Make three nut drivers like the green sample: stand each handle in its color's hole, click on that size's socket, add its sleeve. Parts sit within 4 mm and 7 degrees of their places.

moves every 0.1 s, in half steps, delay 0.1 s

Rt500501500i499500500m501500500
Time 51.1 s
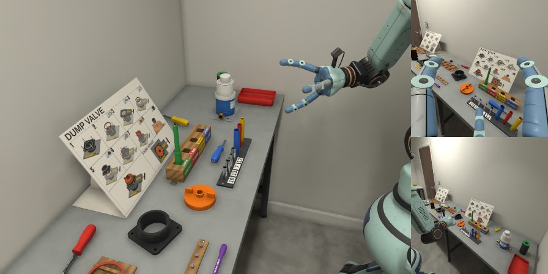C533 R559594454403507478481533592142t500418647i571541647m429541647e626517420

R498510493504494493500t500512500i490494500m510494500
R495526482509486484500
R495542473516480474500t500511499i491495499m509495499
R498554470522474465500t500507499i491495499m509495499
R505558474526472464500t500506500i490495500m510495500
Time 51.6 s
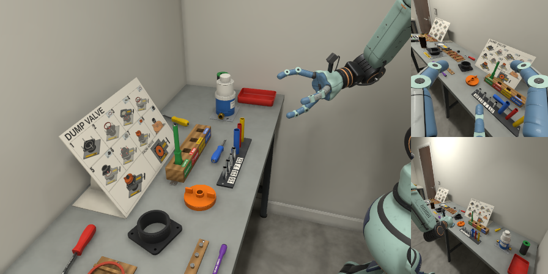C533 R559602449408523468475528593121t500431647i560534647m440534647e625516419

R509558481531470464500t500505500i490494500m510494500
R512554493536472465500t500506500i489494500m511494500
R516550504537474466500t500507500i490494500m510494500
R517544514539474468500t500508500i490494500m510494500
R516536524540476472500t500508500i490494500m510494500
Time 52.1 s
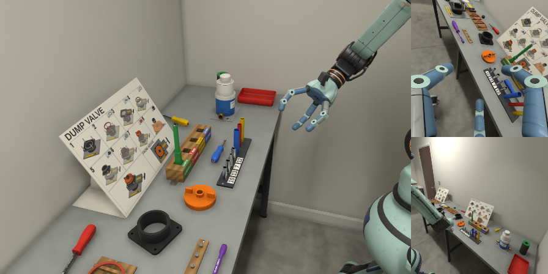C533 R563618446432561460456509589091t500441646i544526647m456526647e625516415

R515528533543476475500t500509500i490494500m510494500
R513522542546476477500t500509500i490494500m510494500
R507512548546478480500t500510500i495497500m505497500
R502502554548478481500t500512500i496497500m504497500
R495492561549478486500t500512500i496498500m504498500
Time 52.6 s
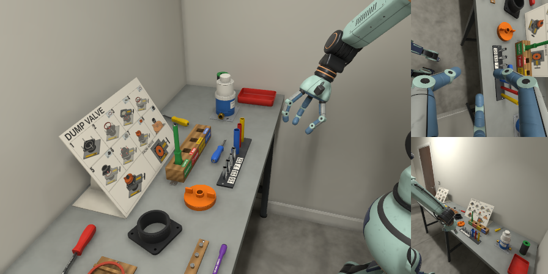C533 R566625458455587479436485576063t500455647i532519647m468519647e626515412

R488484565551478487500t500501500i497499500m503499500
R481474564551478490500t500507498i487493496m513493496
R474464563551478496500t500504500i499499500m501499500
R467454562551478498500t500509498i492495497m508495497
R460444561551476498500t500501501i505503502m495503502
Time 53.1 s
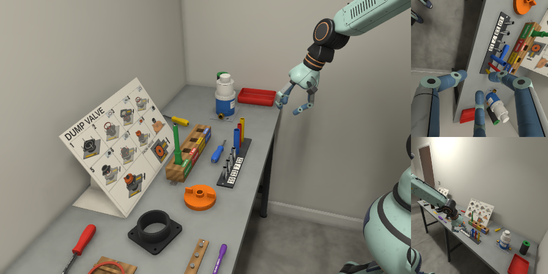C533 R561618477463592514420461546044t500466646i524514645m476514645e628515408

R455436554551476501500
R449430548550478503500t500498501
R446424540547478506500
R447424530543478507500
R454434520536482509500
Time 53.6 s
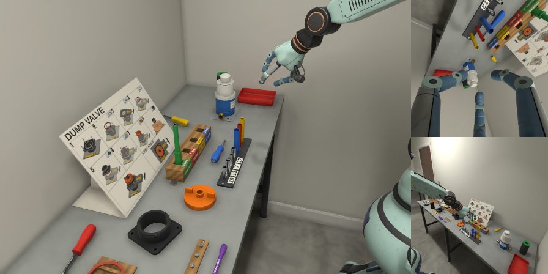C533 R547599491454577544416446506049t500467646i528516647m472517647e630514406

R465452511526486508500
R480472506516492504500
R492488503
hold
hold
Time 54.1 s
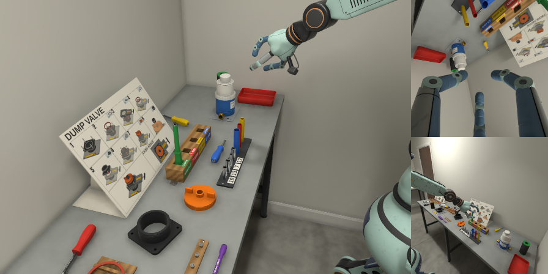C533 R541589494447567552418443489050t500467646i528517647m472517647e632514405

hold
B503498502
B510494509
B519489517
B529484525
B539479533
R499502504 B546475540
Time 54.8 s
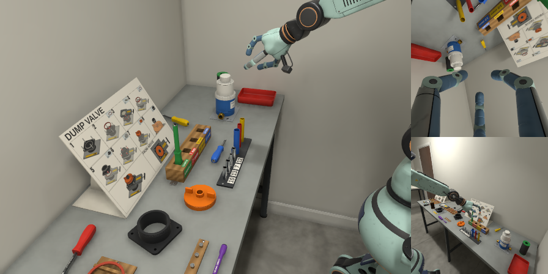C533 R534589497445567550419443485050t500467646i528517647m472517647e629514413

B551472543
B555470547
B557470549
B557470549
B556470548
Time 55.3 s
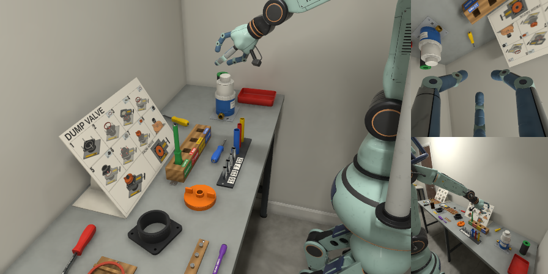C533 R509589510437567539422443472050t500467646i528517647m472517647e617514443

B553472546
B548475541
B541478535
B532482528
B523486521
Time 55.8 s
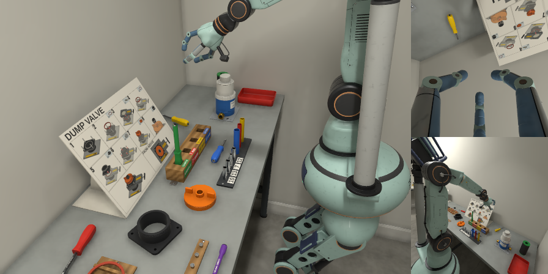C533 R482590518432567528428444460050t500467646i528517647m472517647e600514469

B514491513
hold
hold
hold
hold
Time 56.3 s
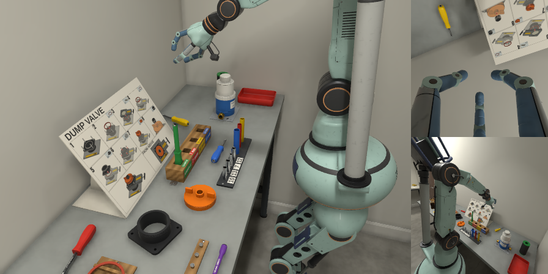C533 R475589519430567525430444457050t500467646i528517647m472517647e595514475

hold
hold
hold
R500502500501500497500
R496518512502496488500
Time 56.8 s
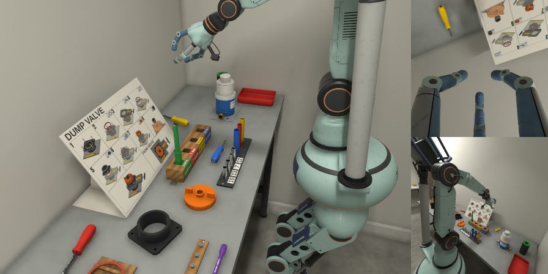C533 R475589519430567525430443457050t500467646i528517647m472517647e595514475

R493536525503492477500
R489554535503488466500
R485566541502486458500
R484572546501482454500
R485574547499480455500
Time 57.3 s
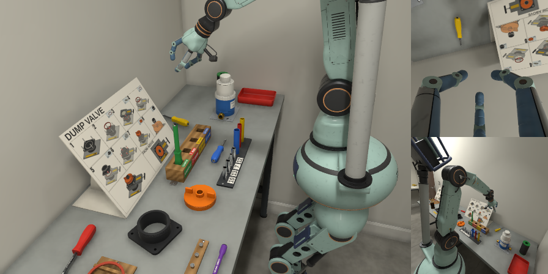C533 R473601525447582522422463449050t500467646i528517647m472517647e581516481

R485576547497478456500
R484576550494478459500
R483578548490476461500
R485584547489476463500
R486588540490478472500
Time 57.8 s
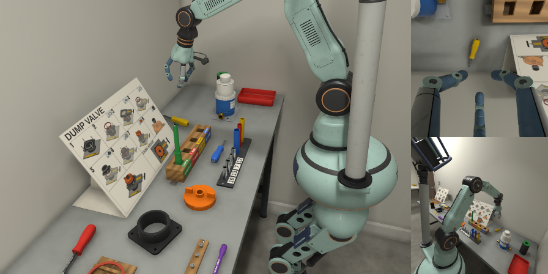C533 R470622538481598509426492433050t500467646i528517647m472517647e555529495

R490590534491482478500
R493586525494488485500
R495586515496492491500
R497570508498496496500
R499550503
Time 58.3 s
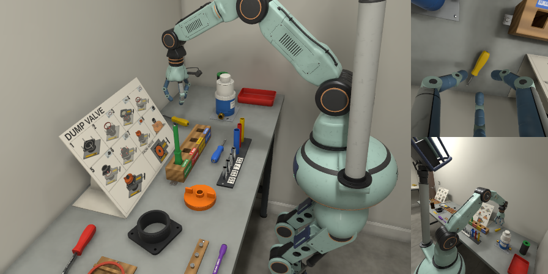C533 R468646546500600500437500423050t500467646i528517647m472517647e538548507

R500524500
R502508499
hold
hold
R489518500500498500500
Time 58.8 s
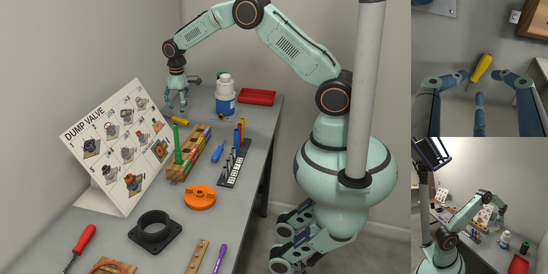C533 R468653546500600500437500422050t500467646i528517647m472517647e536551508

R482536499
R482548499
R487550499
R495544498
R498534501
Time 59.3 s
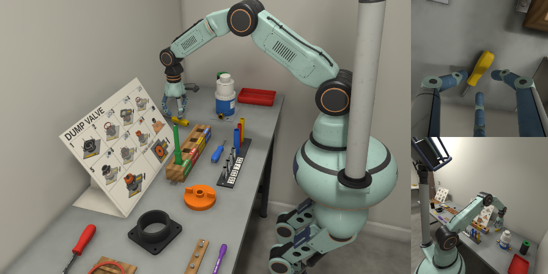C533 R465663546500600500438500422050t500467646i528517647m472517647e531557510

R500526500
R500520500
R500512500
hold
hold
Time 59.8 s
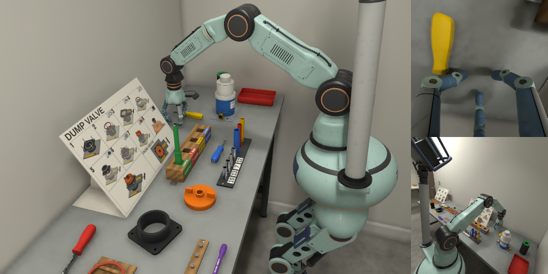C533 R464669546500600500438500422050t500467646i528517647m472517647e530561511

R500476500
R503450501
R509438507500496500500
R520438518500490500500
R540454533500480500500
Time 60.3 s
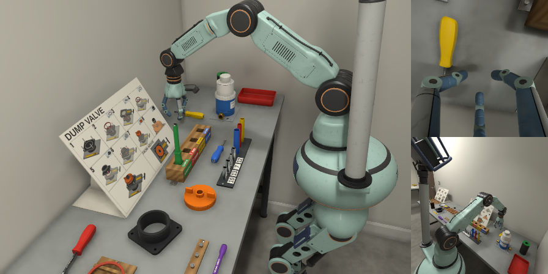C533 R465661547500600500438500421050t500467646i528517647m472517647e532556510

R556472546499474498500
R551486544499476498500
R535492531500482500500
R520498516
hold
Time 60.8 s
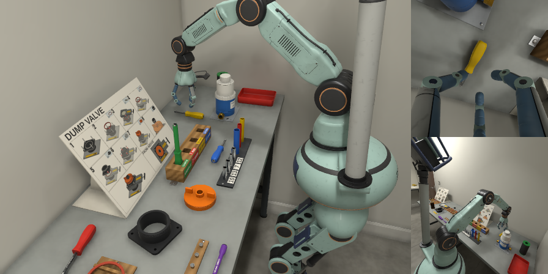C533 R477653557500600500455500411050t500467646i528517647m472517647e540549513

hold
hold
R504520505
R508542508
R508556508
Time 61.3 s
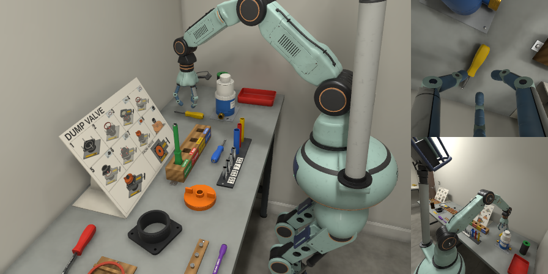C533 R478656558500600500456500410050t500467646i528517647m472517647e540549514

R506556504
R504548500
R501536502
R500528500
R500522500
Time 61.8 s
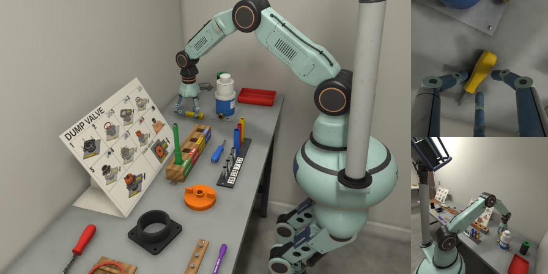C533 R479669559500600500456500410050t500467646i528517647m472517647e537555517

R500512500
hold
hold
Rt500505500i495497500m505497500
Rt500511500i490494500m510494500
Rt500504500i498499499m502499499
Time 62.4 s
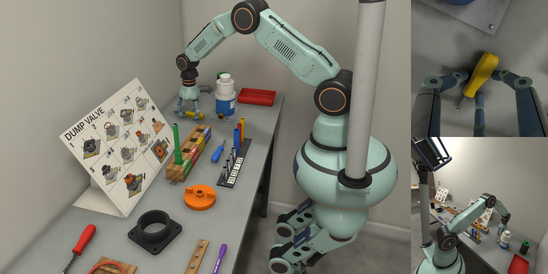C533 R479671559500600500456500410045t500469646i526515647m474515647e536557517

Rt500504499i494496498m506496498
Rt500507498i490494496m510494496
Rt500510497i487492495m513492495
Rt500499501i502501501m498501501
Rt500501499i502499500m498500500
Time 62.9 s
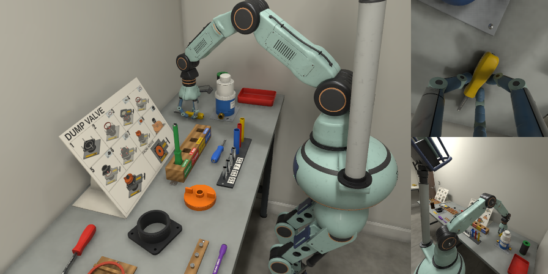C533 R479671559500600500456500410024t500476646i515511644m486510644e536557517

Rt500505498i498497499m501498499
Rt500508497i494495497m506495497
hold
Rt500508498i494495498m506495498
hold
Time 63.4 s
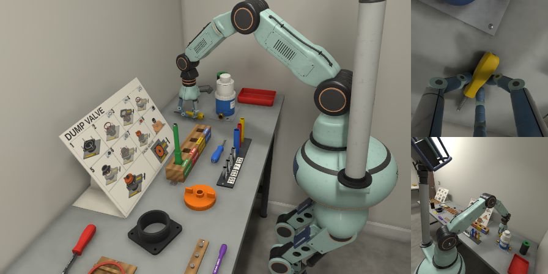C533 R479671559500600500456500410023t500476646i515511644m486510643e536557517

Ri495495498
Rt500508497
R502500495
R512496476
R522492454
R531492435500502500500
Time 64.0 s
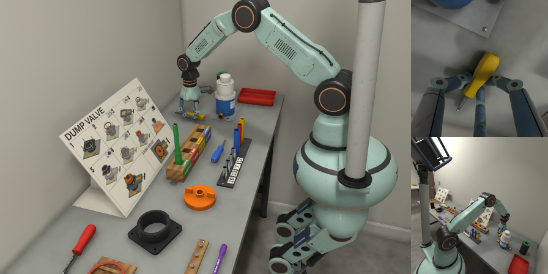C533 R481671555500600500456500410021t500477646i512511644m488509644e537555516

R535496427
R529502438
R520506459
R511506480
hold
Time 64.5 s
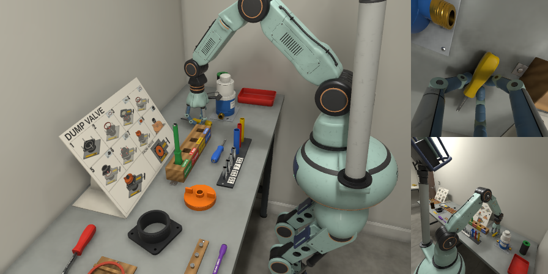C533 R488671540500600500455500411020t500477646i512511644m488509643e540546508

hold
R500500500
Ri498495498m502497499
Rt500504498i502497499m498499500
Rt500498500i509501502m491503502
Rt500493501i513504503m486505503
Rt500493501i514505503m485506503
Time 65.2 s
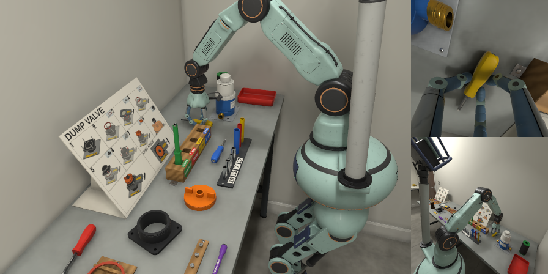C533 R488671540500600500455500411026t500475646i516511645m485511644e540546508

Rt500494500i510504501
Rt500498499i504502500m496502500
Rm499500500
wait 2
R500498500t500500501
R498480501498498496500
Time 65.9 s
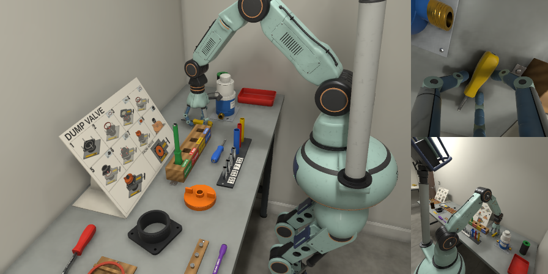C533 R488671540500600500455500411046t500469646i527516647m473515647e540546508

R496464502494492492500
R495470504489484483500
R494486507484476476500
R490496508480472474500
R490498508478472472500
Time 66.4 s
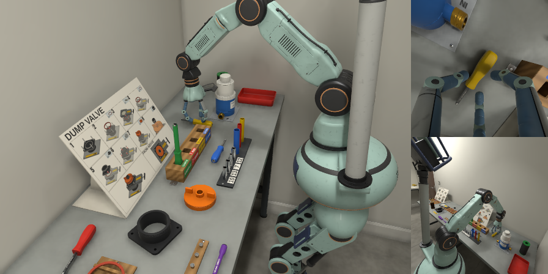C533 R488665541515599492468497405046t500469647i527516647m473515647e538548509

R492500508477472471500
R492502508476474473500
R492502508474472474500
R493504509475474476500
R494514507479480481500
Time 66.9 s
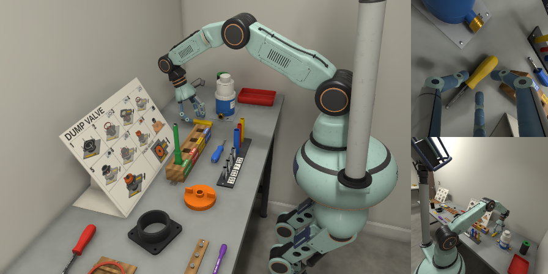C533 R486664543543588478491480402046t500469647i527516647m473515647e528568516

R495524504483486485500
R498528501491492493500
R500526500
R500516500
R500508500500500500500t500499500
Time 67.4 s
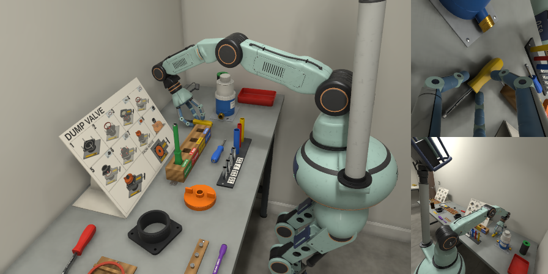C533 R486669544552581474497471404045t500470646i527516647m473516646e523585519

R499508498
hold
Rt500504501i495497500m504497500
R501504497t500510501i490494500m509494500
R505502496t500511500i490494500m509494500
Rt500501499i497498499m502498499
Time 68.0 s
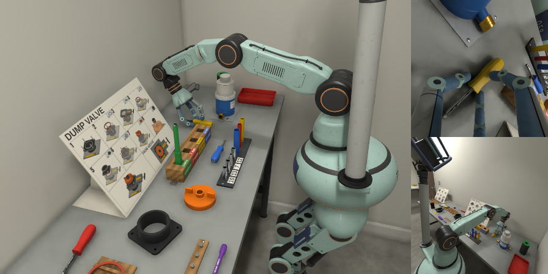C533 R486669544553581474497471404036t500475646i524514647m477514646e523586519

R502502499t500505498i491495497m507496497
Ri491495496
R500502500500500500500m506496498
hold
Ri494497498
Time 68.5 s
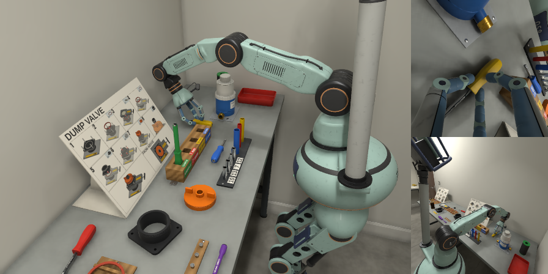C533 R487669543553581474497471404024t500481646i519510646m483510645e523585519

Rt500504498
Ri496498499
Rm505496498
R498508501
R498514501
R500514500
Ri494497499m503494498
hold
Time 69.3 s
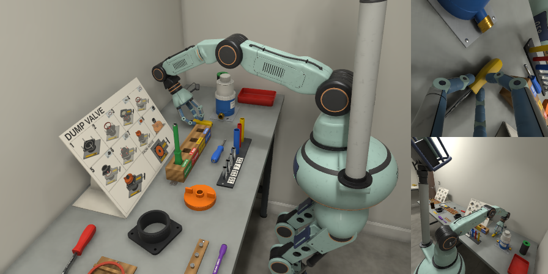C533 R486669543553580473497470405023t500481645i519511645m484511645e522586519

hold
R498500501500500500500
hold
Ri496498500
hold
R500500500500500500500
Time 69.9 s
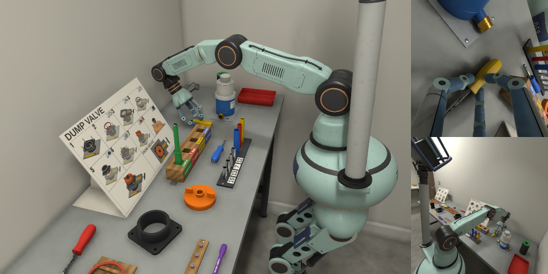C533 R486669543554580473497470405023t500481646i517510645m483510646e522587519

hold
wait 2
Rt500505498i498499499m504494497
R500500500500500500500
hold
hold
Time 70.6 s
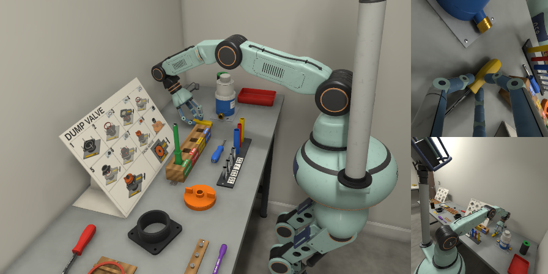C533 R486669543554579473497470405022t500481646i516509646m483509646e522587519

Ri500499500
Rt500503499m503496498
Rt500501500i500500501m500499500
Rt500498500i502501500m498501500
Rt500496500i504502500m497502500
Rt500492500i508505500m493504500
Rt500491500i508505500m492505500
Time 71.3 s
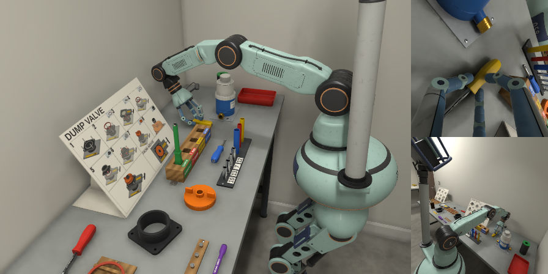C533 R486669543554579473497470405028t500478646i518510646m481511646e522587519

Ri507504501m494504501
hold
Rt500499501
Ri501501500
Rm499500500
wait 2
R502488499502500504500
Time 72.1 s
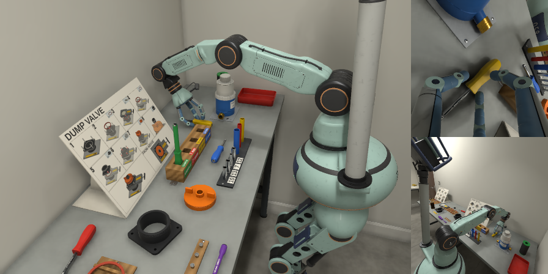C533 R486669543554580473497470405045t500469647i527515646m473515647e522587519

R502472499
R501452497
R501444497501498502500
R500448500502496504500
R500462500502496504500
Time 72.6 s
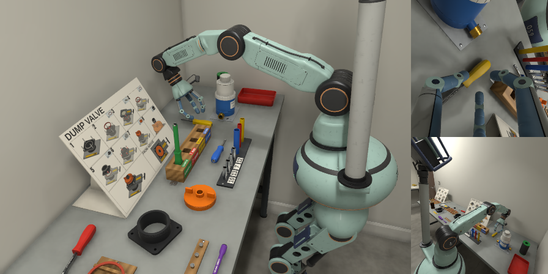C533 R486658543552581475499471404045t500469647i527515646m473515647e524578518

R500480500
R500494500
hold
hold
R496522506499502498500
R492546512498502496500
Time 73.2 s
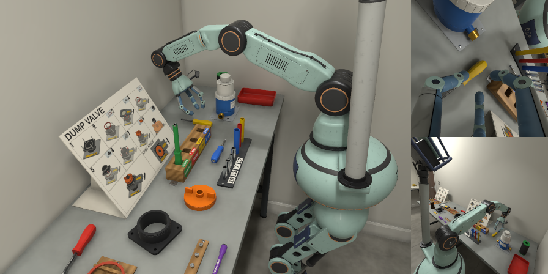C533 R487654543552582476500471404045t500469647i527515646m473515647e525574517

R493554509
R497544503499500498500
R500534500
R502526499
R500512500
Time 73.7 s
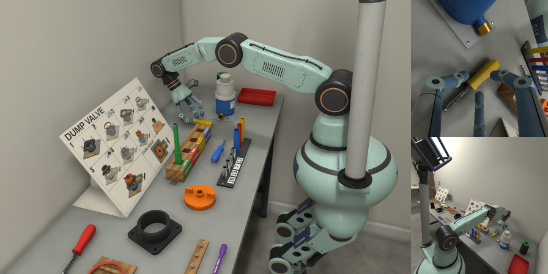C533 R485666545553581474499470405045t500470647i527515646m473515647e523586519

hold
hold
Rt500507500i495497500m505497500
Rt500513500i490494500m511494500
R500502500i490494500
Rt500506500i496498500m505497500
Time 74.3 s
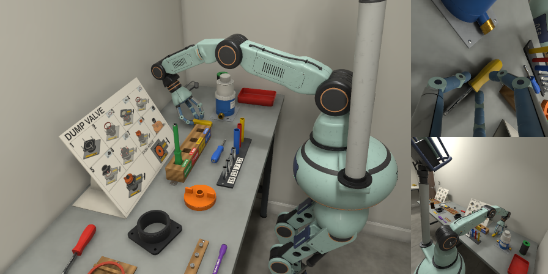C533 R485668545553581474499470404035t500476647i523513647m477513647e523587519

Rt500502499
Rt500505498i497498498m505496497
Rt500506497i494496497m508495496
Rm507495496
Rt500506498m507494497
Ri498499499m506493497
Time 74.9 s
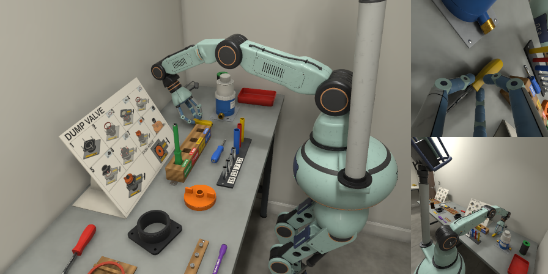C533 R485668545553581474499470404020t500482646i514508644m483512646e522587519

hold
R500496500
R504478498
R507456495
R508444494
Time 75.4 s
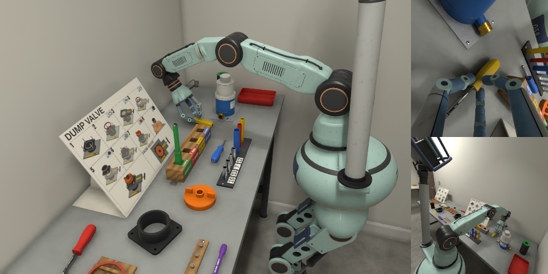C533 R486665544553581474499470404019t500482647i512507643m483512646e523585519

R510440494499500498500
R510440494
R510438492501500502500m505492497
R510436483502498506500t500503499i499499500m504498499
R507432471506498508500t500502499i498499500
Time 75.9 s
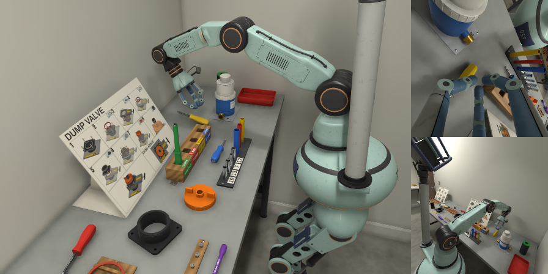C533 R489648542552582475499471404010t500487645i512507643m488505644e527572517

R502446469506498510500t500501502i501501503m500502503
R501474482503498507500t500501502i501501503
R500494496t500501502i500500503m500500503
Rt500504501i497499501m503498501
Rt500505500i496498500m505498500
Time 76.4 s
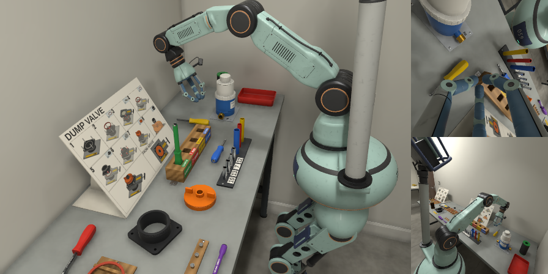C533 R489639537548585478502474403009t500489647i512507647m488506647e532558511

Rt500506500i495497500m506497500
Rt500490500i506503500m494504500
Rt500481500i517510500m482510500
Rt500477499i518510499m481510499
hold
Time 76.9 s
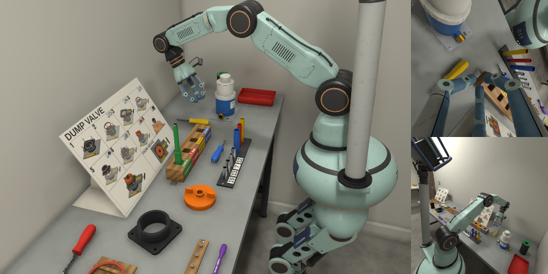C533 R489639537548585478502474403024t500480647i518510647m483510647e532558511

hold
hold
R498504501500498500500m499501500
R492516508499490498500
R488530512498484496500
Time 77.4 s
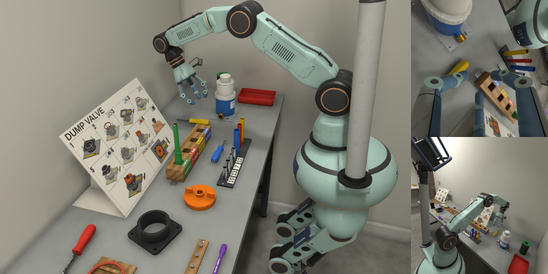C533 R489640538548585479504474404046t500469646i527515646m473515647e531558511

R485538515498480494500
R483540516500478496500
R485538515500480496500
R486536514498480496500
R486536514498482496500
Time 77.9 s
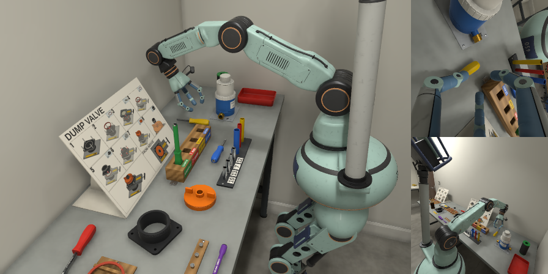C533 R485650542555582488521472406046t500469646i527515646m473516647e525570512

R488538512500484496500
R490538508501488497500
R494536507500492500500
R498536505500496500500
R497536503500498500500
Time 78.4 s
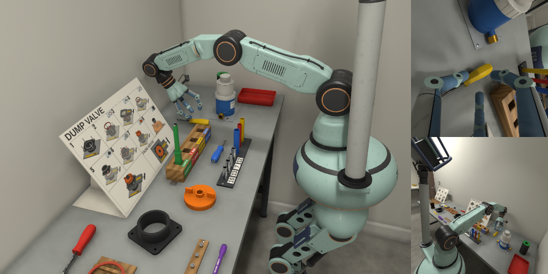C533 R482660545558581494531471409046t500469646i527515646m473516647e521581513

R498534501500498500500
R500530500
R500524500
R500518500
R500510500
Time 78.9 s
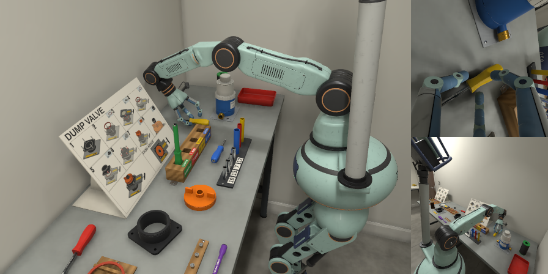C533 R482668545559581494532471410046t500469646i527515646m473516647e519587513

hold
hold
R500500500t500508500i494497500m507496500
Rt500511500i491495500m510494500
Rt500511500i491495500m511494500
Rt500504500i495497500m505497500
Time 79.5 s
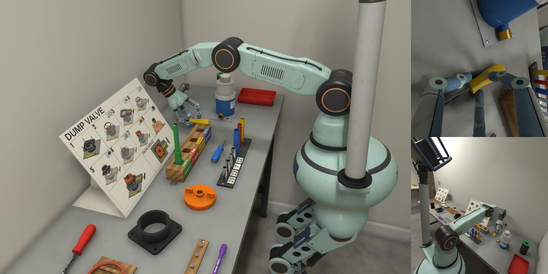C533 R482669545559581494532471410033t500477647i523513647m479512647e519588513

Rt500498500i495497500m501500500
Ri495497500m500500499
Ri494497499
Rt500503499i496498498m504498498
Rt500507498i492496496m508495497
Ri491495496m509495497
Rm508495497
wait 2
R504482498i494497498
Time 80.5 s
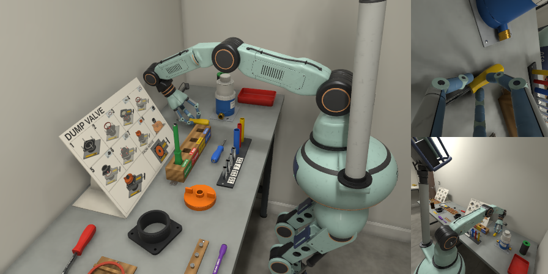C533 R482668545559581494532470410027t500478646i519511646m482511647e519588513

R508460499500500500500t500505498
R512444497
R511440495m504494497
R510436494i499499499m504493497
R511436491501500502500
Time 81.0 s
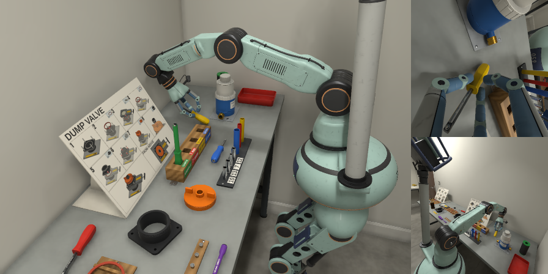C533 R484658544559581494532471410021t500479646i514508644m485511646e521578512

R509434481502502506500i499499500m504498499
R509432468503504512500t500501500i499499500
R505446465504506514500t500500502i501501503m500502503
R502472480504504509500t500500502i501500503m499501503
Rt500501501i500500502m500500502
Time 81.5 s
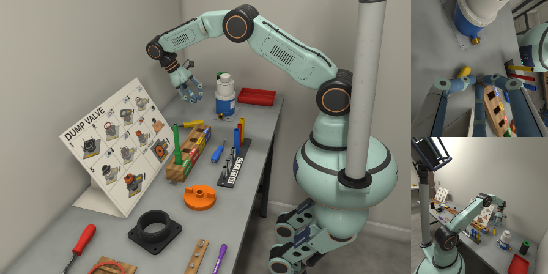C533 R486641538552585495531475408013t500483645i513507644m490506644e529559507

Rt500504501i497498501m503498501
Ri496498500m504498500
Rt500504500i496498500m504497500
Rt500505500i495497500m505497500
Rt500505500i495497500m504497500
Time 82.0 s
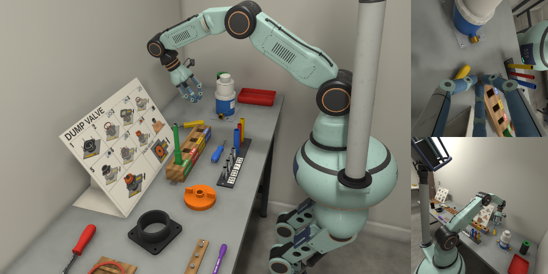C533 R486640538551586495531477408007t500487647i511506647m492505647e529557506

Rt500505500i495497500m504498500
R500500500502500504500t500492500i507504500m491505500
R497502497503504512500t500482499i518511499m480511499
R492504497505508522500t500477499i520512499m478513499
R490506496507512532500
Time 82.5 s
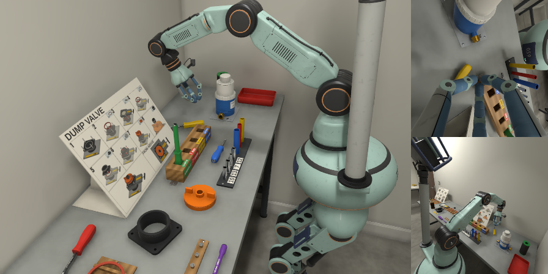C533 R486640538547588496531479407014t500483647i513507647m488507647e531555506

R490506496508516540500
R488508496509518542500m497502500
R487514495507518538500
R487528495508518536500
R490540496506516530500
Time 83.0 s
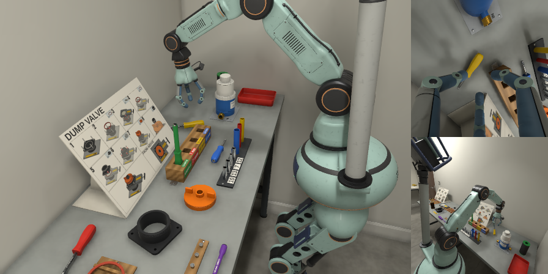C533 R482644536515599497522494403049t500467646i528516647m472517647e542542503

R495542498503510518500
R498534501
R500520500
hold
hold
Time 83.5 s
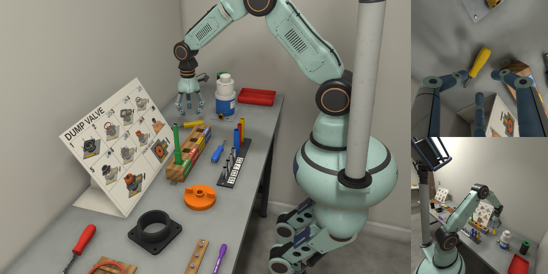C533 R480653536500600500514500401049t500467646i528516647m472517647e543540502

R500520500
R498542501
R497554499500498500500
R497554499
R500546500
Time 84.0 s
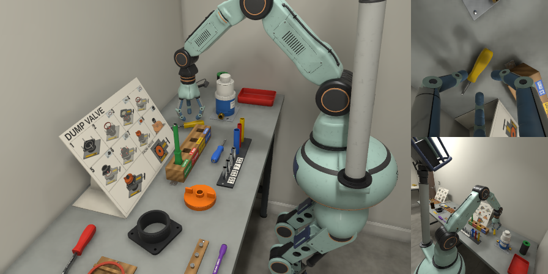C533 R480660536500600500515500401049t500467646i528516647m472517647e540543504

R500536500
R500526500
R500520500
R502512499
hold
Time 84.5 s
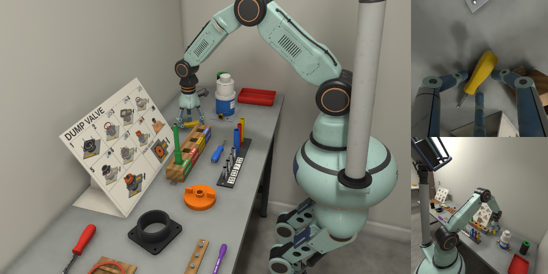C533 R480670536500600500515500401049t500467646i528516647m472517647e537548506

hold
hold
Rt500505500i495497500m505497500
Rt500511500i490494500m510494500
Rt500506500i496498500m504497500
Rt500503499i494497498m506497498
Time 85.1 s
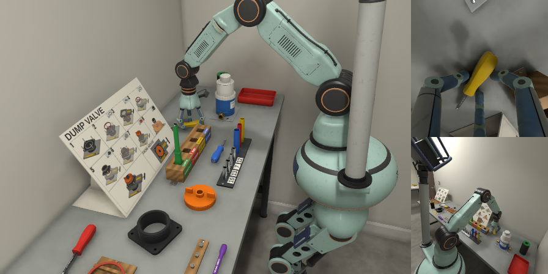C533 R480670536500600500515500401041t500472646i524514647m475514647e537548506

Rt500507498i490494496m510494496
Rt500509497i488493495m512493495
hold
Rt500508497
hold
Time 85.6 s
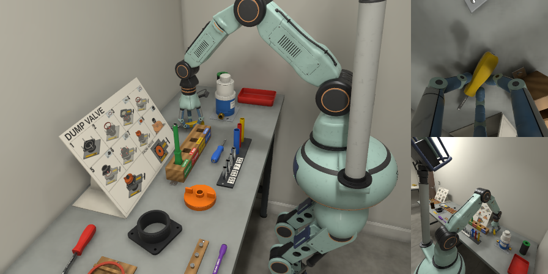C533 R480670536500600500515500401022t500476646i514511644m487510643e537548506

Ri496495498
hold
R503498501500502500500
R518494501500510500500
R538492504500520500500
R556494505500528500500
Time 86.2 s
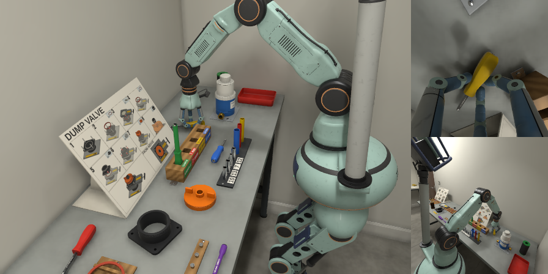C533 R481670536500600500512500401021t500476646i512511644m488509643e538547506

R564498504500532500500
R554502504500526500500
R534506503500516500500
R518506501500508500500
hold
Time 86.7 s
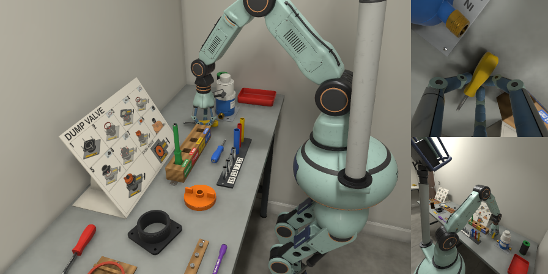C533 R495670537499600500488500401020t500476646i512511644m488509643e544541506

hold
R500500500501500497500
hold
R500500500500500500500
hold
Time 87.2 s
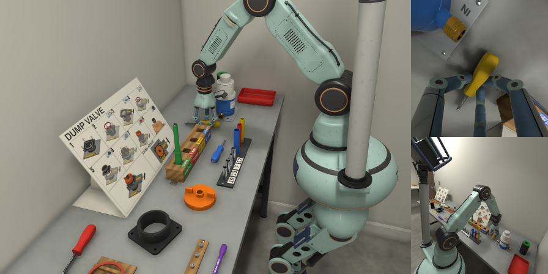C533 R496670537500600500487500401020t500476646i512511644m488509643e544541506

hold
hold
Rt500505498i501497499m499498500
Rt500499500i508501502m492502503
Rt500495501i512503503m487505504
Rt500495501i513504503m487505503
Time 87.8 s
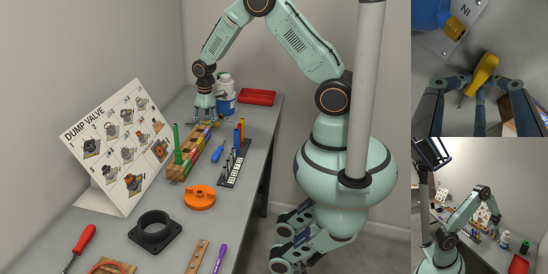C533 R496670537500600500487500401022t500476646i513511644m487510644e544541506

Rt500496501i511503502m490504502
Rt500498500i504502500m496502500
Rm499500500
Ri499500500m501500500
hold
R500496500
R498478501498496494500t500501500
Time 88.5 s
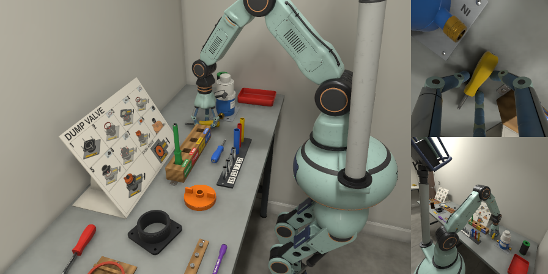C533 R496670537500600500487500401043t500470647i526515647m475515647e544541506

R496462502495490489500
R493470503492480480500
R491488504487474469500
R487498505485470463500
R487500505484470461500
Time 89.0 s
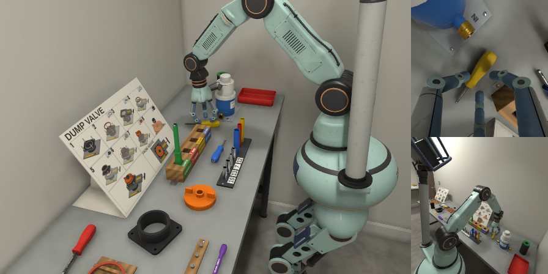C533 R495664537516599495500495400042t500471647i526515647m475515647e541544507

R489500505483470459500
R489500505485472459500
R489502505485474459500
R489504505485478459500
R491512504489482463500
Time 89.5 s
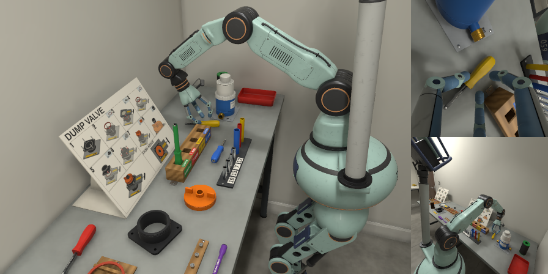C533 R493663539553584491522476405042t500471647i525515647m475515647e527565511

R493522503491486469500
R496530502494494481500
R500532500497498493500
R500520500
hold
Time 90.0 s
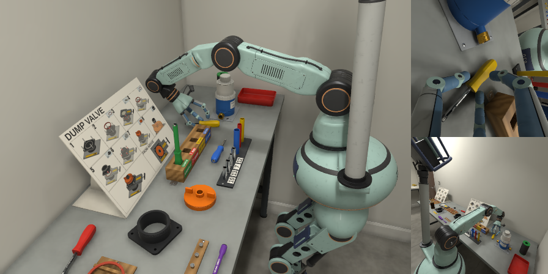C533 R492668539571570491524464410042t500471647i525515647m475515647e519587512

Rt500499500
hold
Rt500505500i495497500m505497500
Rt500501500i498499499m502499499
Rt500504499i494497498m506496498
Rt500505498i492496497m508495497
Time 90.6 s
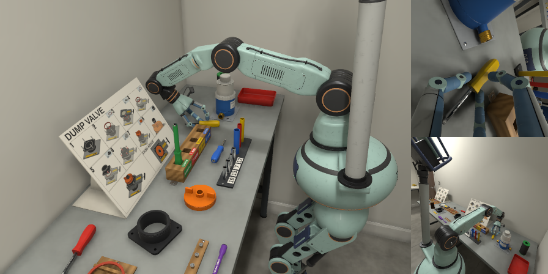C533 R492669539571570491524464410036t500474646i523513646m478513646e518587512

Rt500504501i497498501m503498501
Rt500502501m502499501
Rt500497501i499499502m497502501
Rt500501500i500500501m500499500
Rt500505499i495498498m505497498
Rt500507498i494497497m508495497
hold
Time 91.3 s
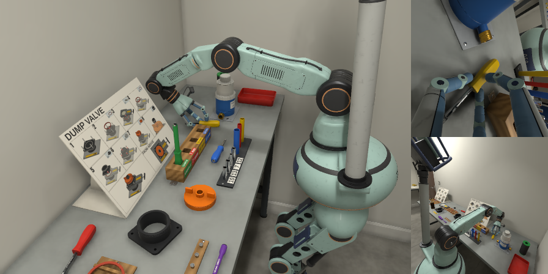C533 R492669539571570491524464410026t500478646i518510647m482510646e518587512

Rt500505498i496497498
Rm505495498
hold
Ri499499500
hold
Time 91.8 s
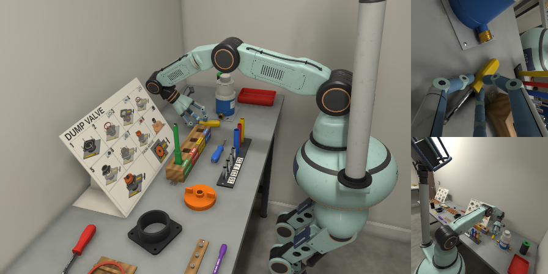C533 R492669539571570491524464410020t500480646i513508644m484510646e518587512

hold
R504484498
R506468500499500498500m505494497
R508460499
R508462499
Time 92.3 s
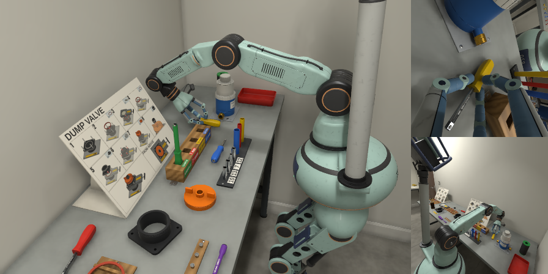C533 R493665539572569491524464410019t500480646i512507644m484510646e519584512

R506462500
R506462500
R508460499
R507458497500500500500
R506454493502500504500
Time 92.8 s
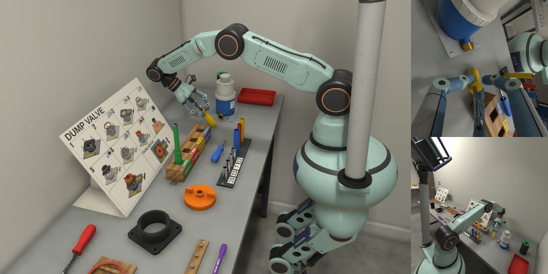C533 R495654539572569491524464410019t500480646i512507644m484510646e522576511

R505448487503500507500
R503440475504502516500
R498436464507504523500
R493436451512506534500
R488438440511510543500i499500499m504493497
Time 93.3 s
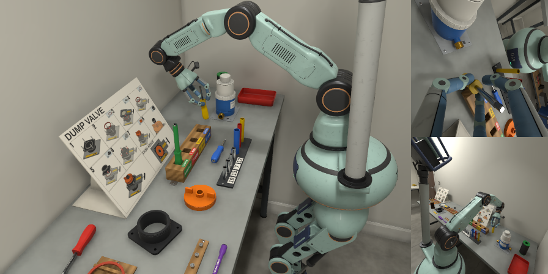C533 R495639533560580494527472408019t500480646i512507644m484510646e529558506

R487444438510512546500
R486448441510514546500
R487450443508516544500
R489456446506514541500
R491464456503512533500
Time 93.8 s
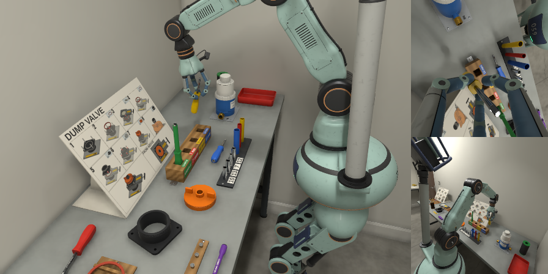C533 R490625516522598497523492403018t500480646i511507643m484509646e550531492

R494474470501510523500
R496488486501506513500
hold
hold
hold
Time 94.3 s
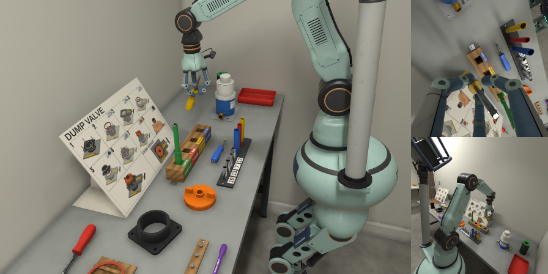C533 R489621511506600498518497402018t500480646i511507643m484509646e561524487

R495502478494500490500t500507498i497498499m507491496
R491508456490500480500t500508497m508491495
R485516437488500470500i496498498
R485524428487500464500t500509497m508491495
R487542438490498470500
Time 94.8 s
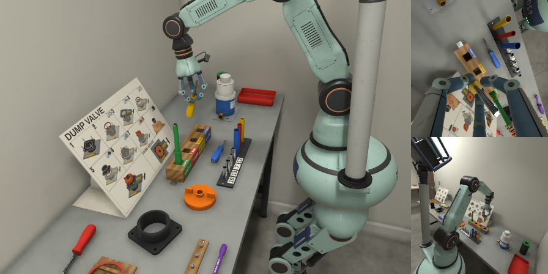C533 R487623500523597491516487402016t500480646i508505642m484509646e553528487

R491554456492498480500i499499500
R495550478495500489500m508490495
R500540494
R502522499
hold
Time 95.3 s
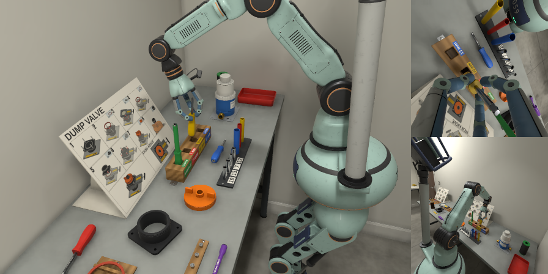C533 R486635492537592487515480403016t500480647i508505643m484509646e540538486

R500500500
hold
R500502500
R498510501500500496500
R499520503500500489500
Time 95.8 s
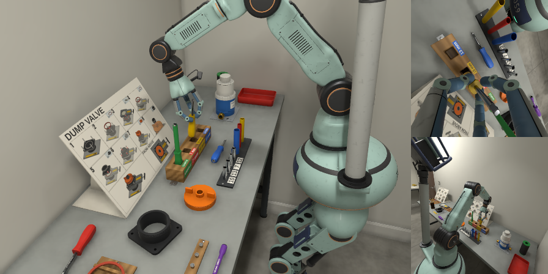C533 R486636492537592487515480403016t500480647i508505643m484509646e540538487

R496530502
R498536501500500494500
R500538500
R500538500
R500532500
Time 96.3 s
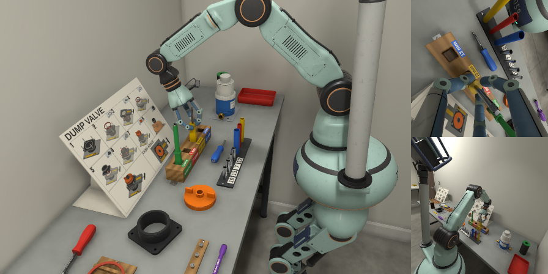C533 R486645492543589487513479403016t500480647i508505643m484509646e534544488

R500526500
R500520500
R500516500
R500508500
hold
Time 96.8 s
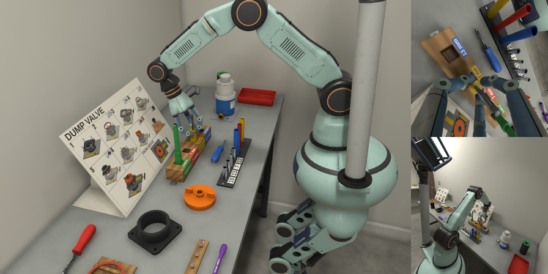C533 R486651492543589487513479403016t500481647i508505643m484510646e531547488

hold
R500500500
Rt500508496i499499499m507489495
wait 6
Rt500506498m505493497
Rt500502499i499500500m501498499
Rt500499500i501501500m499501500
Rt500497500i503502500m497501500
Rt500494500i507503501m495502500
Rt500493500i510505502m494503500
Rt500496500i510505503m496502500
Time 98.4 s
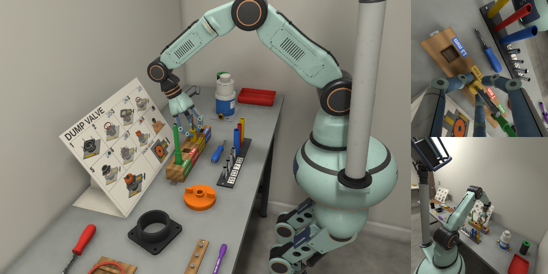C533 R486651492543590487513479403025t500476646i512507643m480512646e531547488

Ri508504503
Ri505503502
Ri503502501
Rm500500501
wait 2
R502480499501500502500
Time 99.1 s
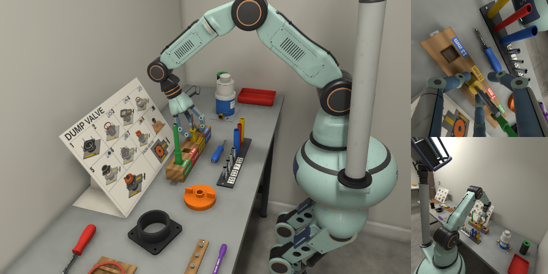C533 R486651492543590487513479403037t500473647i522513646m477513647e531547488

R506460498502500506500
R520442492508500518500
R534432488511500532500
R540426488515502541500
R537430491514504544500
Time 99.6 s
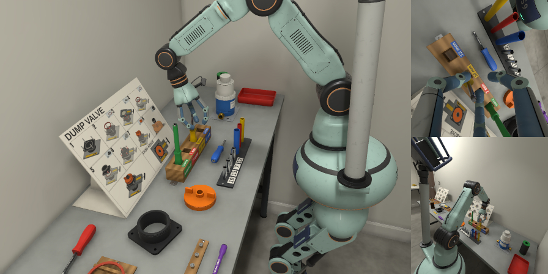C533 R490640491530595491516486402037t500473647i522513646m477513647e545534485

R525434498511514543500
R512442508510524539500
R501450519507532534500
R493456525504536531500
R486462528501538528500
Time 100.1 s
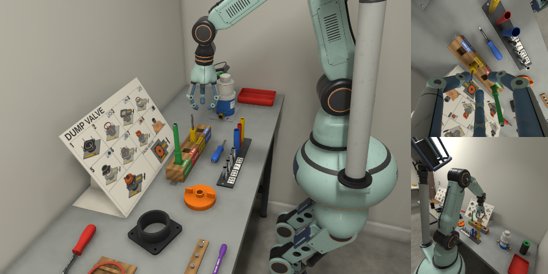C533 R494623492491600501501501400036t500473647i523513646m477513647e575518480

R483464527498540527500
R482466529496542526500
R480466530494542526500
R480464530494540526500
R482464529494540526500
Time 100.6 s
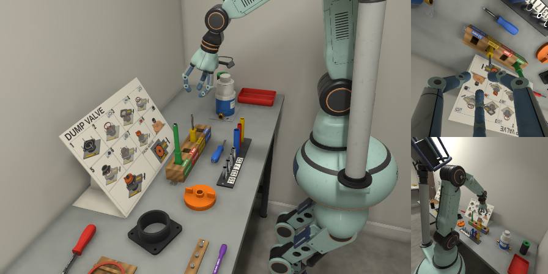C533 R489613500467594506463494407036t500473647i523513646m477513647e586515478

R482464529492540527500
R480466530490538528500
R481464532488538529500
R481464532488538529500
R480464530488536529500
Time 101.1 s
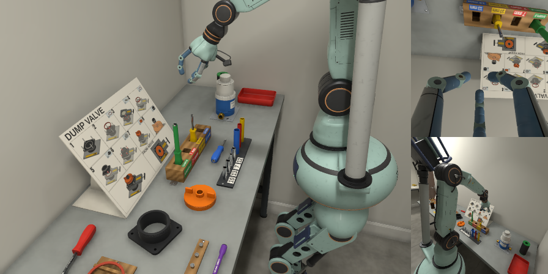C533 R482602508448584514436472428036t500473647i523513646m477513647e592514476

R478462531486536530500
R478464531484534528500
R480466530485530528500
R486472523488524522500
R490480517492516516500
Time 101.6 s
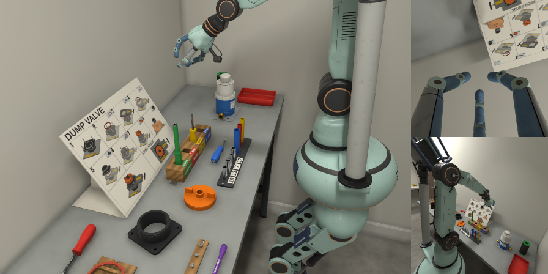C533 R476592517433571523428446457036t500473647i522513646m477513647e594514476

R495490509496508510500
hold
hold
hold
B499502500
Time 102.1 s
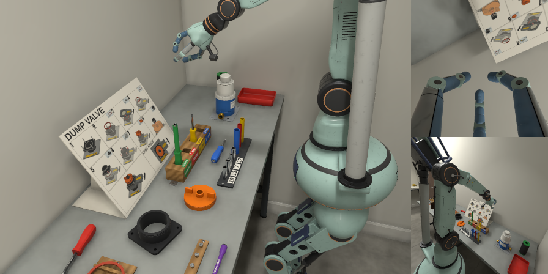C533 R475589519430567525429439465036t500473647i523513646m477513647e594514475

B497507500
B494512500
B491517500
B489521500
B487525500
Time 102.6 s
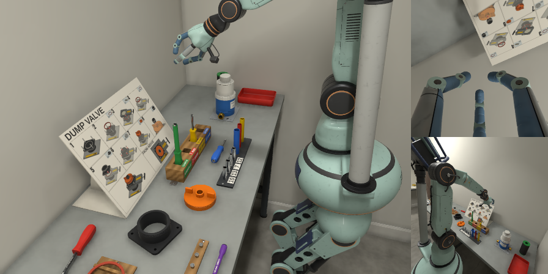C533 R476590513430567525429439465036t500473647i522513646m477513647e595514470

B485528500
B484531500
R500500500 B483533501
B482535501
B481537500
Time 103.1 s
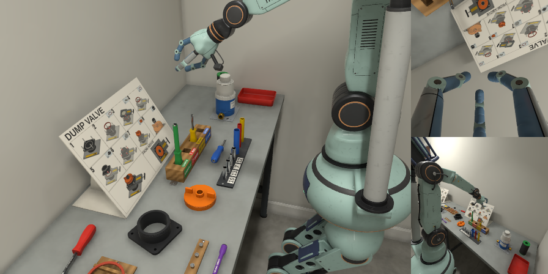C533 R478590494430567525429439465036t500473647i523513646m477513647e597514453

B481537500
B482536500
B482535500
B482534500
B484532501
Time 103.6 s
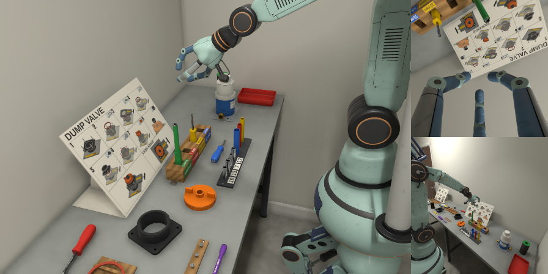C533 R481590472430567525429439465036t500473647i522513646m477513647e600514430

B485530501
B486526500
B488523500
B490519500
B493515500
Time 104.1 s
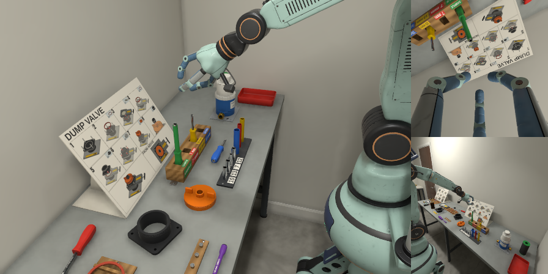C533 R483589455430567525430439464036t500473647i523513646m477513647e603514413

B495510500
hold
B499502500
B500503500
B500506500
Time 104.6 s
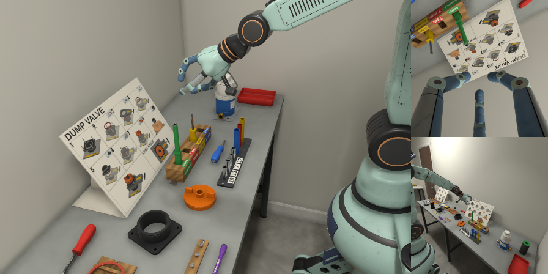C533 R484590451430567525430439465036t500473647i522513646m477513647e603514408

B500509500
B500513500
B500516500
B500518500
B500521500
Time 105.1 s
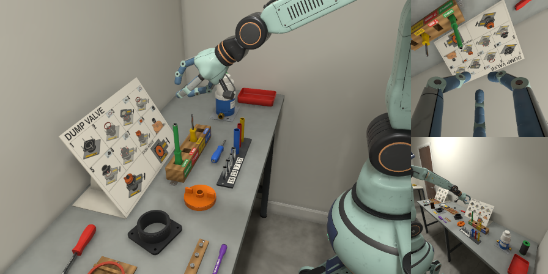C533 R481590445430567525430439465036t500473647i522513646m477513647e601514402

B499523500
B499526500
B500528500
B500530500
B500532500
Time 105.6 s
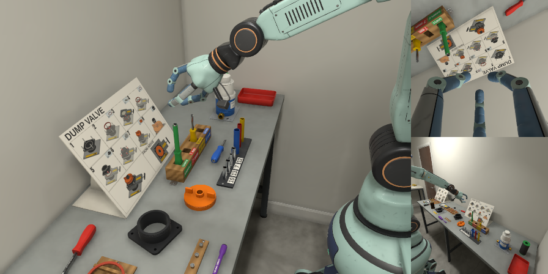C533 R477590432430567525430439464036t500473647i523513646m477513647e597514390

B500534500
B500535500
B499536500
B499537500
B500538500
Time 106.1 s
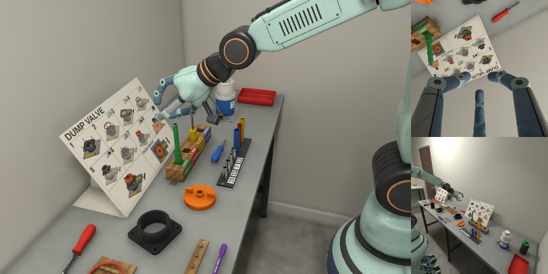C533 R471590414430567525429439464036t500473647i523513646m477513647e591514372

B500539501
B500539501
B499539500
B499539500
B500538500
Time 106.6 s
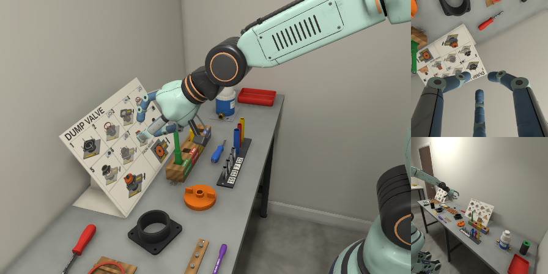C533 R464590393430567525430439464036t500473647i522513646m477513647e584514352

B500537500
B500537500
B500536500
B499535500
B499533500
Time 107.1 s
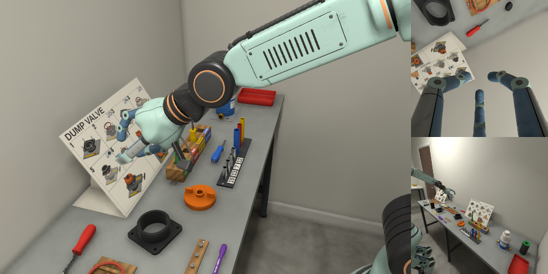C533 R457590374430567525430439464036t500473647i522513646m477513647e577514332

B500531500
B500529500
B500526500
B500525500
B500523500
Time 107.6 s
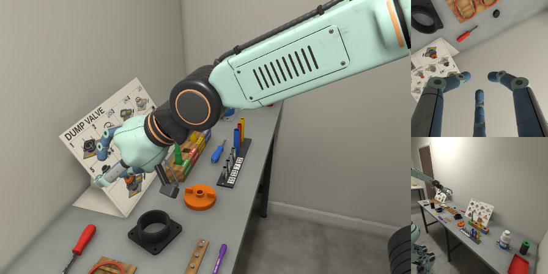C533 R452590359430567525430439464036t500473647i522513646m477513647e572514317

B500520500
B500516500
B499514500
B499511500
B500508500
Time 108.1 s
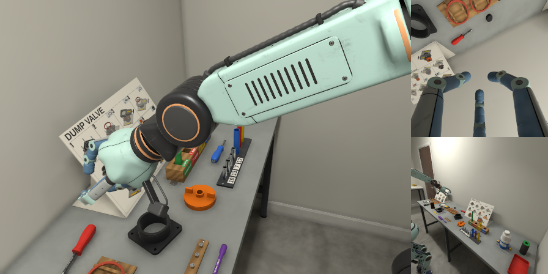C533 R449590350430567525430439464036t500473647i522513646m477513647e569514307

B500505500
hold
hold
hold
R490510508505494491500t500498500i503502500m497501499
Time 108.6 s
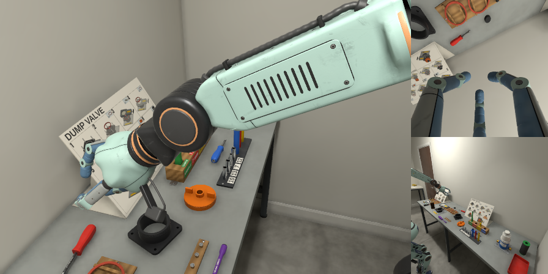C533 R448590348430567525430439464036t500473647i522513646m477513647e568514305

R481520516512488482500
R472530522517482473500t500498500m497501500
R468534526521478468500
R466538529523476467500
R465538530523476467500
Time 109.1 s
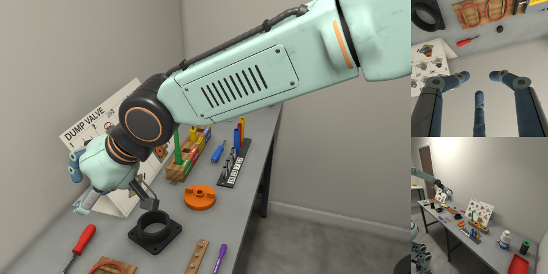C533 R442597353442577525426461446042t500471647i525515646m474514647e557516309

R466536529523476467500
R465538530522476465500
R465538530522476465500
R464538528523476467500
R466538527523478467500
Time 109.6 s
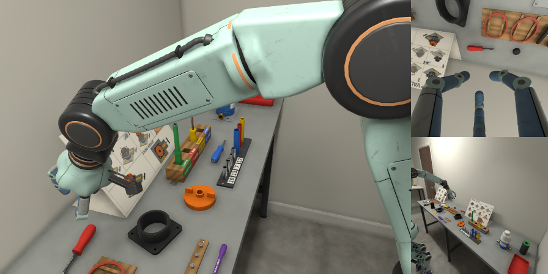C533 R433608361462587531435499424043t500471647i525515646m474514647e537523315

R465540530525478466500
R463542530525478466500
R462542529524478464500
R464542528527480465500
R464542528527482465500
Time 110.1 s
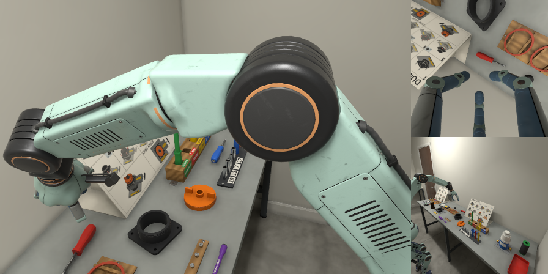C533 R424619370483588545458535416043t500471647i525515646m474514647e517536320

R461548531527484465500
R461554531527486465500
R463568530528488467500
R466578527525490472500
R473582520520494481500
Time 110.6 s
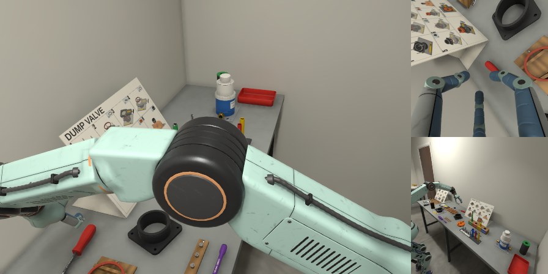C533 R414634378503576565486565425043t500471647i525515646m474514647e496560321

R484580513514496488500
R492566507508498494500
R497546503
R500524500
R500510500
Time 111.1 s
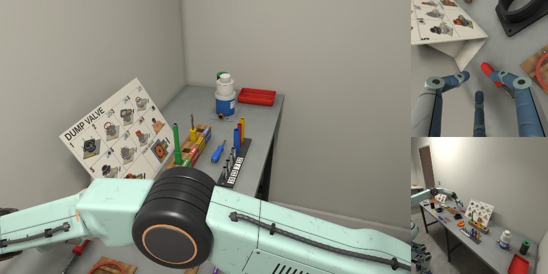C533 R411651381507569572493572431043t500471647i525515646m474514647e488579321

hold
hold
R498520501
R496542502500498500500
R496554502
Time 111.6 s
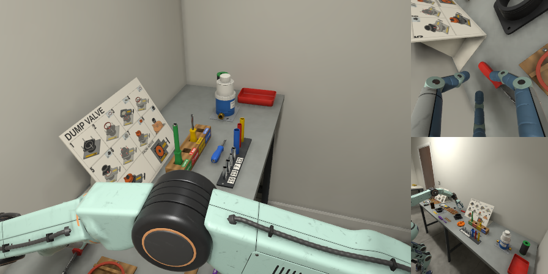C533 R411655381507570572493572431043t500471647i525515646m474514647e487581321

R498556501
R498548501
R498536501
R500528500
R500520500
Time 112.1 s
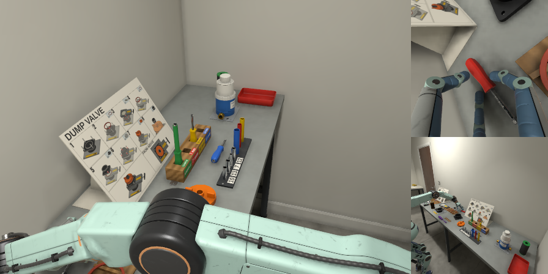C533 R410667381507569572494572431043t500471647i525515646m474514647e485589322

R502512499
R500504500
hold
Ri500500501
Rt500506500i496498501m506498500
Rt500511500i490495501m510495500
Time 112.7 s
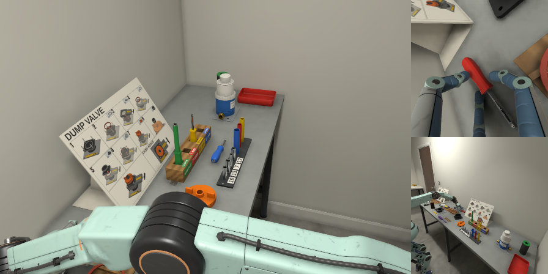C533 R410669381506569572494572431042t500471647i525514646m474514647e485591322

Rt500504499i496498499m505498499
Rt500506498i492496497m508495497
Rt500506498i492496497m508495497
Rt500499500i499500500m501500500
Rt500501500i496498499m503499499
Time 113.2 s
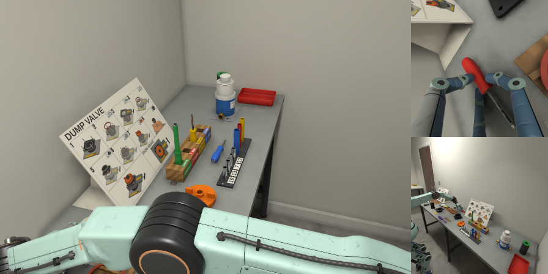C533 R410669381506570572494572431022t500481645i517510645m483509645e485591322

Ri495498498m505499498
Rt500503499i494497497m506497497
Ri494497498
Ri494498498m506498498
hold
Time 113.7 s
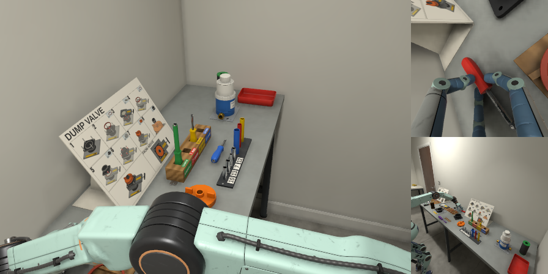C533 R410669381506569572494572431020t500483645i517508645m483508645e485591322

hold
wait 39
R501482502
R502466506i495499498m505499498
R503458507
R501458508499500498500i494499498
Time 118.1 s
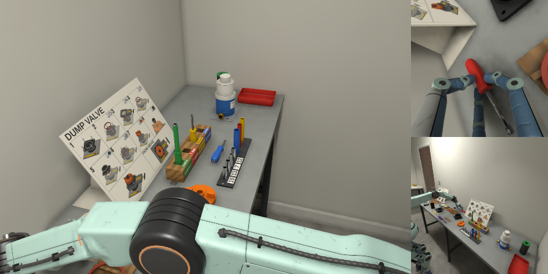C533 R410666382506569572494572431020t500483644i517508646m483508645e485588322

R501458508
R501456508
R503454507
R506454504499502503500
R509446501495506509500
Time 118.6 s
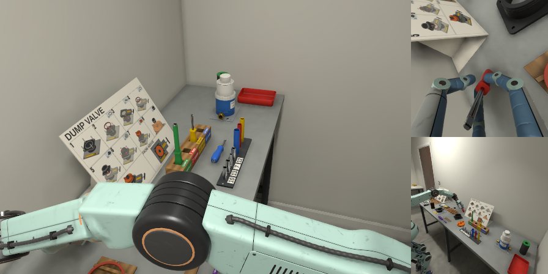C533 R411654384507570571494572431020t500483644i517508646m483507645e487582323

R514436497491508515500
R523432486486512523500
R530434477482518531500
R534438471478522537500
R533448469477524538500
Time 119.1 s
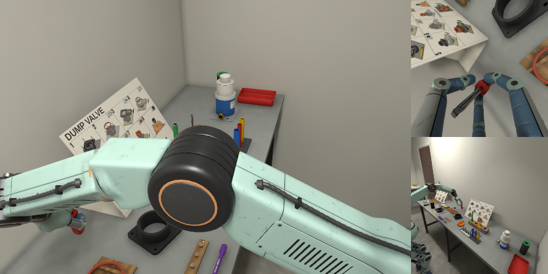C533 R415637382500577564475562425020t500483644i517508646m483507645e496561323

R533454469478526537500
R531456470478528537500
R531456470477528538500
R530458473476528536500
R532458472475530534500
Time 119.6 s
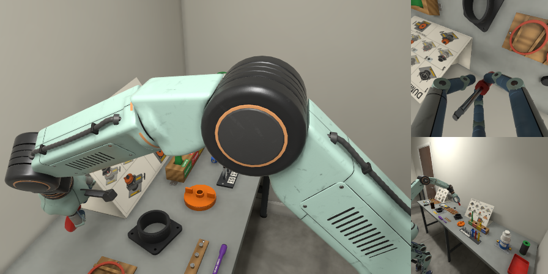C533 R424625373484586548439530427020t500483644i517508646m483507645e513540321

R530458473477530533500
R529458471478530535500
R529460471477530533500
R530460473477530533500
R530460473475530534500
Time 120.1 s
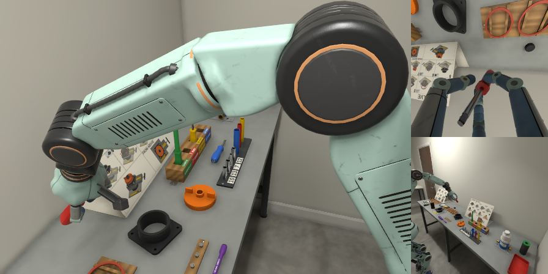C533 R432614365467587536417491445020t500483644i517508646m483507645e530527317

R529460471475530534500
R529460471474530532500
R529462471474530532500
R529462471474530532500
R529460471474528532500
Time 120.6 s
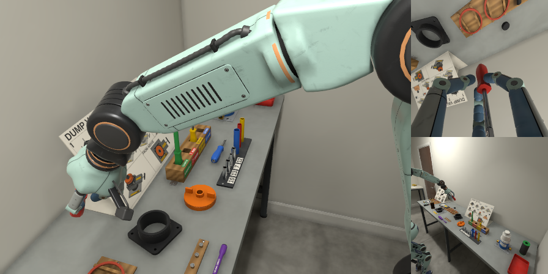C533 R439603357449581529414454478020t500483644i517508646m483507645e547519312

R530460473474528532500
R528464473474526530500
R524466475475524530500
R520472479479520524500
R515480483485514517500
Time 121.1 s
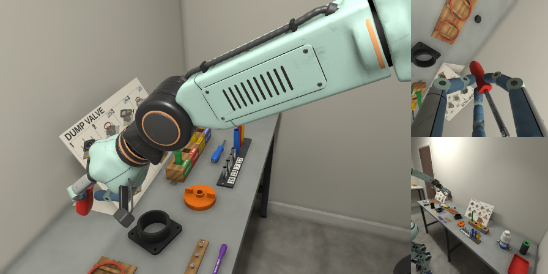C533 R446592349434570525430430513020t500483644i517508646m483507645e564514306

R507490491493506509500
hold
hold
hold
hold
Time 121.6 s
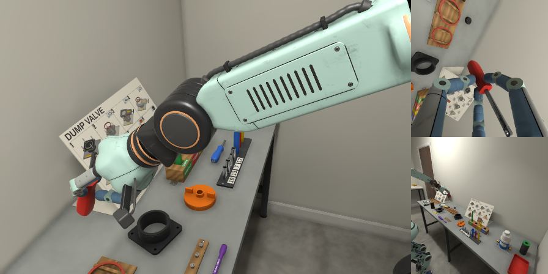C533 R448589347430567525437425522020t500483644i517508646m483507645e568514304

hold
Rt500503499i492497496m509498496
Ri491497496m510497496
Rt500503499
hold
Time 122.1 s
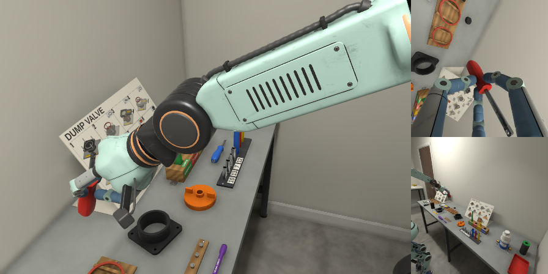C533 R448589347430567525437426522017t500485644i517506645m484506645e568514304

hold
hold
B500499500
B500497500
B500495500
B501494500
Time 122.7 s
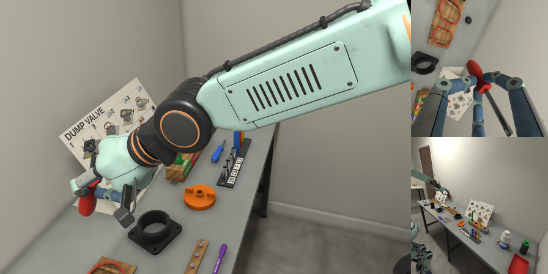C533 R449589348430567525437426522016t500486643i517506645m484505645e569514305

B501493500
B501492500
B500491500
B500490500
B501490500
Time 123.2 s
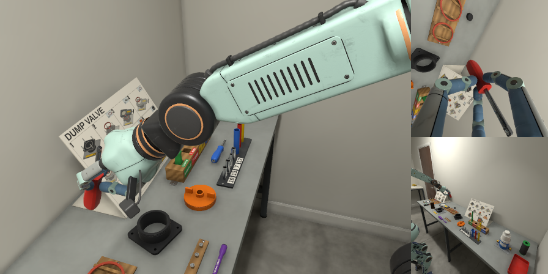C533 R450589352430567525437426522016t500486643i517506645m484505645e570514309

B501490500
B501490500
B501491500
B500492500
B500492500
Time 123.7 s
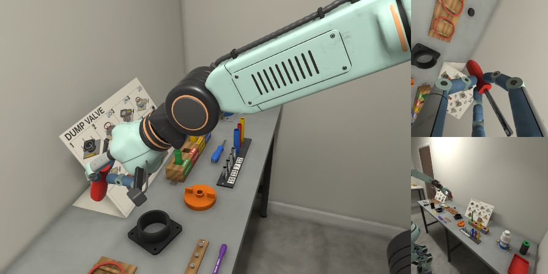C533 R451589357430567525437426522016t500486643i517506645m484505645e571514314

B500494499
B501495499
hold
B500498501
hold
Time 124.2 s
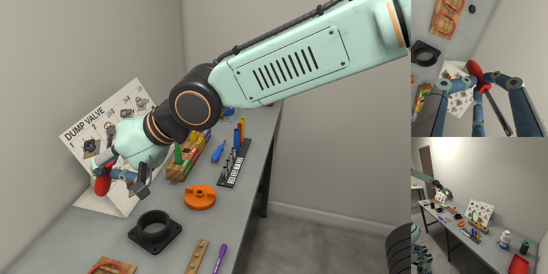C533 R452589360430567525437426522016t500486643i517506645m484505645e572514317

B500498500
B500497499
B500495500
B501494500
B501493500
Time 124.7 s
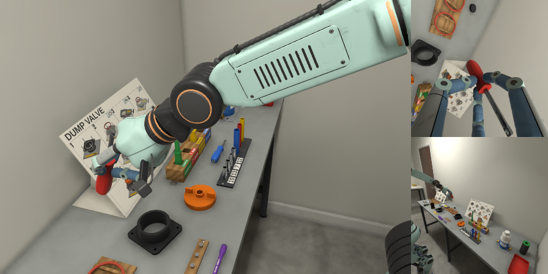C533 R452589361430567525437426522016t500486643i517506645m484505645e572514318

B501492500
B500490500
B500490500
B501490500
B501490500
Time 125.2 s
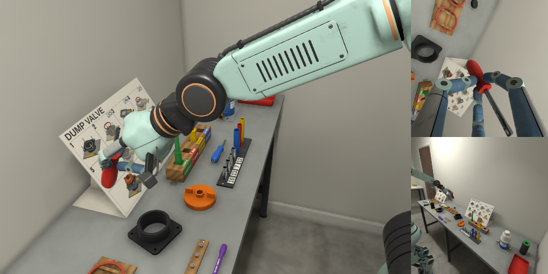C533 R454589366430567525437426522016t500486643i517506645m484505645e574514323

B501490500
B501491500
B500492500
B500492500
B500493500
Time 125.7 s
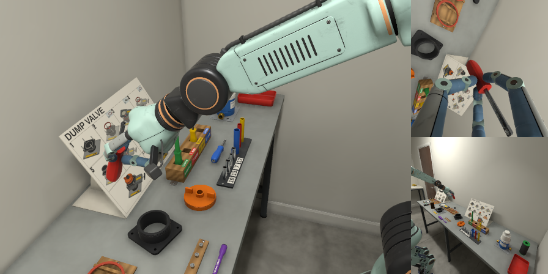C533 R455589371430567525437426522016t500486643i517506645m484505645e575514328

B501495500
B501497500
hold
B500499500
B500497500
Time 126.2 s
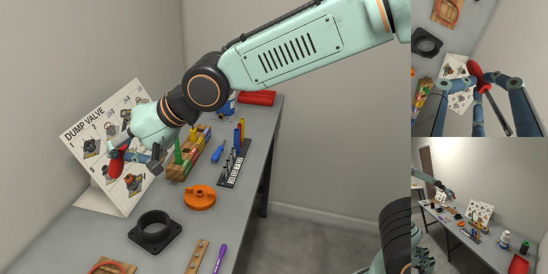C533 R455589373430567525437426522016t500486643i517506645m484505645e575514330

B500495499
B500493499
B500491500
B501491500
B501492500
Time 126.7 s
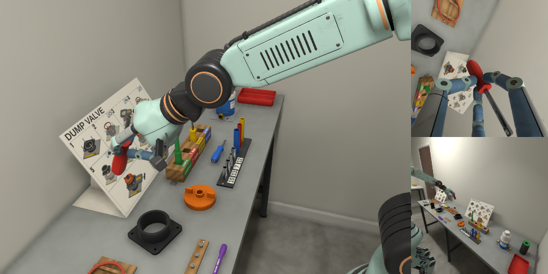C533 R457589376430567525437426522016t500486643i517506645m484505645e576514333

B500494500
B500496500
hold
hold
hold
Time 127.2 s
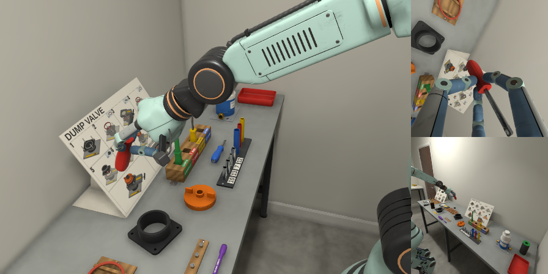C533 R457589379430567525437426522016t500486643i517506645m484505645e577514336

hold
hold
hold
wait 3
R507510523501502493500
R518524549502506488500
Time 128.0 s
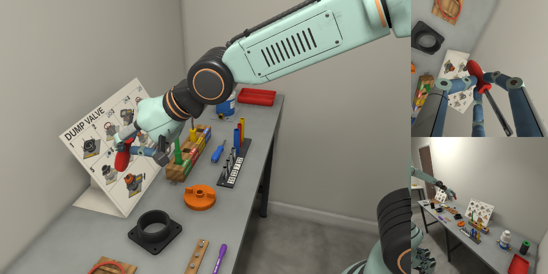C533 R457589379430567525437426522016t500486643i517506645m484505645e577514336

R525534572501508482500
R530540587500508478500
R531542591500508478500
R532544593500508478500
R533544595498506479500
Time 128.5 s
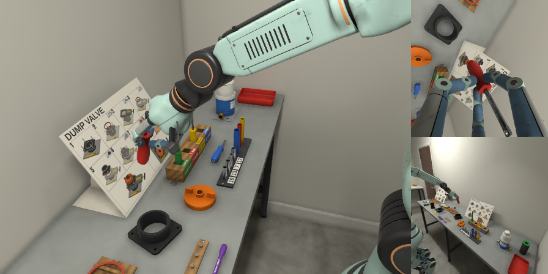C533 R464599398443577529427437526016t500486643i517506645m484505645e569515340

R533544595496506480500
R534544592495504483500
R534544594494504485500
R532542593493502488500
R533542595493500488500
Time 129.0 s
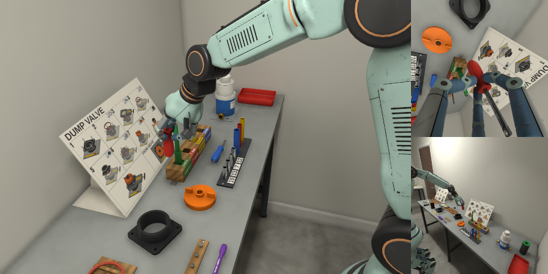C533 R473611424459587527418451532016t500486643i517506645m484505645e557520353

R534544594492500490500
R533544590493500494500
R534544592494498496500
R534544594492496497500
R533544595493494499500
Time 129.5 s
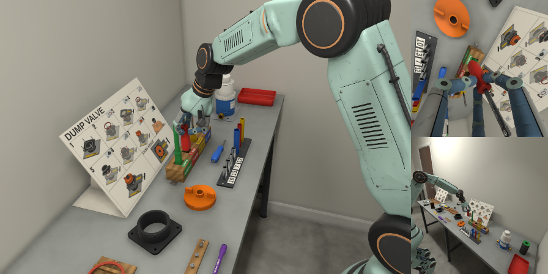C533 R482624449465592519415461534016t500486643i517506645m484505645e549529372

R529546592496494502500
R508546583497494503500
R485544569
R469538545501498502500
R464526523
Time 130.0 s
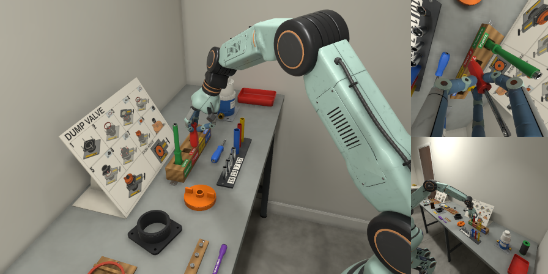C533 R486636473464593512413462532016t500486643i517506645m484505645e545546393

R475510508
R492502501
hold
R502498499500500500500
hold
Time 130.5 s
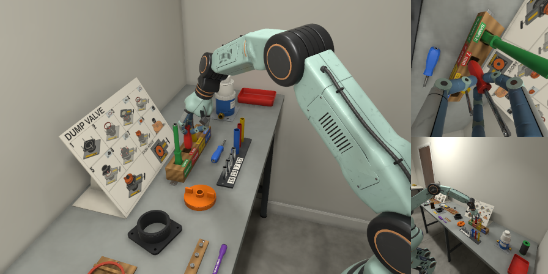C533 R481640476464592513413461531016t500486643i517506645m484505645e543551396

hold
hold
hold
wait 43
R493512499505498502500
R490526498509496505500
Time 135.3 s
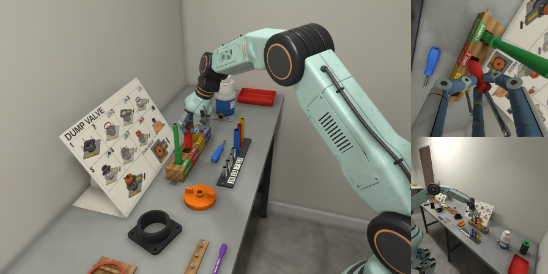C533 R481640476464592513413461531016t500486643i517506645m484505645e543551396

R492538497
R497542499
R500540500
R500536500
R500526500
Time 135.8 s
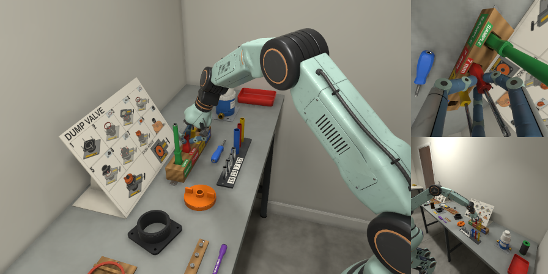C533 R479651475462591515413459528016t500486643i517506645m484505645e541553397

R500518500
R500512500
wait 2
Rm508499497
Rt500497501i494500498m505501498
Rt500491502i501504500m498505500
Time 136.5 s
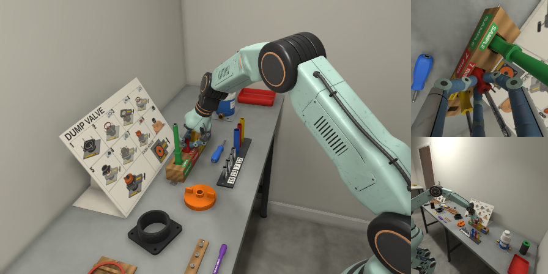C533 R479654476461591516413458528016t500486643i517506645m484505645e540555398

Rt500488503i506507501m493508502
R500500500i506507501m493507502
Rm494505502
Ri502502501m498502501
hold
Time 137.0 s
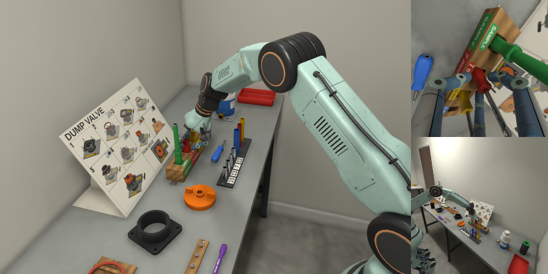C533 R479654475461591515413459528036t500474646i523513646m477513647e540555398

Rt500499500
hold
hold
R502480499
R504458498499498498500
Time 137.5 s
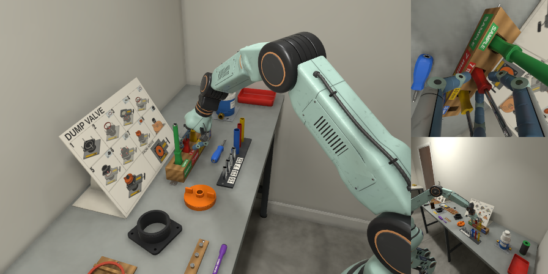C533 R479654475462591515413459528037t500473646i523513647m477513647e541555398

R517438493495498493500
R530428488490500487500
R534422482490502480500
R532420474492502480500
R515428453498498484500
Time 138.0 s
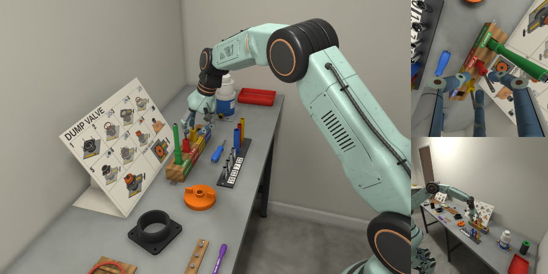C533 R486635472471595510410470530037t500473646i523513647m477514647e543548394

R497436430504492488500
R480448415510488494500
R470458411514486498500
R466462408516484502500
R466462408514482503500
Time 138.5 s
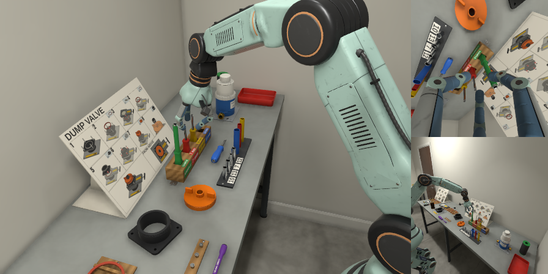C533 R483620452476596516406473519037t500473646i523513647m477514647e546534377

R467462410515480505500
R467462410516480508500
R469462409516480508500
R469462409515478509500
R467462410515478511500
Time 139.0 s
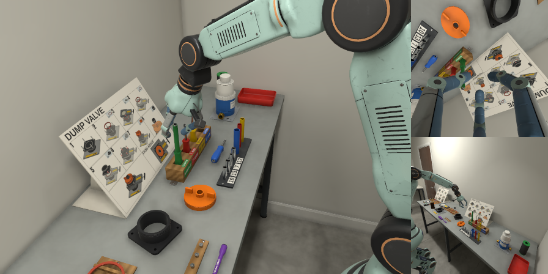C533 R474610427466590526406466496037t500473646i523513647m477514647e553522356

R470464411516478513500
R470464411515476515500
R468464412513476516500
R468464412513476516500
R468462412514476518500
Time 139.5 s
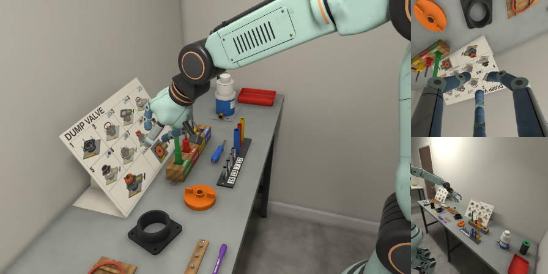C533 R465599402448580530415456471037t500473646i523513647m477514647e565516342

R471464415512476519500
R473466420511478517500
R477474438508482514500
R482482456505486511500
R490492476
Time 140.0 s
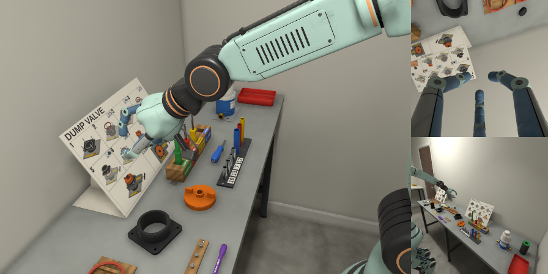C533 R457590381431568526430449450037t500473646i523513647m477514647e575514336

hold
R499500498
hold
hold
B500498500
B500495500
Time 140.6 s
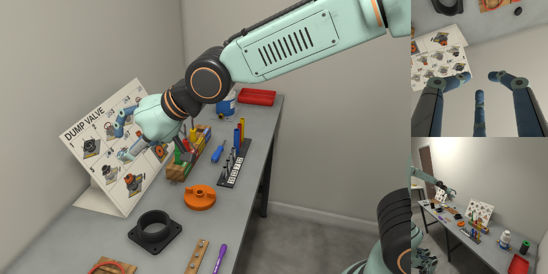C533 R456589379430567525432448449037t500473646i523513647m477514647e576514336

B500490500
B500486500
B500483500
B500479500
B500476500
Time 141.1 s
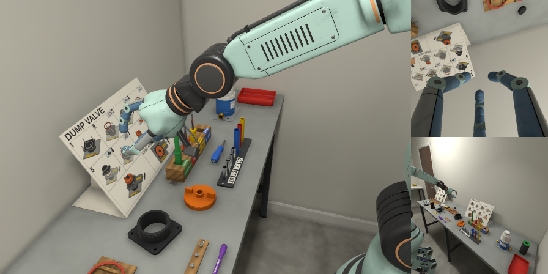C533 R458589385430567525432448449037t500473646i523513647m477514647e578514342

B500473500
B500471500
B500468500
B500466500
B500464500
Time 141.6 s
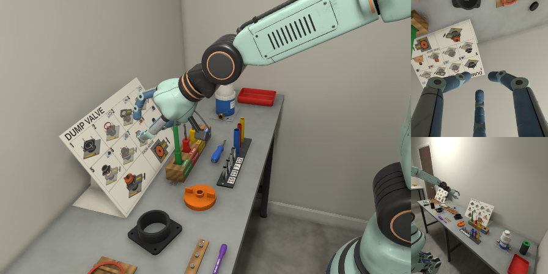C533 R463589399430567525432448449037t500473646i523513647m477514647e583514356

B500464500
B500463500
B500462500
B500462500
B500463500
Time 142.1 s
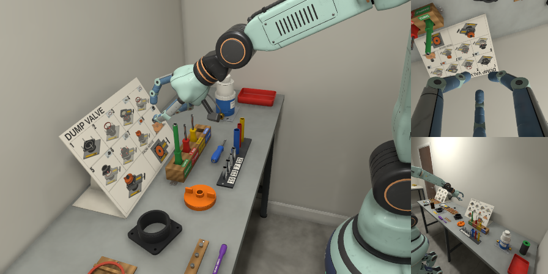C533 R470589418430567525432448449037t500473646i523513647m477514647e590514375

B500464500
B500465500
B500467500
B500468500
B500471500
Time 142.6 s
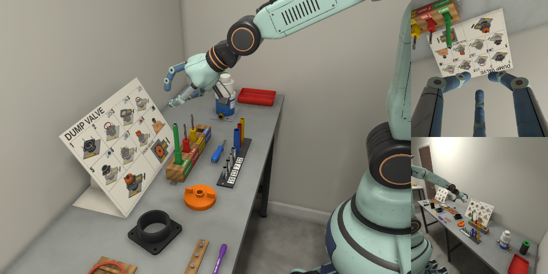C533 R477589437430567525432448449037t500473646i523513647m477514647e597514394

B500474500
B500477500
B500480500
B500484500
B500488500
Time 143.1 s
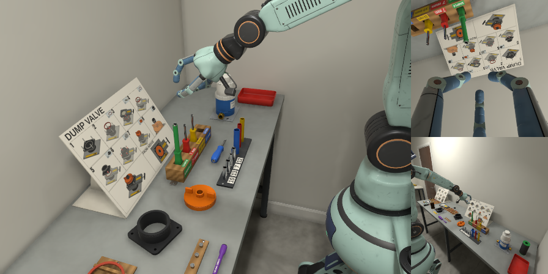C533 R482589450430567525432448449037t500473646i523513647m477514647e601514407

B500491500
B500495500
hold
hold
hold
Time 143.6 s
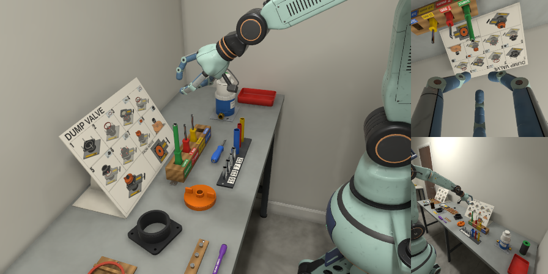C533 R483589454430567525432447449037t500473646i523513647m477514647e603514411

hold
hold
R505508507490508498500
R507516512480518493500
R509522518472526490500
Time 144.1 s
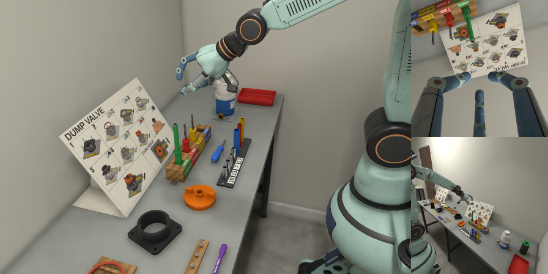C533 R483590454431568525430447452037t500473646i523513647m477514647e602514411

R511524521468530490500
R514526523465532488500
R514528524465534488500
R514526523465534488500
R514528523465536488500
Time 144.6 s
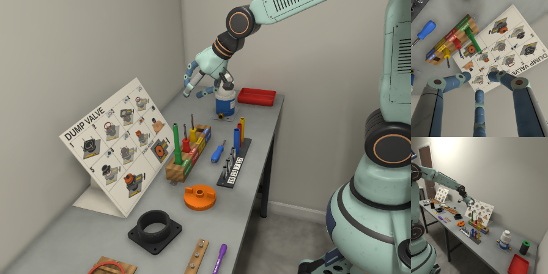C533 R487597460445581520416446491037t500473646i523513647m477514647e596515414

R514528524467536488500
R513528525467536488500
R513526525466536486500
R514526523468534485500
R514528523469534487500
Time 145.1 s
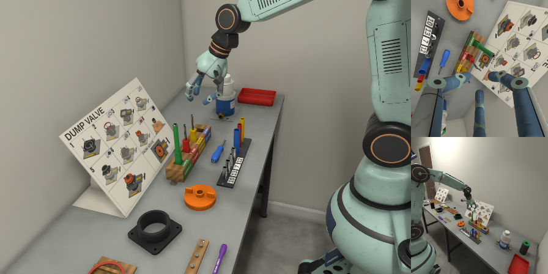C533 R491605466461592507415461537037t500473646i523513647m477514647e586518420

R514528523469536487500
R513528525468536485500
R513528525467536483500
R514528524468536485500
R514528524468536485500
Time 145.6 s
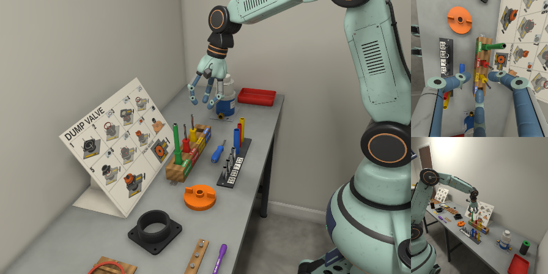C533 R495613472474596489430489571037t500473646i523513647m477514647e577522429

R514528523469534483500
R514528523469532483500
R514530524466534481500
R515530526466534481500
R515530526466532481500
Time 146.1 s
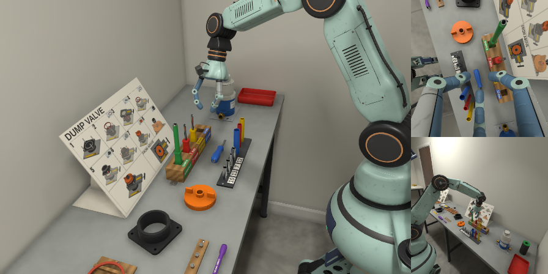C533 R500620478483593467459523588037t500473646i523513647m477514647e569530442

R514530524466530481500
R514534524466530480500
R514540524466530480500
R515554526466528480500
R516564524466526481500
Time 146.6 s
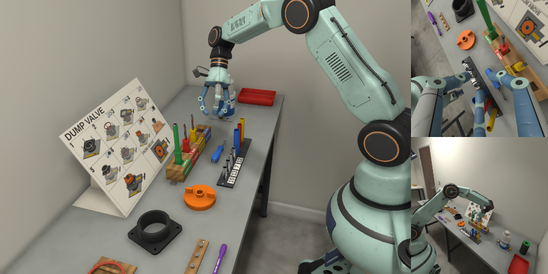C533 R504629484486581443493556582037t500473646i523513647m477514647e563543458

R512572519474520485500
R508576514483512490500
R503564507491506495500
R501548502
R502528499
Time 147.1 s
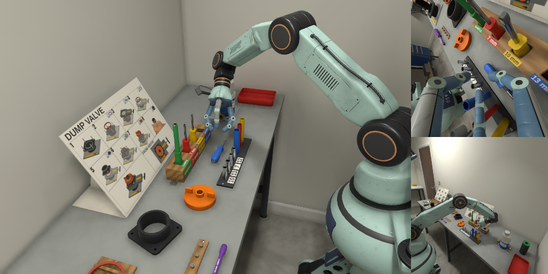C533 R506647488486569429513572568037t500473646i523513647m477514647e559560471

hold
R500500500
hold
R500502500
R501518502
R502534504
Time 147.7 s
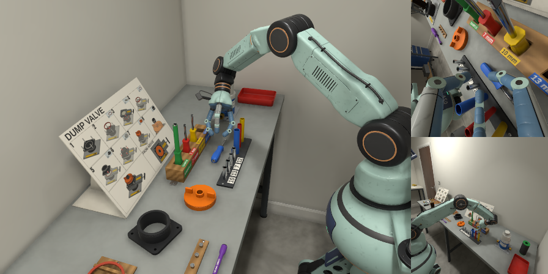C533 R507651488486570430513572568037t500473646i523513647m477514647e558562472

R503538503
R504534500
R506530498
R507528497
R506524500
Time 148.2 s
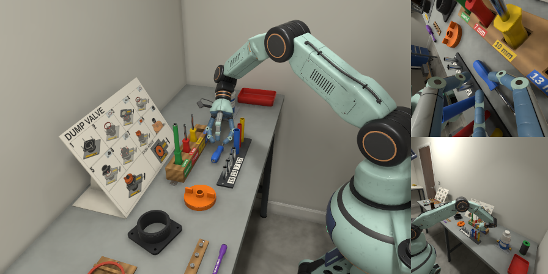C533 R508660488486569429513572568037t500473646i523513647m477514647e557567474

R504522500
R502522499
R500522500
R500520500
R500518500
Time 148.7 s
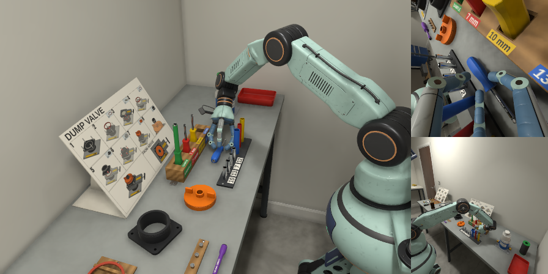C533 R509667488486569429513572568037t500473646i523513647m477514647e557570475

R500512500
hold
hold
hold
Rt500504500i495497500m505497500
hold
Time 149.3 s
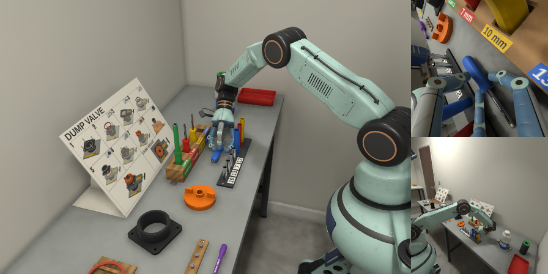C533 R509669488486570430513572568037t500473646i523513647m477513647e556572476

Rt500504501i495497500m505497500
Rt500504500i496497499m504497499
Rt500505500i497498500
Rt500502499i496498498m504498498
Rt500503498i493496497m508496497
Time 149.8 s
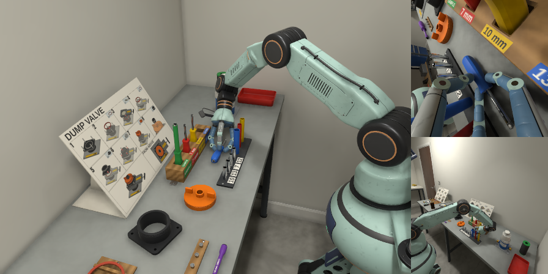C533 R509669488486570430513572568024t500480647i518510647m482510647e556572476

Rt500502498
Rt500504499i492496497m509496497
hold
hold
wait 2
R498482496
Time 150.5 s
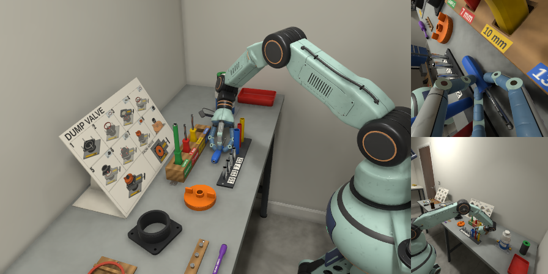C533 R509669488486570430513572568019t500484645i517507646m484507646e556572476

R497466493
R499458492
R499458492
R497460493497500499500
R498476496
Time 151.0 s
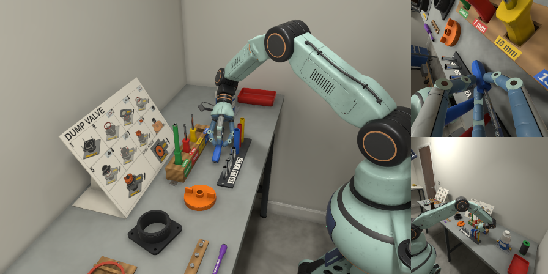C533 R508661487486570430513572568018t500485645i517507646m484506646e557565473

hold
R500498500
R500500500
R500496500
R498482496
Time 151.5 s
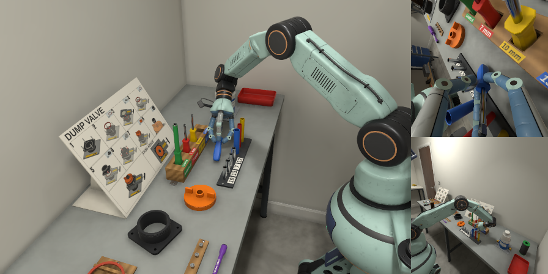C533 R508658486486569429514572568018t500485645i517507646m484506646e558564472

R498466494
R497454493503496503500
R494446496509490505500
R493446499516480508500
R491448504522472512500
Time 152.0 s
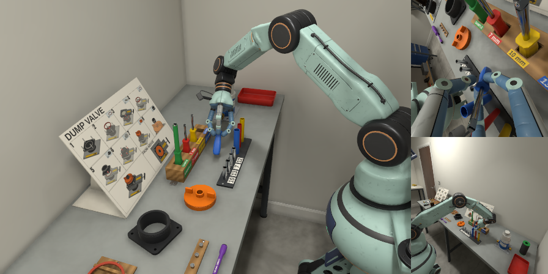C533 R507648485487571431510570570018t500485645i517507646m484506646e559557469

R489454509526466515500
R490462513527464517500
R491468515527462517500m507499497
R492472516526460515500
R490476517525460513500
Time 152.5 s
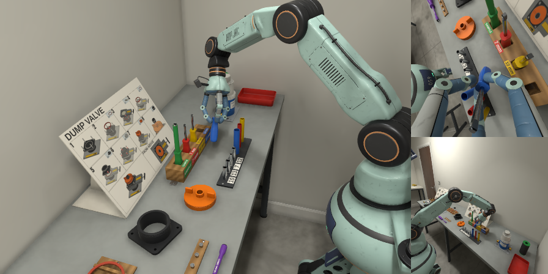C533 R505637488495584447476551583018t500485645i517507646m484506646e560549461

R491476515524460512500
R491476515524460510500
R491476515524460510500
R490474517525458507500
R492476516524458505500
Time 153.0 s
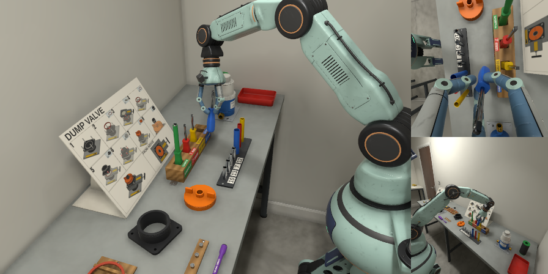C533 R502631493501594467440527575018t500485645i517507646m484506646e559544455

R491476515524456505500
R491476515521456504500
R492474516520456502500
R493478516518462501500
R494484511515470500500
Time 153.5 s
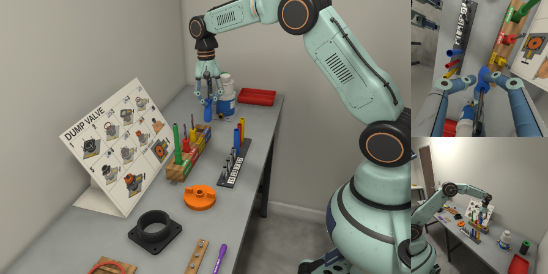C533 R500624498506599488413511548018t500485645i517507646m484506646e559540449

R494488507511478500500
R497492503
hold
R501500502500500500500
hold
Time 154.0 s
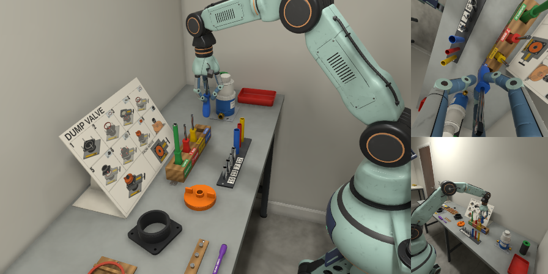C533 R499621500507600497406507533018t500485645i517507646m484506646e560539447

hold
hold
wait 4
R502520514502500504500t500501499i490497496m509498496
R501540528502500506500t500503498i488496495m511497495
R487554531502500504500
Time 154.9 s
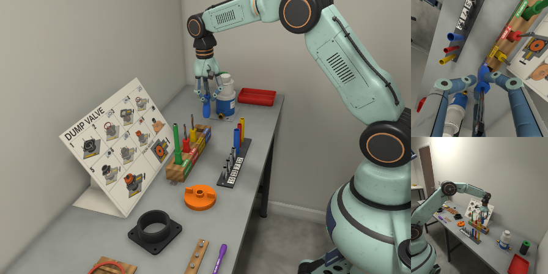C533 R499624502505600498406506533017t500485644i517506646m484506646e560539448

R472558527i488497495m511497495
R467552520501500502500
R472536511
R484516504
hold
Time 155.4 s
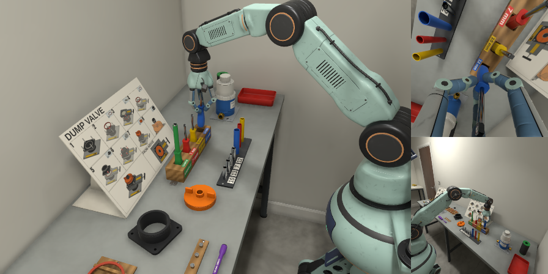C533 R492637508504600498406504533015t500487643i517506646m484505645e553549454

R500500500
hold
R500502500
R497510503503502497500
R493520505505502496500
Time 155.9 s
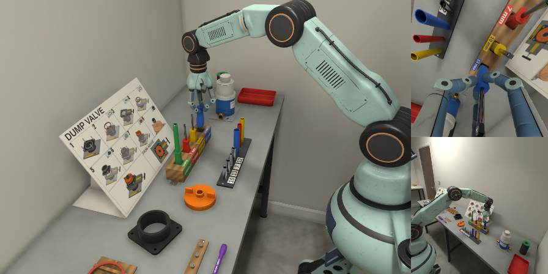C533 R492638508504600499406504534015t500487643i517506646m484505645e553549454

R493530505505502496500
R495534504503502497500
R499538503
R501538502
R500532500
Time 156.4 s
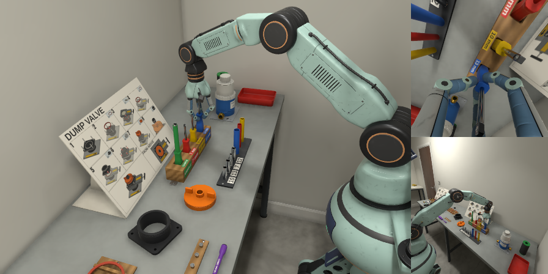C533 R491647509507600501407506535015t500487643i517506646m484505645e550554456

R499526498
R500520500
R500516500
R500508500
R500502500
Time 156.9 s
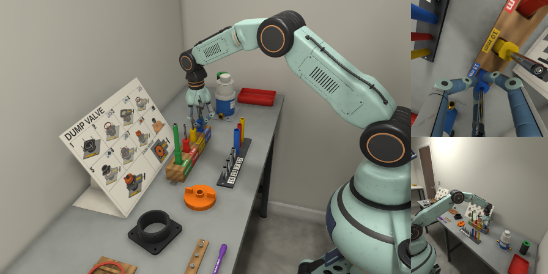C533 R491653509507600501407506535015t500487643i517505646m484505645e548556457

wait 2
Ri494499498m506499498
Ri499500500m501500500
Rt500498500i502501500m498501500
Rt500495500i504502500m496502500
Rt500491501i506505500m494505500
Rt500491502i506506500m494507500
Rt500492503i503505501m497506501
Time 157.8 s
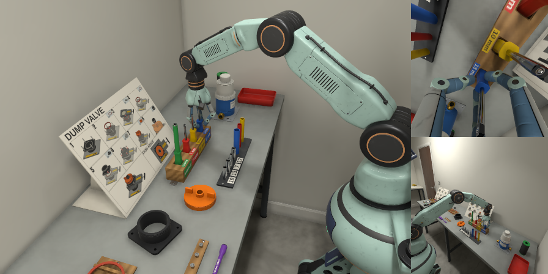C533 R491653509507600501407506535027t500481644i521508646m479508646e548556457

Ri501503500
Rt500497501i500502500
Rm500501500
Ri500501500
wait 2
R502480499t500504500i496498500m504498500
R506456498
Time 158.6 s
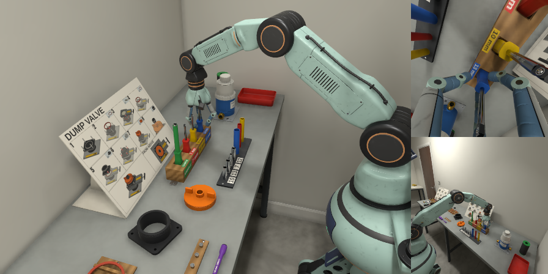C533 R491653509507600501407506535036t500474646i523513646m477513646e548556457

R518436492499498503500i496498500m504498500
R533426486498498505500t500500501i499499500m501499500
R545424477499498507500t500503499i495497498m505497498
R548432463499496507500t500502500i498499500m502499500
R538462435497494503500t500503499i496498499m504498499
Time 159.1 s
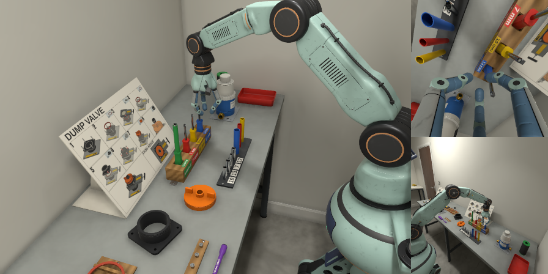C533 R497636506503600501406503534027t500478646i519511646m481511646e557544451

R527498413498492501500t500499501i502501501m498501501
R520518401497490499500t500502500i497498499m503498499
R515528401499490498500t500499501i501501501m499501501
R515532399499488498500t500503499i496498499m504498499
R515532399497486499500t500499500i501501501m498501501
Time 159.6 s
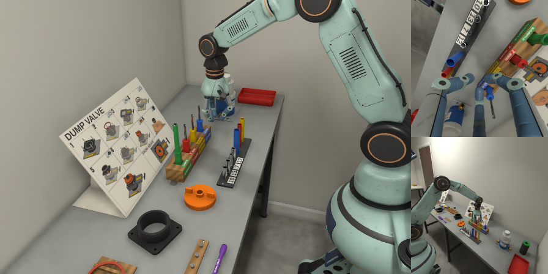C533 R505635483501600500404501526021t500480646i516509646m484509646e566530437

R514530399498486501500
R514532399498486501500i502501501
R515532405498486501500
R512534415499486503500
R509538442498490501500
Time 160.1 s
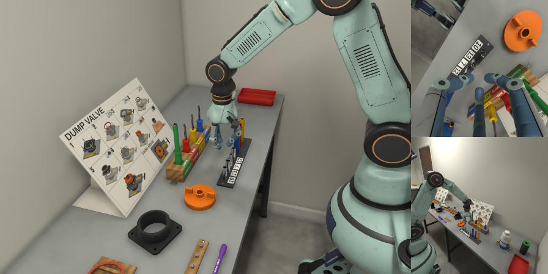C533 R510644456501600500401501513023t500480646i517510647m483510647e570525426

R504538472498494501500
R501526491
hold
R500500500500500500500
hold
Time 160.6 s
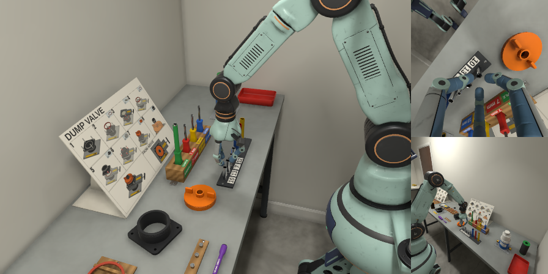C533 R511651447500600500400500508024t500480646i517510647m483510647e568526425

hold
R501516502
R502532504
R499538503500498500500
R500536500
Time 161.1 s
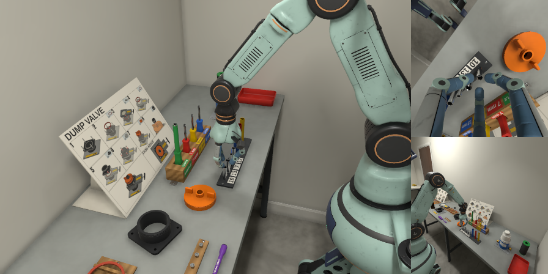C533 R511655448500600500400500508024t500480646i517510647m483510647e565527426

R500532500
R500524500
R500514500
hold
hold
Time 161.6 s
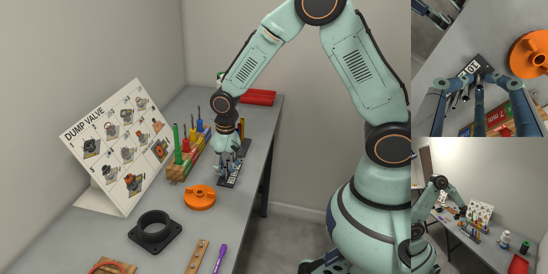C533 R511662448500600500400500507024t500480646i517510647m483510647e561530428

Rt500504500i496497500m504498500
R500502500
Rt500504500i495497500m504498500
Rt500504501i495497500m505497500
Rt500504501i495498500
Rt500505500i495497500m505497500
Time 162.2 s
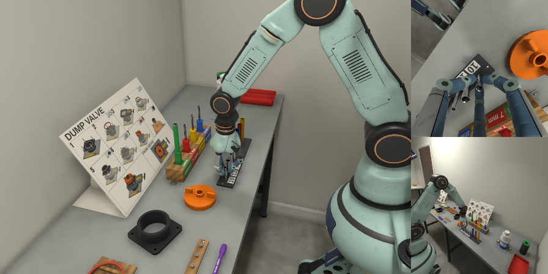C533 R511662448500600500400500507014t500484646i512507647m487508647e561531428

Rt500502499i497499499m502499499
R500500500t500505497i492496495m507496496
Rt500509495i487493492m512493492
Rt500511494i485491490m515491490
Ri486492491m514492491
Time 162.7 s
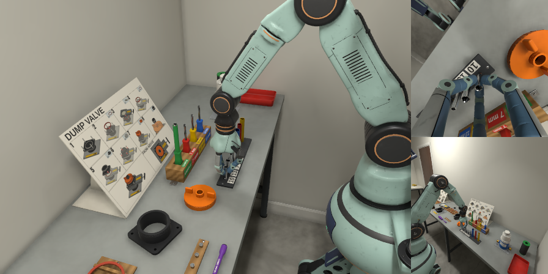C533 R511662448500600500400500507009t500487647i510506647m489506647e561531428

hold
hold
R500474500
R499448503
R493432514500502500500
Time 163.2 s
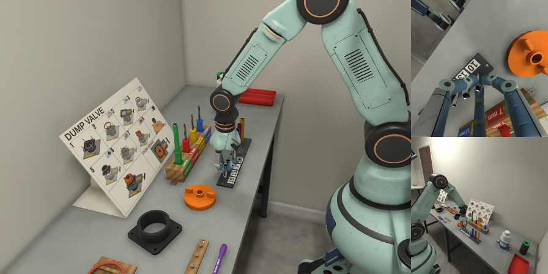C533 R511658448500600500400500507008t500487646i510505647m489506646e562530427

R483430531
R469434552499502498500
R462442565
R457446574501502497500
R457448574501502497500
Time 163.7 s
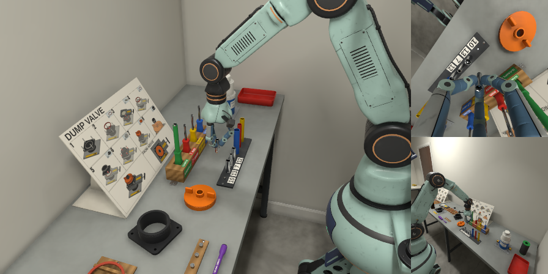C533 R504641460500600499400501509008t500487646i510505647m489506646e567527428

R458446571
R459446573500500500500
R459448573
R458450571500498500500
R457450570501498502500
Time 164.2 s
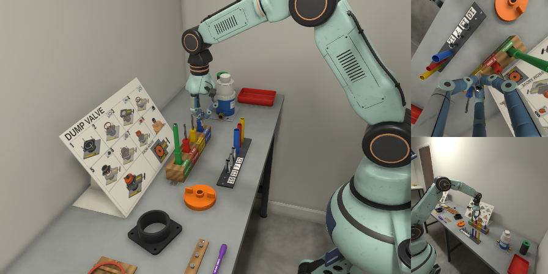C533 R492626480502600499400502509008t500487646i510505647m489506646e561533436

R461458564502498504500
R473486546
R487514525
R494516511
hold
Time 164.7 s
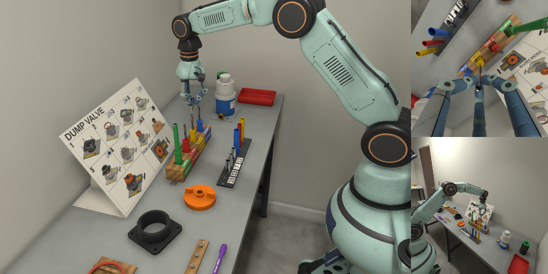C533 R484622493500600499400501508008t500487646i510505647m489506646e555541444

hold
hold
R497504497503498501500
R496508495
R497508497
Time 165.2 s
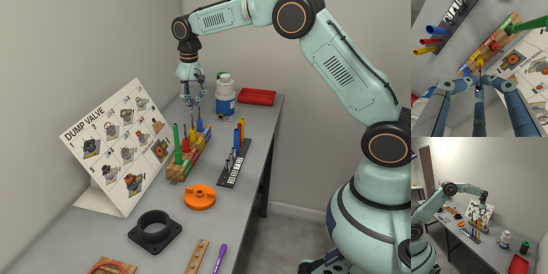C533 R484622493500600501400500507008t500487646i510505647m489506646e554541444

R499508498
R500506500
hold
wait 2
R500502500
R500504500
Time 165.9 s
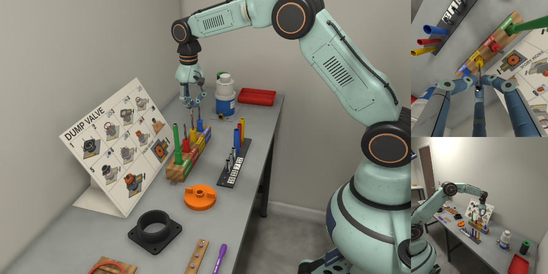C533 R484624492500600501400500507008t500487646i510505647m489506646e554542444

R500508500
R500510500
R500510500
R500510500
R500508500
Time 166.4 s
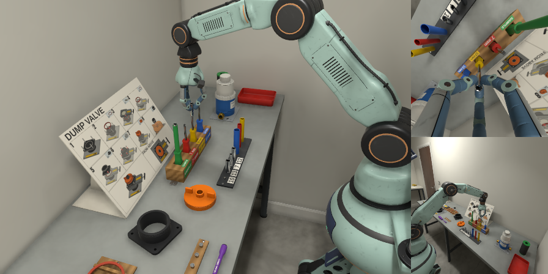C533 R484626492500600501400500507008t500487646i510505647m489506646e554542444

hold
R500504500m513493493
R500506500
hold
R500506500
hold
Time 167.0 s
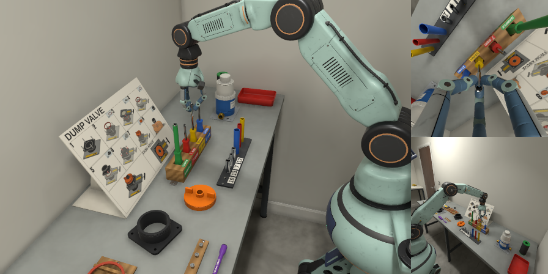C533 R484627492500600501400500507008t500487646i510505646m489506646e554542444

hold
R500508500
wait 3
R500500500t500505498i493496497m507496497
Rt500501500i499500500m501500500
Rt500498500i502501500m498501500
Rt500496500i503502500m497502500
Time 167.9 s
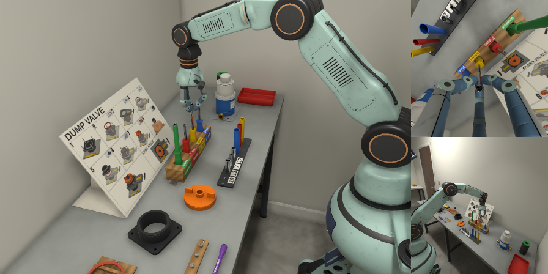C533 R484627492500600501400500507010t500487646i510506647m488507647e554542444

Rt500493499i507504499m495503499
R500502500t500494500m495503500
Rt500497500m497502500
hold
R500496500t500499500i502501500m498501500
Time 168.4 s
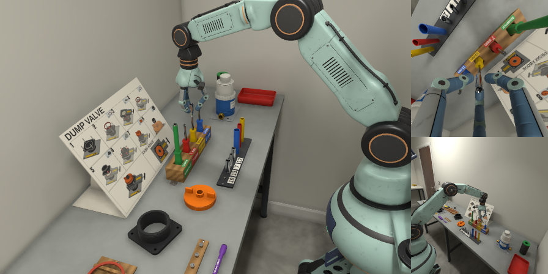C533 R484627492500600501400500507024t500480646i517510646m483510647e554542444

R500474500
R503452497
R516448481499500498500
R530460464
R541494448497502499500
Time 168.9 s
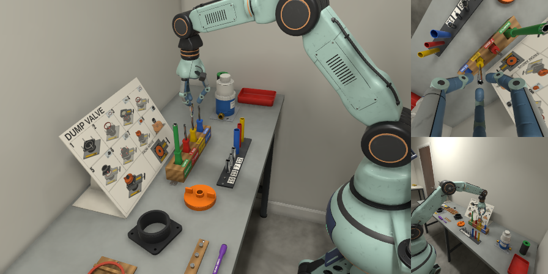C533 R486618490500600500400500507027t500479646i519511646m481511647e556539442

R552530437
R555548434
R556552431499500498500
R555550434
R555552434
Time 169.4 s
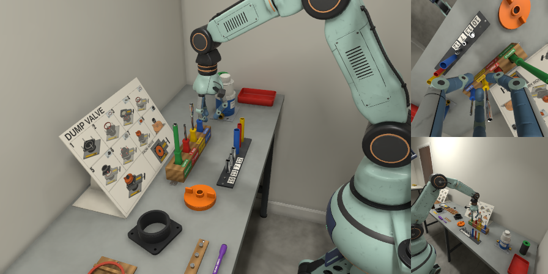C533 R500628472501600500400501508027t500479646i519511646m481511647e567528432

R549554441
R540560451500500500500
R532566463
R523566473
R516566481
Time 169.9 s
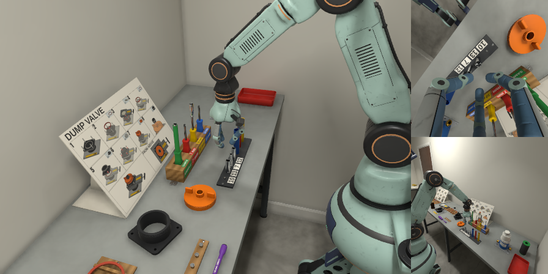C533 R512644459501600500400501508027t500479646i519511646m481511647e571525427

R510564487
R504558494499498503500
R502552499
R500540500500500500500
R500528500
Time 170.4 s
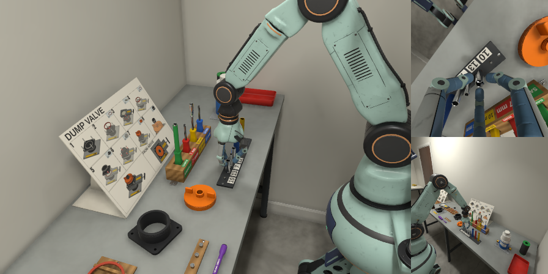C533 R514660457500600499400500507027t500479646i519511646m481511647e564529431

R500516500
hold
hold
hold
Rt500504501i497498501m504497500
hold
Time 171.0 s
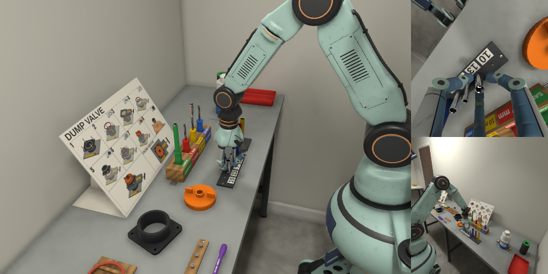C533 R514663457500600500400500507027t500479646i519511646m481511647e561531432

Rt500504500i496498500m504497500
Rt500506500i495497500m505498500
Rt500506500i495497500m505498500
Rt500505500i495497500m505498500
Rt500502499i497498499m503498499
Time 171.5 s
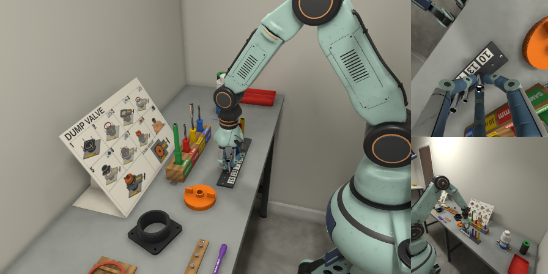C533 R514663457500600500400500507014t500486647i514508648m486508647e561531432

Rt500506496i492495495m508495495
Rt500510495i487493492m513492492
Rt500511494i486492491m515492491
Rm514492492
hold
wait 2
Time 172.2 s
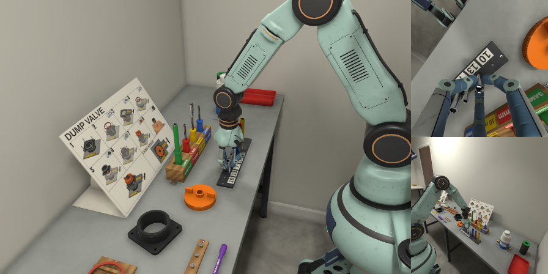C533 R514663457500600500400500507012t500487646i512507646m487507647e561531432

R500474500
R501448502
R498430505t500508496i489494494m512493493
R495424513i490495495m510494494
R489422526499502498500i489494494m512493493
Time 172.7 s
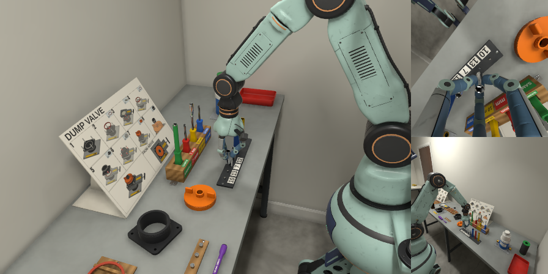C533 R514651457500600500400500507012t500487646i512507646m487507647e567527429

R482424540t500510495i488493493m513492492
R473436556499502498500i487492492m514492492
R468446569499504498500
R464458580498502496500
R462464585i487493493
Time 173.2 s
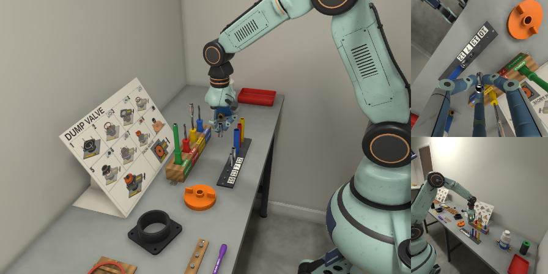C533 R507633472502600499400502510012t500487646i512507646m488507646e570526430

R462466587
R462466585
R462468585
R463468584501498502500
R464470582502498504500
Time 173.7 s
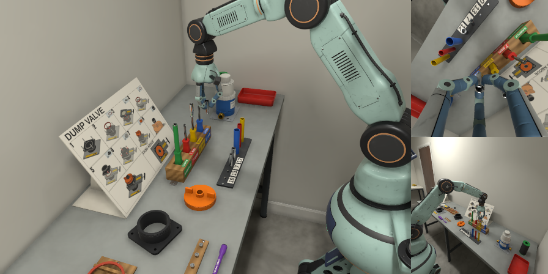C533 R496624495503600498400503509012t500487646i512507646m488507646e561536443

R468478574504498505500
R478500550
R487520527503498501500
R493518509
hold
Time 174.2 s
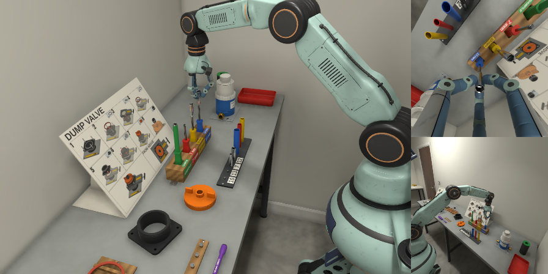C533 R490623509501600499400501507012t500487646i512507646m488507646e555547453

R502500499
hold
R500500500
R500502500501500502500
R500504500
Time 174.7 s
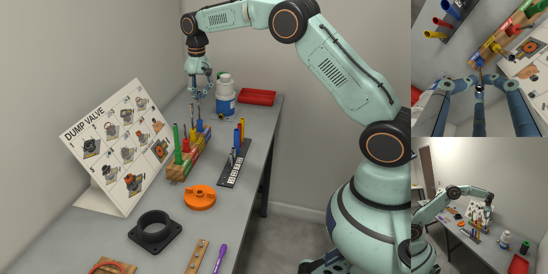C533 R490623509500600500400500507012t500487646i512507646m488507646e555547453

R500504500
R500504500
R500504500
hold
hold
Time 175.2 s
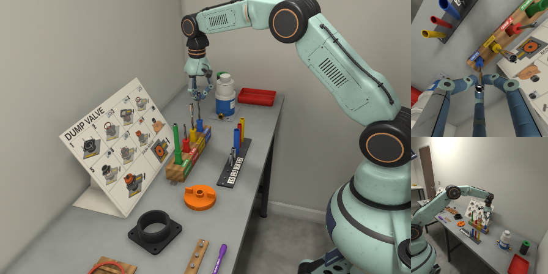C533 R490625509500600500400500507012t500487646i512507646m488507646e555546453

hold
R500500500
R500504500
R500506500
R500506500
hold
R500504500
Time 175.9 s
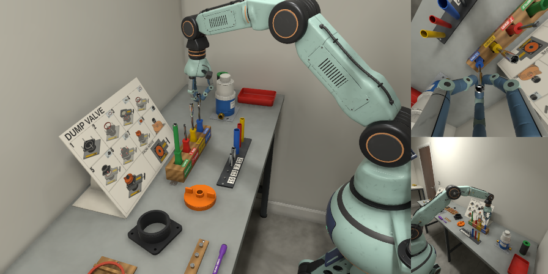C533 R490626509500600500400500507012t500487646i512507646m488507646e555547453

hold
R500504500
R500504500
R499504498
R499504498
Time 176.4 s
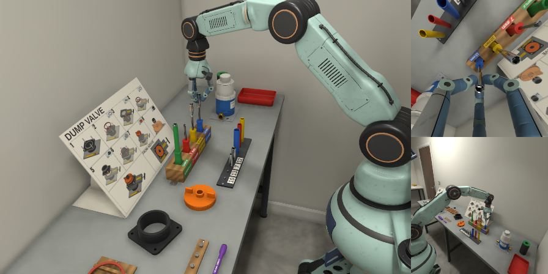C533 R490627509500600500400500507012t500487646i512507646m487507646e555547453

R500504500
hold
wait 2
R500504500
R500506500
R500506500
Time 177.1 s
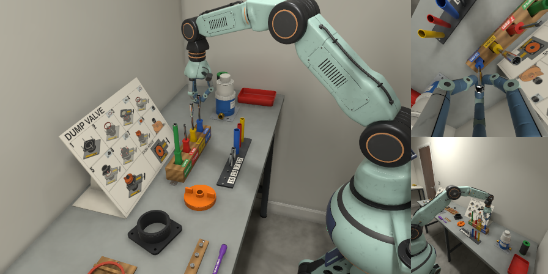C533 R490627509500600500400500507012t500487646i512507646m488507646e555547453

R500506500
R500508500
hold
R500508500
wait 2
R500502500t500505498i494496497m507496497
Rt500500501i499500500m501500500
Rt500498500i502501500m498501500
Rt500496500i503502500m497502500
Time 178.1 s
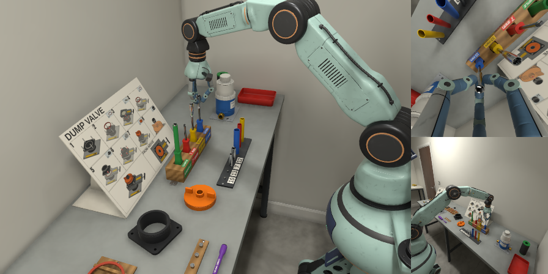C533 R490628509500600500400499507014t500486647i513508647m487508647e555547453

Rt500493499i506503499m495503499
Rt500493500i505503500m495503500
Rt500496500
Rm499501500
R500496500
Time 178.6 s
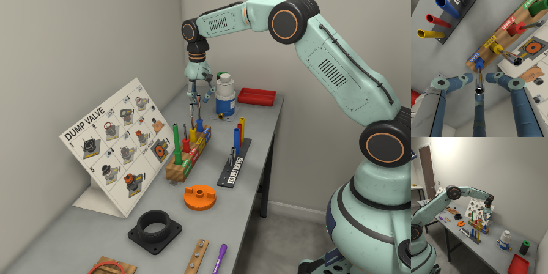C533 R490628509500600500400500507027t500478646i519511646m481511647e555547453

R500474500t500504499i496497498m505497498
R501450497t500503500i498498500m502499500
R509440485499502498500t500503498i496497498m504497498
R517444469t500500501i500500501m500500501
R531484448497502497500t500503499i497499499m503498499
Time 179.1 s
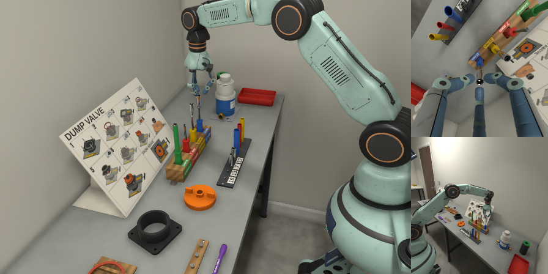C533 R491618507500600500400500508020t500482645i516509645m485509645e556544451

R540526434t500506498i493496497m508496497
R543550430t500499501i501501501m499501501
R542556429499502498500
R542558429t500496502
R543558430500500500500i502501501
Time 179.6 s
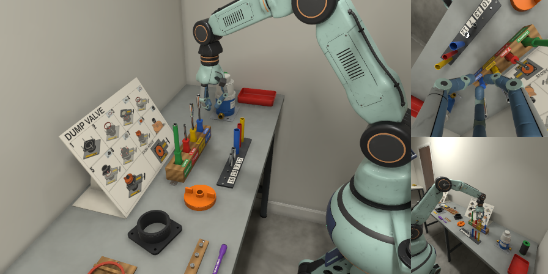C533 R502627489502600499400502509019t500482647i516509646m485509646e564532440

R543558430
R543558430501498502500
R539560436
R535562444
R524564460500498500500
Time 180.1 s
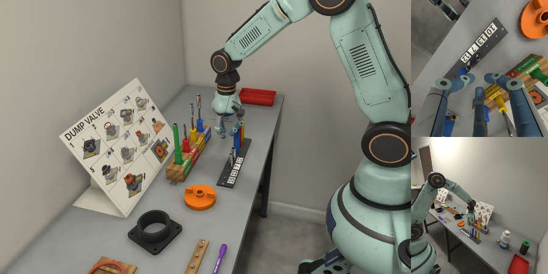C533 R514643470500600500400500509022t500481647i517509647m484510647e570526432

R513566475
R506562489500500500500
R503552497
R500540500
R500528500
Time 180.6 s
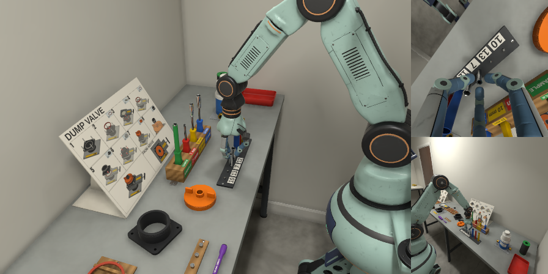C533 R517659466500600500400500508022t500481647i517509647m484510647e565530434

R500514500
hold
hold
R500500500t500505500i496498500m504497500
hold
Rt500505500i496498500m505497500
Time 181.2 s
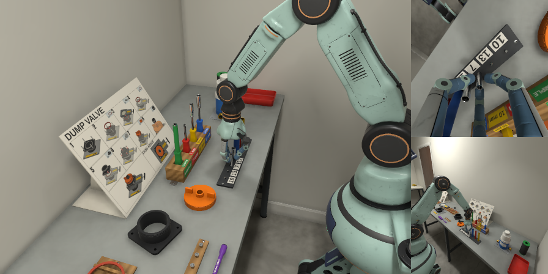C533 R517662466500600500400500508018t500483647i515509647m485509647e563532435

Rt500505500i495497500m505497500
Rt500505500m505497500
Rt500505500i495497500m505497500
Rt500503499i497498498m504498498
Rt500506496i491495494m509495494
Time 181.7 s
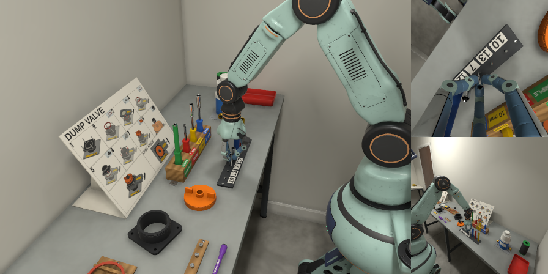C533 R517662466500600500400500508008t500489648i511506648m489506648e563532435

Rt500510493i487492491m514492490
Rt500511493i486492491
Rt500511494
Ri487493492
Rt500510495
hold
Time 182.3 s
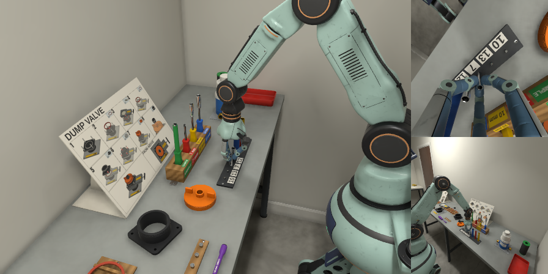C533 R517662466500600500400500508006t500489646i510506646m491505646e563532436

hold
R500476500
R496448500
R484430504
R469424509
R447426513
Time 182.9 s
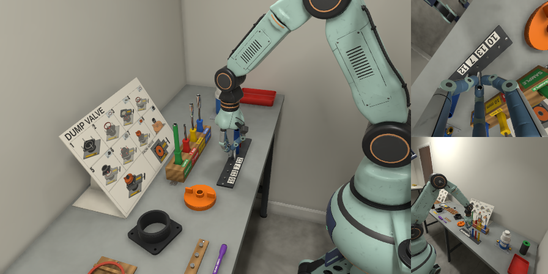C533 R515650466500600500400500508006t500489646i510506646m491505646e567528433

R431432517497498499500
R424436521
R424438521
R424436521
R424436521
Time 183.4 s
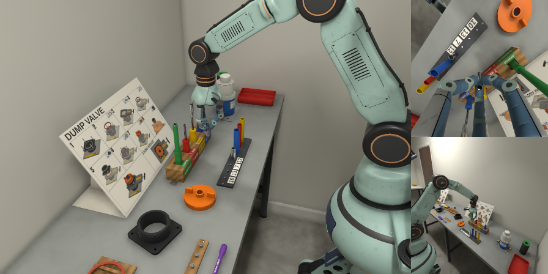C533 R495632471501600499400501507006t500489646i510506646m491505646e564530433

R428440519
R433448517503502501500
R451480512
R473510507501500502500
R487514505
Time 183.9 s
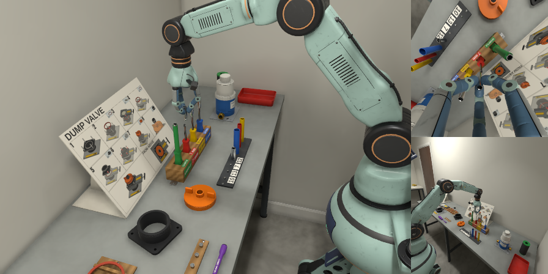C533 R479621475501600500400501508006t500489646i510506646m491505646e555537436

hold
hold
hold
R502504499
R503508501
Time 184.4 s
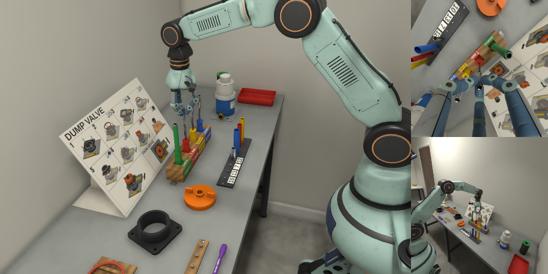C533 R478622476500600500400500508006t500489646i510506646m491505646e553539437

R503510501
R502510499
R500506500
hold
hold
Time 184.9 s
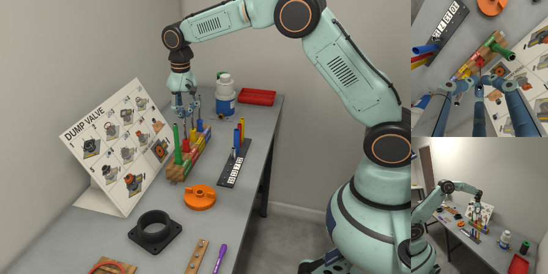C533 R478624476500600500400500508006t500489646i510506646m491505646e553539437

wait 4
R498502501
R497506499
R499508498
R500508500
R500508500
R500510500
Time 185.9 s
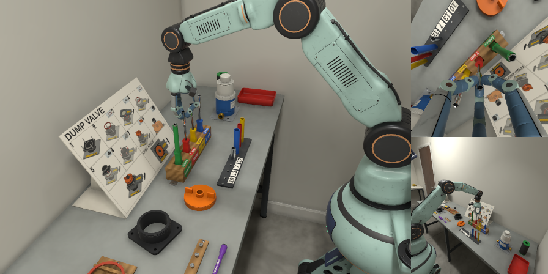C533 R478625476500600500400500508006t500489646i510506646m491505646e553539437

hold
hold
hold
Ri486492492m511492493
hold
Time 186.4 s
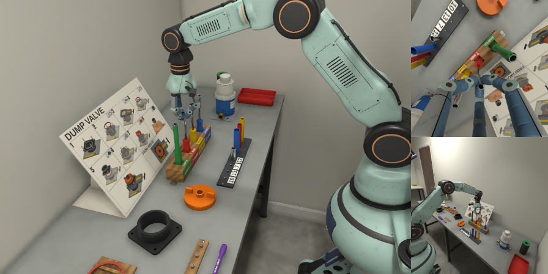C533 R478625475500600500400500508006t500489646i511506646m491505645e553539437

hold
R501508502
hold
hold
hold
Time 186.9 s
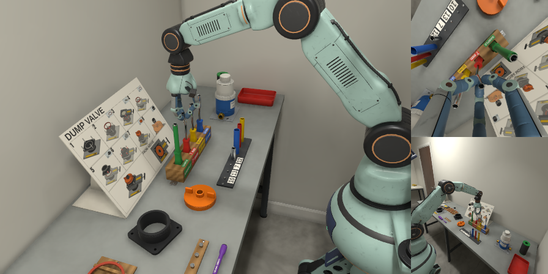C533 R478626476500600500400500508006t500489646i511506647m491505645e553540437

hold
hold
R500508500i485492491m510493494
hold
R502508499
hold
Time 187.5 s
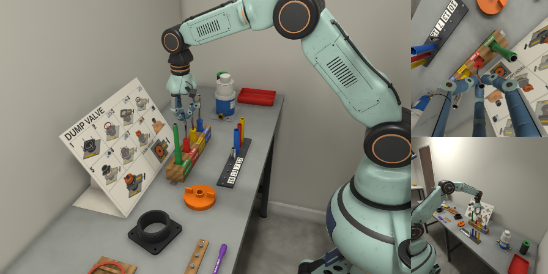C533 R478626476500600500400500508006t500489646i511506647m491505645e553540437

R501510502
hold
R500502500
hold
hold
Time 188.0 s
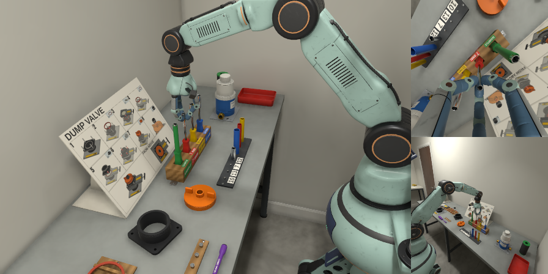C533 R478627476500600500400500508006t500489646i510506646m490505646e552540437

hold
R500506500
R500508500
R500510500
R500510500
R500510500
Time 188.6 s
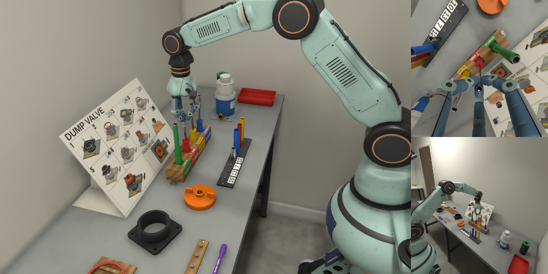C533 R478627476500600500400500508006t500489646i510506645m490505646e552540437

R500510500
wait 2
R498502501t500506497i493496496m507496497
Rt500501500i499500500m501500500
R500504500t500498500i502501500m498501500
Rt500496500i503502500m497502500
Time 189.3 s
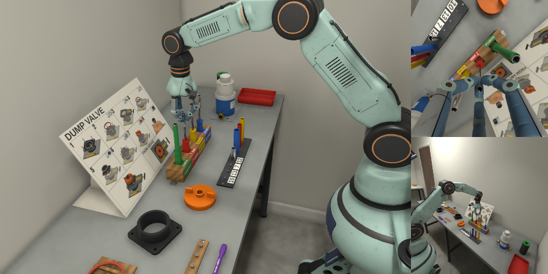C533 R478628476500600500400500508008t500488647i511506646m489505646e552540437

Rt500493500i505503500m495503500
Rt500494500i506503500m495503500
Ri503502501
hold
R500494500t500495500i505503500m495504500
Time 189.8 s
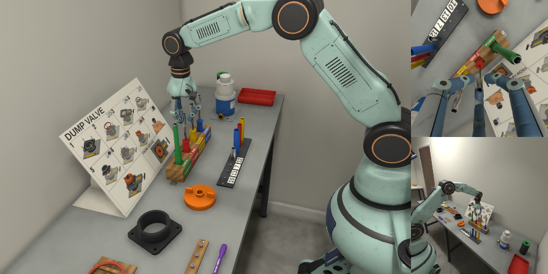C533 R478628476500600500400500508021t500481646i516509646m484509646e552540437

R500472500i504502500m496503500
R504450500i504502500
R528450504499498498500
R554464510
R573500515497498499500
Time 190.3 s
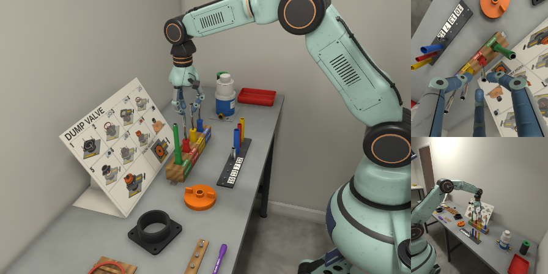C533 R482619476500600500400500507031t500477646i520512646m480512646e555537436

R587534516
R591548516
R594550518
R591550516
R589550517502500499500
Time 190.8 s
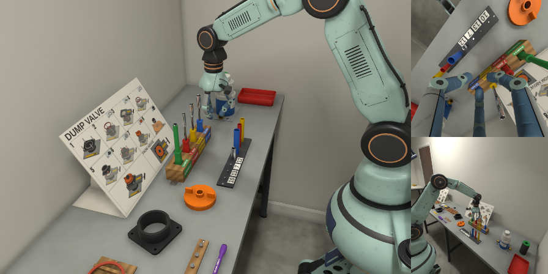C533 R506628481500600499400500506031t500476646i520512646m479512646e568528435

R582552516503502501500
R570554512
R542556508
R515554505
R503544501
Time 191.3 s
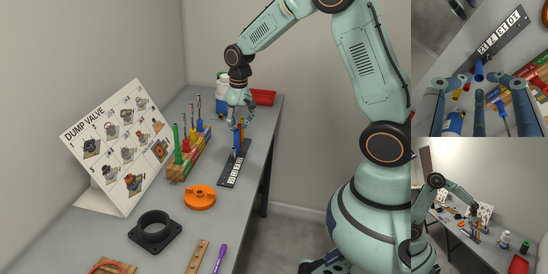C533 R523643485499600499400499507031t500476646i520512646m479512646e573526437

R501532497
R499516498
R500504500
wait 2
Rt500505500i496498500m504498500
hold
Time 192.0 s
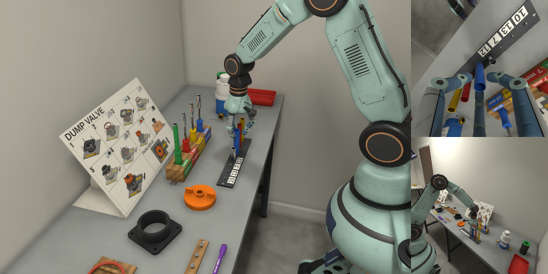C533 R524649485500600500400500507031t500476646i520512646m479512646e571528439

R499500503t500505500i496498500
Rt500505500i496497500m504498500
Rt500505500i496497500m504498500
Rt500505500i496497500m504498500
Rt500501499i498499499m501499499
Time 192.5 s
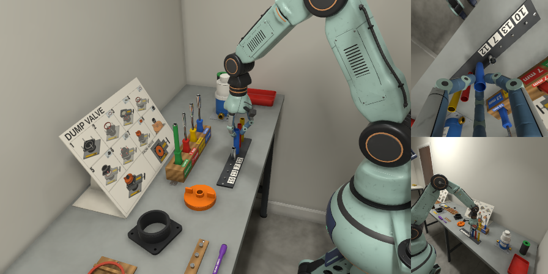C533 R524649485500600500400500507019t500484647i516509647m484509647e570529439

Rt500504497i493496496m506496496
Rt500508495i488493493m511493493
Rt500511495i486492492m514492493
Ri487493493m513493494
hold
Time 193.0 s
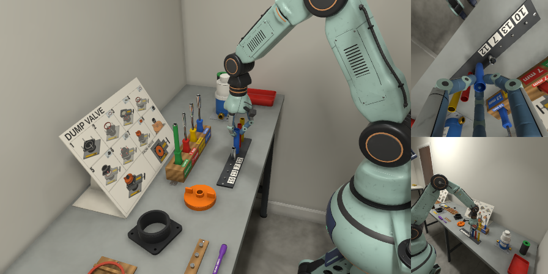C533 R524649485500600500400500507016t500485646i514508646m485508646e570529439

hold
Rm513493493
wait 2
R500474500
R498448501
R490430506
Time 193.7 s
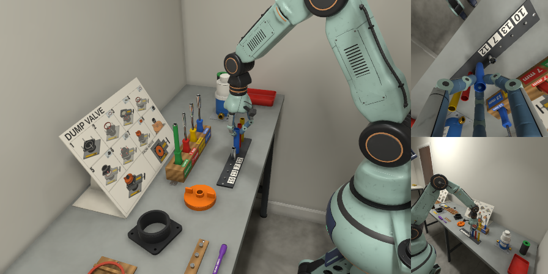C533 R523647485500600500400500507016t500485646i514508646m486508646e571528438

R478422515499500498500
R464422528497500497500
R451424538496500495500
R448428541496502495500
R445428540497502497500
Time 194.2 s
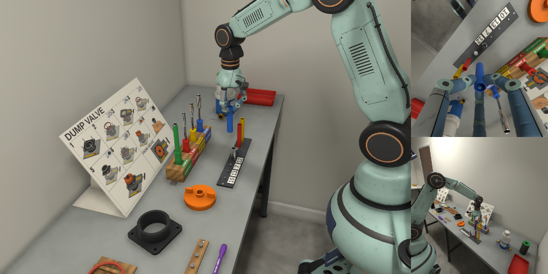C533 R516626491502600498400502507016t500485646i514508646m486508646e573527437

R445426540497500499500
R445428540
R446428542
R446428542
R447430539503500503500
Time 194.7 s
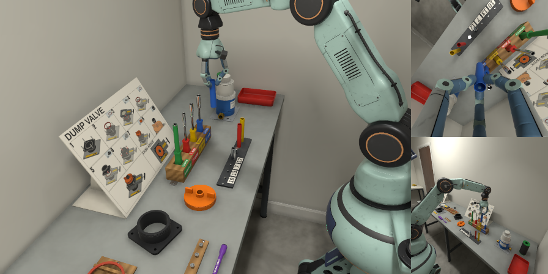C533 R501606501503600496400503507016t500485646i514508646m486508646e564535446

R451440538506500504500
R466474527504500505500i488492493
R479506517503500503500
R489512509
R494506502501500502500
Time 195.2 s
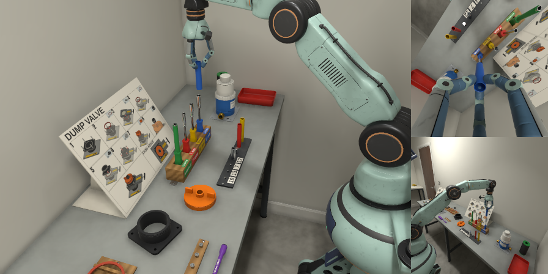C533 R490595510501600500400501507016t500485646i514508646m486508646e555547454

hold
hold
R499510498503500501500
R498520496
R501522497
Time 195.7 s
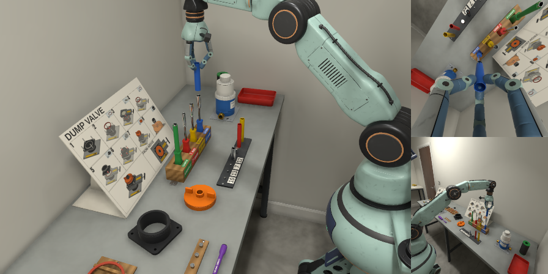C533 R490596510500600501400500507016t500485646i514508646m486508646e555547453

R502518499
R500514500
R498510501
R500508500
R500508500
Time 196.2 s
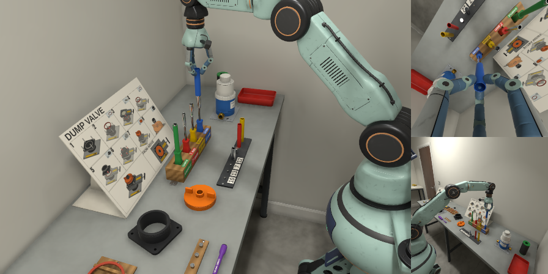C533 R490601509499600501400499507016t500485646i514508646m486508646e556545452

R500506500
hold
hold
R500490500
R500476500
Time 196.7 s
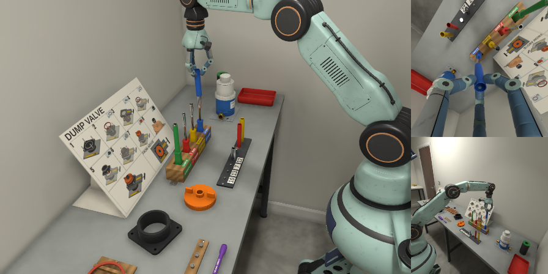C533 R490601509499600501400499507015t500485646i514508646m486508646e556545452

R500470500
R500472500
R500482500
Ri487493493m512492493
hold
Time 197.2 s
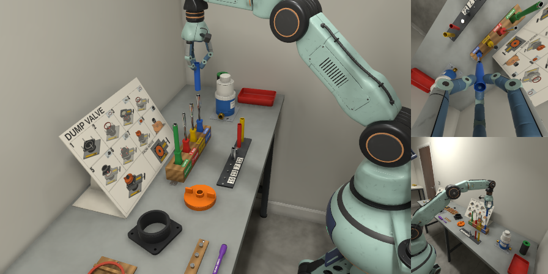C533 R490595509499600501400499507016t500485646i514508646m486508646e556546453

hold
hold
hold
R500502500
R500506500
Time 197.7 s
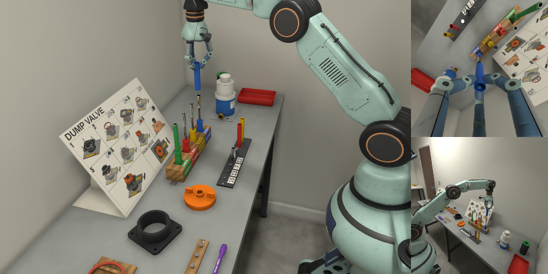C533 R490595509499600501400499507016t500485646i514508646m486508646e555546453

R500508500
R503508501
R503508501
R500508500
R500508500
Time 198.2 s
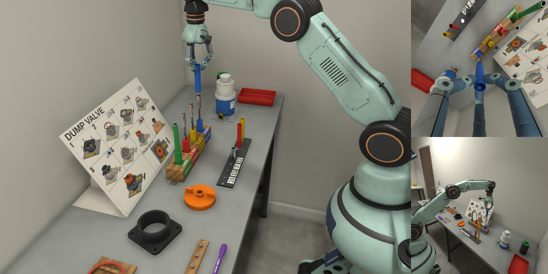C533 R490597509499600501400499507016t500485646i514508646m486508646e556545453

R500508500
R503508501
R503510501
R501510502
R500508500
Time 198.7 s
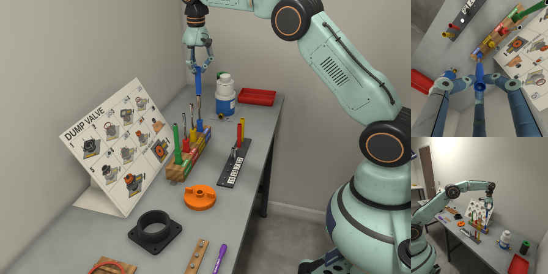C533 R490599510499600501400499507016t500485646i514508646m486508646e556545452

R500508500
R500508500
R500508500
R500508500
R500506500
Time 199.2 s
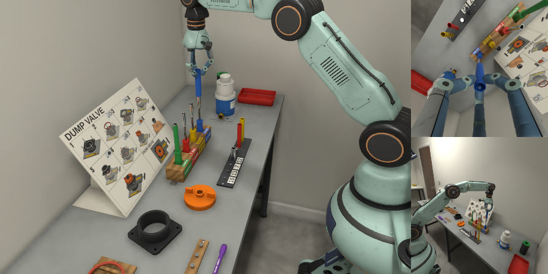C533 R490602510499600501400499507016t500485646i514508646m486508646e556545452

R500504500
hold
hold
R500522500
R500544500
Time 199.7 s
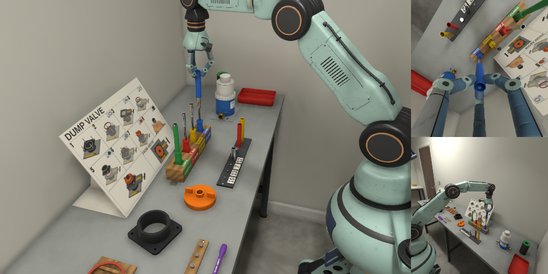C533 R490603510499600501400499507016t500485646i514508646m486508646e556545452

R500554500
R500556500
R500558500
R498558501
R498548501
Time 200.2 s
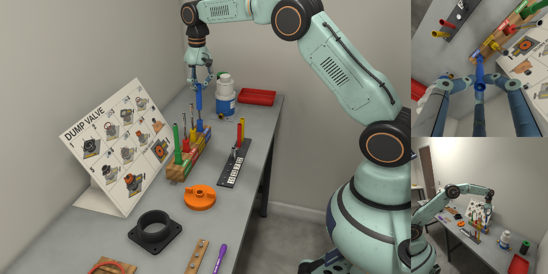C533 R490617510500600501400500507016t500485646i514508646m486508646e556545452

R500536500
R500526500
R500520500
hold
hold
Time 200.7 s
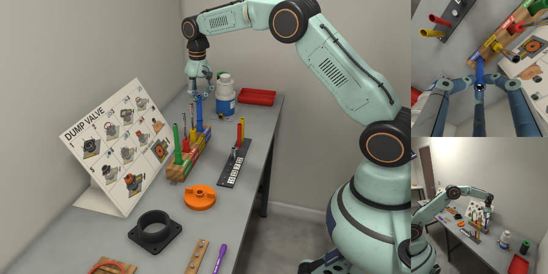C533 R490627510499600501400499507016t500485646i514508646m486508646e555547453

hold
Rt500505498i494496497m506496497
R500500500t500499500i499500500m501500500
Rt500498500i502501500m498501500
Rt500496500i503502500m497502500
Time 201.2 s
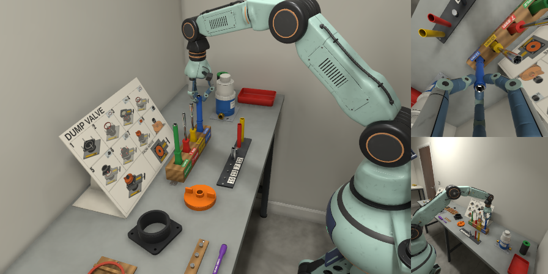C533 R490627510499600501400499507018t500484646i515508647m485508646e555547453

Rt500493500i505503500m494503500
Ri505503500m494503500
Rm497502500
hold
hold
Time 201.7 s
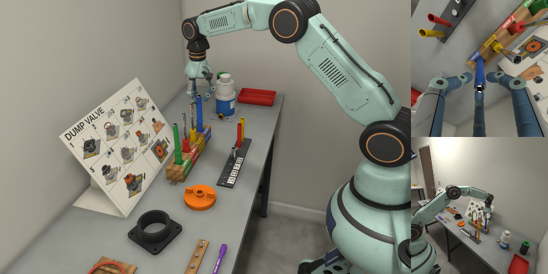C533 R490627510499600501400499507032t500476647i521512646m479512646e555547453

hold
R500476500t500502500i498499500m501499500
R506452498t500505498i493496498m506497498
R528458489t500501500i498499500m501499500
R554478478497498499500t500505499i494497498m506497498
R572506470497498497500t500500501i499500500m500500501
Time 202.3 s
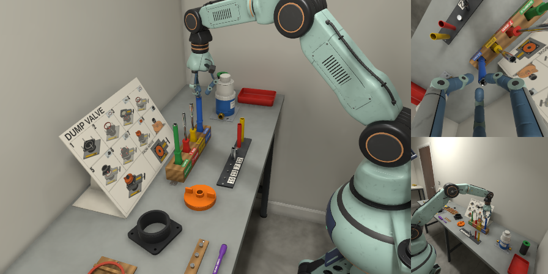C533 R494620508499600501400499507025t500479646i517510646m482510645e558543451

R581530466t500504498i494497497m505497498
R582540464t500498501i503501502m498501502
R584542463i503502502
R579544467
R570550471
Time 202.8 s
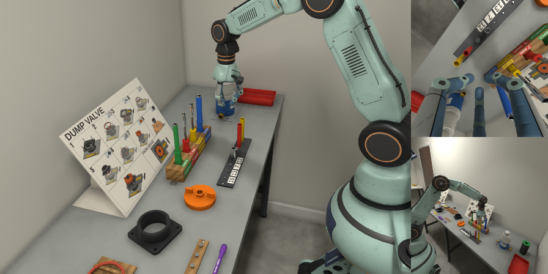C533 R517628499500600500400500506024t500480646i517510646m483510646e570530442

R554558478500502500500
R533562486
R515558494
R504552498
R500540500
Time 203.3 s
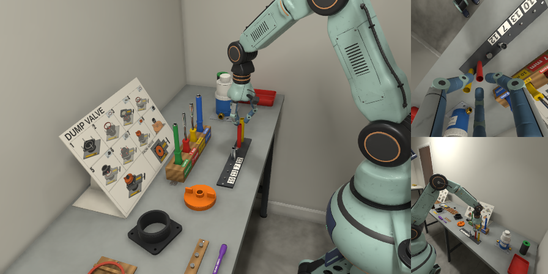C533 R527644495500600500400500507025t500479647i518511647m482510647e573528441

R500528500
R500514500
hold
hold
R500500500t500505500i495497500m505497500
R499500498
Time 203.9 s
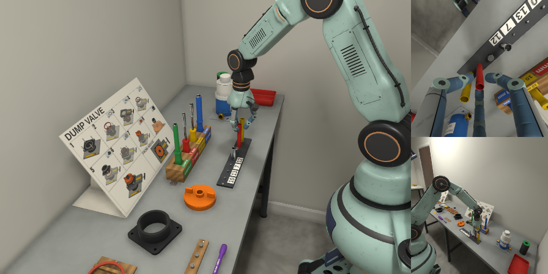C533 R527649495500600500400500507025t500479647i518511647m482510647e571530444

Rt500505500m505497500
Rt500505500i495497500m505497500
Rt500505500i495497500m505497500
Rt500503500i497498500m503498500
Rt500504498i494496496m506496496
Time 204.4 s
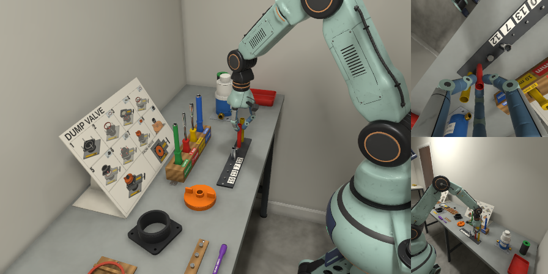C533 R527649494500600500400500507012t500486647i512507648m488507648e571530444

Rt500508495i489494492m512493492
Rt500511493i486492490m515492490
Rt500511494i487492492
hold
Rt500510495m513493492
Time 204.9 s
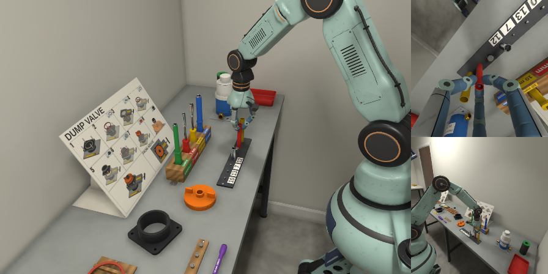C533 R527649494500600500400500507010t500487646i511506646m489506646e571530444

hold
hold
R500472500
R497442499
R484424492
R463422485497498499500
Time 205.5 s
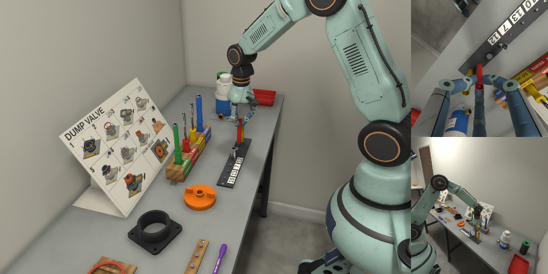C533 R527643494500600500400500507010t500487646i511506646m489506646e573528441

R441424479
R428426473497498499500
R422426469497498497500
R423430471
R424432473
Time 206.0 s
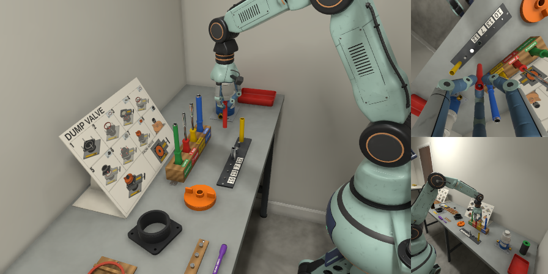C533 R511621488501600498400501506010t500487646i511506646m489506646e572527436

R424430473
R423430471
R423428471500500500500
R426432472501502502500
R431440474502502504500
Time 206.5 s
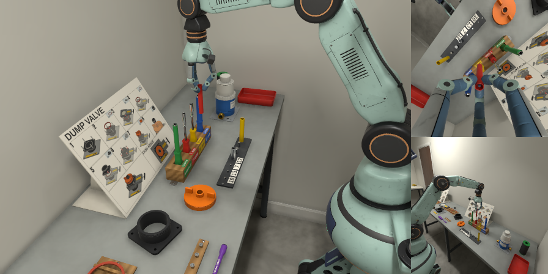C533 R490602480502600499400502506010t500487646i511506646m489506646e563531435

R447472481502502504500
R467504488
R483512496501500502500
R496506500
hold
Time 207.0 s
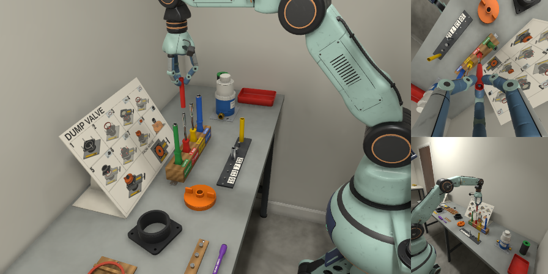C533 R478595475500600500400500507010t500487646i511506646m489506646e555537436

hold
hold
hold
hold
R500510500i487494493m512492493
R500520500502500499500
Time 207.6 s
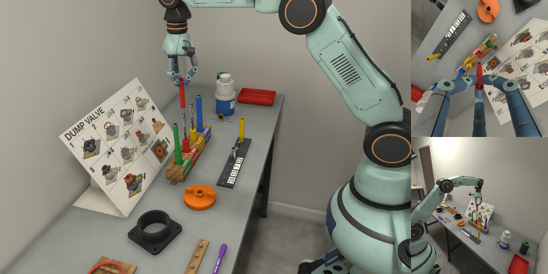C533 R478596475500600500400500507010t500487646i511506646m489506646e555537436

R500522500
R500518500
R500514500
R500510500
R500510500
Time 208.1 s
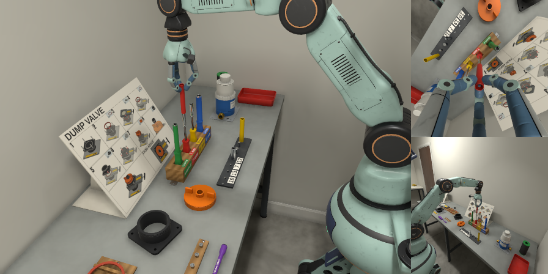C533 R478601475500600501400500507010t500487646i511507646m489506646e555537435

R500508500
R500504500
R500502500
hold
hold
R500522500i488492493m513493492
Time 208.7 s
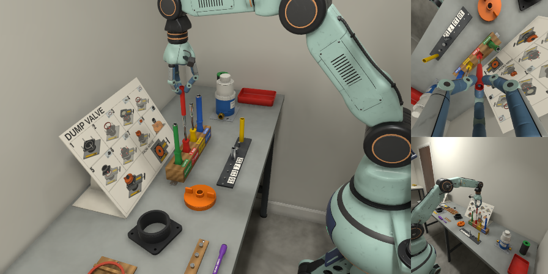C533 R478602475500600501400500507010t500487646i511507646m489506646e555537435

R500546500
R500558500
R500560500
R500560500
R500556500
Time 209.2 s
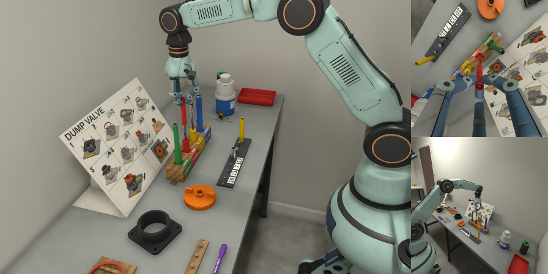C533 R478614475500600501400500507010t500487646i511506646m489506646e555537436

R500548500
R500538500
R500528500
R500520500
R500512500
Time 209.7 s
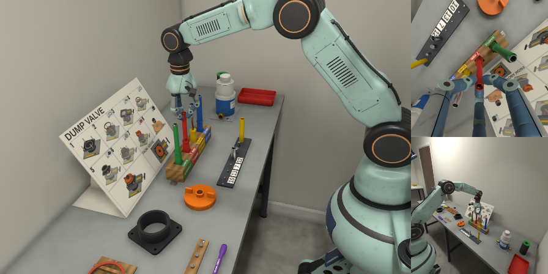C533 R478626475500600501400500507010t500487646i511506646m489506646e553540437

hold
hold
R500498500
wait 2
Rt500505498i493496497m507496497
Rt500501500i499500500m501500500
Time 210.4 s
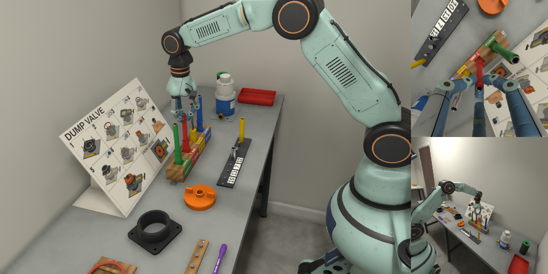C533 R478627475500600501400500507010t500487646i511506646m489506646e552540437

Rt500498500i502501500m498501500
Rt500496500i503502500m497502500
Rt500493499i505503499m494503499
Rt500494500i505503500m494503500
Rt500497500m496502500
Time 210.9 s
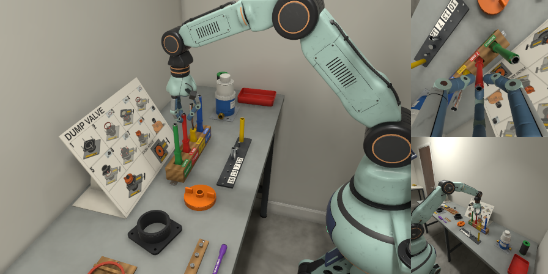C533 R478627475500600501400500507020t500481646i515509646m485509646e552540437

hold
hold
hold
R500472500t500499500i501500500m499501500
R505446502499500498500
R527446513499498498500
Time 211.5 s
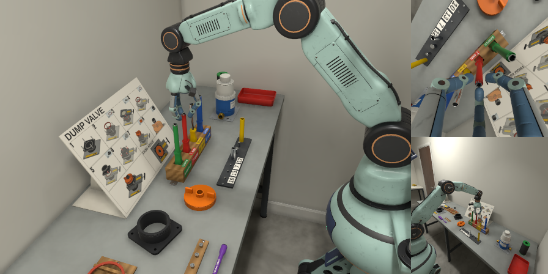C533 R478623475500600501400500507026t500479646i518511647m482510647e553539437

R547460526497498499500
R567494537497498499500
R581526544497498499500
R586540547
R589542548499500498500
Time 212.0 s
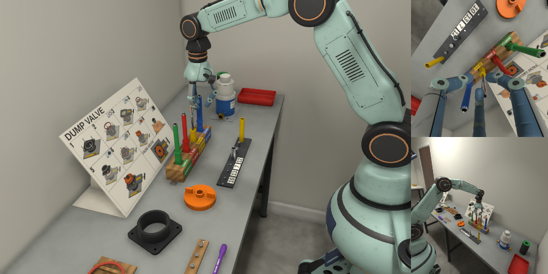C533 R494620485501600499400501505027t500478646i519511647m481511647e561533438

R587542548
R587542548
R586542547503502501500
R586542545
R580546543503502501500
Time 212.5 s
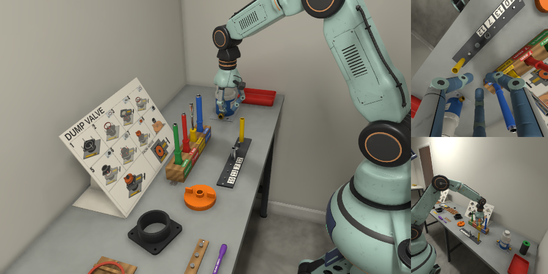C533 R518632498500600499400500506027t500478646i519511647m481511647e570530441

R569550536
R541552522502502499500
R516554508
R503546503
R500532500
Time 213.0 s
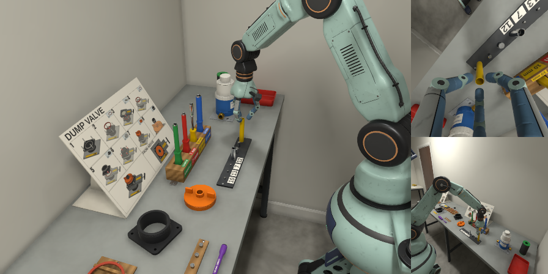C533 R531646505500600500400500507027t500478646i519511647m481511647e573531447

R500516500
hold
hold
R499500498t500504500i496498500m504498500
hold
Rt500504500i496498500m504498500
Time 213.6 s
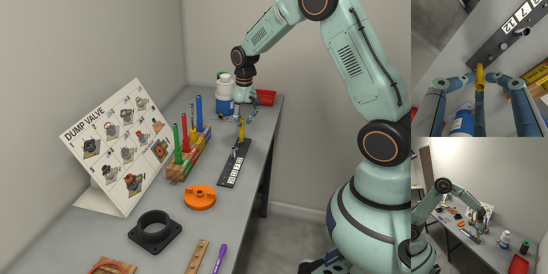C533 R530649504500600500400500507024t500480646i518510647m482510647e571533449

Rt500504500i495498500m505497500
Rt500504500i496498500
Rt500504500i496497500m505497500
Rt500501500i498499499m502499499
Rt500504498i493496496m507496496
Rt500508496i488493493m512493493
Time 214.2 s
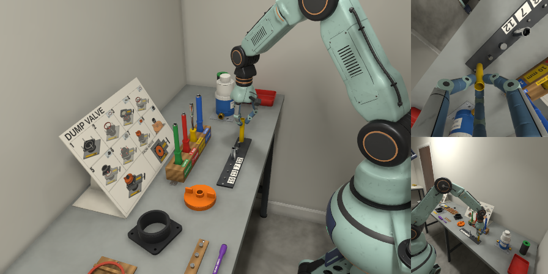C533 R530649504500600500400500507015t500484647i513508647m487508648e571533449

Rt500511494i486492491m514492491
Ri487493492
hold
Ri487493493m513493493
hold
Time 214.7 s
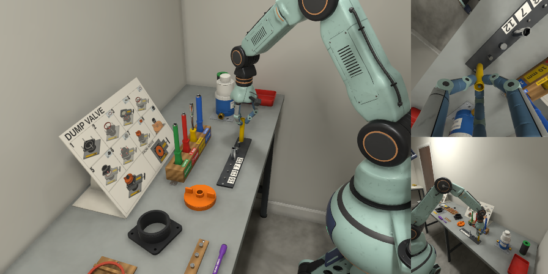C533 R530649504500600500400500507012t500485646i512507646m488507646e571533449

hold
R500472500
R497444499
R484428493
R466420490497498499500
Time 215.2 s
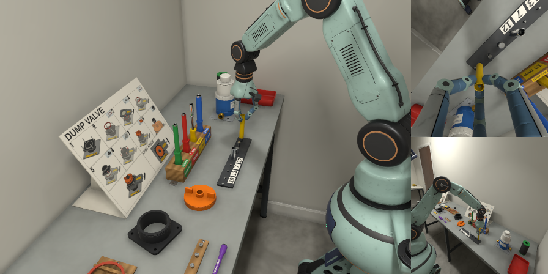C533 R530643504500600500400500507012t500486646i512507646m488507646e573531447

R447420487
R433426484497498497500
R426426483
R424428484497500499500
R426430483497500499500
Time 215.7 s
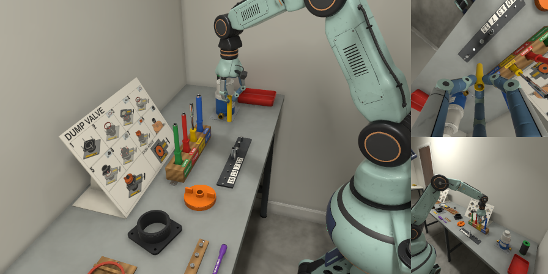C533 R515622501501600499400502506012t500486646i512507646m488507646e571529442

R423428482
R426428483
R428430482
R429432484501502502500
R433440484503502503500
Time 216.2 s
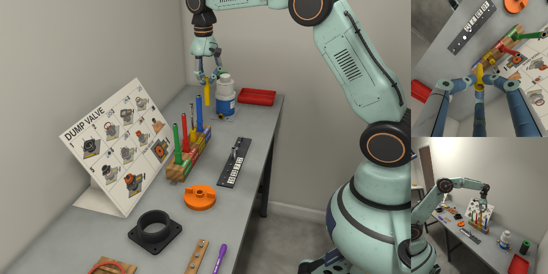C533 R495602495502600498400502506012t500486646i512507646m488507646e562535443

R452472488503500503500
R469504493502500504500
R486512497
hold
hold
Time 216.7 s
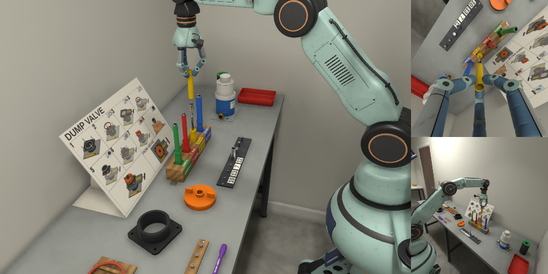C533 R484595493500600500400500507012t500486646i512507646m488507646e555540444

R498512501503500501500
R497522499
R497522499
R500520500
R500516500
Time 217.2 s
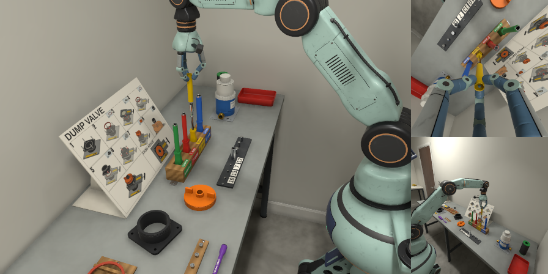C533 R483599492500600501400500507012t500486646i512507646m488507646e556540443

R500510500
R500508500
R500508500
hold
hold
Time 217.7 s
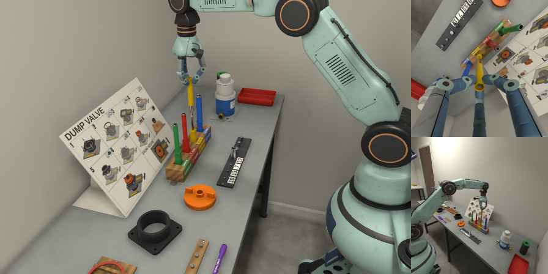C533 R483602492500600501400500507012t500486646i512507646m488507646e556540443

hold
R500524500
R500546500m512492493
R500556500
R500558500
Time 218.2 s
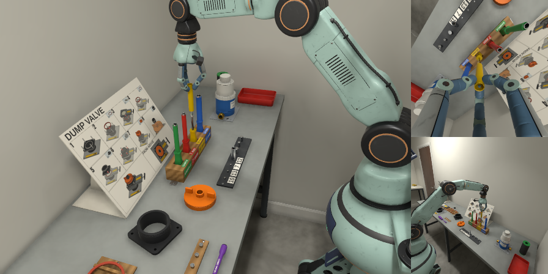C533 R483609492500600501400500507012t500486646i512507646m488507646e556540443

R500560500
R498556501
R500550500
R500538500
R500528500
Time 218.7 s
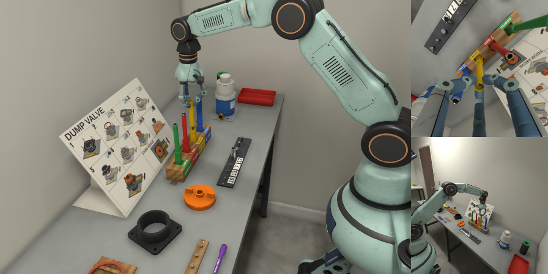C533 R483624492500600501400500507012t500486646i512507646m488507646e554542444

R500520500
R500510500
hold
hold
Rt500507497i491494495m510494495
Rt500502499i497498499m503498499
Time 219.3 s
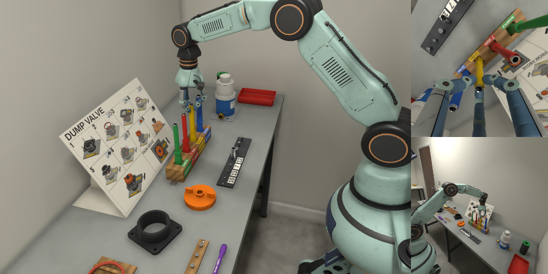C533 R483628493500600501400500507012t500486646i512507646m488507646e553543445

Rt500499500i501501500m499501500
Rt500497500i503502500m497502500
Rt500495500i504503500m496502500
Rt500494500i506503500m494503500
Rt500496500i504502500m496502500
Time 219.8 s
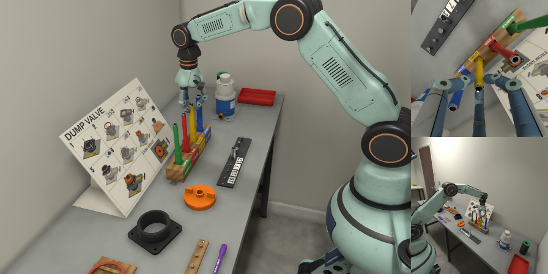C533 R483627493500600501400500507021t500481646i515509646m484509647e553543445

hold
hold
hold
R499476498t500488500i511506500m489507500
R502448499t500484500i514508500m486508500
R510428502503506507500
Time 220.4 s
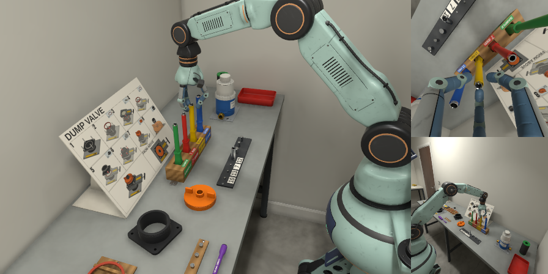C533 R483624492500600501400500507038t500472646i523513646m477513647e554542444

R516426508506516515500t500493500m493504500
R527442513509524522500i503502500
R533462517512530530500
R535472516514532533500
R537476515514532533500
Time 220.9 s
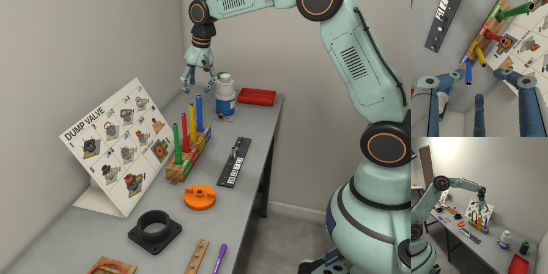C533 R489609496481598511406479526059t500462646i532519646m467519647e566530438

R535478516514532533500
R533478517514532533500
R532478515513530531500
R529480512512526530500
R524486510510522524500
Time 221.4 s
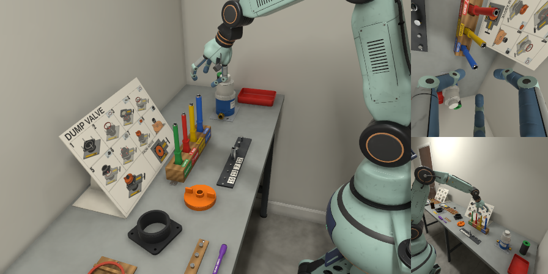C533 R497602501458585531428448546060t500462646i533519646m467519647e583520427

R516490508507516517500
R507494506504508509500
hold
hold
hold
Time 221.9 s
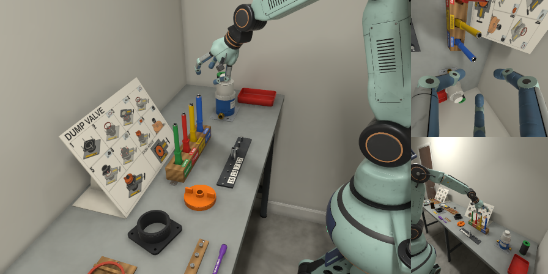C533 R500600503452579539439438550060t500462646i533519646m467519647e588517422

hold
hold
hold
hold
hold
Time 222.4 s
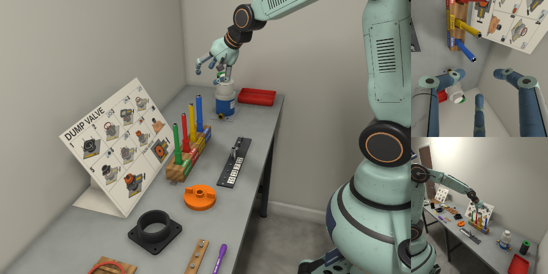C533 R500600503452579539439438550060t500462646i533519646m467519647e588517422

done
